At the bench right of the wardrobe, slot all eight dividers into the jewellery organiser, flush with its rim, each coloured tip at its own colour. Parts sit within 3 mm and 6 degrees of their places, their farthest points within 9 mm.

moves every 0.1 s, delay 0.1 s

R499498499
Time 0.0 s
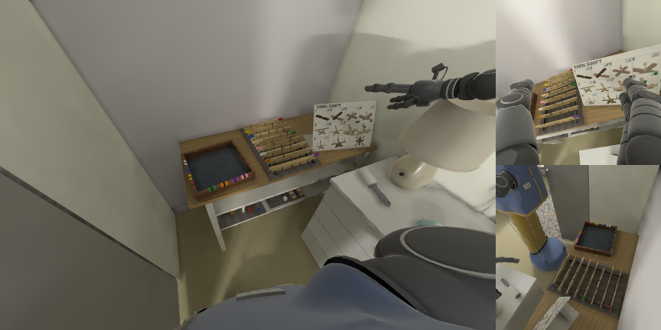C546 R640575419460547579588544518152t500408677i515590678m485590678e681500245

B501499504
B502498515
B504495530
B506493545
B509491557
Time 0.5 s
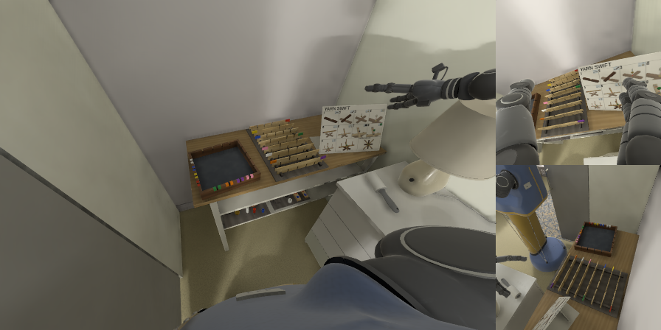C546 R641575419460547579588544518152t500408677i515590678m485590678e681500246

B510490566
B511489572
B511489574
B511489573
B511490568
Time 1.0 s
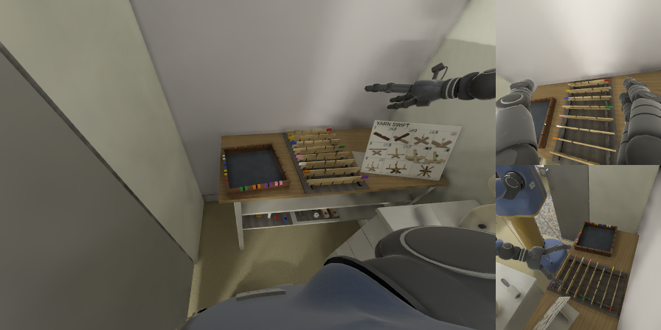C546 R640576419460547579588544518152t500408677i515590678m485590678e681500244

B510491560
B507493549
B505495536
B503497520
hold
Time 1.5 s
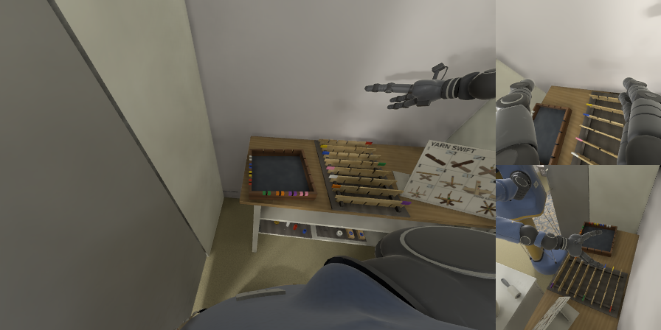C546 R640575418460547579588544518152t500408677i515590678m485590678e681500243

hold
hold
hold
hold
R499499499t500508500i500492500m500492500
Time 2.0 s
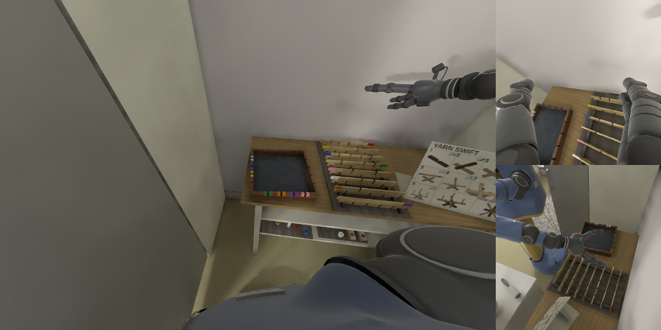C546 R641575419460547579588544518152t500408677i515590678m485590678e681500245

R499500498499501500500t500512500i500488500m500488500
R500502497498501499500t500511500i500489500m500489500
R500505496497501499500t500509499i500490499m500490499
R500507496495502499500t500507500i500489500m500489500
R501510496494503499500t500506500i500489500m500489500
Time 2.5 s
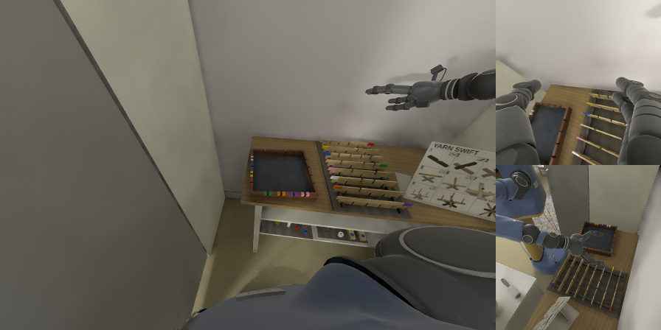C546 R641578418462551577589544514127t500424677i515573678m485573678e681498245

R501511495494503498500t500506500i500488500m500488500
R501513495493503498500t500507500i500489500m500489500
R501513495493504498500t500507500i500489500m500489500
R501514494492504498500t500508500i500488500m500488500
R501515493492504497500t500508500i500488500m500488500
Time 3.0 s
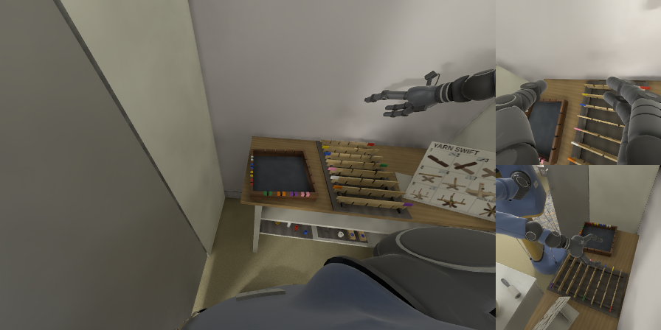C546 R642586416469561572591542503100t500434677i515556678m485556678e679494249

R501515494492505497500t500509500i500488500m500488500
R501515495492505497500t500509500i500488500m500488500
R501514495492505497500t500509500i500495500m500495500
R501515494492505497500t500509500i500495500m500495500
R501515494493505497500t500509500
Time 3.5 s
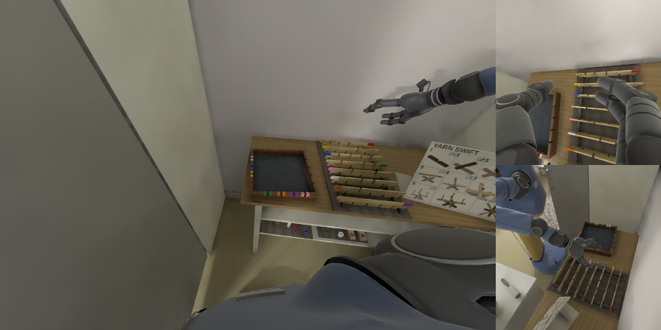C546 R644595413478573565592537489074t500447677i515543678m485543678e677490255

R501515494493505497500t500511500
R502515494493505497500t500506499i500493499m500493499
R502515494493505497500t500502500i500499500m500499500
R501515495493505497500t500505499i500497499m500497499
R501516495493506497500t500502500i500503500m500503500
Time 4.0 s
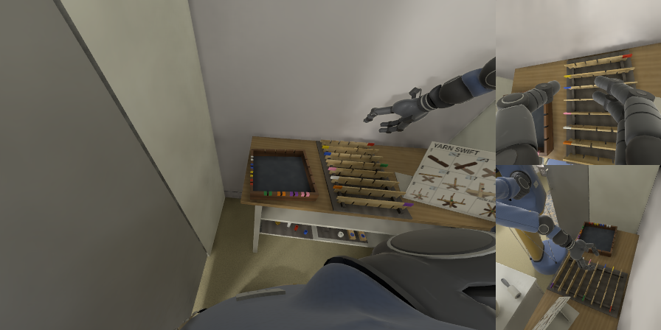C546 R645604410487581557592530477061t500456677i515539678m485539678e676488262

R501516495493506497500i500502500m500502500
R501515494493505496500
R501515494493505496500e500505520
R501515494493506496500e500507521
R501515494494506496500
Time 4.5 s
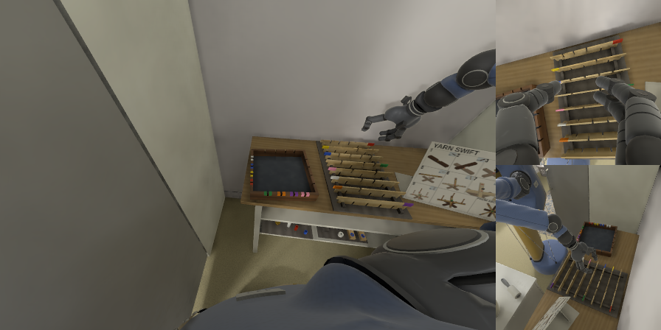C546 R646614408498588547591521464060t500458677i515540678m485540678e675489272

R501515495494506496500
R501513495494505497500
R501512495495505497500
R501510495496504497500
R500508496497503497500
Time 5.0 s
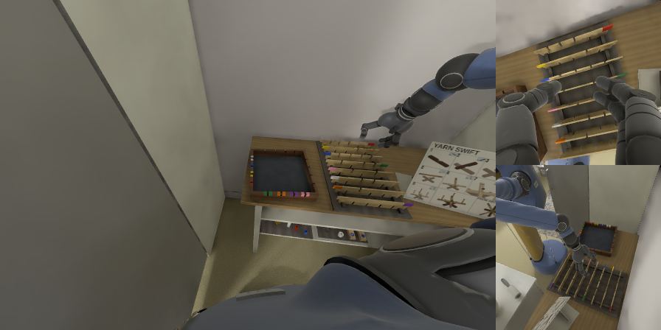C546 R648622405507592538588512454060t500458677i515540678m485540678e674491280

R499506497497503498500
R499504497498502498500
R500502498499501499500
hold
hold
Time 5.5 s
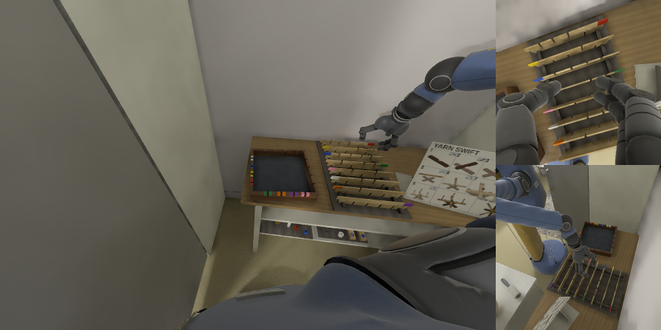C546 R648624404510593535587509451060t500458677i515540678m485540678e674492284

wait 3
R497497499
hold
R498497498
hold
hold
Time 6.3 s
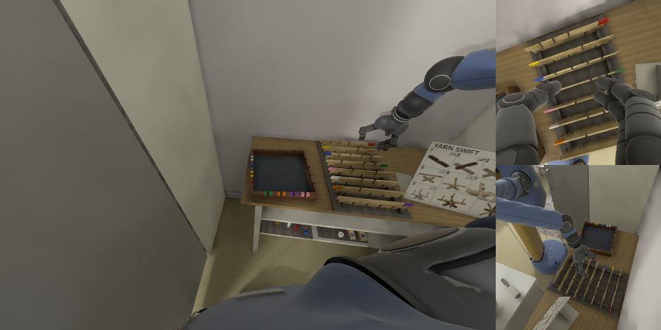C546 R648624404510593535587509451060t500458677i515540678m485540678e674492284

R500498501499503501500t500502500i500499500m500499500
R501498503498507503500t500510500i500490500m500490500
R501502507497513505500t500512500i500488500m500488500
R502506509496518507500t500512500i500488500m500488500
R502511511495521509500t500512500i500488500m500488500
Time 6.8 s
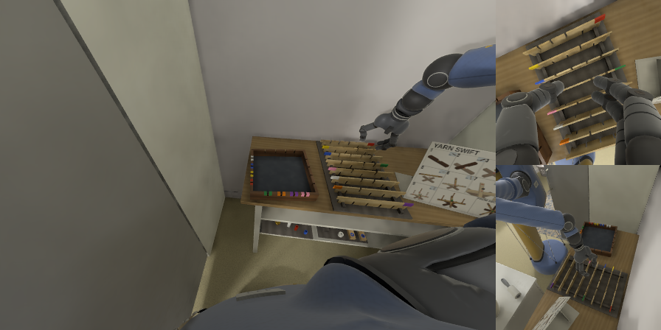C546 R648625407510595530579511440042t500467677i515532678m485532678e675496289

R503513512495523509500t500512500i500488500m500488500
R504514513494525508500t500503499i500498499m500498499
R503514512494525507500t500512496i500491497m500491497
R502514511495522506500t500502500i500499500m500499500e505541523
R502513509496519505500t500512497i500491498m500491498e504538520
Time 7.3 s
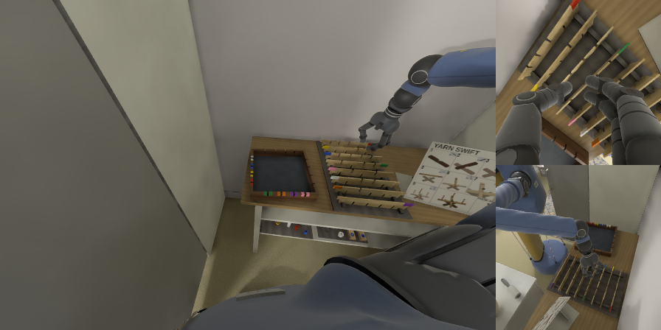C546 R650633413505598517544513411016t500481675i515520676m485520676e676513301

R502512507496517504500t500517493i500486496m500486496e499526520
R502511506496515503500t500499501i500501501m500501501
R501511507496515502500t500503500i500497500m500497500e489500523
R501511507496515502500t500488506i500507504m500507504e484489526
R501512507496515502500i500504502m500504502e480483529
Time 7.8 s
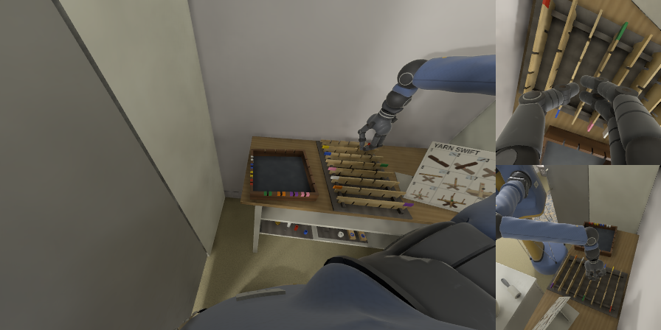C546 R651640417503600508515508401003t500489674i515514676m485514676e672516311

R502514508496516503500e477482531
R502515508496516503500e477488532
R501514506497513502500e483497526
R500511503498509501500t500499500e490505518
Re496506510
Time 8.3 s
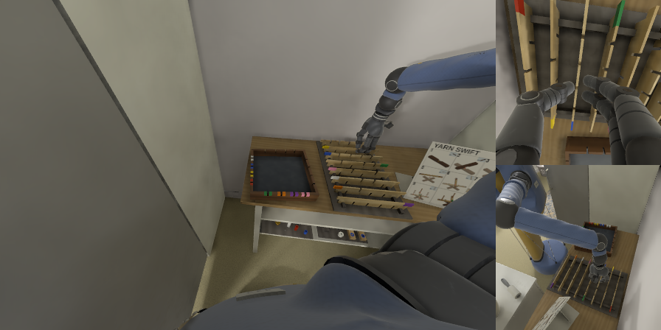C546 R653649421500600500489500401014t500481677i515518678m485518678e664510323

R500499498500501500500
hold
hold
R499505499
R500513499
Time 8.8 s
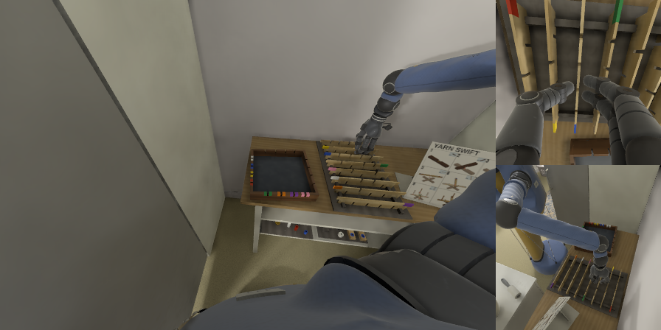C546 R653650422500600499487499401015t500481677i515518678m485518678e663511324

R501519498
R500519499t500505500i500496500m500496500
R500515498t500506500i500495500m500495500
R499509498i500495500m500495500
R499503499t500506500i500495500m500495500
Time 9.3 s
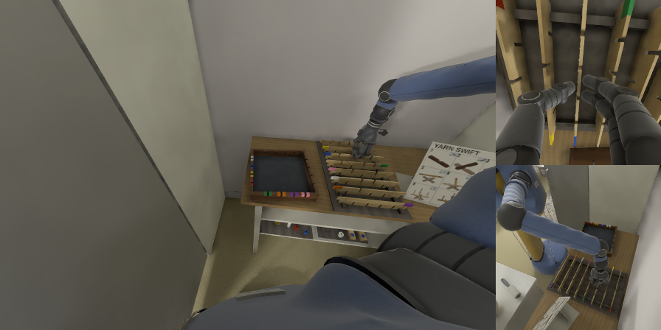C546 R653659421500600499487499401007t500485677i515514678m485514678e663515327

Rt500506500i500495500m500495500
Rt500501500i500499500m500499500
Rt500510495i500492496m500492496
Rt500520489i500484492m500484492
Rt500527484i500479489m500479489
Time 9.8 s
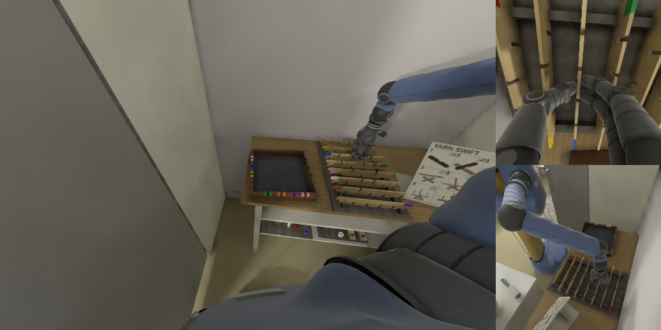C546 R653660421500600499487499401001t500488677i515512678m485512678e663515327

Rm500480490
Ri500479490m500479490
hold
Rt500525486
R499495499
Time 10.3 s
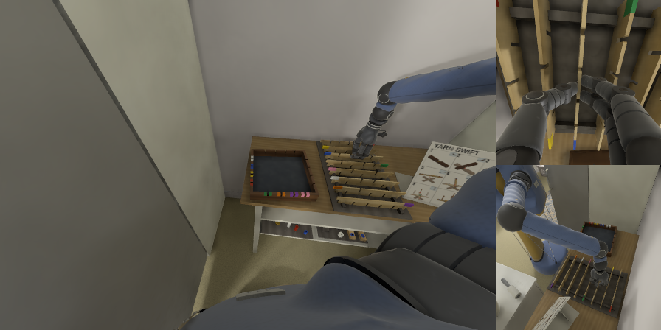C546 R653660421500600499487499401000t500489676i515511677m485511677e663515327

R500490498
R500480498
R499470499
R499465498
R499465498
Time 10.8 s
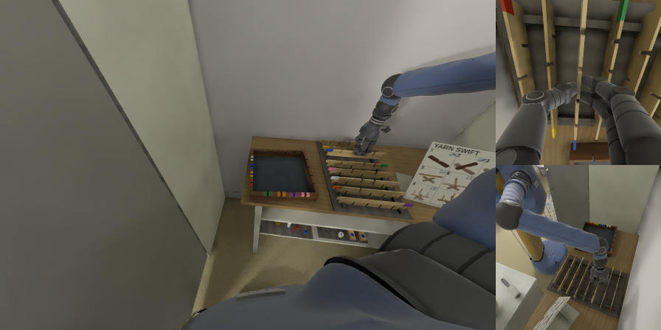C546 R653650421500600500487500401000t500489676i515511677m485511677e664511323

R499473498
R499486499
hold
hold
hold
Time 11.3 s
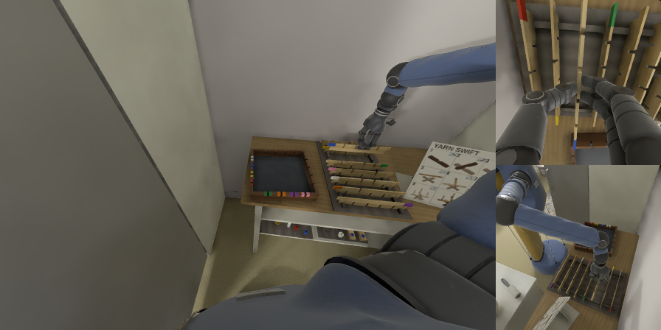C546 R653643422500600499487499401000t500489676i515511677m485511677e663507322

R493495496e501504500
R484493494
R471492493500499499500
R458492491
R447492489499499499500
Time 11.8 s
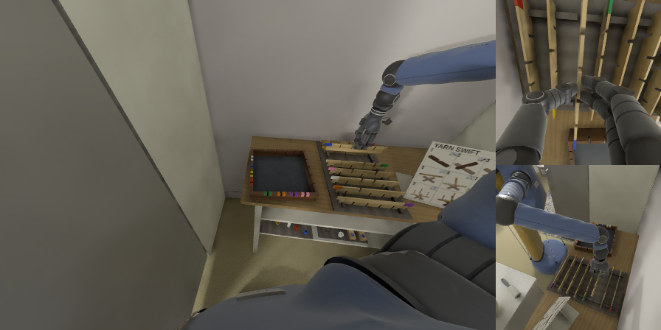C546 R642641419501600499488499401000t500489676i515511677m485511677e662505322

R440493487499498499500
R436494486499498499500
R435495485499498499500
R435495485e480492521
R434496486499499500500e477493523
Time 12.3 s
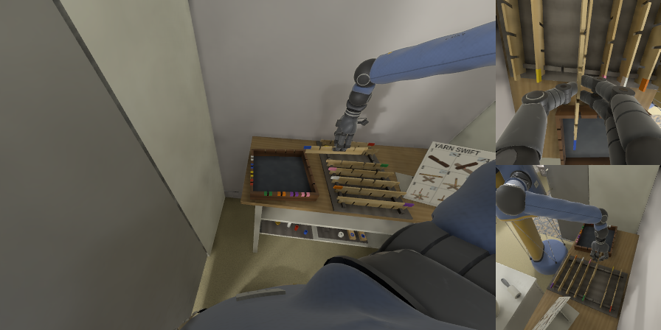C546 R610639413504600498490498400000t500489676i515511677m485511677e653498331

R435498486499498500500e473492526
R434499486499498499500e469490528
R435499486
R434500485499499500500
R436501486499498500500
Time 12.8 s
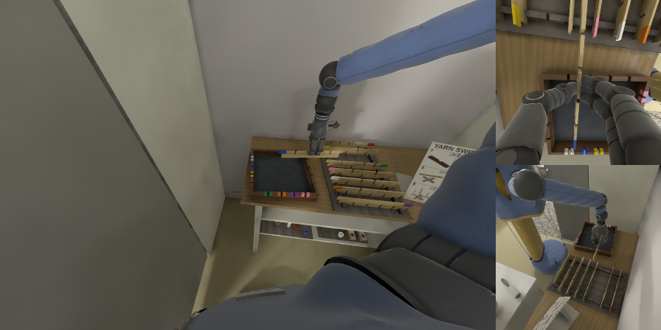C546 R576639406507600497493497400000t500489676i515511677m485511677e636492345

R438501486499498500500
R444502488499499500500
R452503489499499500500e469502522
R466503492
R479504495
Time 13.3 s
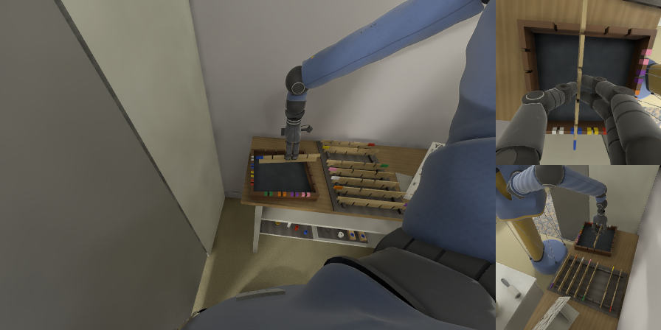C546 R550642400509600496495496400000t500489676i515511677m485511677e617489357

R490504497
R497505498
R499504499
R499502499
R499500499
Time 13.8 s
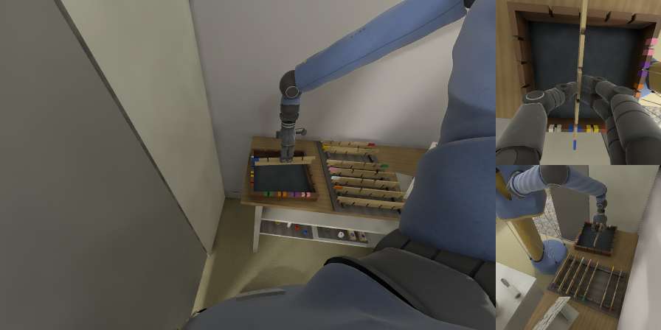C546 R547645400508600495495496400000t500489676i515511677m485511677e614490360

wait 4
R500498499
hold
hold
hold
R499500498500499500500
R498502499
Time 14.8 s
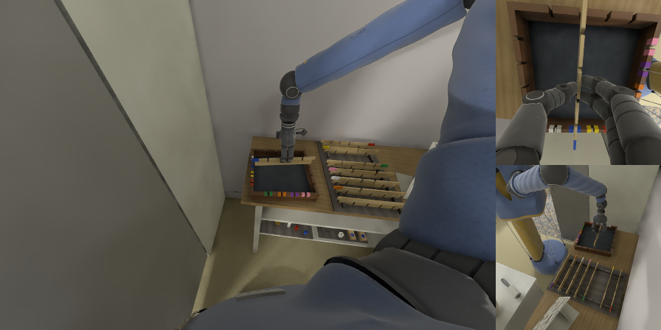C546 R547645400508600495496496400000t500489676i515511677m485511677e614490360

R498504499
R499504499
R500504499
R500503499
R499504499
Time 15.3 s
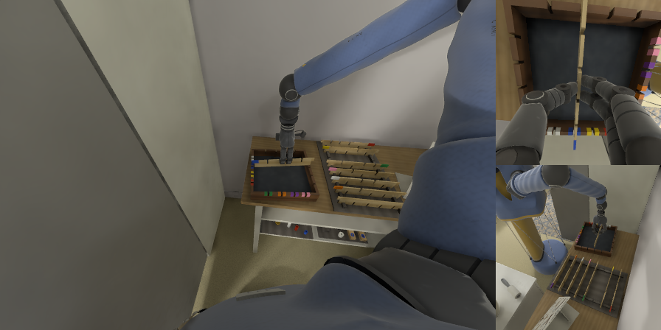C546 R547648400508600495496496400000t500489676i515511677m485511677e614492361

R499504499500500500500
R499504498
R499503498
R499503499
R499504499
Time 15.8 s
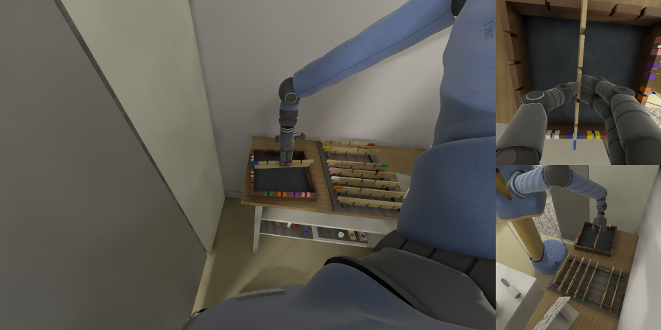C546 R547650400508600495496495400000t500489676i515511677m485511677e613493362

R499504499
R498502499500500501500
R497500499
R497500498500500501500
R498501498500500502500
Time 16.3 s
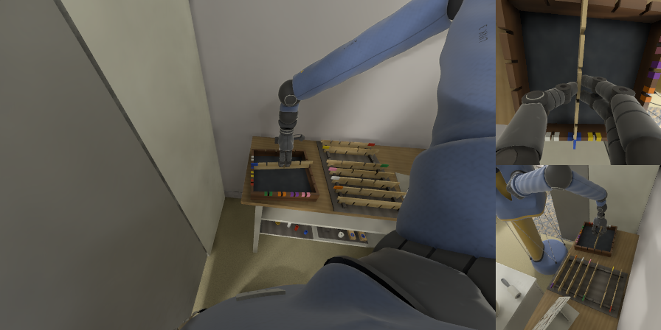C546 R546652400507600495496495400000t500490676i515511677m485511678e613495363

R500502499500500504500
R501502499500500505500
R502502499501500505500
R501502499
R501501499
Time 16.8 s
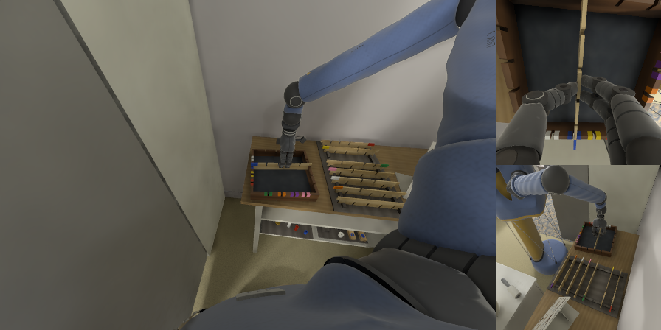C546 R546654400500600495497495400000t500490676i515511677m485511678e619498361

R500501499
R500503499
R500504499
R500504499
R499504499
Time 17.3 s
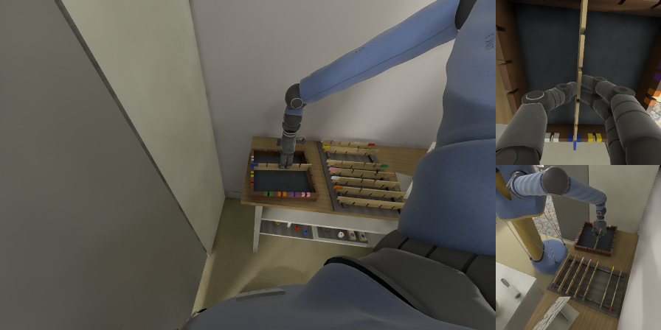C546 R547656400500600495497495400000t500490676i515511677m485511677e619499361

R499504498
R499504498
R500504498
R500504499
R500504499
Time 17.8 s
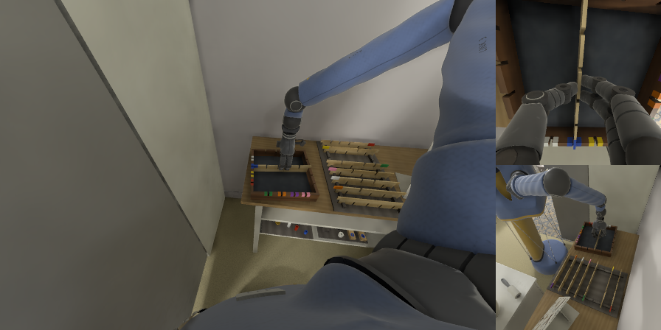C546 R547659400500600495497495400000t500490676i515511677m485511678e618500362

R499504499
R499504498
R499502498500500501500
R500500499
hold
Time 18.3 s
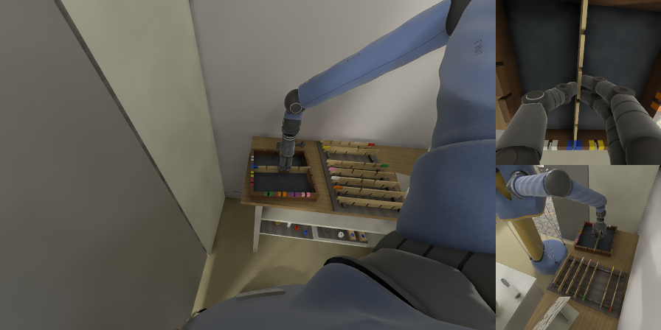C546 R547661400499600495497495400000t500490676i515511677m485511678e619502363

hold
R499500499500500499500t500519491i500484493m500484493
Rt500507497i500494498m500494498
R499499499t500499500i500501500m500501500
Rt500498500i500502500m500502500
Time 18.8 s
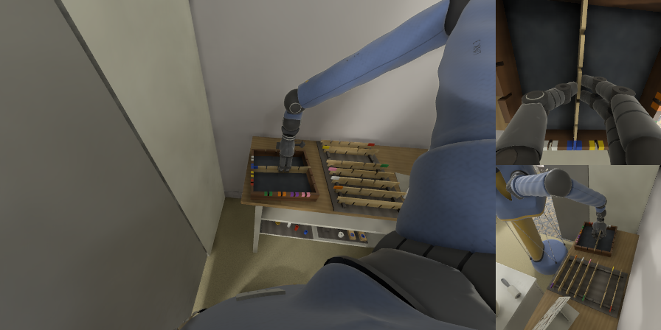C546 R547661400500600495497495400001t500488676i515512678m485512678e618501363

Rt500497500i500503500m500503500
Rt500496500i500504500m500504500
Rt500494500i500505500m500505500
Ri500503500m500503500
hold
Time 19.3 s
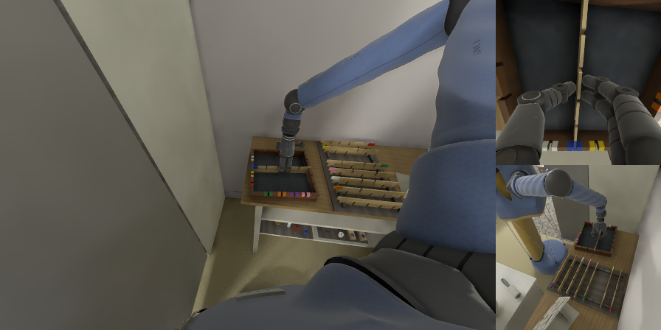C546 R547661400500600495497495400013t500482676i515517678m485517678e618501363

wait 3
R500497499
R500493498
R500488498
R506479499e512495490
R514472500
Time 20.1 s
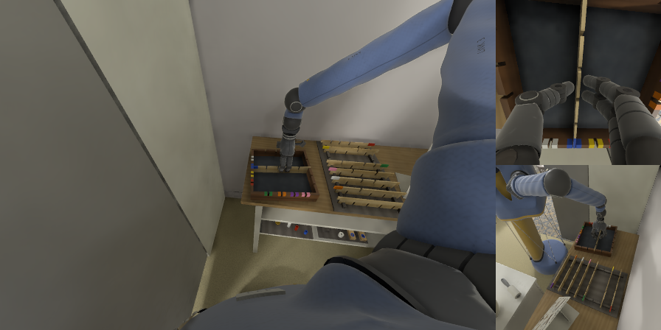C546 R547658400500600495497495400014t500481676i515517678m485517678e620499361

R527472500500501500500
R540476501
R551484502501501500500
R558491503501502499500
R562495503e542512470
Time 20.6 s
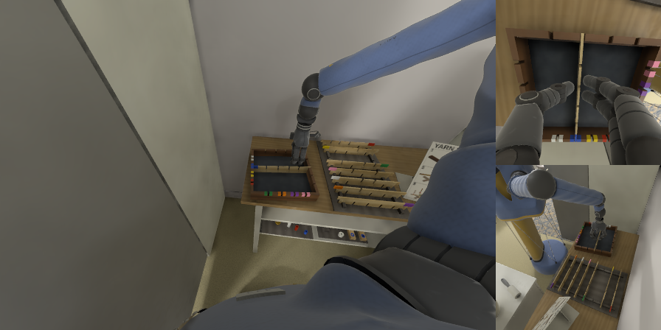C546 R567647401499600496495496400014t500481676i515517678m485517678e639497346

R563496503500502499500
R564497503501502499500
R564498503
R564498503501502499500
R565499503
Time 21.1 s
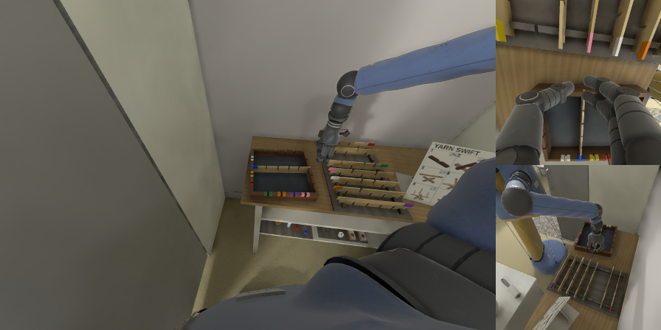C546 R600646403499600497492497400014t500481676i515517678m485517678e659505328

R565500503501502498500
R564501503501502498500
R563502503501502498500e520519478
R562502503
R556502502501501498500
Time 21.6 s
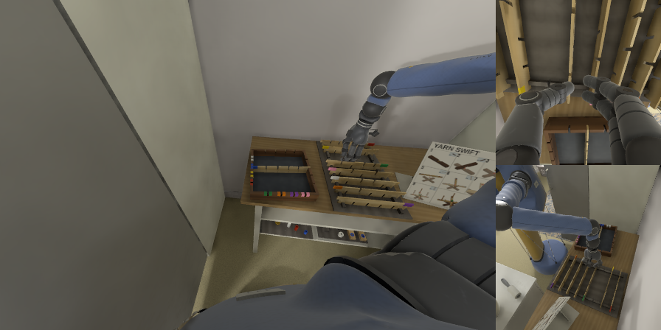C546 R636648405499600498489498401014t500481676i515517678m485517678e671514313

R548502502501502498500
R534503501
R522503501
R510501500
hold
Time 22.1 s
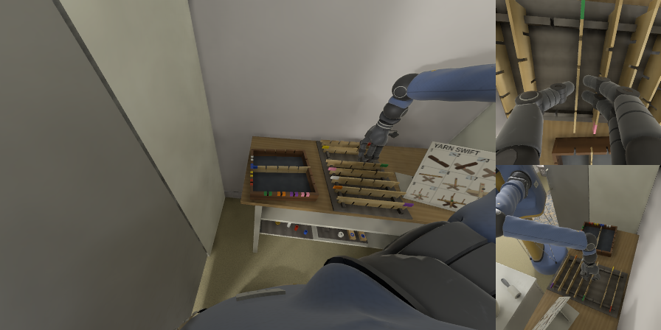C546 R652650406499600499487499401014t500481676i515517678m485517678e674517310

hold
hold
R500498498
R500499498
R500504498
R500511499
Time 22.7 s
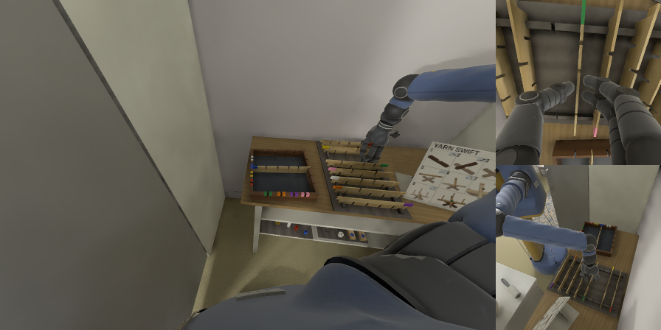C546 R652651406500600499487499401014t500481676i515517678m485517678e674517310

R500516499
R499517499501500500500t500504500i500496500m500496500
R499514498i500495500m500495500
R499509497t500504500
R499503498t500505500i500495500m500495500
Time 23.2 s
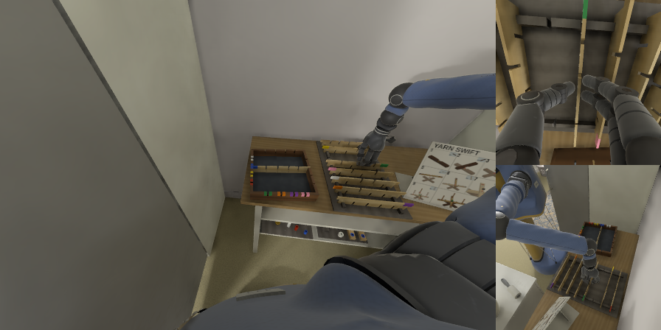C546 R652659406500600500487500401008t500484676i515514678m485514678e674521311

Ri500495500m500495500
Rt500504500i500495500m500495500
Rt500504498i500496498m500496498
Rt500515493i500489495m500489495
Rt500524487i500482491m500482491
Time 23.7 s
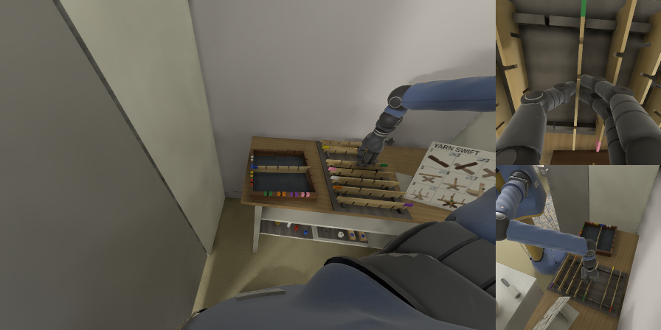C546 R652659406500600500487500401002t500486677i515511678m485511678e674522312

Rt500526485i500480490m500480490
Rt500526486i500479490m500479490
hold
hold
hold
R499497499
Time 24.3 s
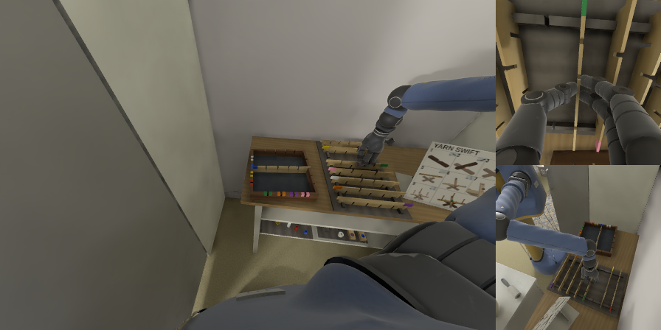C546 R652659406500600500487500401000t500489676i515510678m485510678e674522312

hold
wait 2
R499492499
R499485499
R500474499
R500466498
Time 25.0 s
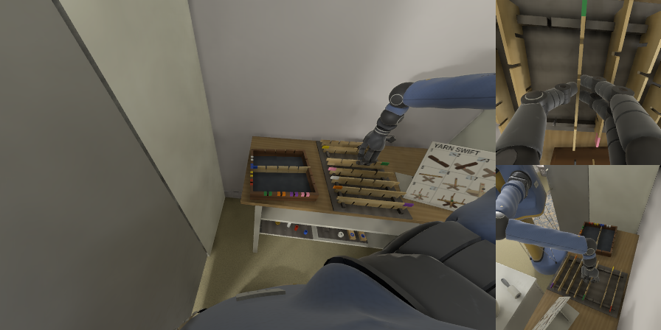C546 R652654406500600500487500401000t500489676i515510678m485510678e674519310

R499464498
R499468498
R499480499
hold
R500499498
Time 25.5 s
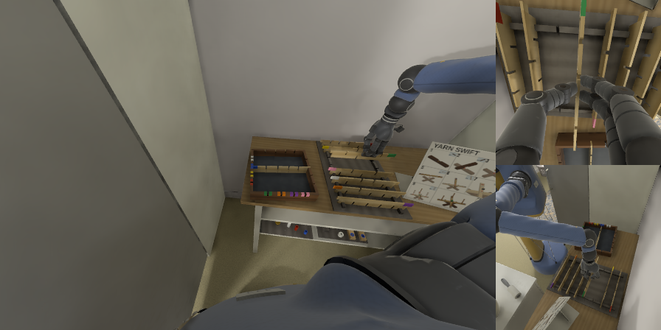C546 R652642407500600500487500401000t500489676i515510678m485510678e674513308

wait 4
R499498498
hold
R499498498
hold
hold
R493496498500502500500
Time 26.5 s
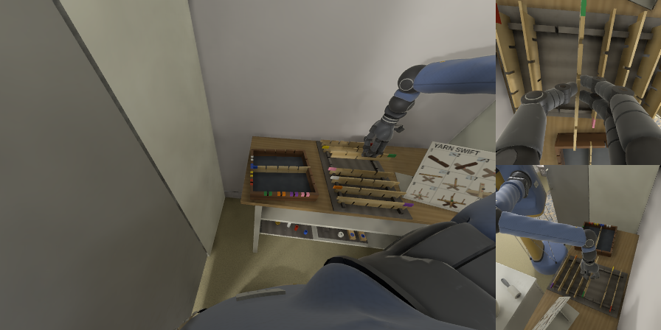C546 R652642406500600500487500401000t500489676i515510678m485510678e673513307

R486494497500505500500
R475493496500508500500
R465493495499511501500
R453493493499515501500
R446493492499518501500
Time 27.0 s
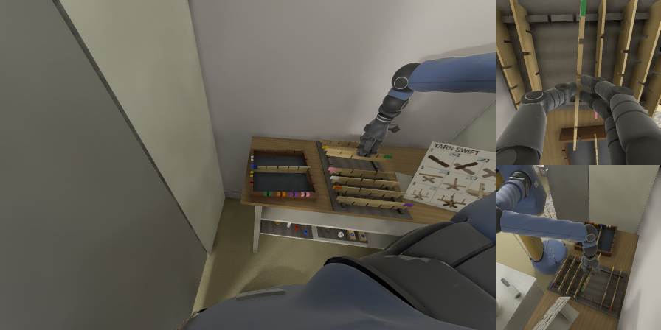C546 R640640405500600499473499404000t500489676i515510678m485510678e672512310

R440494492499520501500
R437495492499521501500
R435495492498521501500
R434496492498522501500
R434496492499522501500
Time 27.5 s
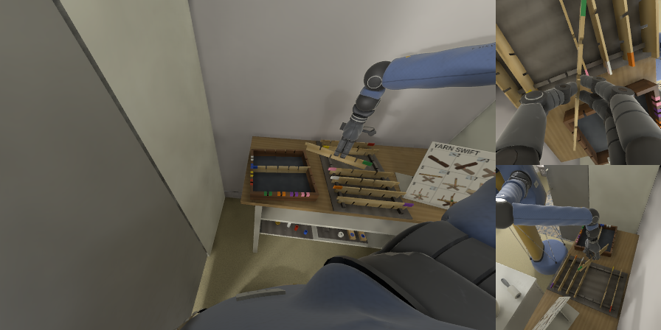C546 R609638402500600497440497420000t500489676i515510678m485510678e663506323

R434497492499521502500e475492529
R435497492498521502500e473492530
R435498492498522501500e469493533
R434499492498522501500
R434500492499522501500
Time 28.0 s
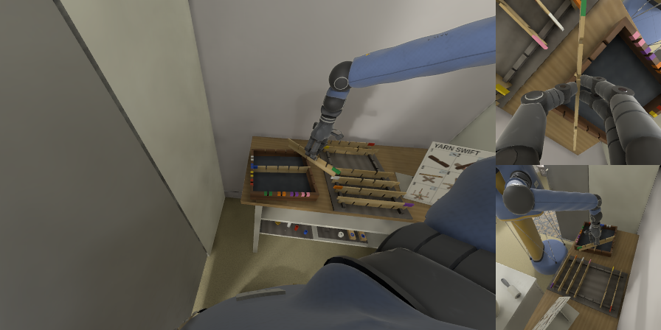C546 R575638398499600495414496449000t500489676i515510678m485510678e646499340

R434500492499521501500
R435500492498521501500
R437501492498520501500e460500531
R442501493498519500500e463503528
R449502494499517501500
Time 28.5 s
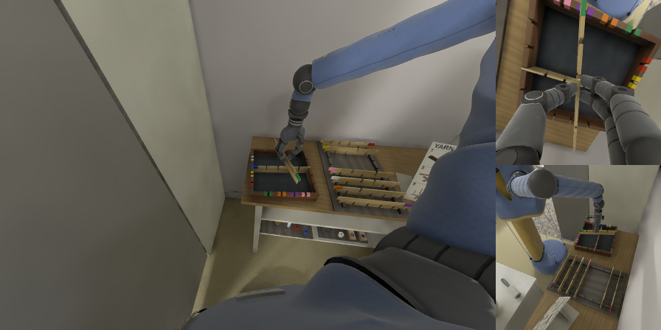C546 R542640394497600493401496485000t500489676i515510678m485510678e624496357

R458502495499514501500
R470502496499510501500
R481503497499506501500
R491504499500503501500
R497505499
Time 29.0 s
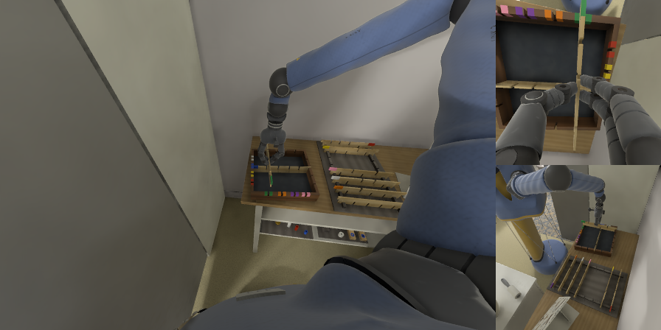C546 R525642392496600491400496504000t500489676i515510678m485510678e614497363

R500504499
R500502499
hold
hold
hold
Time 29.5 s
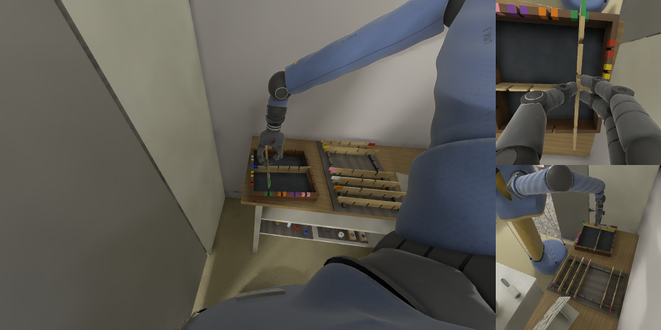C546 R525644392495600492400496505000t500489676i515510678m485510678e614498364

Rt500524487m500479489
hold
R500499499
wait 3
R499500498
R500502498
R500503498
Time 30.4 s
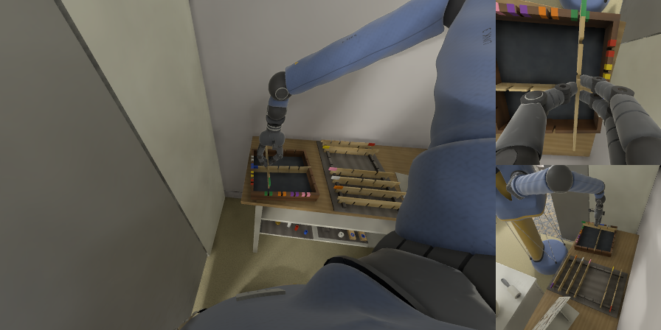C546 R525645392495600492400496505000t500489676i515510678m485510677e614498364

R499504498
R499504498
R499504499
R499504499
R499504499
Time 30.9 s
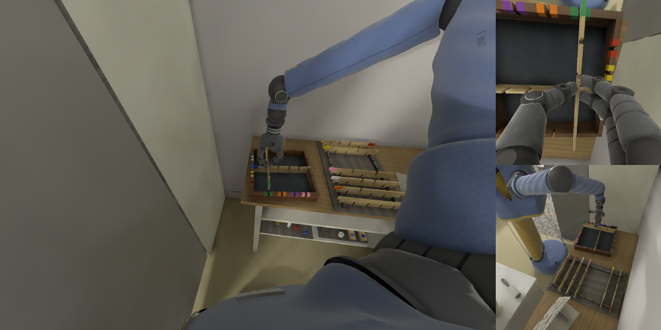C546 R525648392495600492400496505000t500489676i515510678m485510677e613499365

R500503499
R500503499
R500504499
R499504499
R499504499
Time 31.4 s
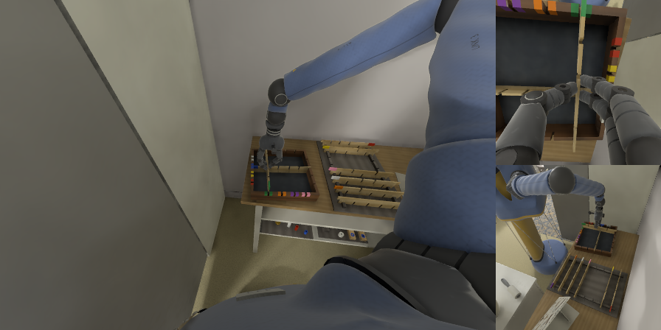C546 R525650392495600492400496505000t500489676i515510678m485510677e612501366

R500502500501500500500
R500501501
R499501501501500500500
R499502500502500500500
R499503498504500500500e504506501
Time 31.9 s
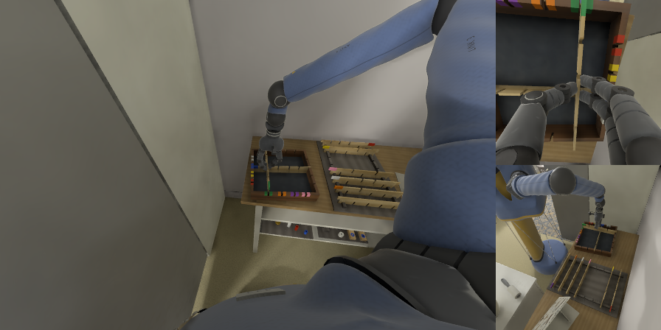C546 R525652393495600493400496505000t500489676i515510678m485510677e612502366

R500503497505500500500e504507501
R500503496505500500500
R499502497
R499501497502500500500
R499501498
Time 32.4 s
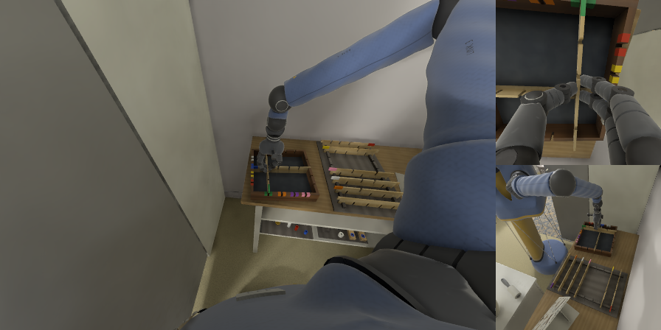C546 R525654392495600500400495504000t500489676i515510678m485510677e613503367

R499502498
R499503499
R499504499
R499504499
R500504499
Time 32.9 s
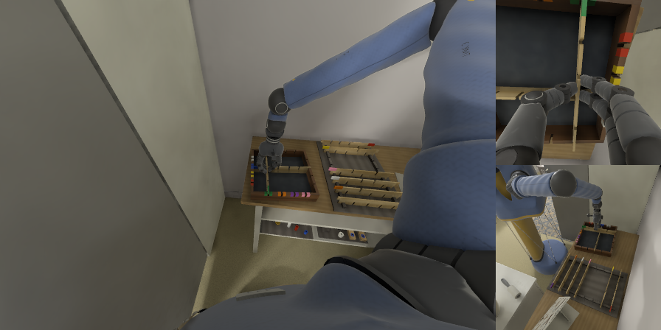C546 R525657392495600500400495504000t500489676i515510678m485510677e613505367

R500504499
R500504499
R500504499
R500504499
R499503499
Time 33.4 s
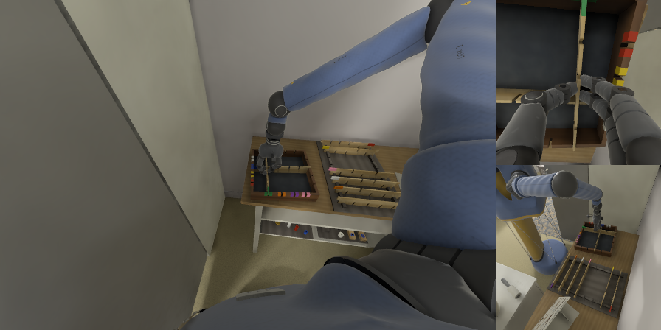C546 R525659392495600500400495504000t500489676i515510678m485510677e612506368

R499503499
R499503499
hold
R499498499
hold
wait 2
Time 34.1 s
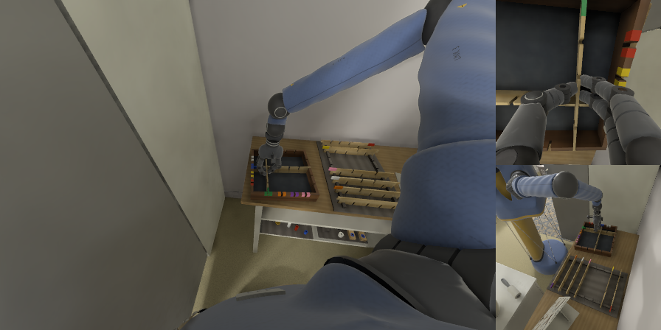C546 R525660392495600500400495504001t500487676i515511678m485511678e612507369

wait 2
R499499499t500521490i500482491m500482491
Rt500509496i500492497m500492497
R499498499t500499500i500501500m500501500
Rt500498500i500502500m500502500
Rt500497500i500503500m500503500
Rt500497500i500504500m500504500
Rt500495500i500505500m500505500
hold
Rt500498500
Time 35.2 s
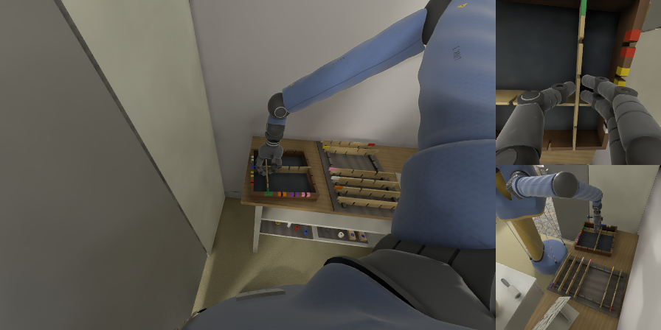C546 R525660392495600500400495504012t500482676i515516678m485516678e612507369

hold
Ri500501500
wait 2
R499494499
R500489499
R503482500500501499500
R508476502500503499500
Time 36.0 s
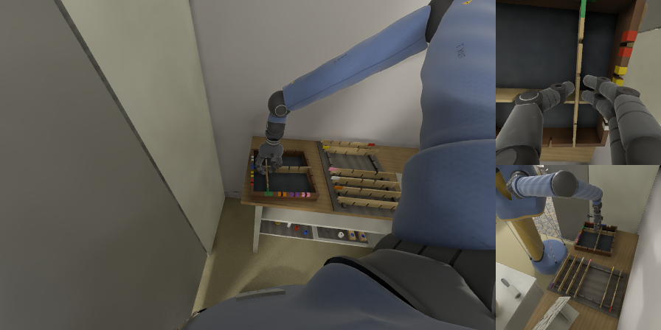C546 R526657392496600500400496505014t500481676i515518678m485517678e613504367

R517475505500506500500
R526477509501509500500
R537484514501512499500
R543490518501515499500e535508481
R550495520501518500500
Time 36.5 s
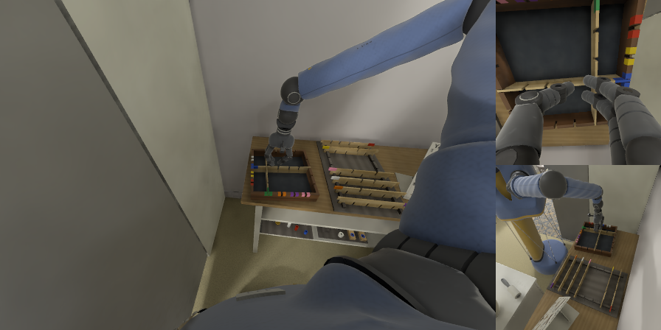C546 R541647399496600502403496523014t500481676i515518678m485517678e627502358

R555496522502519500500t500499500
R557496523502520499500
R559496524502520499500
R559496524502521499500e535518476
R559497524503521500500
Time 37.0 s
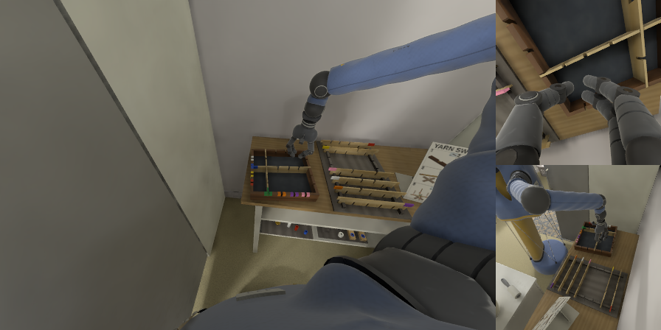C546 R571646412497600506417494556015t500480676i515518678m485517678e647509344

R560498524503521500500
R560498524503521500500
R559498524503521500500
R559498524503521500500e519517483
R559498524503520500500e516518486
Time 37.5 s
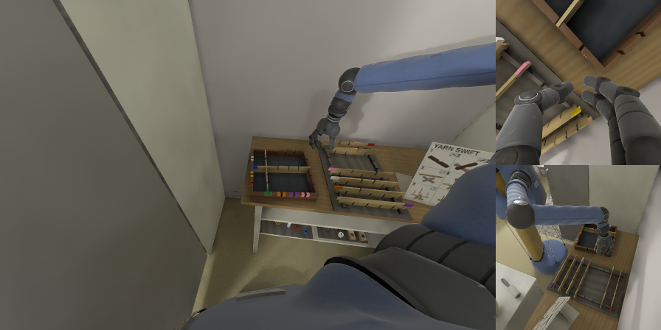C546 R603646425498599511444490582015t500480676i515518678m485517678e660518332

R560499524503520500500e514518488
R560500525503521501500
R559500525504521501500
R558500524504521501500
R557500523504520501500
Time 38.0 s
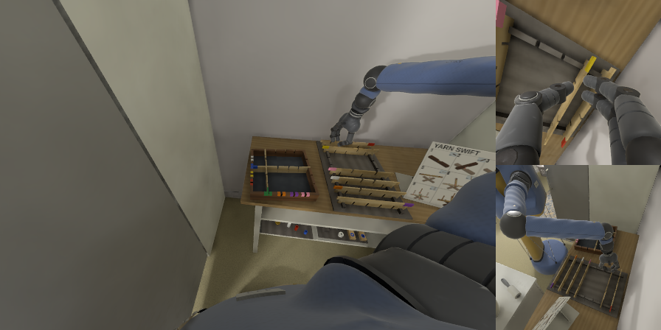C546 R634647438500599515478485596015t500480676i515518678m485517678e666525326

R554500522503519501500
R550500521503517501500
R542501518503515501500
R535501515503512500500
R524501511502509500500e496508508
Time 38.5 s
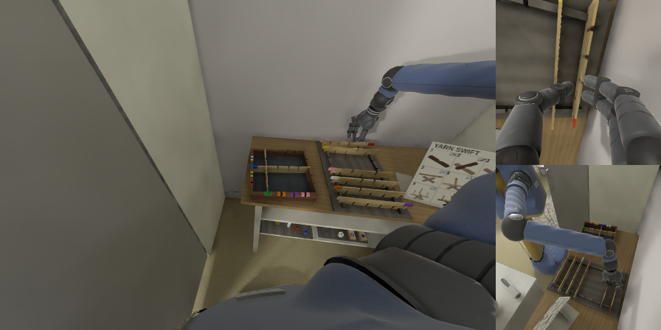C546 R659649448502598519508481598015t500480676i515518678m485517678e666527328

R515501506502505500500e497507507
R507500502501503500500
R501498500501501499500
R499497500
hold
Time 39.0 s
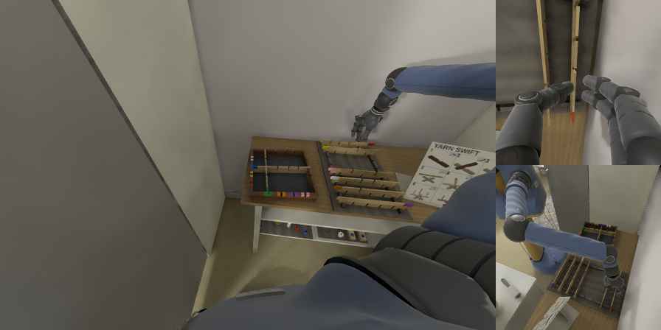C546 R664650450503598520513480597015t500480676i515518678m485517678e666529328

hold
R499498498
hold
R499497497
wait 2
R499498499
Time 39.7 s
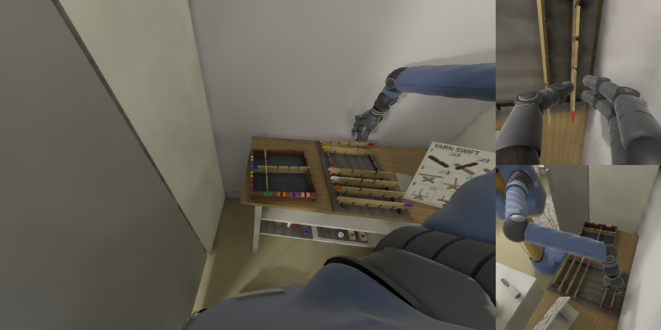C546 R664650450503598520513480597015t500480676i515518678m485517678e666529328

hold
R499501499
R499507498
R499514498
R500518498
R499518499t500504500i500495500m500496500
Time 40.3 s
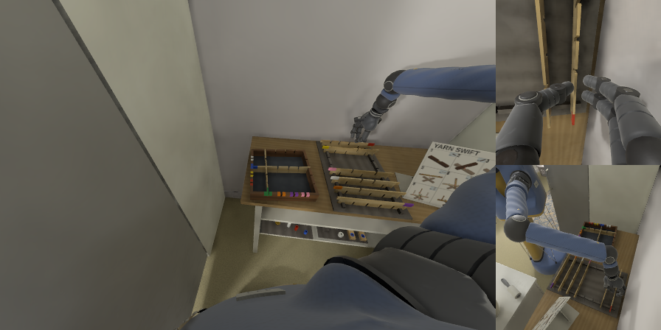C546 R663655450503598520513480597015t500480676i515518678m485517678e665530330

R499514498
R499508498i500495500m500496500
R500502498t500504500i500495500m500495500e495500507
R500499498500500501500t500504500i500495500m500495500
Rt500504500i500495500m500495500
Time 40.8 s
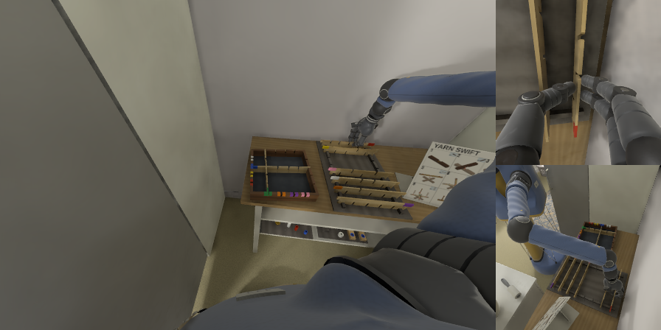C546 R663661450503598520513480597005t500485676i515512678m485512678e664531331

Rt500502499i500498499m500498499
Rt500512495i500491496m500491496
Rt500521489i500483492m500484492
Rt500526485i500479489m500480490
Rt500525486i500480490
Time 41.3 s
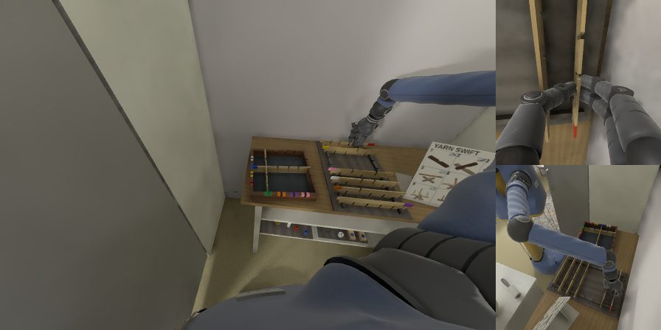C546 R664661450502598520513480597000t500488676i515509678m485510677e664531331

Ri500479490
hold
R500497499
hold
R499497499
R499497499
hold
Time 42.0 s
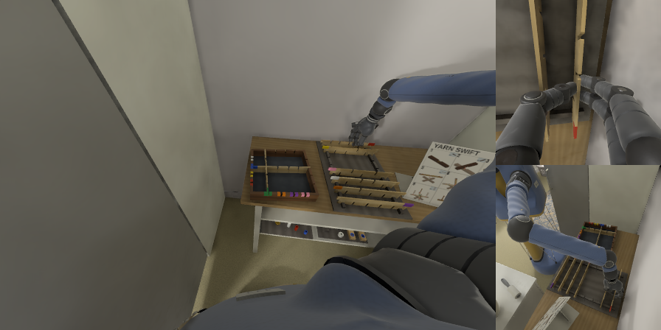C546 R664661450502598520513480597000t500488675i515509678m485509677e664531331

hold
R499493499
R499487499
R499476498
R500467498
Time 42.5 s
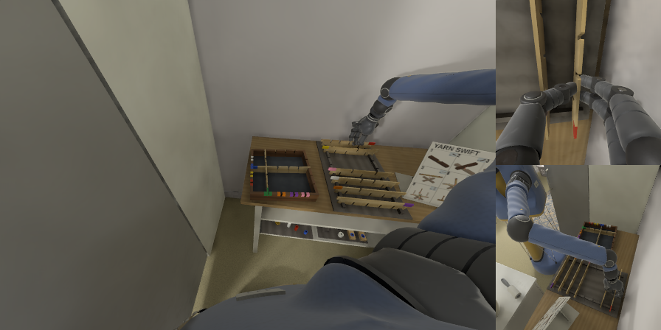C546 R664658450502598520513480597000t500488675i515509678m485510677e665529330

R500464498
R499467498
R499477498
hold
hold
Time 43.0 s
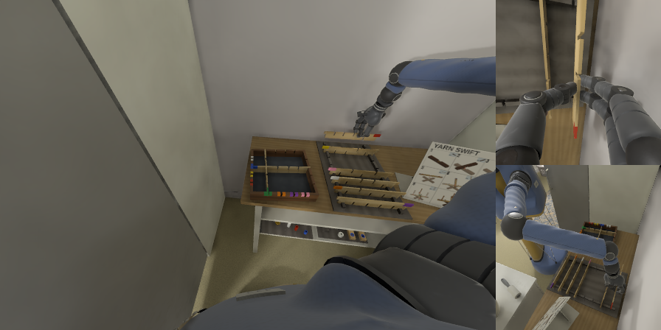C546 R664643450502598520513480597000t500488675i515509678m485510677e666526327

hold
hold
hold
R495495496500497499500
R489494493499493498500
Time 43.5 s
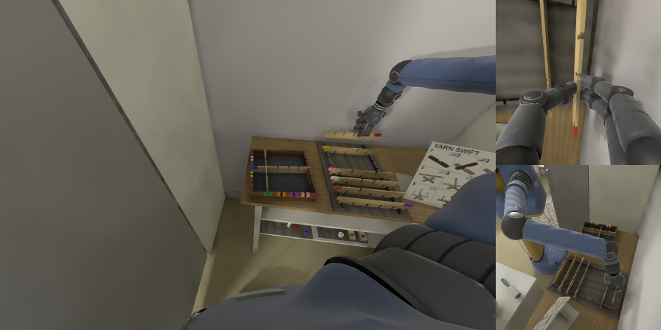C546 R663643450503598520511480597000t500488675i515509678m485510677e666525327

R480493487498488497500
R473494483497482496500
R464494478496475495500
R457494473496470494500
R450494470495466494500
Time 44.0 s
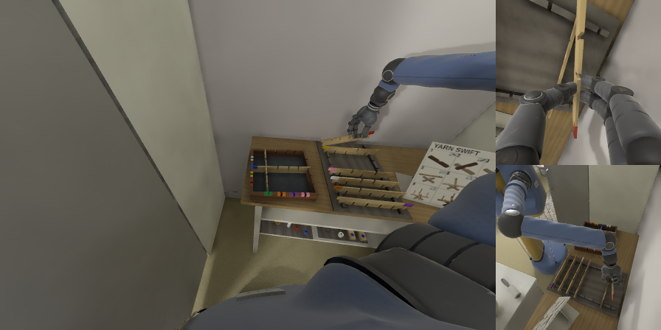C546 R648641441504599516473486595000t500488675i515509678m485510677e666521324

R446495467494464494500e493488505
R444495467493462494500
R443496466493460495500
R442496466492460496500
R442497465492460497500
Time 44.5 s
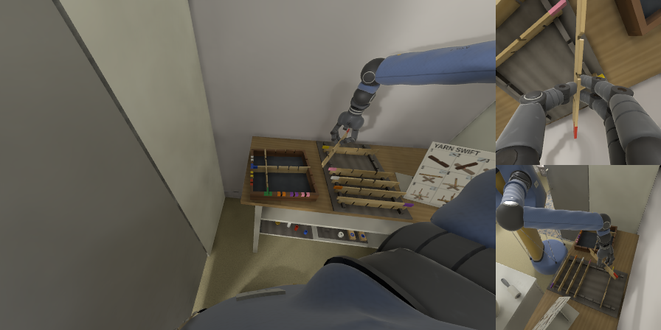C546 R619640424506599509418500557000t500488675i515509678m485510677e661511327

R442498465492460498500
R443498465492459498500e477482519
R443498465492459499500
R442499466492460500500
R442500466492460500500
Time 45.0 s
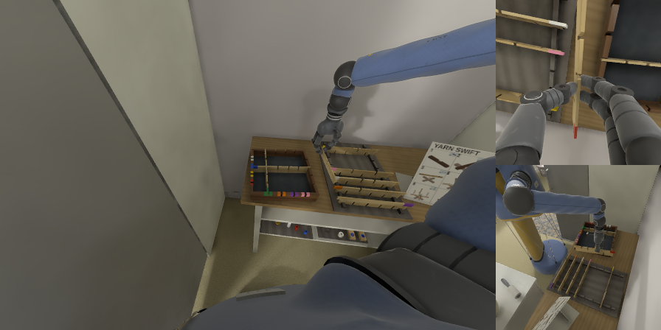C546 R590640406507600500401507487000t500488675i515509678m485510677e649499337

R441500466491460501500
R441500466491460502500
R442501465491460503500e462488526
R443501466492461503500e461491525
R444502467492462504500
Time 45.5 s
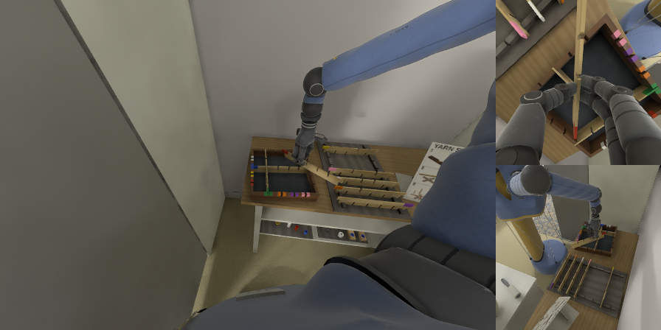C546 R561641389508599491435498424000t500488675i515509678m485510677e628489350

R447503469492464504500
R451502472492467504500
R459502476493472504500
R466503480495478504500e482510516
R476503486496485504500e496518513
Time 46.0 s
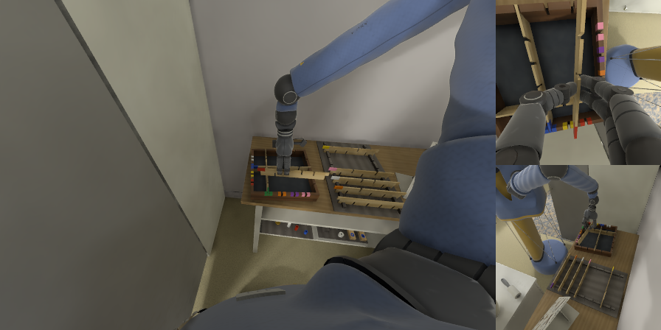C546 R538642375510598484485485402000t500488675i515509678m485510677e609486360

R485504491497490503500e501518510
R493505495e500513507
R497505497e500509505
R498503499e500506503
R499502499e500505502
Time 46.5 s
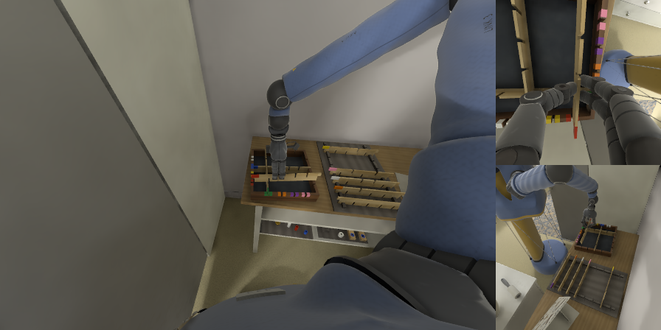C546 R534645373509598482494482402000t500488675i515509678m485510677e608491363

Re501504501
hold
R499499499
hold
hold
hold
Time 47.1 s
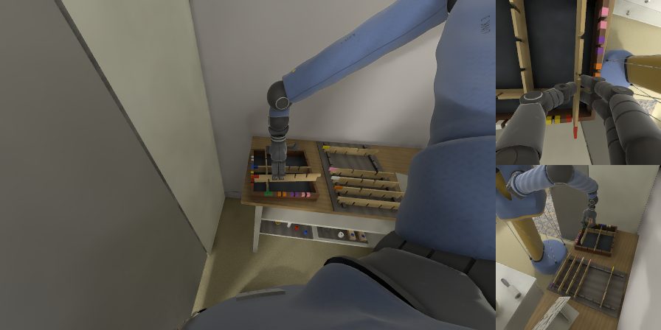C546 R534646373508598482494483402000t500488675i515509678m485510677e608492364

hold
R500499499
hold
R499499499
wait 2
R499500499
R499502499
R500503499
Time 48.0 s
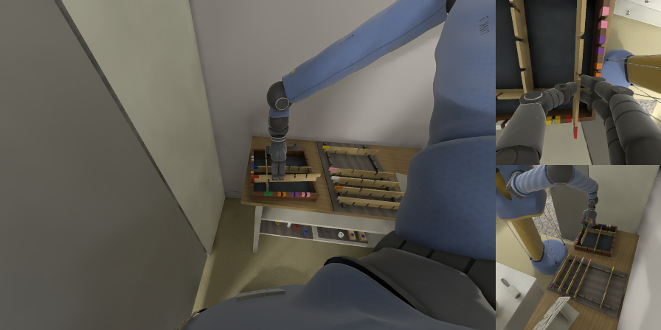C546 R534647373508598482494482402000t500488675i515509678m485510677e608492364

R500504499
R499504499
R499504498
R499503498
R500503498
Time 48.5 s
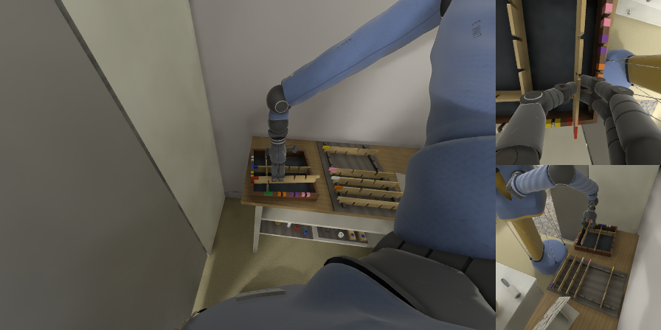C546 R534650373508598482494483402000t500488675i515509678m485509677e607494365

R500504499
R499504499
R499504499
R499504499
R499503499
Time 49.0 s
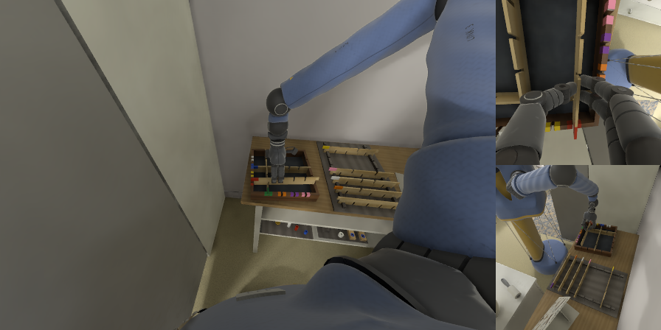C546 R534653373508598482494482402000t500488675i515509678m485509677e607495366

R498502499
R497501498
R497500498501499501500
R498500499501499503500
R500501499500500504500
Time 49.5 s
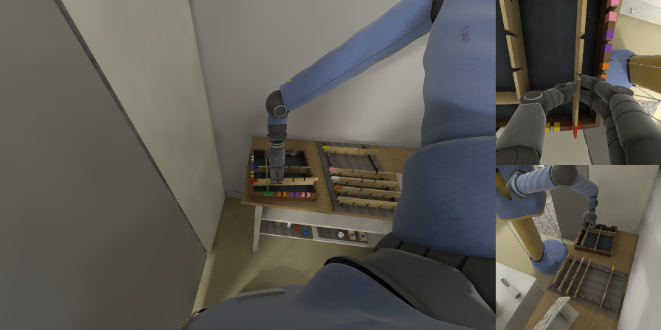C546 R533654373507598483495483402000t500488675i515509678m485509677e607496367

R501501499500500504500
R502501499500500504500
R501501498500500503500
R501501498
R500501499
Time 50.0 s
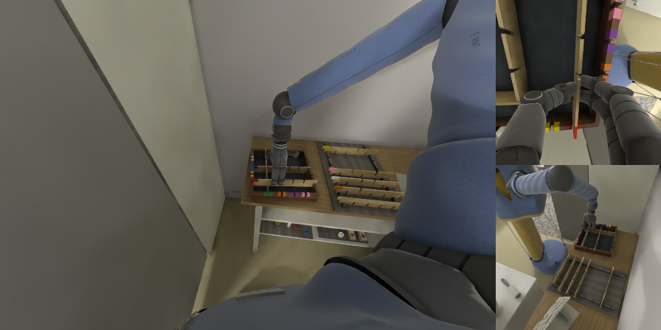C546 R534655373501598482496482402000t500488675i515509678m485509677e613499365

R499502499
R499503499
R500504499
R500504499t500524487i500478489m500481491
R499504498
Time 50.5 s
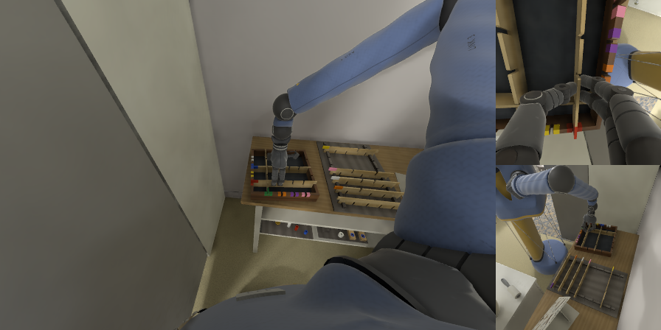C546 R534658373501598482496482402000t500488675i515509678m485509677e613500366

R499503498
R499503499
R500503499
R500504499
R499504499e504509502
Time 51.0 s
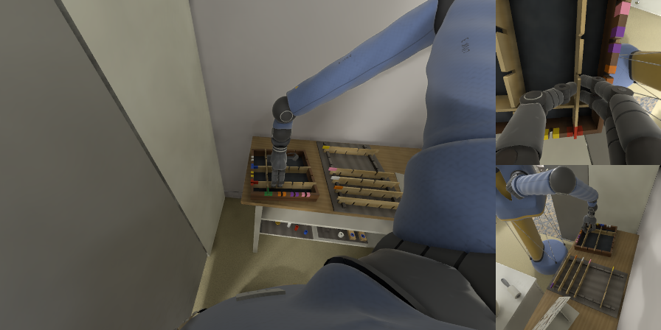C546 R534660373501598482496482402000t500488675i515509678m485509677e612502367

R499504499e504509502
R500503499e502506502
R499499499e500502501
hold
hold
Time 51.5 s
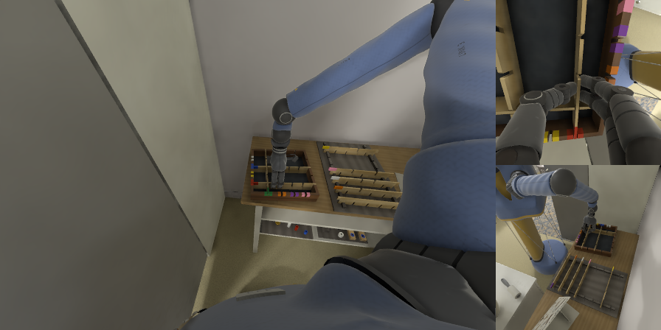C546 R534661373501598482496482402000t500488675i515509678m485509677e612503367

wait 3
Rt500523489i500479490m500482492
Rt500511495i500490495m500491496
R500498499t500499500i500500501m500500501
Rt500498500i500502500m500502500
Rt500498500i500503500m500503500
R499499499t500497499i500504499m500504499
hold
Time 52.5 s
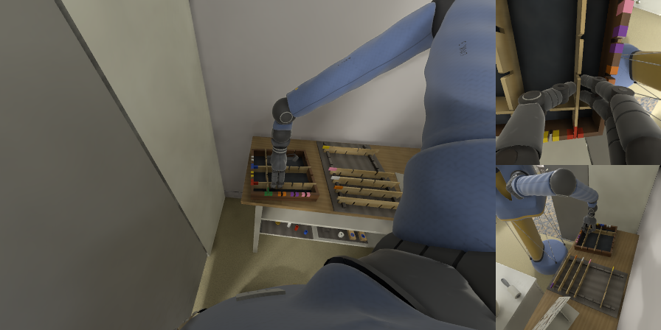C546 R534661373501598482496482402005t500485676i515512678m485512678e612503367

Rt500497500
Rt500499501i500504501m500503501
Rt500499501m500503501
Rt500499501
R499495499
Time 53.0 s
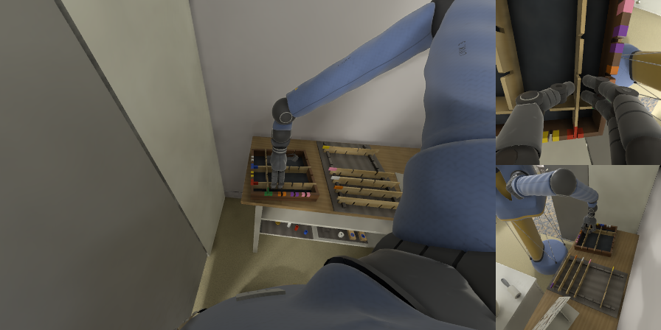C546 R534661373501598482496482402012t500482676i515517678m485517678e612503367

R499490499
R503482499m500501500
R509475499501501500500
R519472501
R530474504501501500500
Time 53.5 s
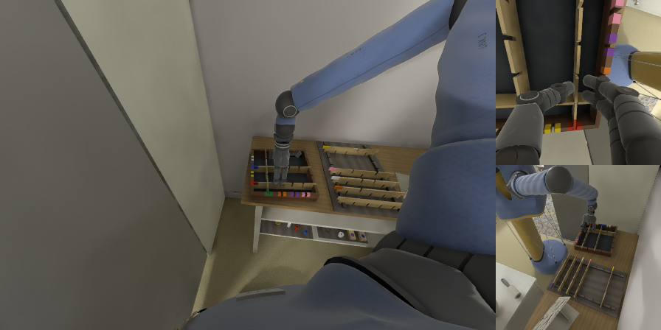C546 R538652373501599484495484401014t500481676i515517678m485518678e619497361

R541481507502501500500
R549488508502501500500e544506470
R555494508502501499500e547511468
R558496509503501499500e546513466
R559496510503501499500e545513464
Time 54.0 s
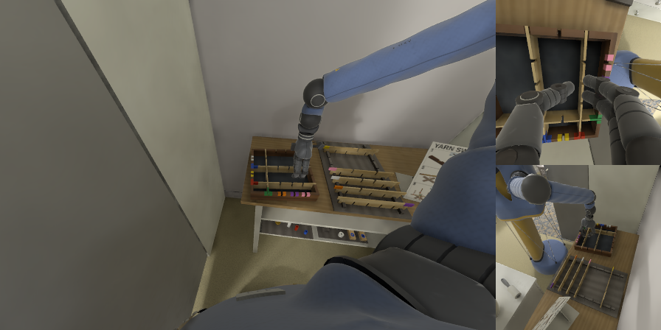C546 R564646378500599487494487401014t500481676i515517678m485518678e643499343

R560497510503502498500e543517464
R560498509503502498500e541521464
R560499510503501498500e540524463
R560499510503501499500e536526463
R559500509503501498500e533528464
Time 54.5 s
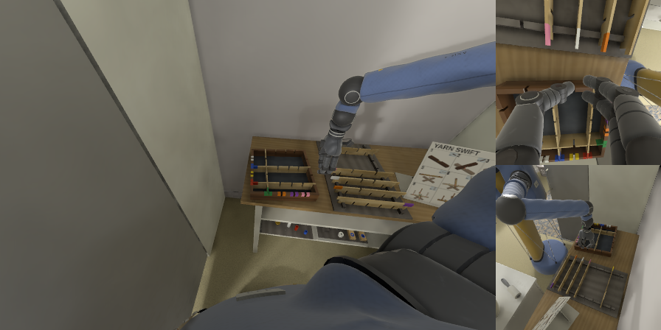C546 R595646384499600492491492401014t500481676i515517678m485518678e665511322

R554500508503501498500
R546500508502501498500
R542500507502502498500
R540500506502501498500e513515481
R539501506502501499500e505494486
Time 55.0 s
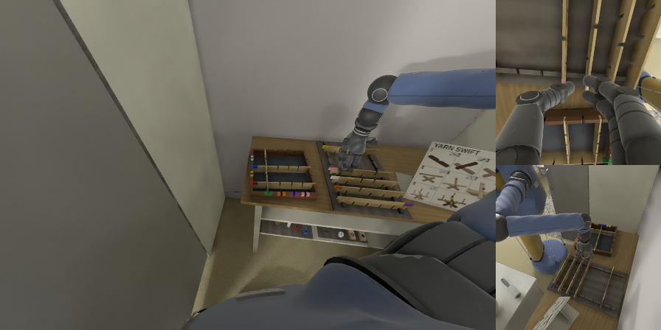C546 R619647388499600496489495401014t500481676i515517678m485518678e677524307

R539500506502501499500e497472491
R539500506502501498500e496473493
R538501505502501499500e500487491
R533503505502501499500
R523503503
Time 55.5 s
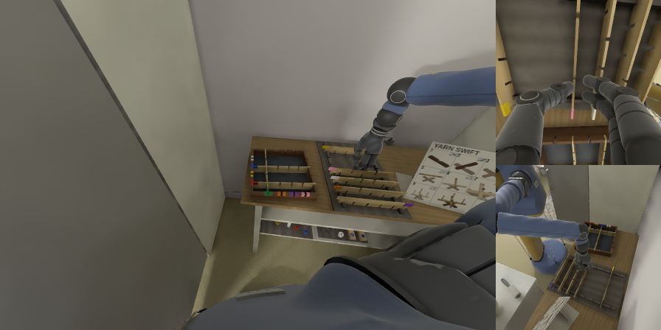C546 R639648392500600498487498401014t500481676i515517678m485518678e676514302

R512502501
R503500500501500500500
hold
hold
R500499499
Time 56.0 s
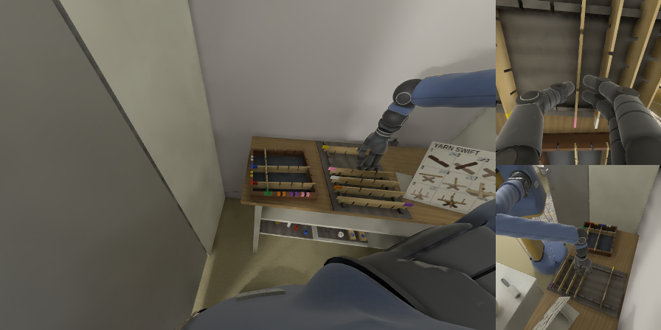C546 R642650392500600499487499401014t500481676i515517678m485518678e677514301

R500505499
R500511498501501500500
R500516498
R500517498t500504500i500495500m500496500
R499515499t500505500i500494500
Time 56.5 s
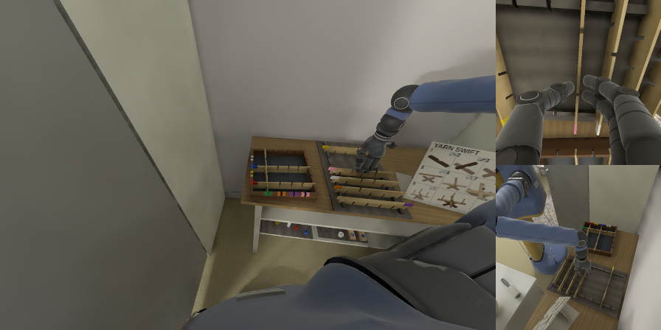C546 R643656392500600500486500401013t500482676i515517679m485517678e678519302

R499509499m500495500
R499503499t500505500i500494499m500495500
Rt500505500i500494499m500495500
Rt500499500i500499500m500495500
Rt500505498i500495498m500497499
Rt500515492i500488494m500489494
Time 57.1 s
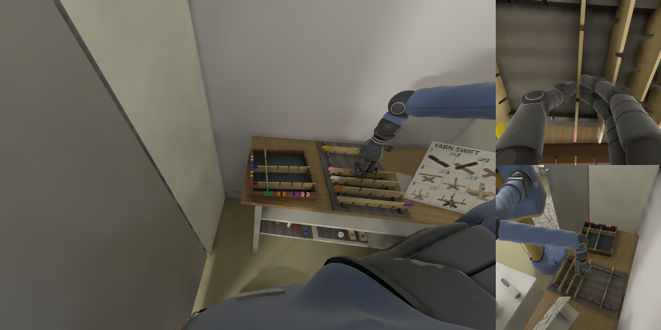C546 R642659392500600500486500401003t500486677i515511679m485511679e678521303

Rt500526486i500481490m500483491
Rt500527485i500479489m500481490
Ri500479490
hold
hold
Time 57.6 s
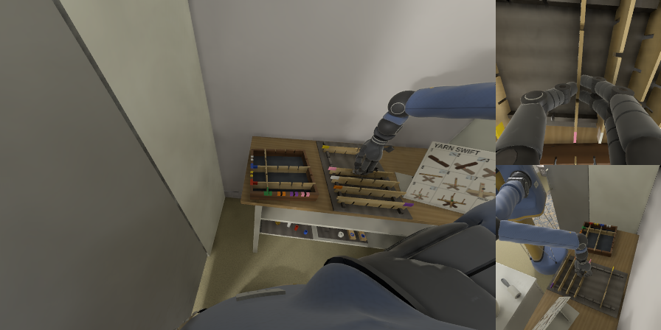C546 R642659392500600500486500401000t500488676i515510678m485510677e678521303

R499493499
R499486498
R499474498
R499466499500500499500
R499464499
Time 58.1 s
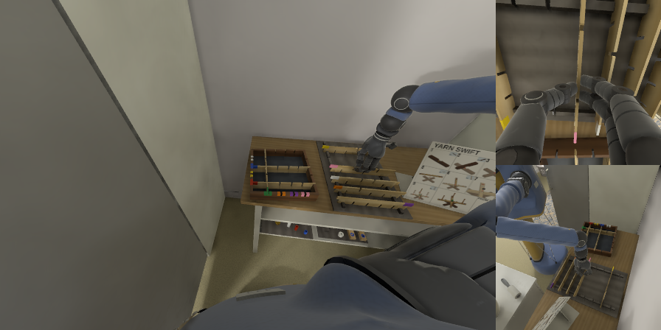C546 R642650392500600500486500401000t500489676i515510678m485510677e677514301

R499469499
R500480499
hold
hold
hold
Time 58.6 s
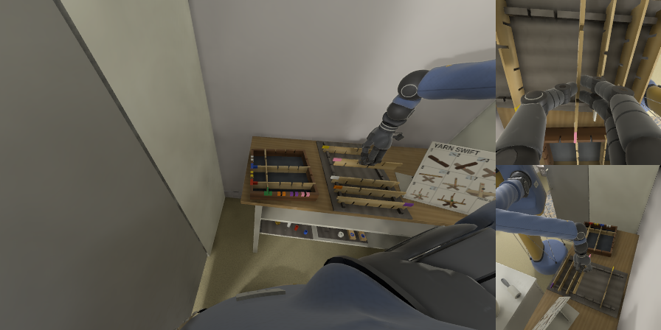C546 R642642392501600500486500401000t500489676i515510678m485510677e676509299

R492495498500495500500
R482491498501489500500
R469490498501481499500
R458492498501474499500
R449494498501469499500
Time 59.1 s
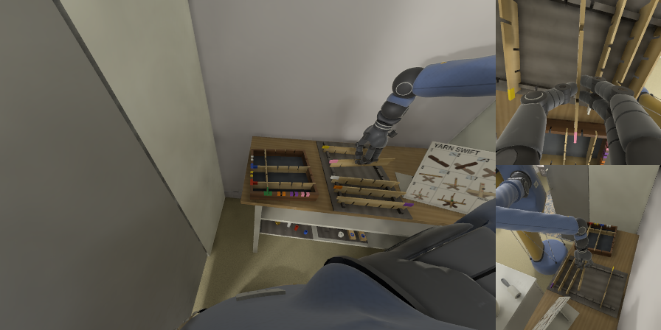C546 R631640392501600501512501401000t500489676i515510678m485510677e673507303

R445494498501466499500
R443495497501464499500e480483527
R442496497501463499500
R442497497502464498500
R442498498502464498500
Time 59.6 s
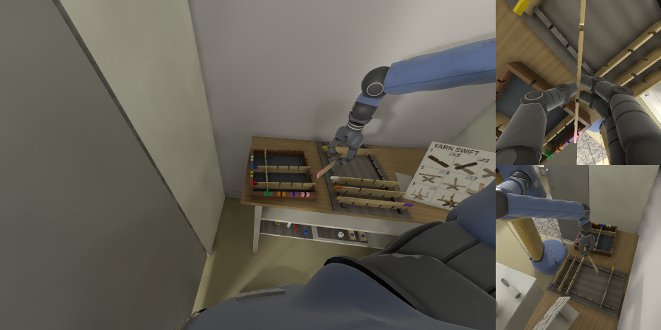C546 R602639392504600504569500428000t500489676i515510678m485510677e661496318

R443500498501464499500
R444501498501464499500
R447503498501467498500
R453503498501470498500
R464504498500477499500
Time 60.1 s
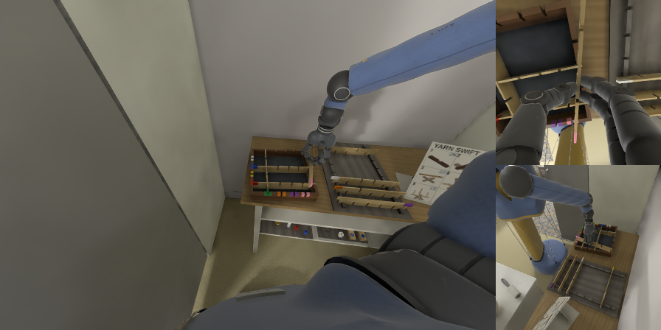C546 R574641391505600507598497481000t500489676i515510678m485510677e640486337

R477505499500485500500
R490505499
R497505499501498501500
R500503499
R500502499
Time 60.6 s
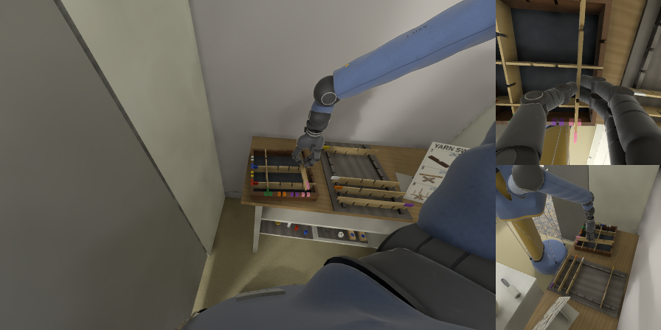C546 R568644391503600508600497495000t500489676i515510678m485510677e635486342

hold
hold
hold
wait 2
R499499498
R499501498
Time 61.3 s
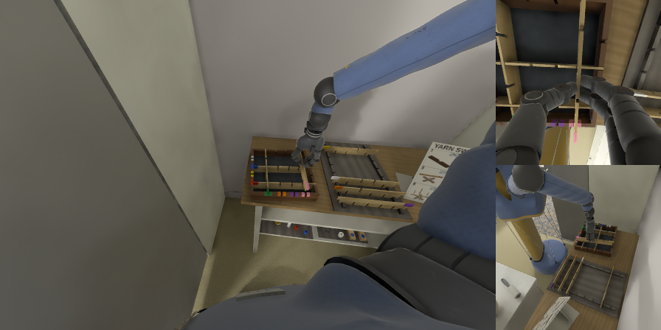C546 R568645391503600508600497495000t500489676i515510678m485510677e635486342

R499502498499501499500
R500503499
R499504499
R499504499
R499503499
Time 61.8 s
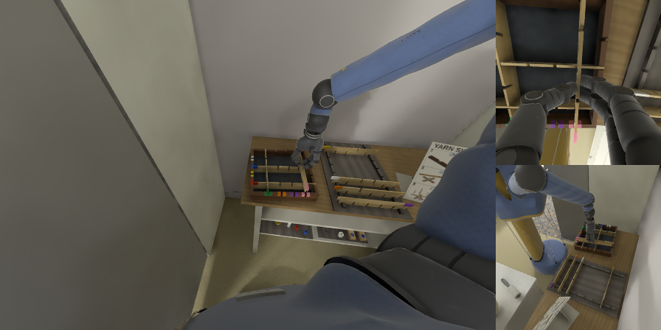C546 R568647391504600507600496494000t500489676i515510678m485510677e634487344

R499503499
R499504499
R499504499
R499504499
R500504499
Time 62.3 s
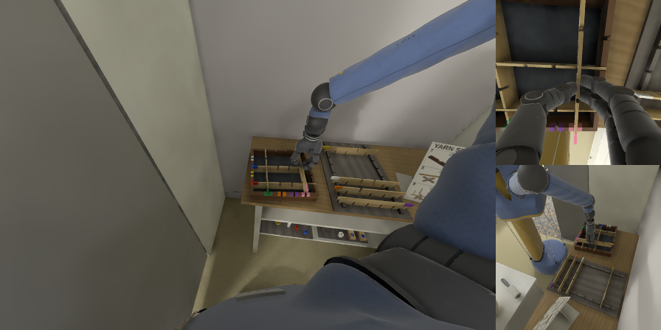C546 R568650391504600507600496494000t500489676i515510678m485510677e633489346

R500504499
R499503498
R499501497500500500500
R499500496499500500500t500525487m500481491
R500500496
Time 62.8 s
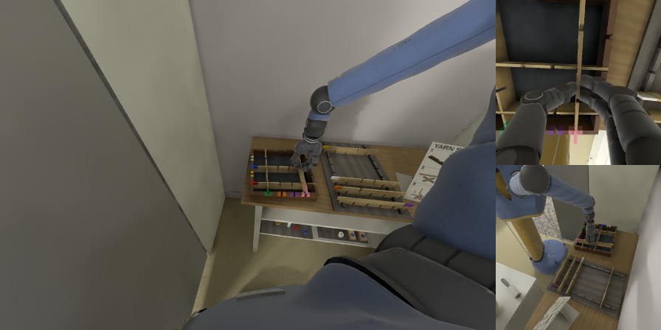C546 R568652391504600507600496495000t500489676i515510678m485510677e633490346

R500501498497500500500
R499502500495500500500
R499502501495500500500
R499501501497500500500
R499501500498500500500
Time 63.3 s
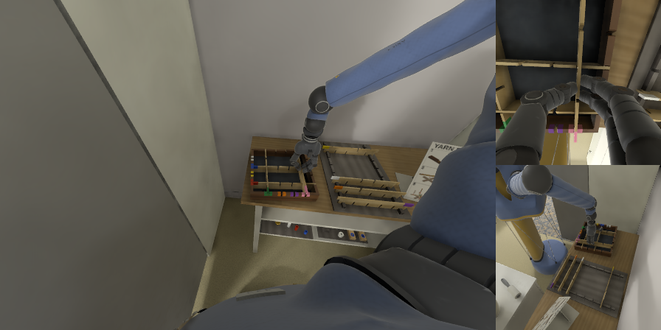C546 R568654391504600500600496495000t500489676i515510678m485510677e631490348

R499500500
R500501499
R500503499
R499504499
R499504499
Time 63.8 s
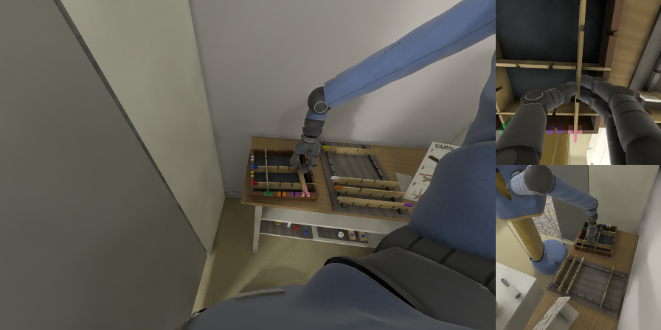C546 R568655391504600499600496495000t500489676i515510678m485510677e630491350

R499504499
R499504499
R499503499
R499503498
R499503498
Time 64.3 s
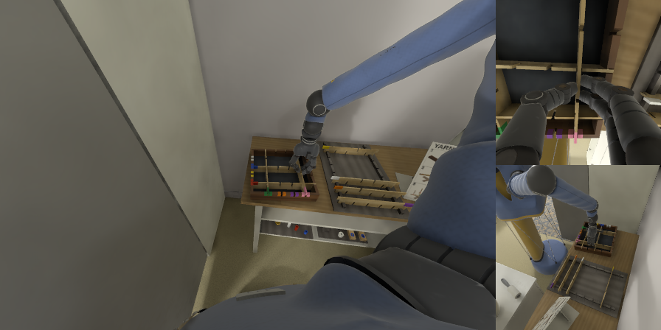C546 R568658391504600499600496495000t500489676i515510678m485510677e629493351

R500504499
R500504499
R499503499e504509502
R499502499e504508501
Re502505501
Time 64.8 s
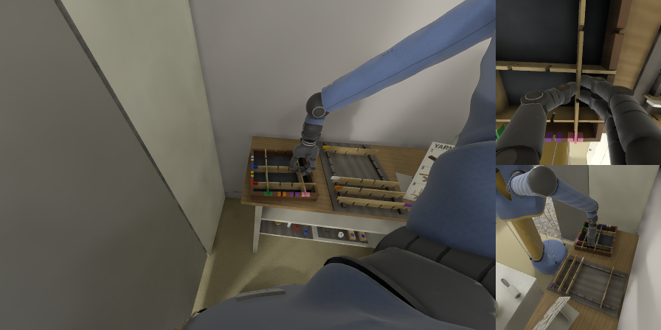C546 R568660391504600499600496495000t500489676i515510678m485510677e630495352

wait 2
Rt500513495i500489496m500490496
R500499499t500499500i500499500m500499500
R500498499t500498500i500501500m500501500
R499498499t500498500i500503500m500503500
R499495499t500497499i500504499m500504499
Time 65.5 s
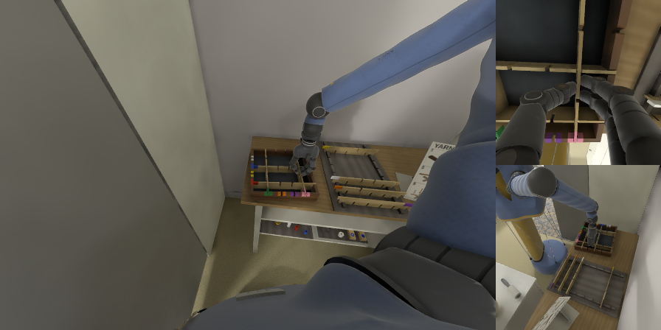C546 R568660391504600499600496495003t500486676i515511678m485512678e630494352

R500489499t500497500i500504500m500504500
R507479497501504500500i500503500
R517472495501510500500t500498500i500503500
R531472492501519501500t500498500m500502500
R543477491501526501500i500502500
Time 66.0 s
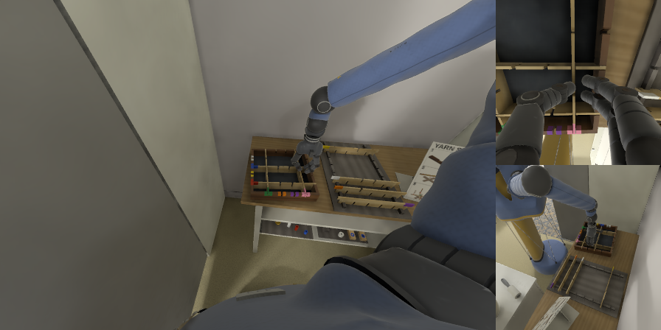C546 R573651390503600500599497485011t500483676i515516678m485516678e640491341

R551485490500530500500
R553491490500532500500t500499501
R551495490500532500500
R548498490500530500500e535518463
R547499490500529499500e515494472
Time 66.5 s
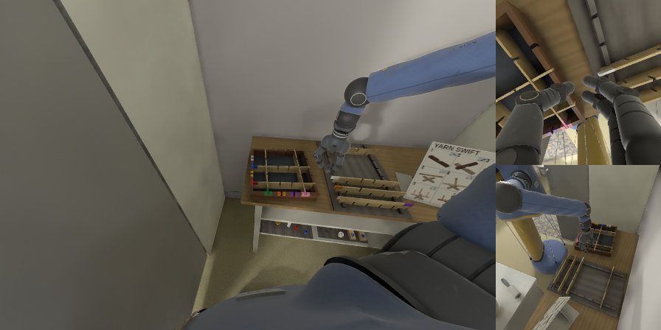C546 R598646385501600499577499436014t500481677i515517678m485517678e663500318

R551499489500531499500m500500501e497468478
R556499489500533499500e495466477
R559500488500535500500e508486471
R560502488501535500500e517503469
R557503489500533500500
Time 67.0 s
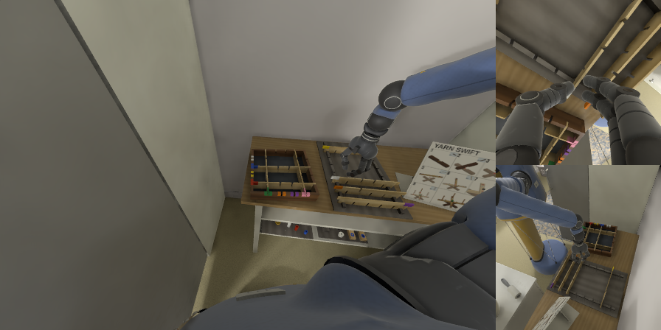C546 R627646380500600499527499404014t500481677i515517678m485518678e666489303

R548505490500529499500
R534505493500522499500
R521504495500514499500
R509502497
R502500498500502499500
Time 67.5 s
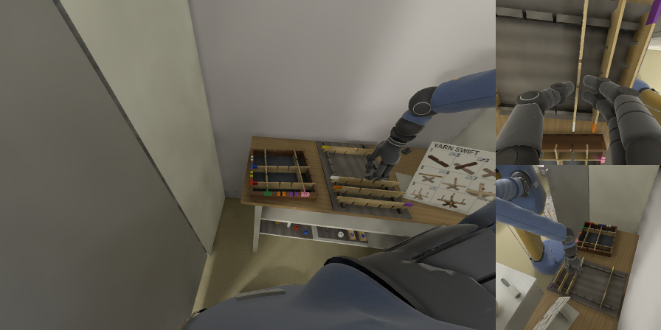C546 R646650377499600499487499401014t500481677i515517678m485518678e670491296

hold
hold
R500504499
R501511499
R501517499
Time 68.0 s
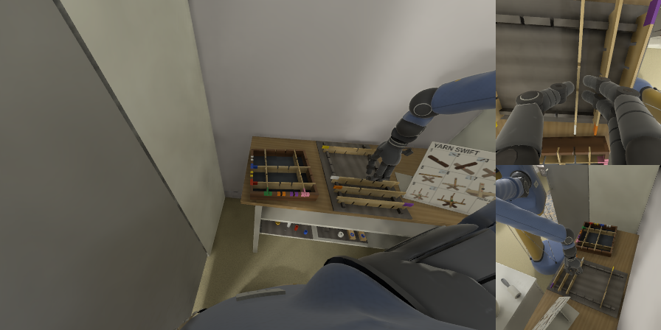C546 R647651377500600499486499401014t500481677i515517678m485517678e670493297

R500517499t500505500i500496501m500495500
R499514498m500494500
R499509498t500506500i500495500m500494500
Rt500506500i500494500m500494500
R499500499t500506500i500494500m500494500
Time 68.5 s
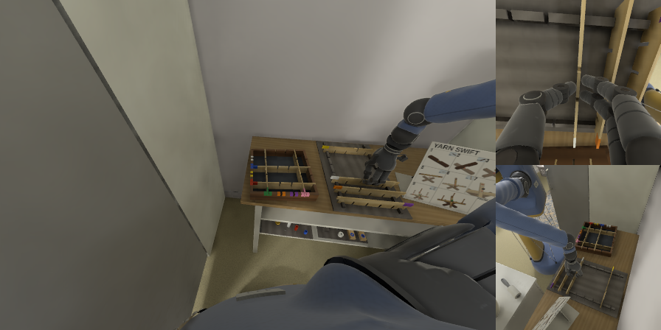C546 R647659376500600499486499401004t500486677i515513679m485512679e672499299

Rt500500499i500494499m500499499
Rt500510495i500492496m500491496
Rt500521489i500485492m500484492
Rt500529484i500480489m500478489
hold
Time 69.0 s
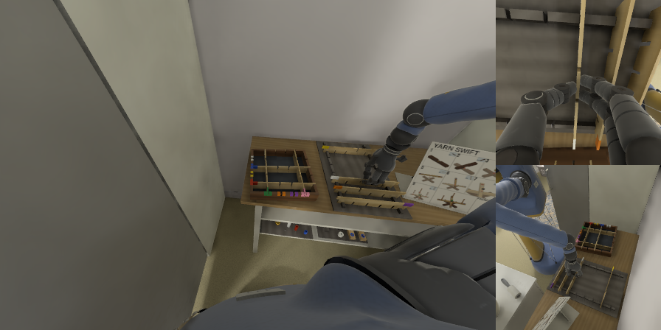C546 R647659376500600499486499401000t500488676i515510678m485510678e672499299

Rt500527485
R499497499
R499492499
R499486499
R499475499
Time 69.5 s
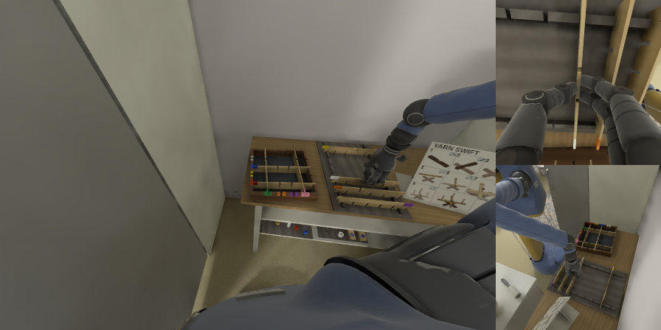C546 R647658376500600499486499401000t500489676i515510678m485510678e671497298

R500467498
R500464498
R499468499
R499480500
hold
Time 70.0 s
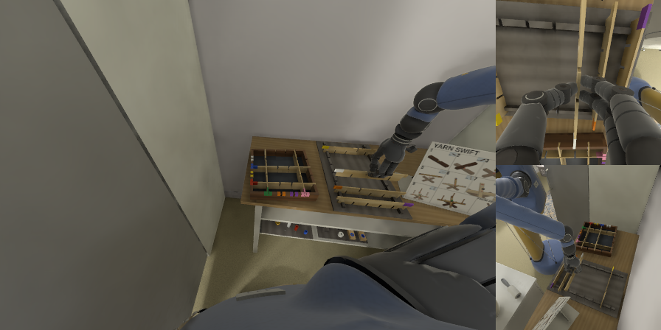C546 R647643377500600500486500401000t500489676i515510678m485510678e668487293

hold
hold
R499498498500499500500
R495496499
R489494502
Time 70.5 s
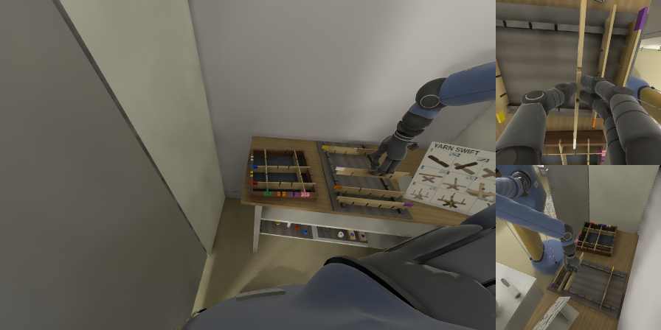C546 R647642376500600499487499401000t500489676i515510678m485510678e668486293

R479493507e497503512
R467493511499499501500
R456493515
R447494519500499502500
R444494520500498502500
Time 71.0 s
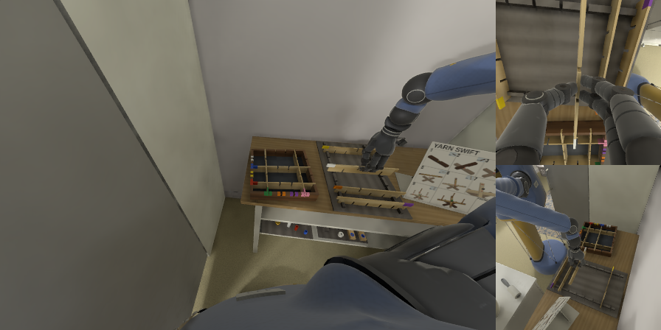C546 R631640382499600498488498401000t500489676i515510678m485510678e666489302

R445495519e493518533
R448496518500499502500
R449497518500499502500
R449496518500498502500
R446497519500498502500
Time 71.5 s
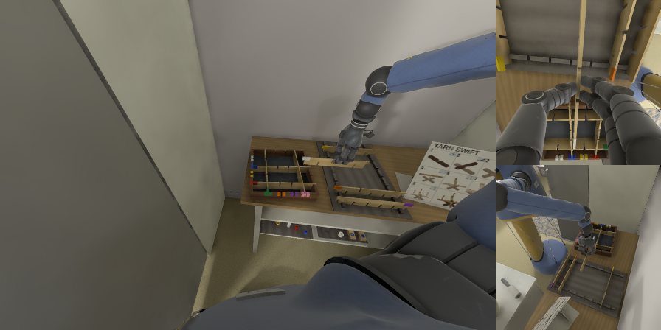C546 R603639393497600498491497400000t500489676i515510678m485510678e657492321

R444498520500499502500
R441499521500499503500
R440500522500498503500
R440500522500498503500
R440501522
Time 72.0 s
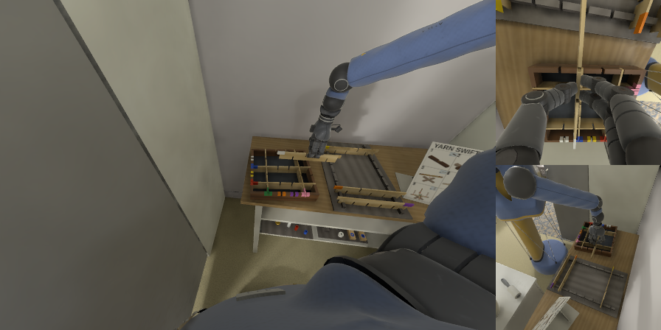C546 R574639404495600496494496400000t500489676i515510678m485510678e636488342

R445502520500499502500e466508533
R452502517500498502500e472512528
R464503513
R475503509501499502500
R487504505
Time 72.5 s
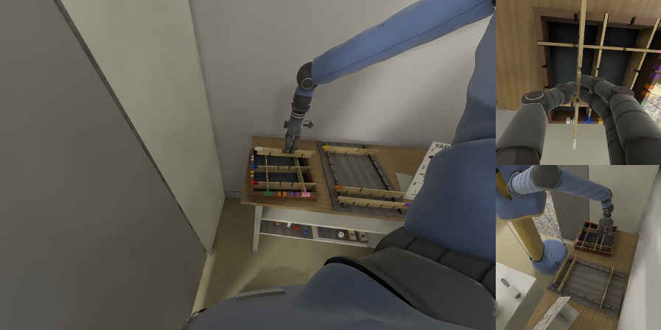C546 R549642414493600495496495400000t500489676i515510678m485510678e620490356

R496504501
R499504499
R500503499
R500501499
hold
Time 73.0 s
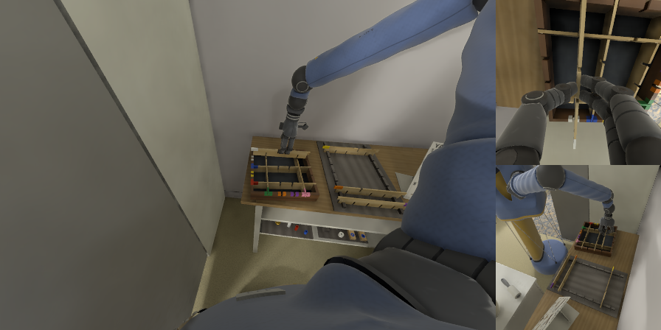C546 R547644415492600496497495400000t500489676i515510678m485510678e619491357

hold
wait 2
R499500499
R500502500500501500500
R500504500
R500504499
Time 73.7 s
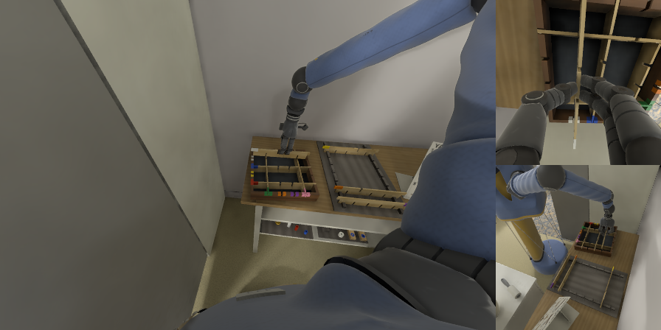C546 R547646415492600495496495400000t500489676i515510678m485510678e619492358

R500503499
R500503499500500500500
R499503499
R499504499
R499504499
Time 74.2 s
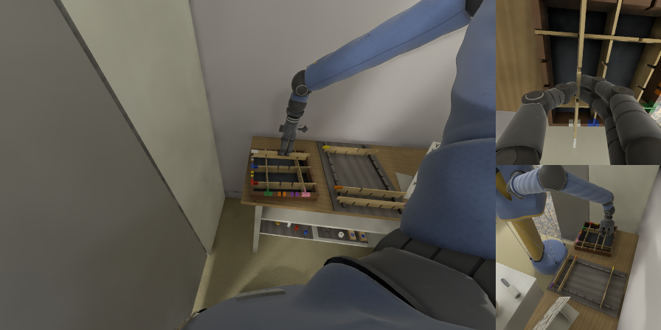C546 R547648415492600495496495400000t500489676i515510678m485510678e618494359

R500504499
R500504499
R499504499
R499503499
R500502499500500500500
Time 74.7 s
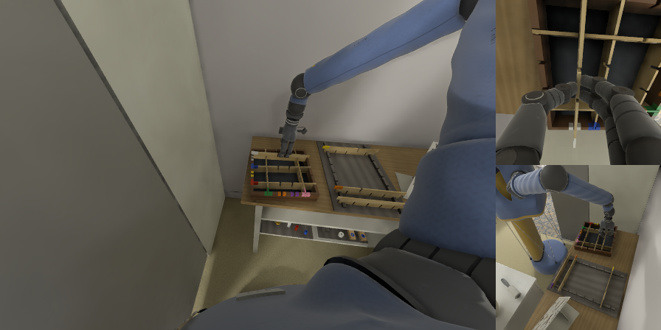C546 R548651415492600495496495400000t500489676i515510678m485510678e618495360

R502501498
R502500498500500499500
R501501499500500497500
R498502499500500496500
R496503499500500495500
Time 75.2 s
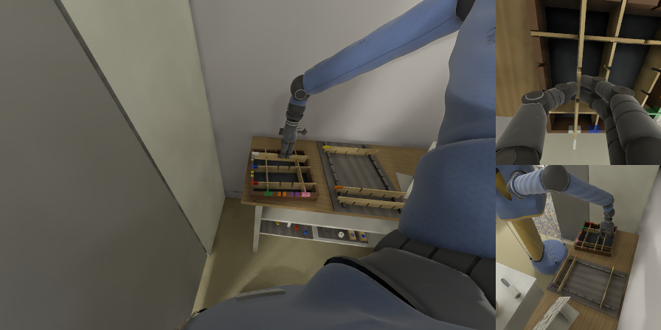C546 R548652415494600495496495400000t500489676i515510678m485510678e615495362

R497502498500500496500
R497502498500500497500
hold
R499501499
R499502499
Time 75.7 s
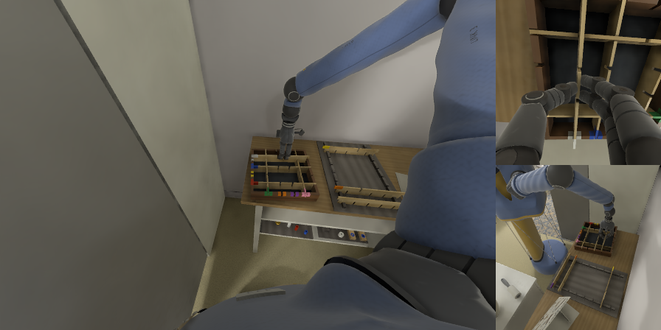C546 R548654415499600495496494400000t500489676i515510678m485510678e611494364

R499503499
R499504499
R500504499
R500504499
R500504499
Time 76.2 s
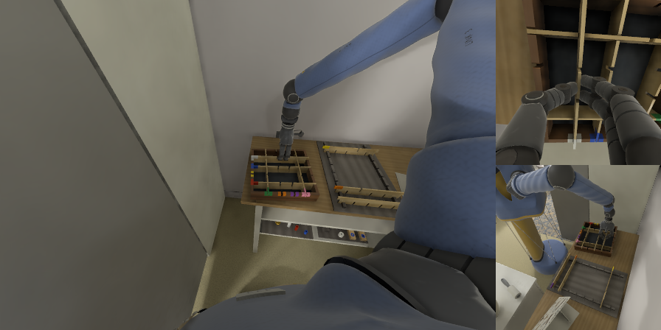C546 R548657415499600495496495400000t500489676i515510678m485510678e610496365

R499503499t500525486m500478489
R499503499
R499503499
R499503499
R499503499
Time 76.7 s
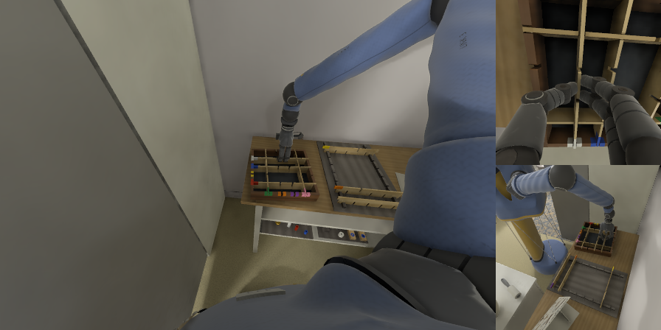C546 R548659415499600495496495400000t500489676i515510678m485510678e609497366

R499502499
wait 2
Rt500518492i500485494m500484493
R500499499t500505498i500496498m500495498
Rt500499500i500501500m500501500
R499498499t500498500i500502500m500502500
R499494498t500497500i500503500m500503500
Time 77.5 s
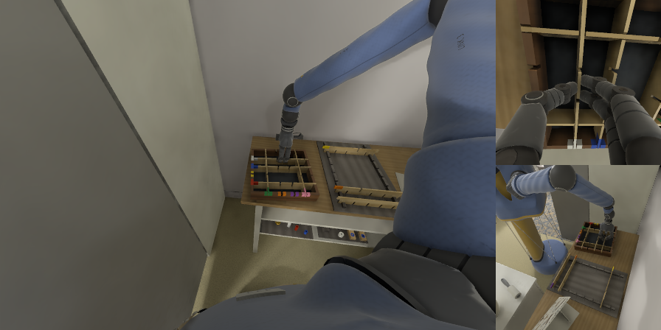C546 R548660415499600495496495400002t500488676i515512678m485512679e609498366

R500489498t500496500i500504500m500504500
R505480495t500494500i500504500m500505500
R512473491t500496500
R524473484501501500500i500502500
R535477479
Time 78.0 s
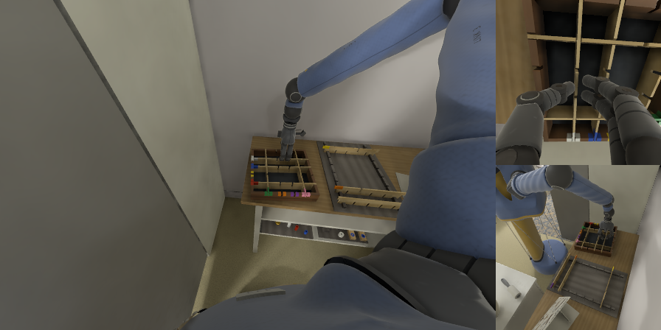C546 R551652413499600495495495400013t500481676i515517678m485518679e617492359

R545485473500501499500e545499470
R550491470500501499500e549504467
R553495468500502499500
R554496468500502499500
R551497469
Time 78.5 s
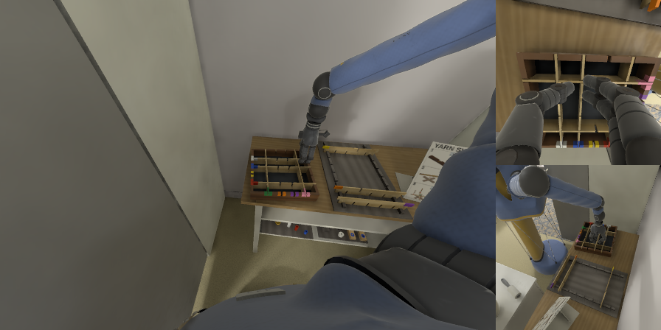C546 R576646399499600496493496400014t500481676i515517678m485518679e643493339

R548498471500501499500
R544498473501501499500
R541499476501502499500
R539500476e517495470
R540501475e498468477
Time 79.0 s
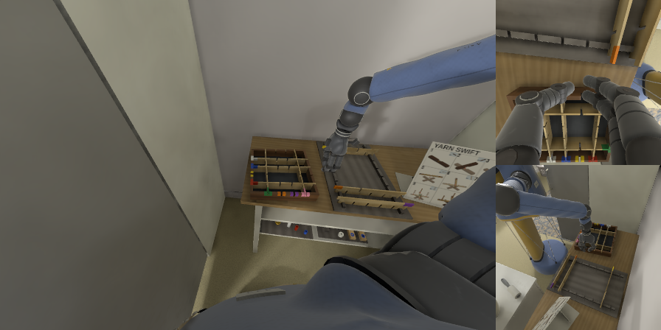C546 R599646385498600498490498401014t500481676i515517678m485518679e662497318

R544499474500501498500e484450480
R548499471e486456478
R552500470501502499500e499473471
R551502470e509488468
R546504472e510495473
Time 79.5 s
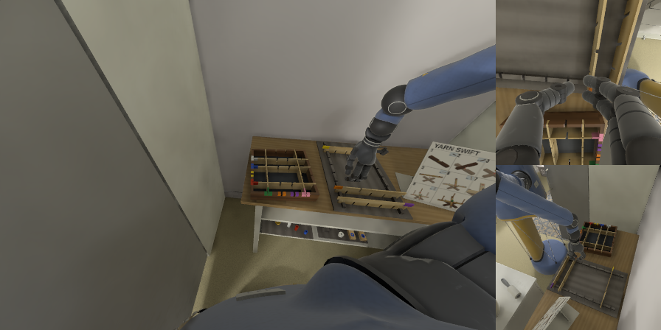C546 R624647371500600499488499401014t500481676i515517678m485518679e660479303

R536505478500501499500e507498482
R524504486e505500490
R513503491500501499500e503502496
R505500496
hold
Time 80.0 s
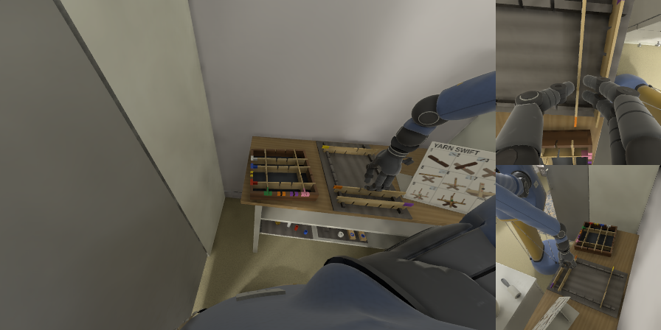C546 R638650362500600499487499401014t500481676i515517678m485518679e661477297

hold
hold
R500505498
R500512498
R500517499
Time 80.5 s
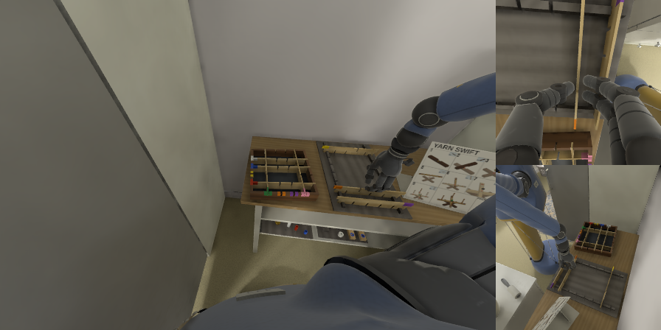C546 R639652362500600499486499401014t500481676i515517678m485518679e662479298

R500517499t500503500i500496500m500495499
R499514499t500504500i500495500m500494499
R499509499i500495500
Rt500504500i500495500m500495500
Rt500504500i500495500m500496500
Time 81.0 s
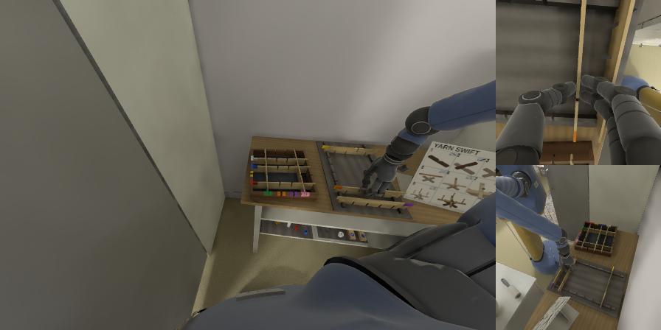C546 R639659362500600499486499401005t500485676i515512678m485512678e664485300

R499498499t500504500i500495500m500496500
Rt500504498i500496498m500497498
Rt500514493i500489494m500490495
Rt500523487i500482490m500482491
Rt500526486i500480490m500480491
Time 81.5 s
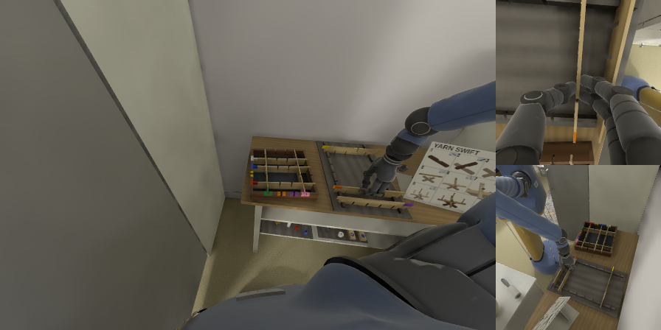C546 R639659362500600499486499401000t500488676i515510678m485510677e664485301

hold
R499497499t500524487
R499493499
R500486499
R500475498
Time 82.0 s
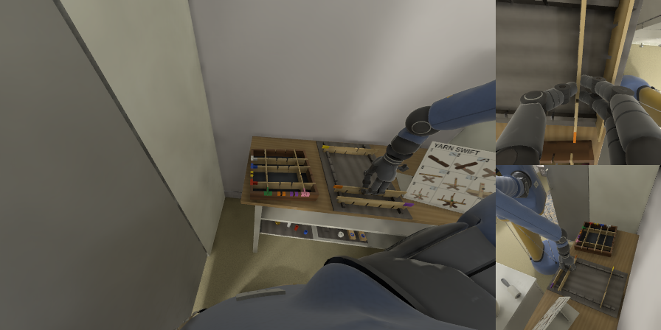C546 R639657362500600499486499401000t500488675i515510677m485510677e663483299

R499467498
R499464499e489476488
R499469498e489479490
R499481499e494489495
R500493499e500499499
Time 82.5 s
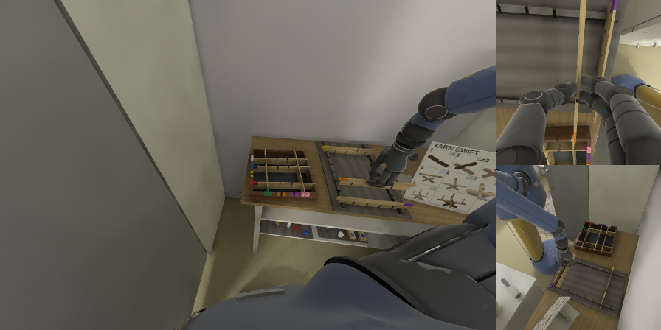C546 R639642362500600500487500401000t500488675i515510677m485510677e658471294

hold
R500499499
R498498499
R492495500500497499500
R485493502501493499500
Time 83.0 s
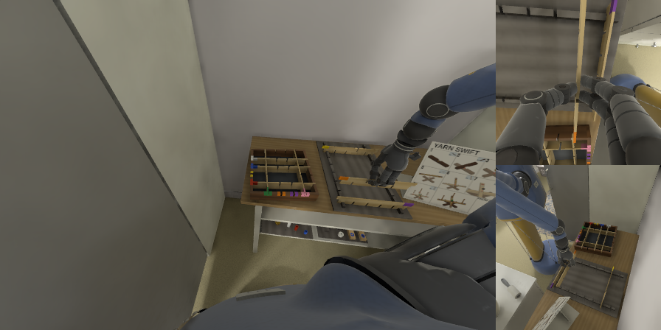C546 R638642363500600499488499401000t500488675i515510677m485510677e657471294

R473493506501487499500
R462493510501482499500
R452493514501477499500
R445494515501474499500e484501533
R441495516501472499500e478499538
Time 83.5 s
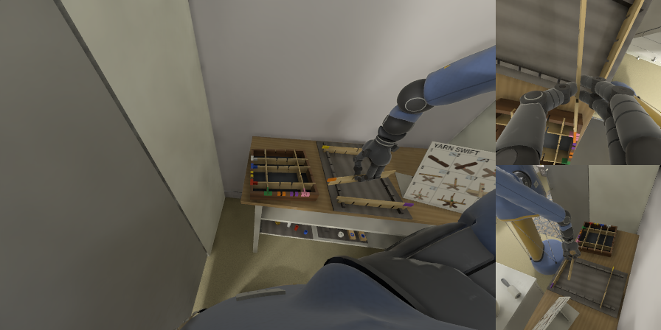C546 R617639369502600501522501403000t500488675i515510677m485510677e651470305

R439496516501471499500e474499540
R439496517501471499500e471499540
R439497517501471499500e470502541
R439498516500471499500e479512539
R439499516500471499500e486521537
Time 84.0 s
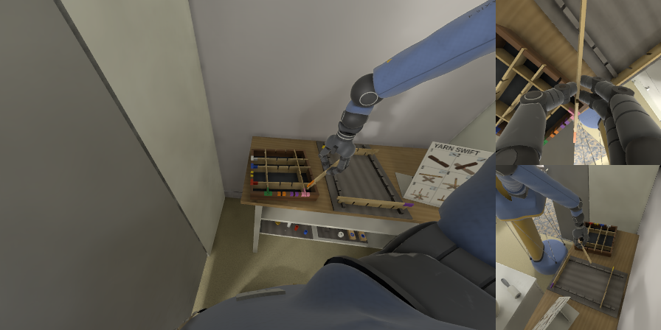C546 R586639378505600503569499427000t500488675i515510677m485510677e636469327

R441500517500471499500e483521538
R441501517501471499500e479522539
R440501516501472499500e475521539
R442502515500473499500e474522537
R448503514500475499500e478525534
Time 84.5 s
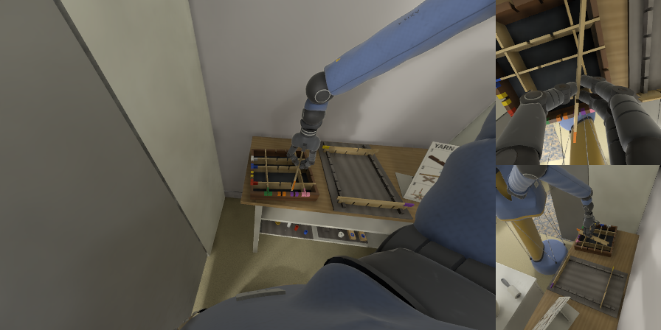C546 R555640387506600505596496471000t500488675i515510677m485510677e621478347

R456504511500479499500e480522528
R469504508501485499500e488520521
R480504505501490500500e498521515
R491504502e505517508
R498505499e503512505
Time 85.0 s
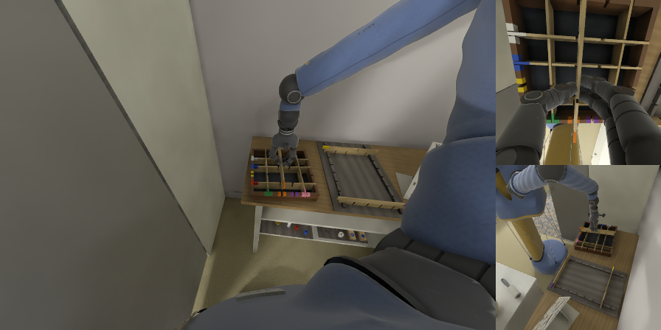C546 R541643392506600506600494496000t500488675i515510677m485510677e615487358

R499504498e502507503
R499502499e501505502
Re501504501
hold
hold
hold
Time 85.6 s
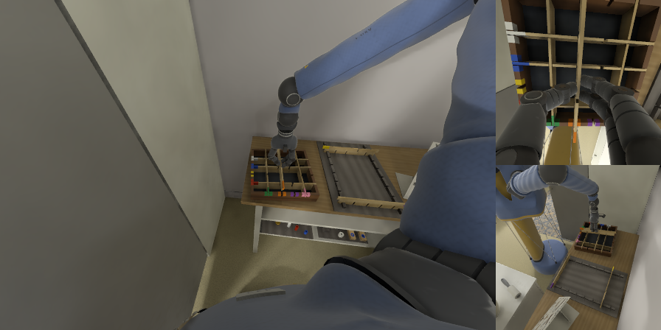C546 R541645392505600506600495496000t500488675i515510677m485510677e615488358

hold
R499501498
R499503498
R499504499
R499503499
R499503499
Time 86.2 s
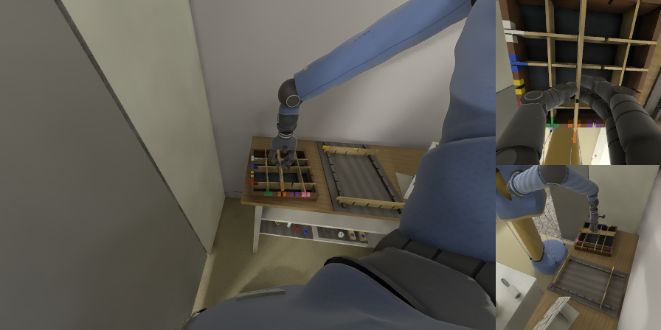C546 R541647392505600506600495496000t500488675i515510677m485510677e614490359

R499504499
R499504499
R499504498
R500504498
R500504498500500499500
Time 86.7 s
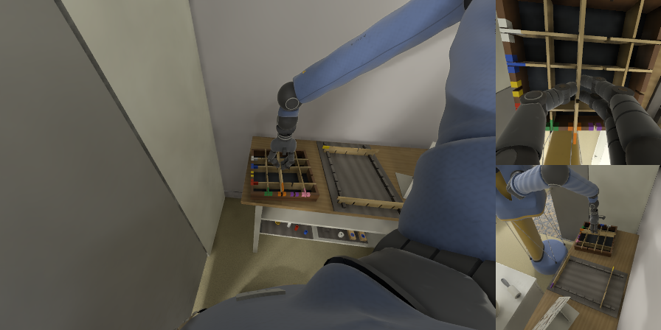C546 R541650392505600506600495496000t500488675i515510677m485510677e614491361

R499504499
R499504499
R499503498500500500500
R500501497
R500500497499500500500
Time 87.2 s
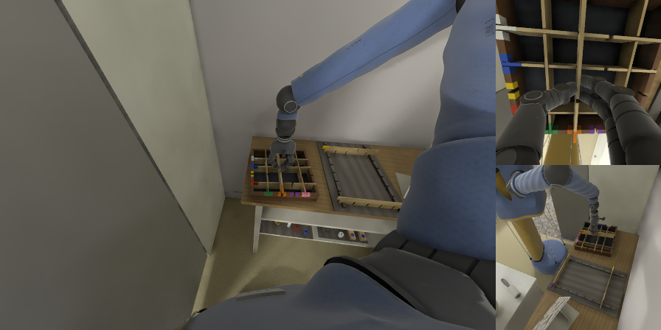C546 R541652391506600506600494496000t500488675i515510677m485510677e612492362

R500500497
R499501498497500500500
R499502499495500500500
R499503500495500500500m500480490
R500503500496500500500
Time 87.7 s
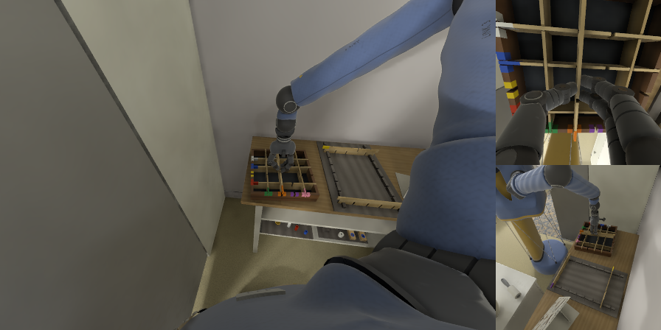C546 R541653391506600501600494496000t500488675i515510677m485510677e611493363

R500501500
R500500499
R499501499
R499503499
R499504499
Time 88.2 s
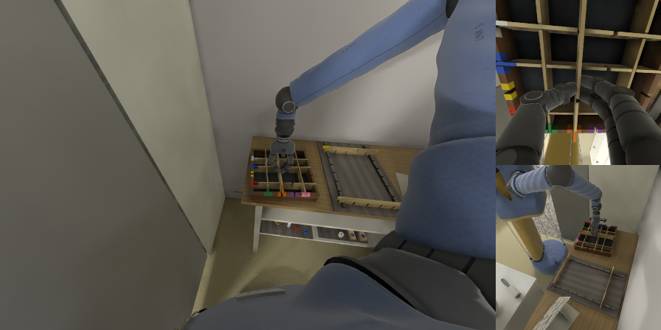C546 R541655392506600498600494496000t500488675i515510677m485510677e610494364

R500505499e504509503
R500504499
R500504498
R499504498
R499504498
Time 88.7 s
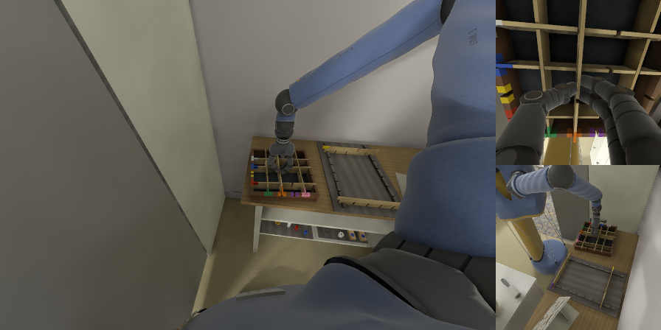C546 R541658392506600498600494496000t500488675i515510677m485510677e611497365

R499505499
R500505499
R500505499
R500504499
hold
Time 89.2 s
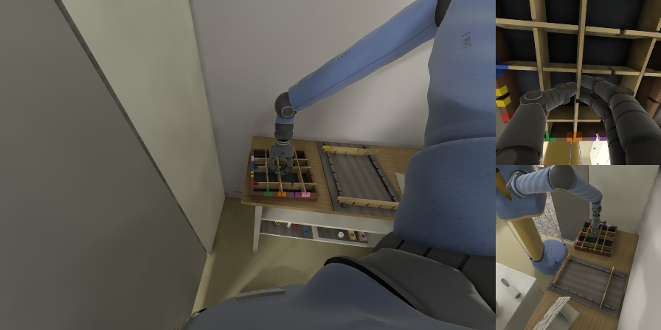C546 R541660392506600498600494496000t500488675i515510677m485510677e610498366

hold
R500499499
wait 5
Rt500515493i500488495m500488494
R499498498t500503499i500498499m500498499
Rt500499500i500501500m500501500
Rt500498500i500502500m500502500
Rt500497500i500503500m500503500
Rt500497500i500503500m500503500
hold
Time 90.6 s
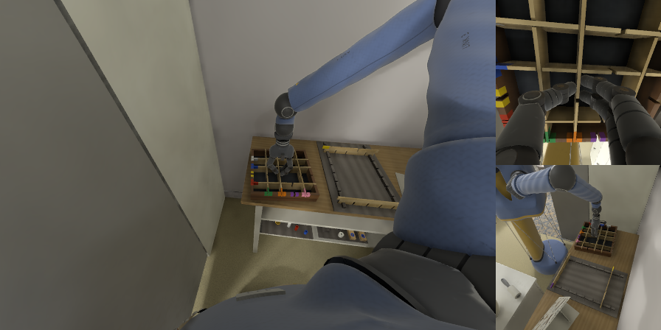C546 R541660392506600498600494496006t500485676i515513678m485513677e610498366

Ri500503500m500503500
Rt500498500i500503500m500503500
hold
Ri500502500
hold
R500496499
R500492499
R501486500
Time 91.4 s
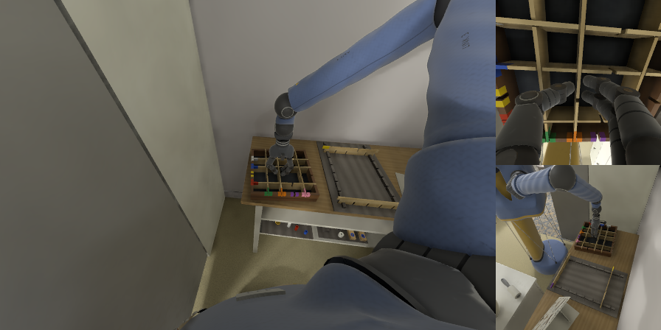C546 R541660392506600498600494496013t500482676i515517678m485517678e610497365

R506478501500502500500t500499500
R514473504500506500500
R525475508501511500500
R535480512501514500500
R544487516501518500500e540508478
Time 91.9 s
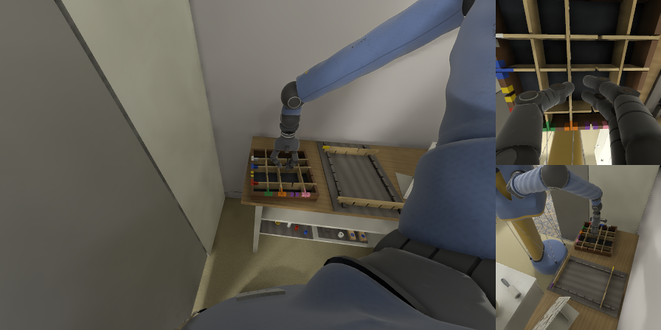C546 R549649395505600498599495485014t500481676i515517678m485517678e622492357

R551492519501521500500
R555496520501523500500
R557496521501524500500
R557496521502524500500e536518478
R558497521502524500500e534520479
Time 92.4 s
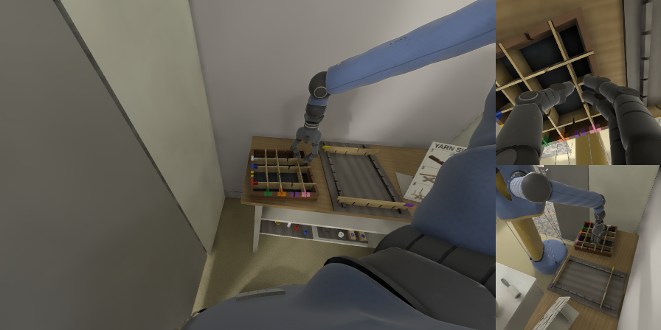C546 R577646405503600498585496448014t500481676i515518678m485517678e643499343

R558498521501524500500e529519481
R559498521501524499500e523517484
R558498522501524499500e520516486
R558499522501524499500e517517489
R558499522501524499500
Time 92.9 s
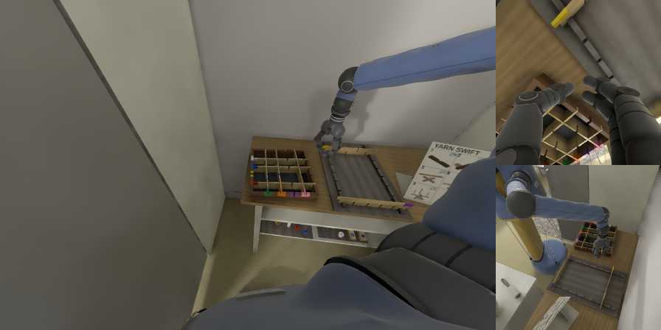C546 R607646417501600498555498417014t500481676i515518678m485517678e656508334

R559500521501524499500
R558500522502524499500
R557501521501524500500
R555502520501523500500e502515505
R550502518501521499500e500514507
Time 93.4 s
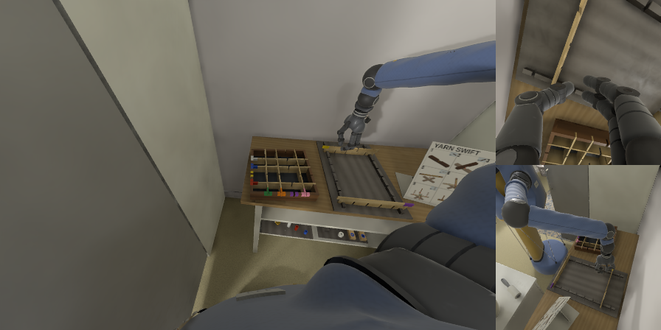C546 R638647429500600498514498401014t500481676i515518678m485517678e660515331

R542503515501517499500e497512509
R533502512501514499500e495509510
R522502508501510499500e495508510
R512500504501505499500e496506508
R505500500500502499500
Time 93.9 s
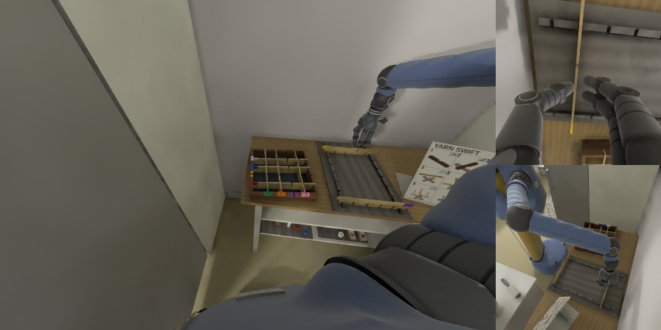C546 R656650435500600499488499401014t500481676i515518678m485517678e659519334

hold
R499498499
hold
R499501499
R499507499501500500500
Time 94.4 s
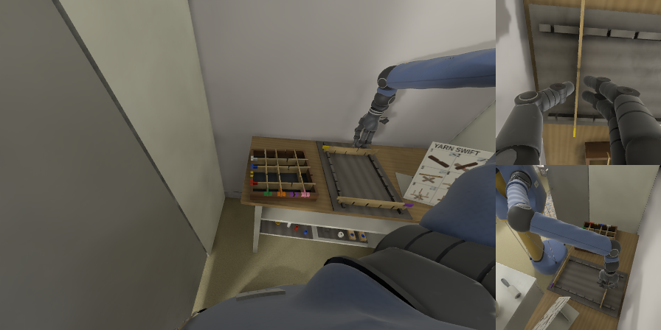C546 R657650436500600499487499401014t500481676i515518678m485517678e659519334

R499512499
R500516499
R499516499t500503500i500496500m500496500
R499513499
R499507498501500500500i500496500
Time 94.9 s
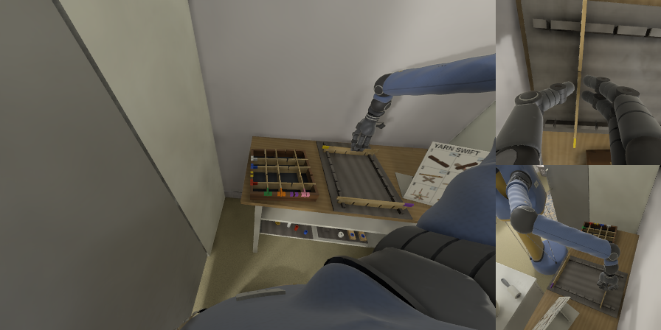C546 R657659436500600499487499401010t500483676i515515678m485515678e658522336

Rt500503500i500495500m500496500
R499499498t500503500m500496500
Rt500503500i500495500m500496500
Rt500499501i500495500m500496500
Rt500506498i500495498m500495498
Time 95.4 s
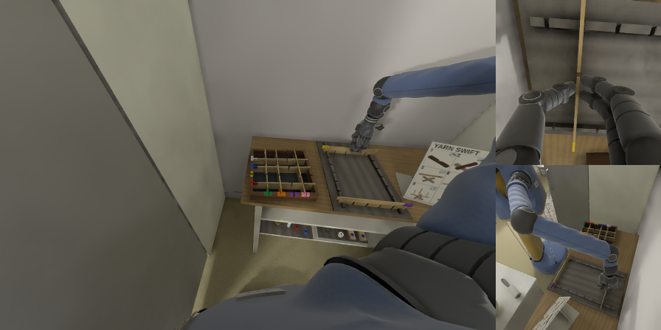C546 R657660436500600500487500401003t500485677i515510679m485510678e659523336

Rt500516492i500488494m500488494
Rt500526486i500482490m500482491
Rt500525486i500481490m500482491
Rt500525487m500482491
hold
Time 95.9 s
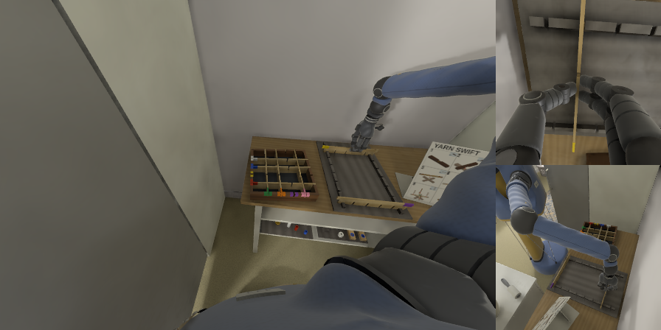C546 R657660436500600500487500401000t500487675i515509677m485509677e658523336

R499493499
R499486499
R500476499
R500467499
R499464498e499490497
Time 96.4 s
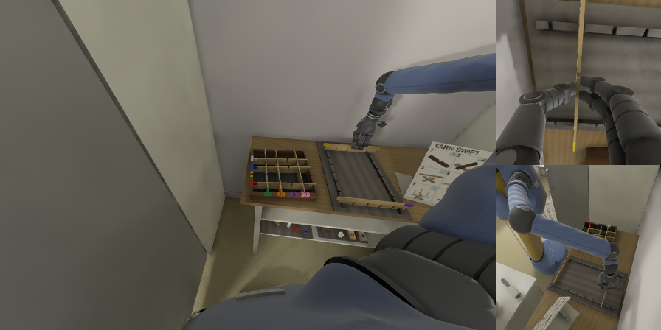C546 R657652436500600500487500401000t500488675i515509677m485509677e659519333

R499466498e499493498
R499478498
R499490498
hold
hold
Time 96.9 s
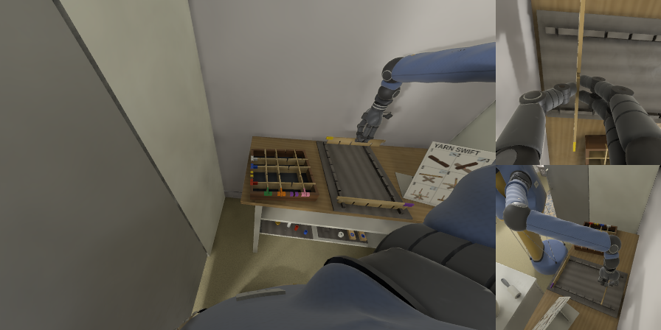C546 R657643436500600500487500401000t500488675i515509677m485509677e660516332

R495496496
R488493493
R478492489500499501500
R470493485
R461494481499499501500
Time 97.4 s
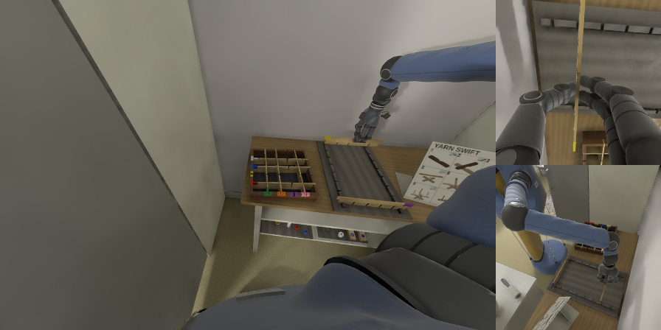C546 R649641432500600500488500401000t500488675i515509677m485509677e662515329

R453494477499499501500
R448494475499499501500e504503496
R446495473499499502500
R445496473499499502500
R445497473499498502500
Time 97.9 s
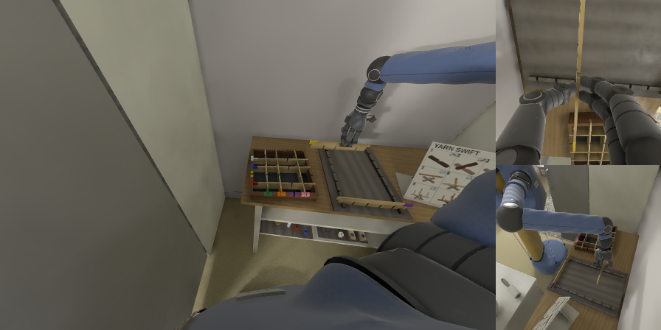C546 R623639420498600499489499401000t500488675i515509677m485509677e664515326

R444497473499498502500
R443497473499499503500e495498506
R443498473499499503500e493499509
R444500473e490497512
R445500473499498502500e488495514
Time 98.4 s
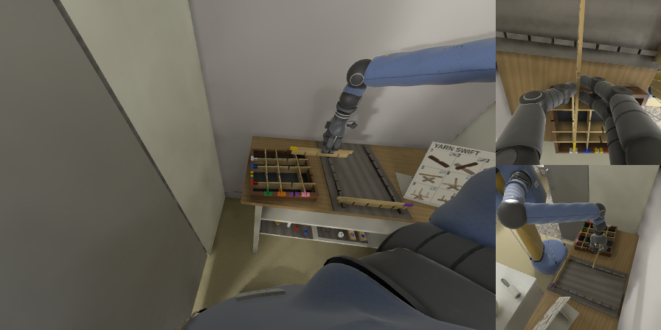C546 R594639407496600499492498400000t500488675i515509677m485509677e660512329

R444500473e486494516
R444501473499499503500
R444502473498499503500
R446502475
R450502477499499502500e480496520
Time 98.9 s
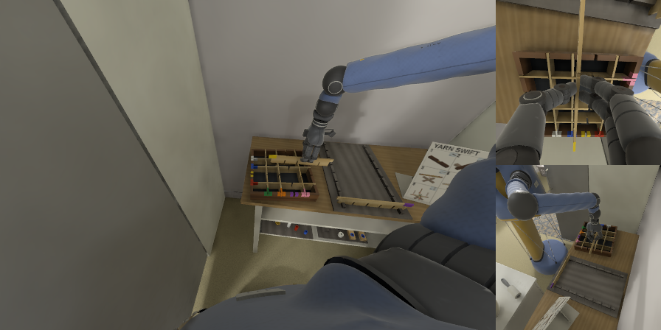C546 R565641393494600497494496400000t500488675i515509677m485509677e650506339

R457503479500499503500
R464504482499499503500
R474503487499499502500
R483503492
R492504496
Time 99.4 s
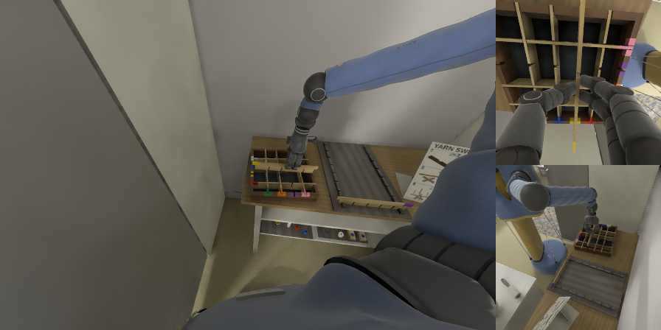C546 R549643386492600496496495400000t500488675i515509677m485509677e642504347

R497505498
R499505499
R500503499
hold
hold
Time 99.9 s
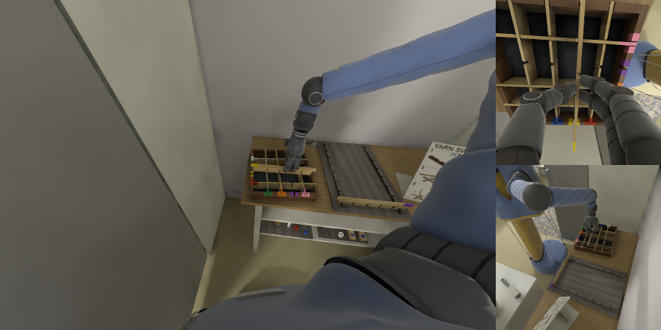C546 R548645385491600496496495400000t500488675i515509677m485509677e641505348

R499498499
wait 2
R499500499
R499502500
R499504500
R499504499
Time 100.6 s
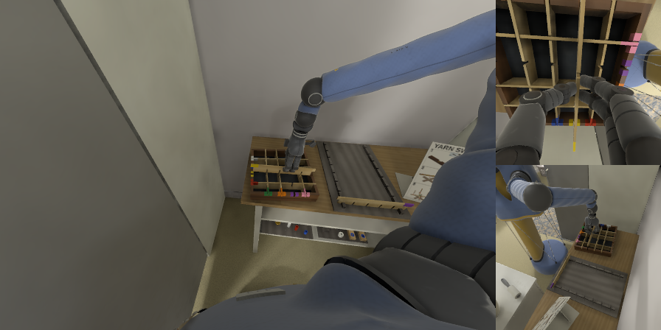C546 R548647386491600496496495400000t500488675i515509677m485509677e640505349

R499503498
R499503498
R499504499
R499504499
R500504499
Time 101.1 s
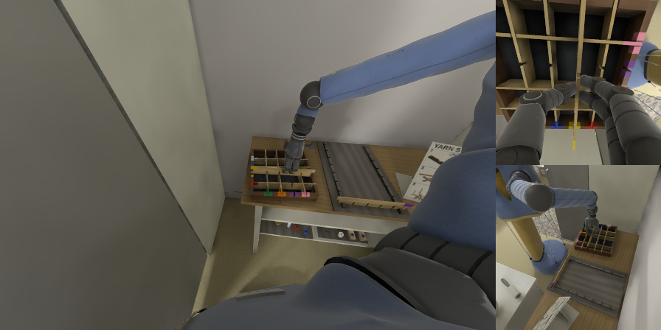C546 R548649386491600495496495400000t500488675i515509677m485509677e639506350

R500504499t500523488i500481491m500481491
R500504499
R499504499
R500502499
R501501499
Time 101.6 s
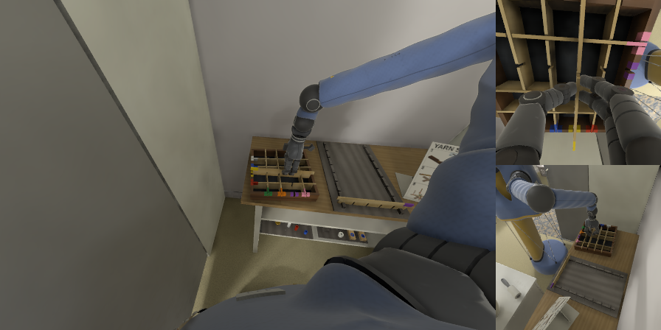C546 R548652386491600495496495400000t500488675i515509677m485509677e639507351

R502500499500500499500
R502501499500500498500
R500501499500500497500
R498502499500500496500
R497502499500500495500e484499512
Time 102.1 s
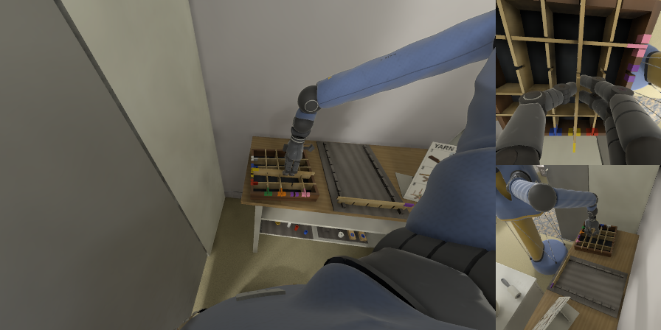C546 R549653386495600495496495400000t500488675i515509677m485509677e636506353

R497502499500500496500
R497501499
R498501499501500499500
R499502498
R499503498
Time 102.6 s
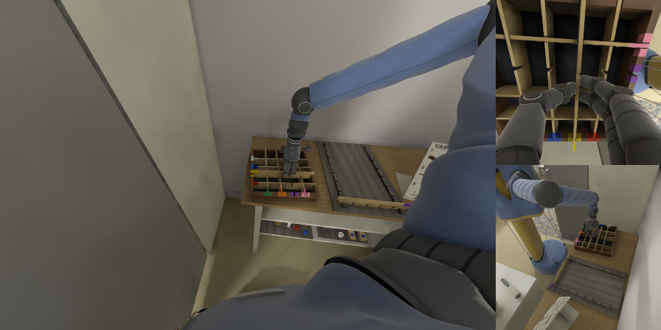C546 R548655386499600496495495400000t500488675i515509677m485509677e632506356

R499503499
R499503500
R499504500
R499504499
R499504499
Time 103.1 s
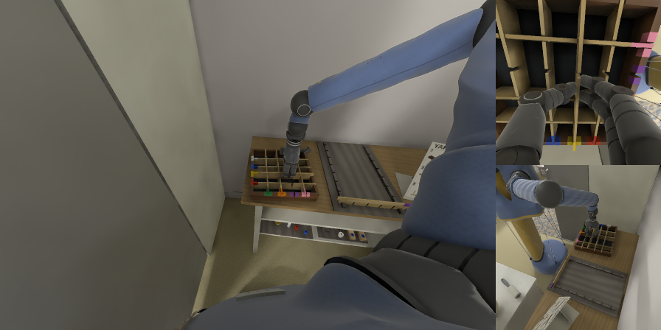C546 R548658386499600495495495400000t500488675i515509677m485510677e631507357

R499503499m500480490e495497502
R499504499e491493503
R499503499e491494503
R499503500e495499503
R499504500
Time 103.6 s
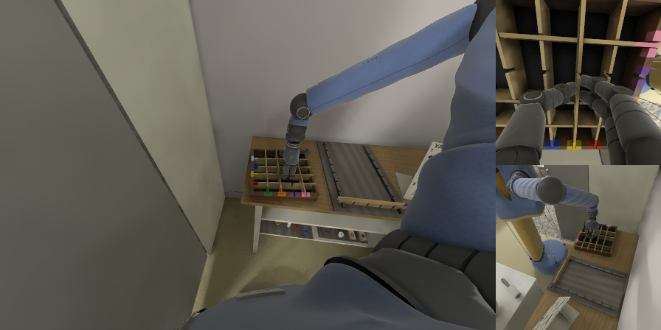C546 R548660386499600495496495400000t500488675i515509677m485510677e627504359

hold
hold
R499499499
hold
hold
hold
hold
hold
R499498499
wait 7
Rt500518491i500484493m500483492
Rt500507497i500494497m500493497
Rt500499500i500501500m500501500
Rt500498500i500502500m500502500
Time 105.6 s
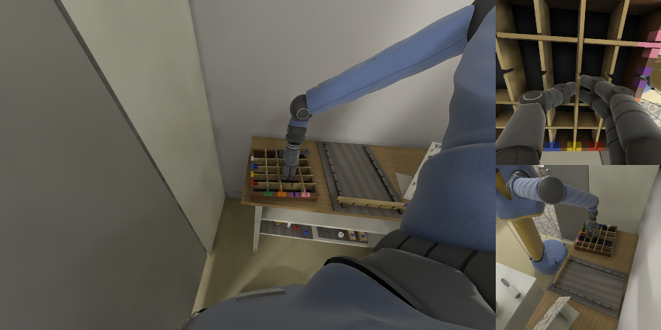C546 R548661386499600495496495400001t500487675i515510678m485510678e627504359

Rt500497500i500503500m500503500
Rt500497500i500503500m500503500
hold
Rt500499500i500504500m500504500
Rt500499501
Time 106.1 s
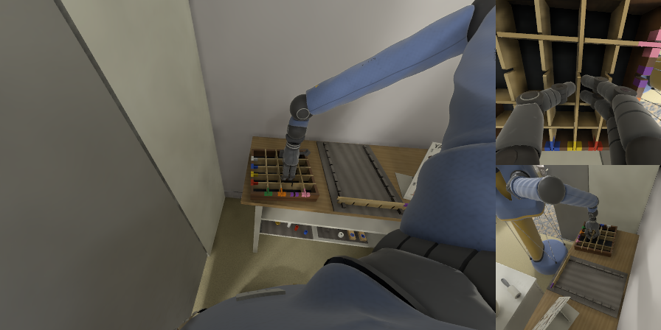C546 R548661386499600496496496400009t500483675i515514678m485514678e627504359

Rt500498501i500503500m500503500
R499498499
R499494499
R500489498
R505480496
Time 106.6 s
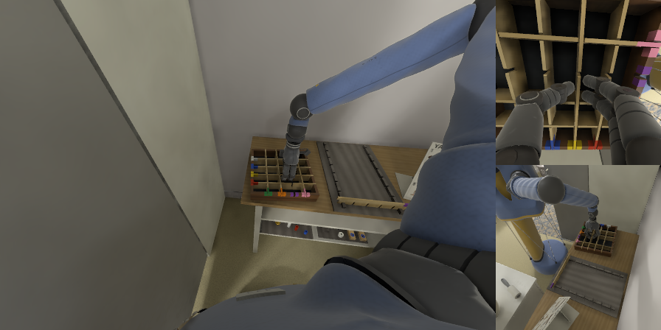C546 R548659386499600496496496400013t500482676i515517678m485517678e628503358

R512473493
R524471488
R536476482500501499500
R546484478500502499500
R550491475500502499500e556520454
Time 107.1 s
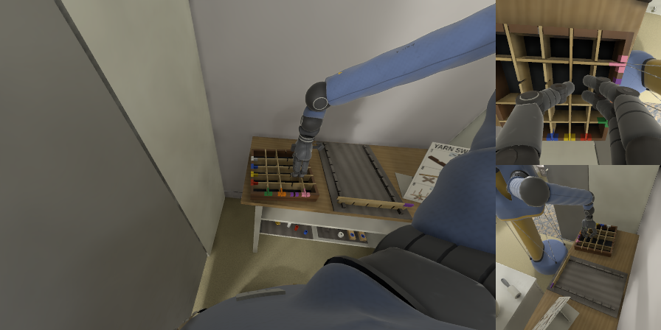C546 R563647379499600496494496400013t500482676i515517678m485517678e645501342

R548496476501502499500
R544498479
R538498481500501498500
R529498485
R521499489
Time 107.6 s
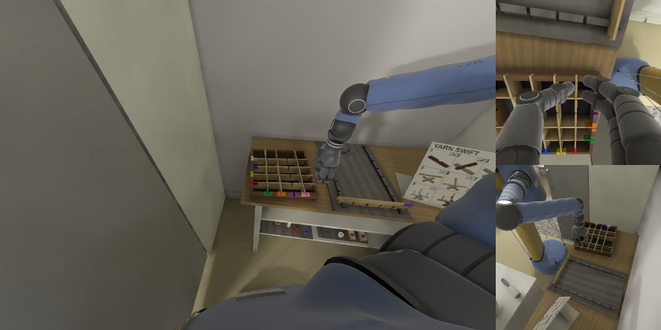C546 R584646369498600498492497400013t500481676i515517678m485517678e668515319

R518499491500501499500
R518499491500501499500
R518499490500501499500
R516499491
R512499493e514536483
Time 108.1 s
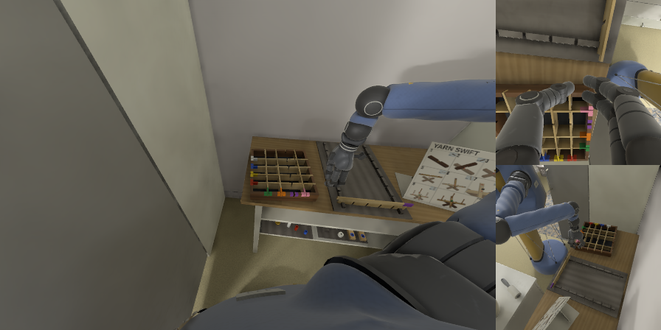C546 R593646365499600498491498400013t500482676i515517678m485517678e678530307

R508499495e510533488
R505500496
R504499497e506522493
R504499497e503512494
R504499497e502502494
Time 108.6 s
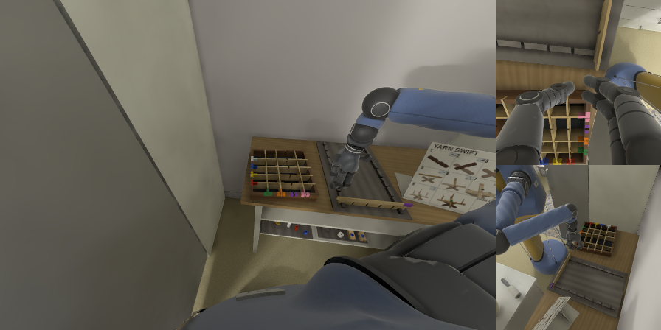C546 R597646363499600497491497400013t500481676i515517678m485517678e682542303

R505499496e502495493
R504498497501501500500e502491492
R504499497e501487493
R504499497e499481495
R504499496e499475494
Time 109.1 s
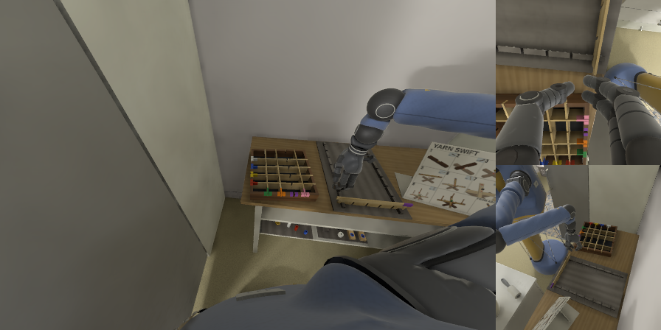C546 R600647362499600498490498401013t500481676i515517678m485517678e682538299

R504499496e498477495
R505498496e498478494
R505498497e498481495
R504498497e498482495
R505498496e498482494
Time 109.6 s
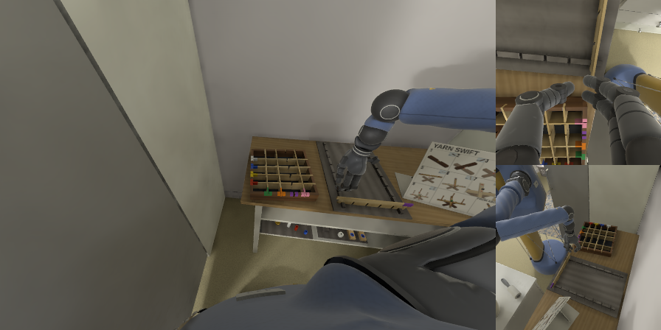C546 R603647361500600498490498401013t500481676i515517678m485517678e682529297

R505499496e498484494
R505499496e498485494
R507498496e498482493
R519500490500501500500e497464483
R534501483501502500500
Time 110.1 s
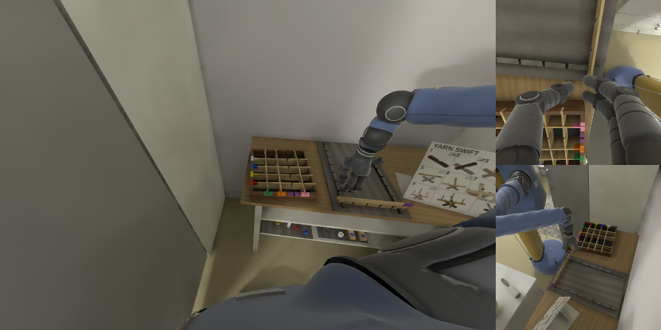C546 R608647358500600498489498401013t500481676i515517678m485517678e681518292

R541502479
R542502479501501500500
R536504482501501499500
R526505487
R514504493
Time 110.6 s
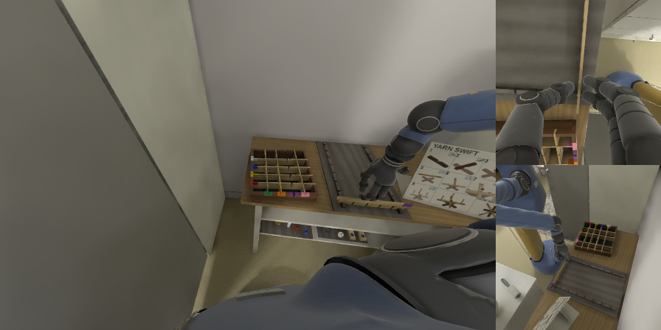C546 R627650350500600500487500401013t500481676i515517678m485517678e678498279

R505501497
hold
hold
R499498498
hold
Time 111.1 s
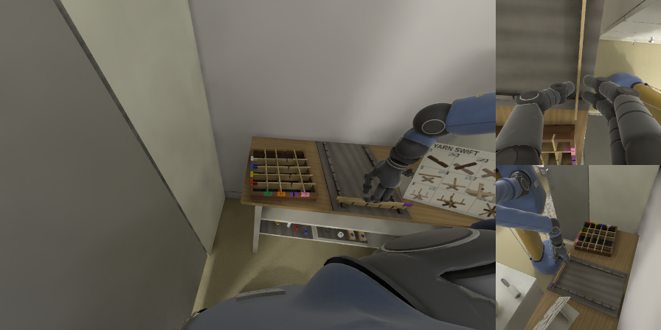C546 R629650349500600499487500401013t500481676i515517678m485517678e678497278

R499502499
R498508499500501500500
R498514498
R499518498
R499517499t500504500i500495500m500496500
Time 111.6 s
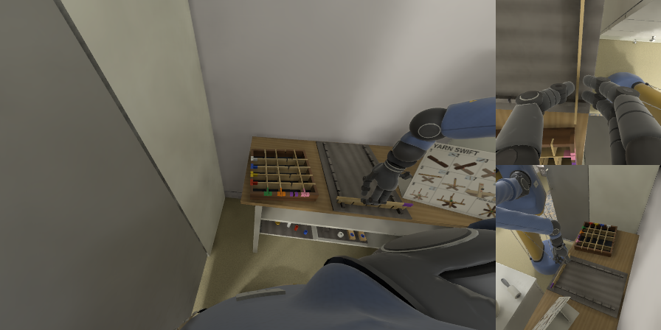C546 R629656348500600499486499401013t500481676i515517678m485517678e679501281

R499512499
R499506499t500504500m500496500
Rt500504500i500495500m500495500
Rt500504500i500495500m500495500
Rt500499500i500495500
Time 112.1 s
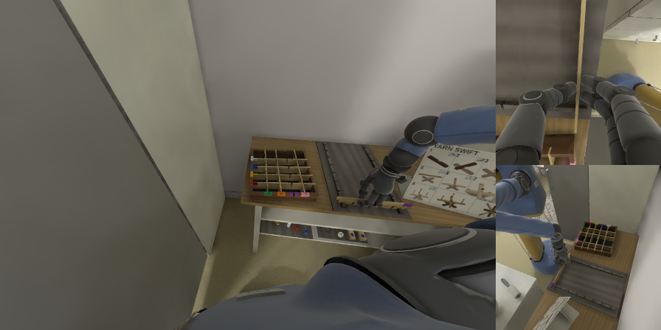C546 R628660348500600499486499401003t500486677i515512678m485512678e680504282

R499499499500500501500t500504498i500497498m500497498
Rt500515493i500490495m500490495
Rt500525487i500483491m500484492
R499498499t500527486i500480490m500481491
hold
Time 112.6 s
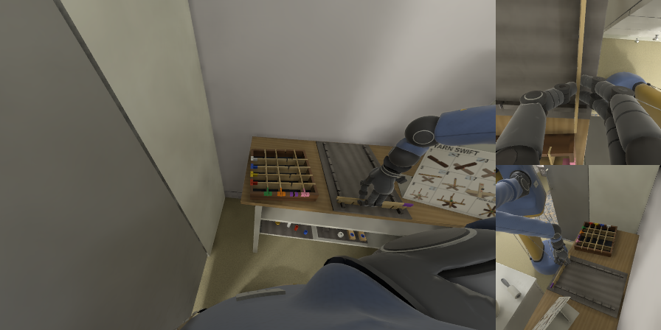C546 R628660348499600499486499401000t500488675i515510678m485510677e680504282

Rt500524487
R499497499
R500493499
R500486499
R499475499
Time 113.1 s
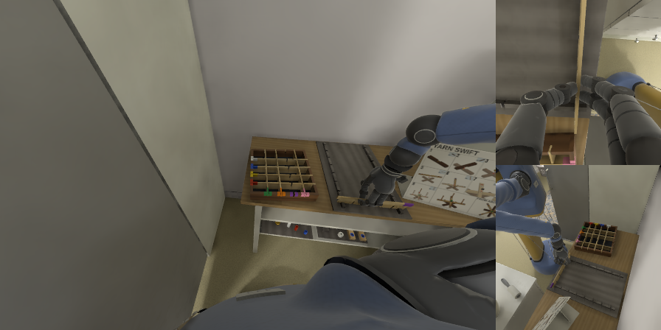C546 R628657348499600499486499401000t500489675i515510678m485510677e679502281

R499467498
R500465498
R499469499
R499480499
hold
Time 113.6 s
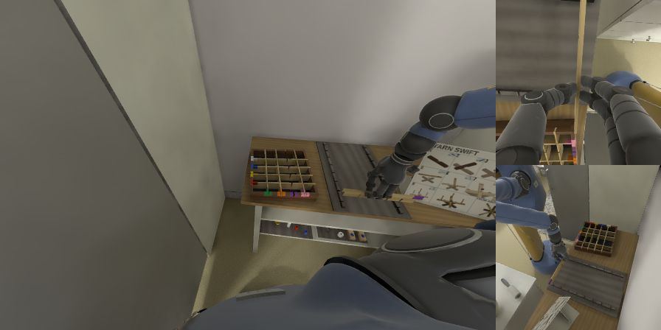C546 R629643349499600500486500401000t500489675i515510678m485510677e676492275

hold
hold
R493496503500503500500
R486493509500507500500
R475492518499514500500
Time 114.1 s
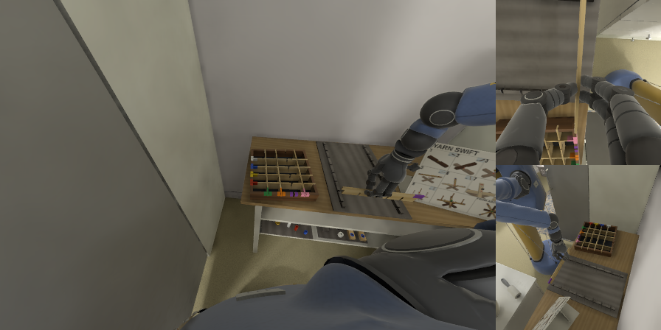C546 R626642350499600499482499402000t500489675i515510678m485510677e676494276

R467493526499519500500
R462495529499521500500
R462496529498521500500
R467496524499518500500
R478497515499512500500
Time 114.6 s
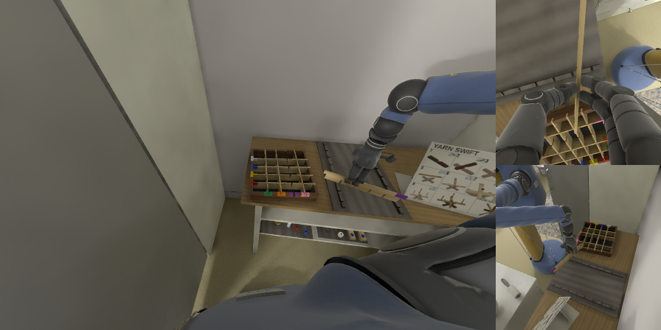C546 R609640364498600497449497414000t500489675i515510678m485510677e680516294

R487498508500507500500
R490498505500505500500
R490498506500505500500e502523509
R490498507500505500500e502527509
R491499506500505500500e502534509
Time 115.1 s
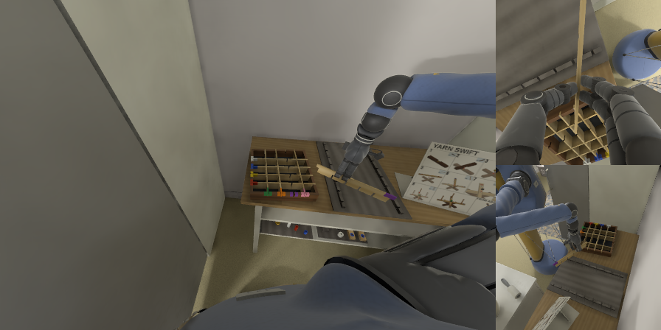C546 R603639369498600497440496420000t500489675i515510678m485510677e681528300

R492499505500505500500e501530508
R492498505500505500500e498510508
R491498505499505500500e494492511
R490497506499505500500
R489498507500505500500
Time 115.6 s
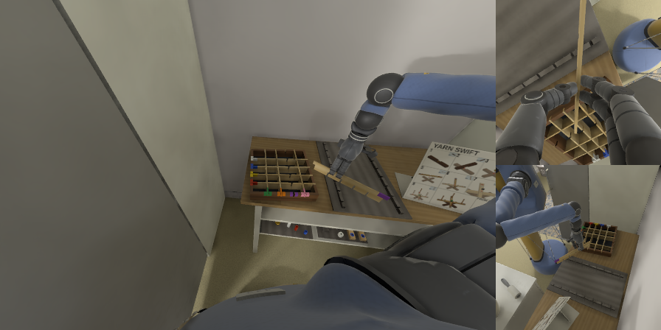C546 R599640372497600496432495426000t500489675i515510678m485510677e679529306

R487498510500506500500e486469515
R482498513500510500500e478457522
R478497516500512500500e472454526
R476498517499513501500e474467526
R476498518499513501500
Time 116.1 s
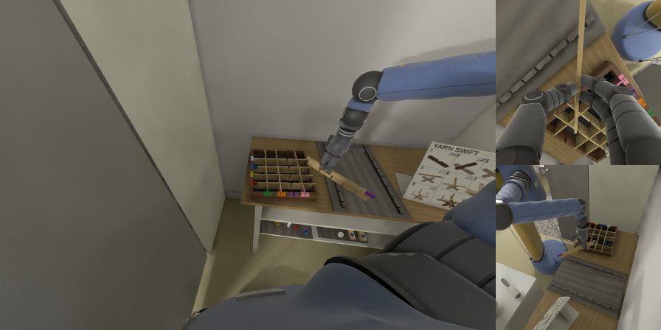C546 R590639380498600495421495439000t500489675i515510678m485510677e666507319

R473499521499516501500
R468499524499519500500
R463500528499521500500
R457501532499524500500
R454502535499526500500
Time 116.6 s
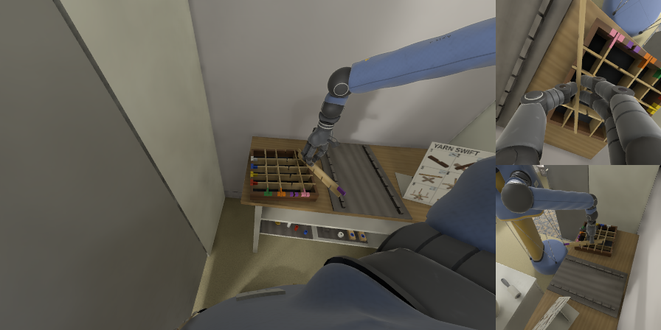C546 R572641394497600493405495471000t500489675i515510678m485510677e647498338

R456503534498524500500
R463504529498521500500
R474504520499516500500
R484504511500510501500
R493504505501504501500
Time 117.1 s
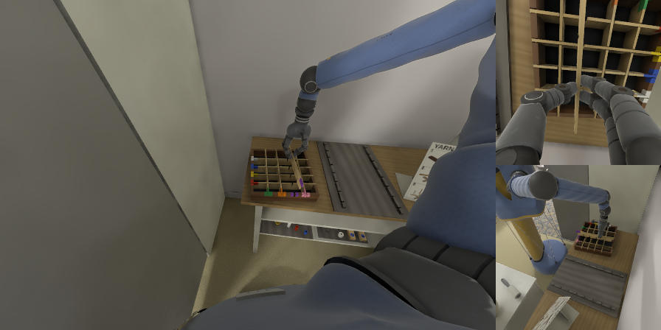C546 R556644407495599491400496503000t500489675i515510678m485510677e630498353

R499505500
R500503499e503509502
R500501499
hold
hold
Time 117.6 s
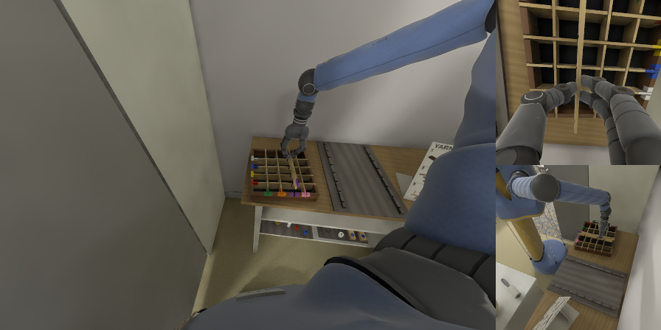C546 R556646407495600492400495504000t500489675i515510678m485510677e631500354

R499498498
R499500498500501500500
R499502498
R500504498
R500504498500500501500
R499503498
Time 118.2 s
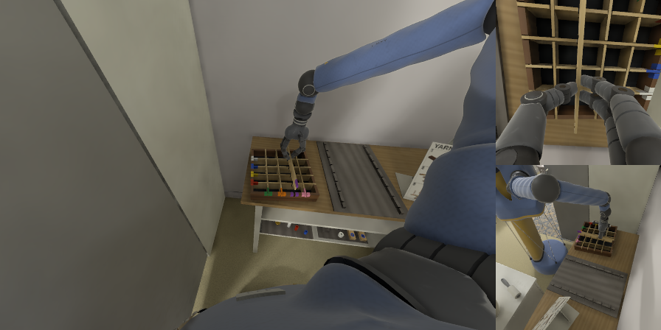C546 R556648407494600492400495505000t500489675i515510678m485510677e631501354

R499503499
R499503499
R499504499
R499504499
R500504499
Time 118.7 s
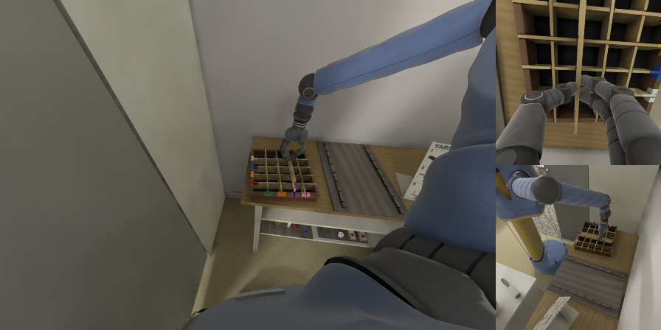C546 R556650407494599492400494505000t500489675i515510678m485510677e631502355

R500504499
R500504499
R499503499
R499501500501500500500
R499500501
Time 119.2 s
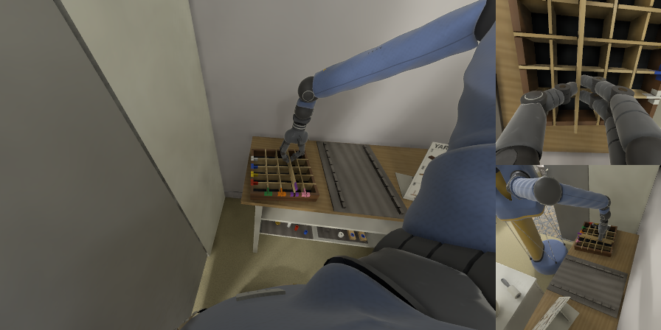C546 R556653407494599492400494505000t500489675i515510677m485510677e630504356

R500499501502500500500
R500500500503500499500
R499500498505500499500
R499501497505500500500
R499501496504500500500
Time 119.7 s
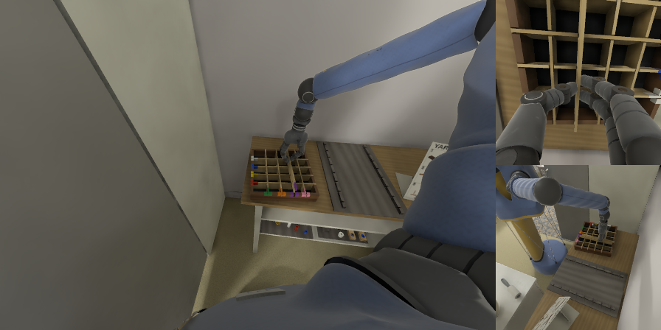C546 R556654408494600497400495505000t500489675i515510677m485510677e632504355

R500501497503500500500
R500501497
R500502498
R499503498
R499504498
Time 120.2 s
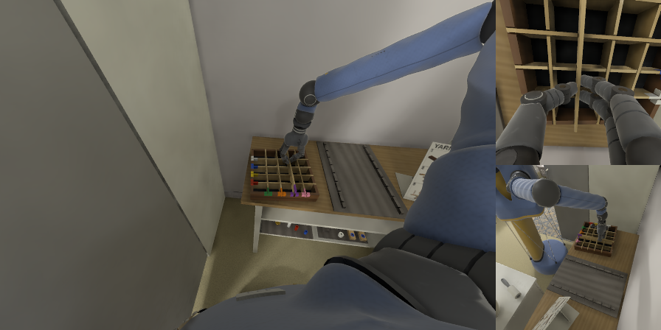C546 R556655407494600500400494505000t500489675i515510677m485510677e633504355

R500498499
hold
hold
hold
R499498498
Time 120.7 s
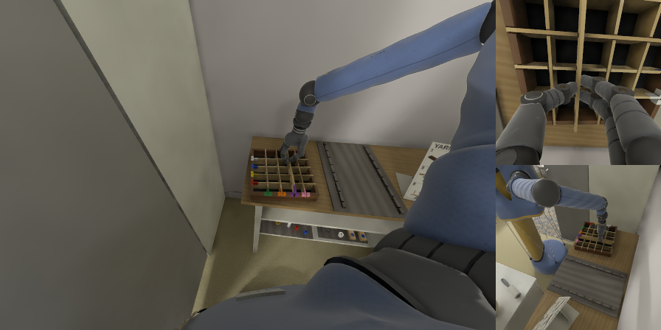C546 R556655407494600500400494505000t500489675i515510677m485510677e633504354

hold
hold
hold
R500497499499500501500t500523488i500479490m500480490
R500499499
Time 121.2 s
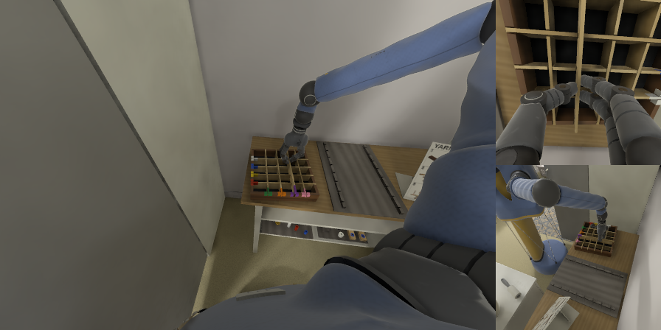C546 R556655407494600499400494505000t500489675i515510677m485510677e633504354

R500502499500500501500
R499503499
R499503498
R499504498
R499505497501500500500
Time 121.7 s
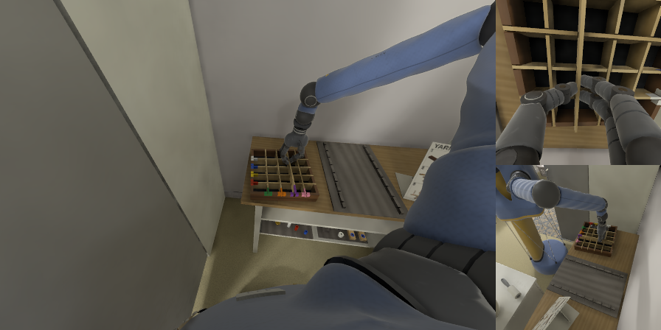C546 R556656407493600499400493505000t500489675i515510677m485510677e633506355

R499497498
hold
hold
hold
hold
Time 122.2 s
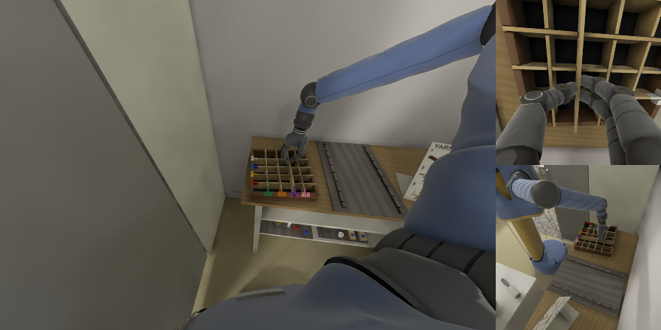C546 R556656407493600500400493505000t500489675i515510677m485510677e634505354

hold
Rt500513494i500488495m500489495
R499498498t500501500i500499500m500499500
Rt500499500i500501500m500501500
Rt500498500i500503500m500502500
Rt500497499i500503499m500503499
Rt500497499i500503499m500503499
Rm500503500
Rt500498501i500503501m500503501
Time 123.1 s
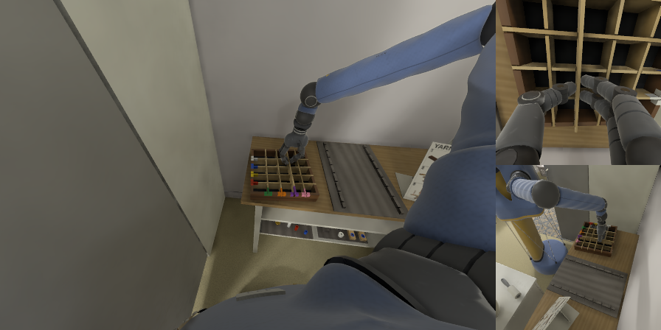C546 R556656407493600500400493505008t500484675i515514677m485514677e634505354

R500498499t500498501i500503501
Rt500498501m500502501
R500495499
R499489499i500501500
R500485495500500499500m500501500
R502483487500500498500
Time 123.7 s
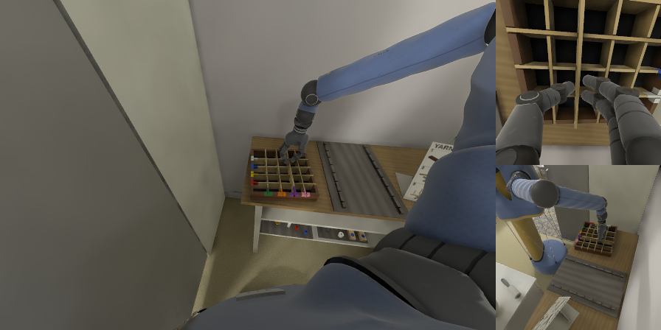C546 R556653407493600500400493505013t500482676i515517678m485517678e634503353

R505486479500500497500
R507492473500500496500
R507498472500499496500
R506502475500499496500
R505502482500500497500
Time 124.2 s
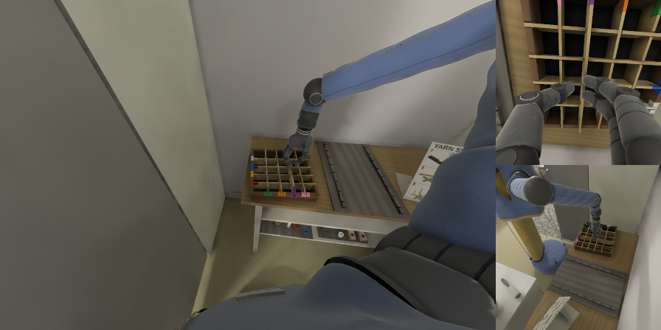C546 R559650395499600501400499504013t500482676i515517678m485518678e637500349

R502500490
hold
hold
hold
R499500499
R499502499499500499500
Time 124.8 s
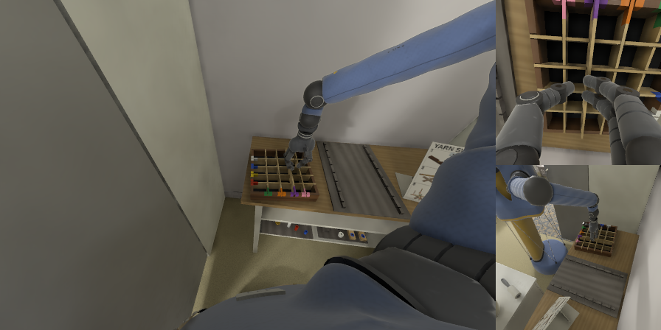C546 R560650392500600500400500504013t500482676i515517678m485518678e637500349

R499504499
R499504499499500500500
R500504499
R500504498
R499505498
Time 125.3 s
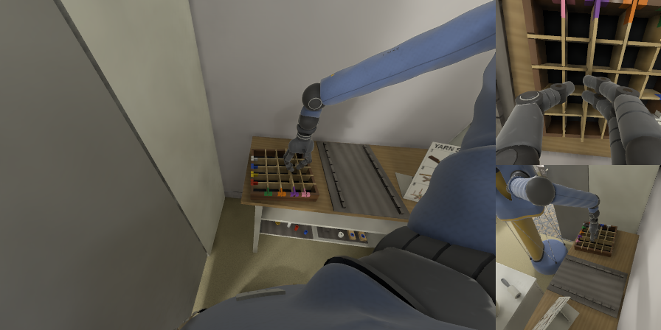C546 R560653392501600499400501504013t500482676i515517678m485518678e636501351

R499505499
R499505499
R499505499
R499505499i500502501
R499505499m500502501
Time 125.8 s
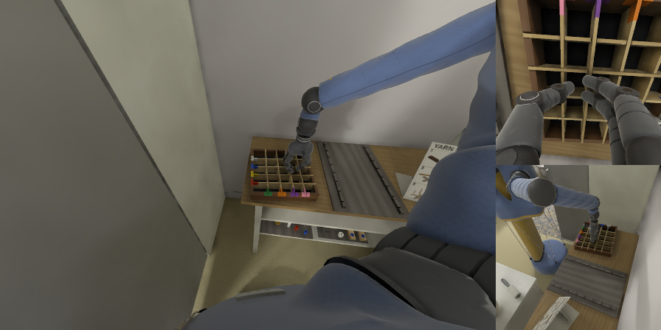C546 R560656393500600499400501504012t500482676i515516677m485516677e635503352

R499505499
R500505499m500503501
Ri500504502m500504502
Rm500505502
Ri500505503m500506503
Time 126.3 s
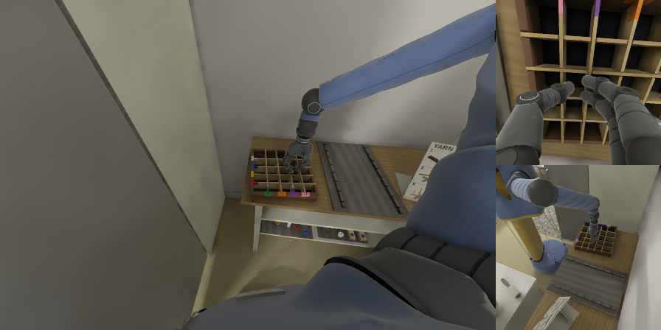C546 R560657393500600499400500504011t500482676i515515677m485515677e636503353

Ri500506503
R500501499m500507503
R500495498t500497500i500509503m500509503e501502500
R499484500504500499500t500489500i500518502m500519502e507497493
R498470502509500500500t500485501i500524501m500524501e514490483
R498461504515500500500t500487500i500514499m500514499e523489475
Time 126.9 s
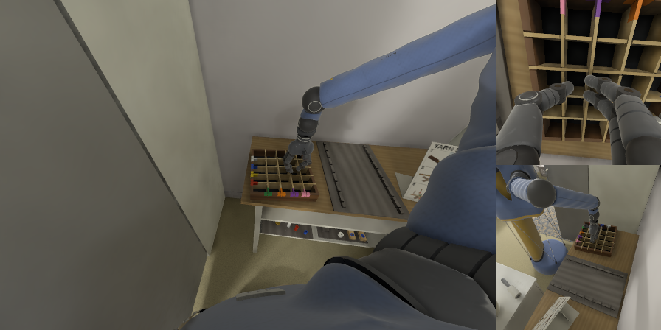C546 R560653393500600502400500504029t500476676i515527680m485527680e638501348

R498460505520500501500i500503499m500503499
R497466508524500501500i500496499m500496499
R497473510525500501500
R497477511525500501500
R497478510525500501500
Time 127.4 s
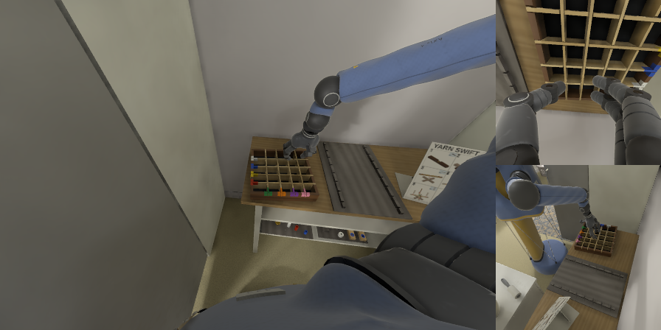C546 R559636399498592540400497503046t500465676i515534679m485534678e650500337

R498482507521500501500
R498485505516500501500
R498491503510500501500
R499496500505500500500
R499498499
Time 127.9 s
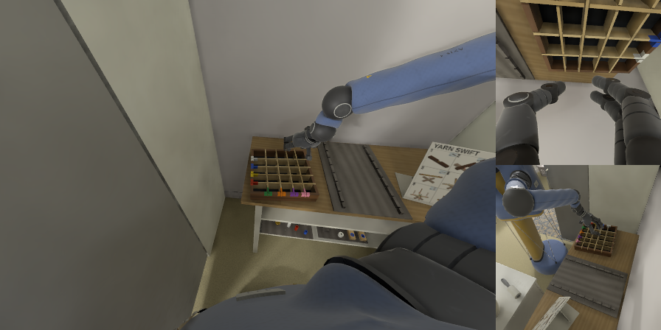C546 R558628404497577564400494502046t500465676i515533679m485534678e654504334

hold
hold
hold
hold
hold
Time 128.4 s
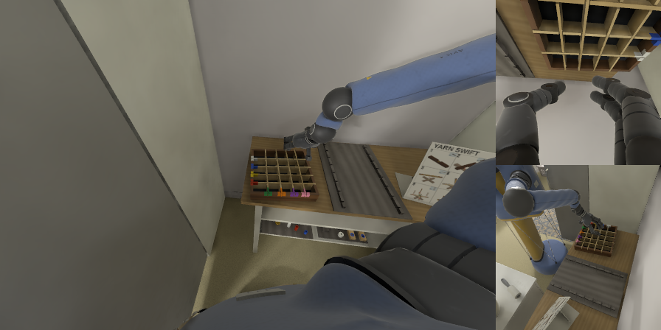C546 R558628403497576564400495502046t500465676i515533679m485534678e654504334

hold
hold
hold
hold
hold
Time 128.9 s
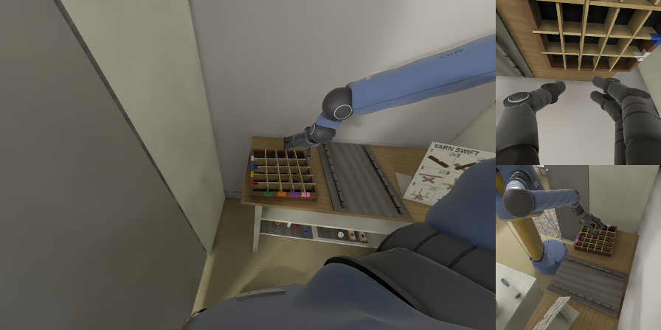C546 R558628403497576564400495502046t500465676i515533679m485534678e654504334

done
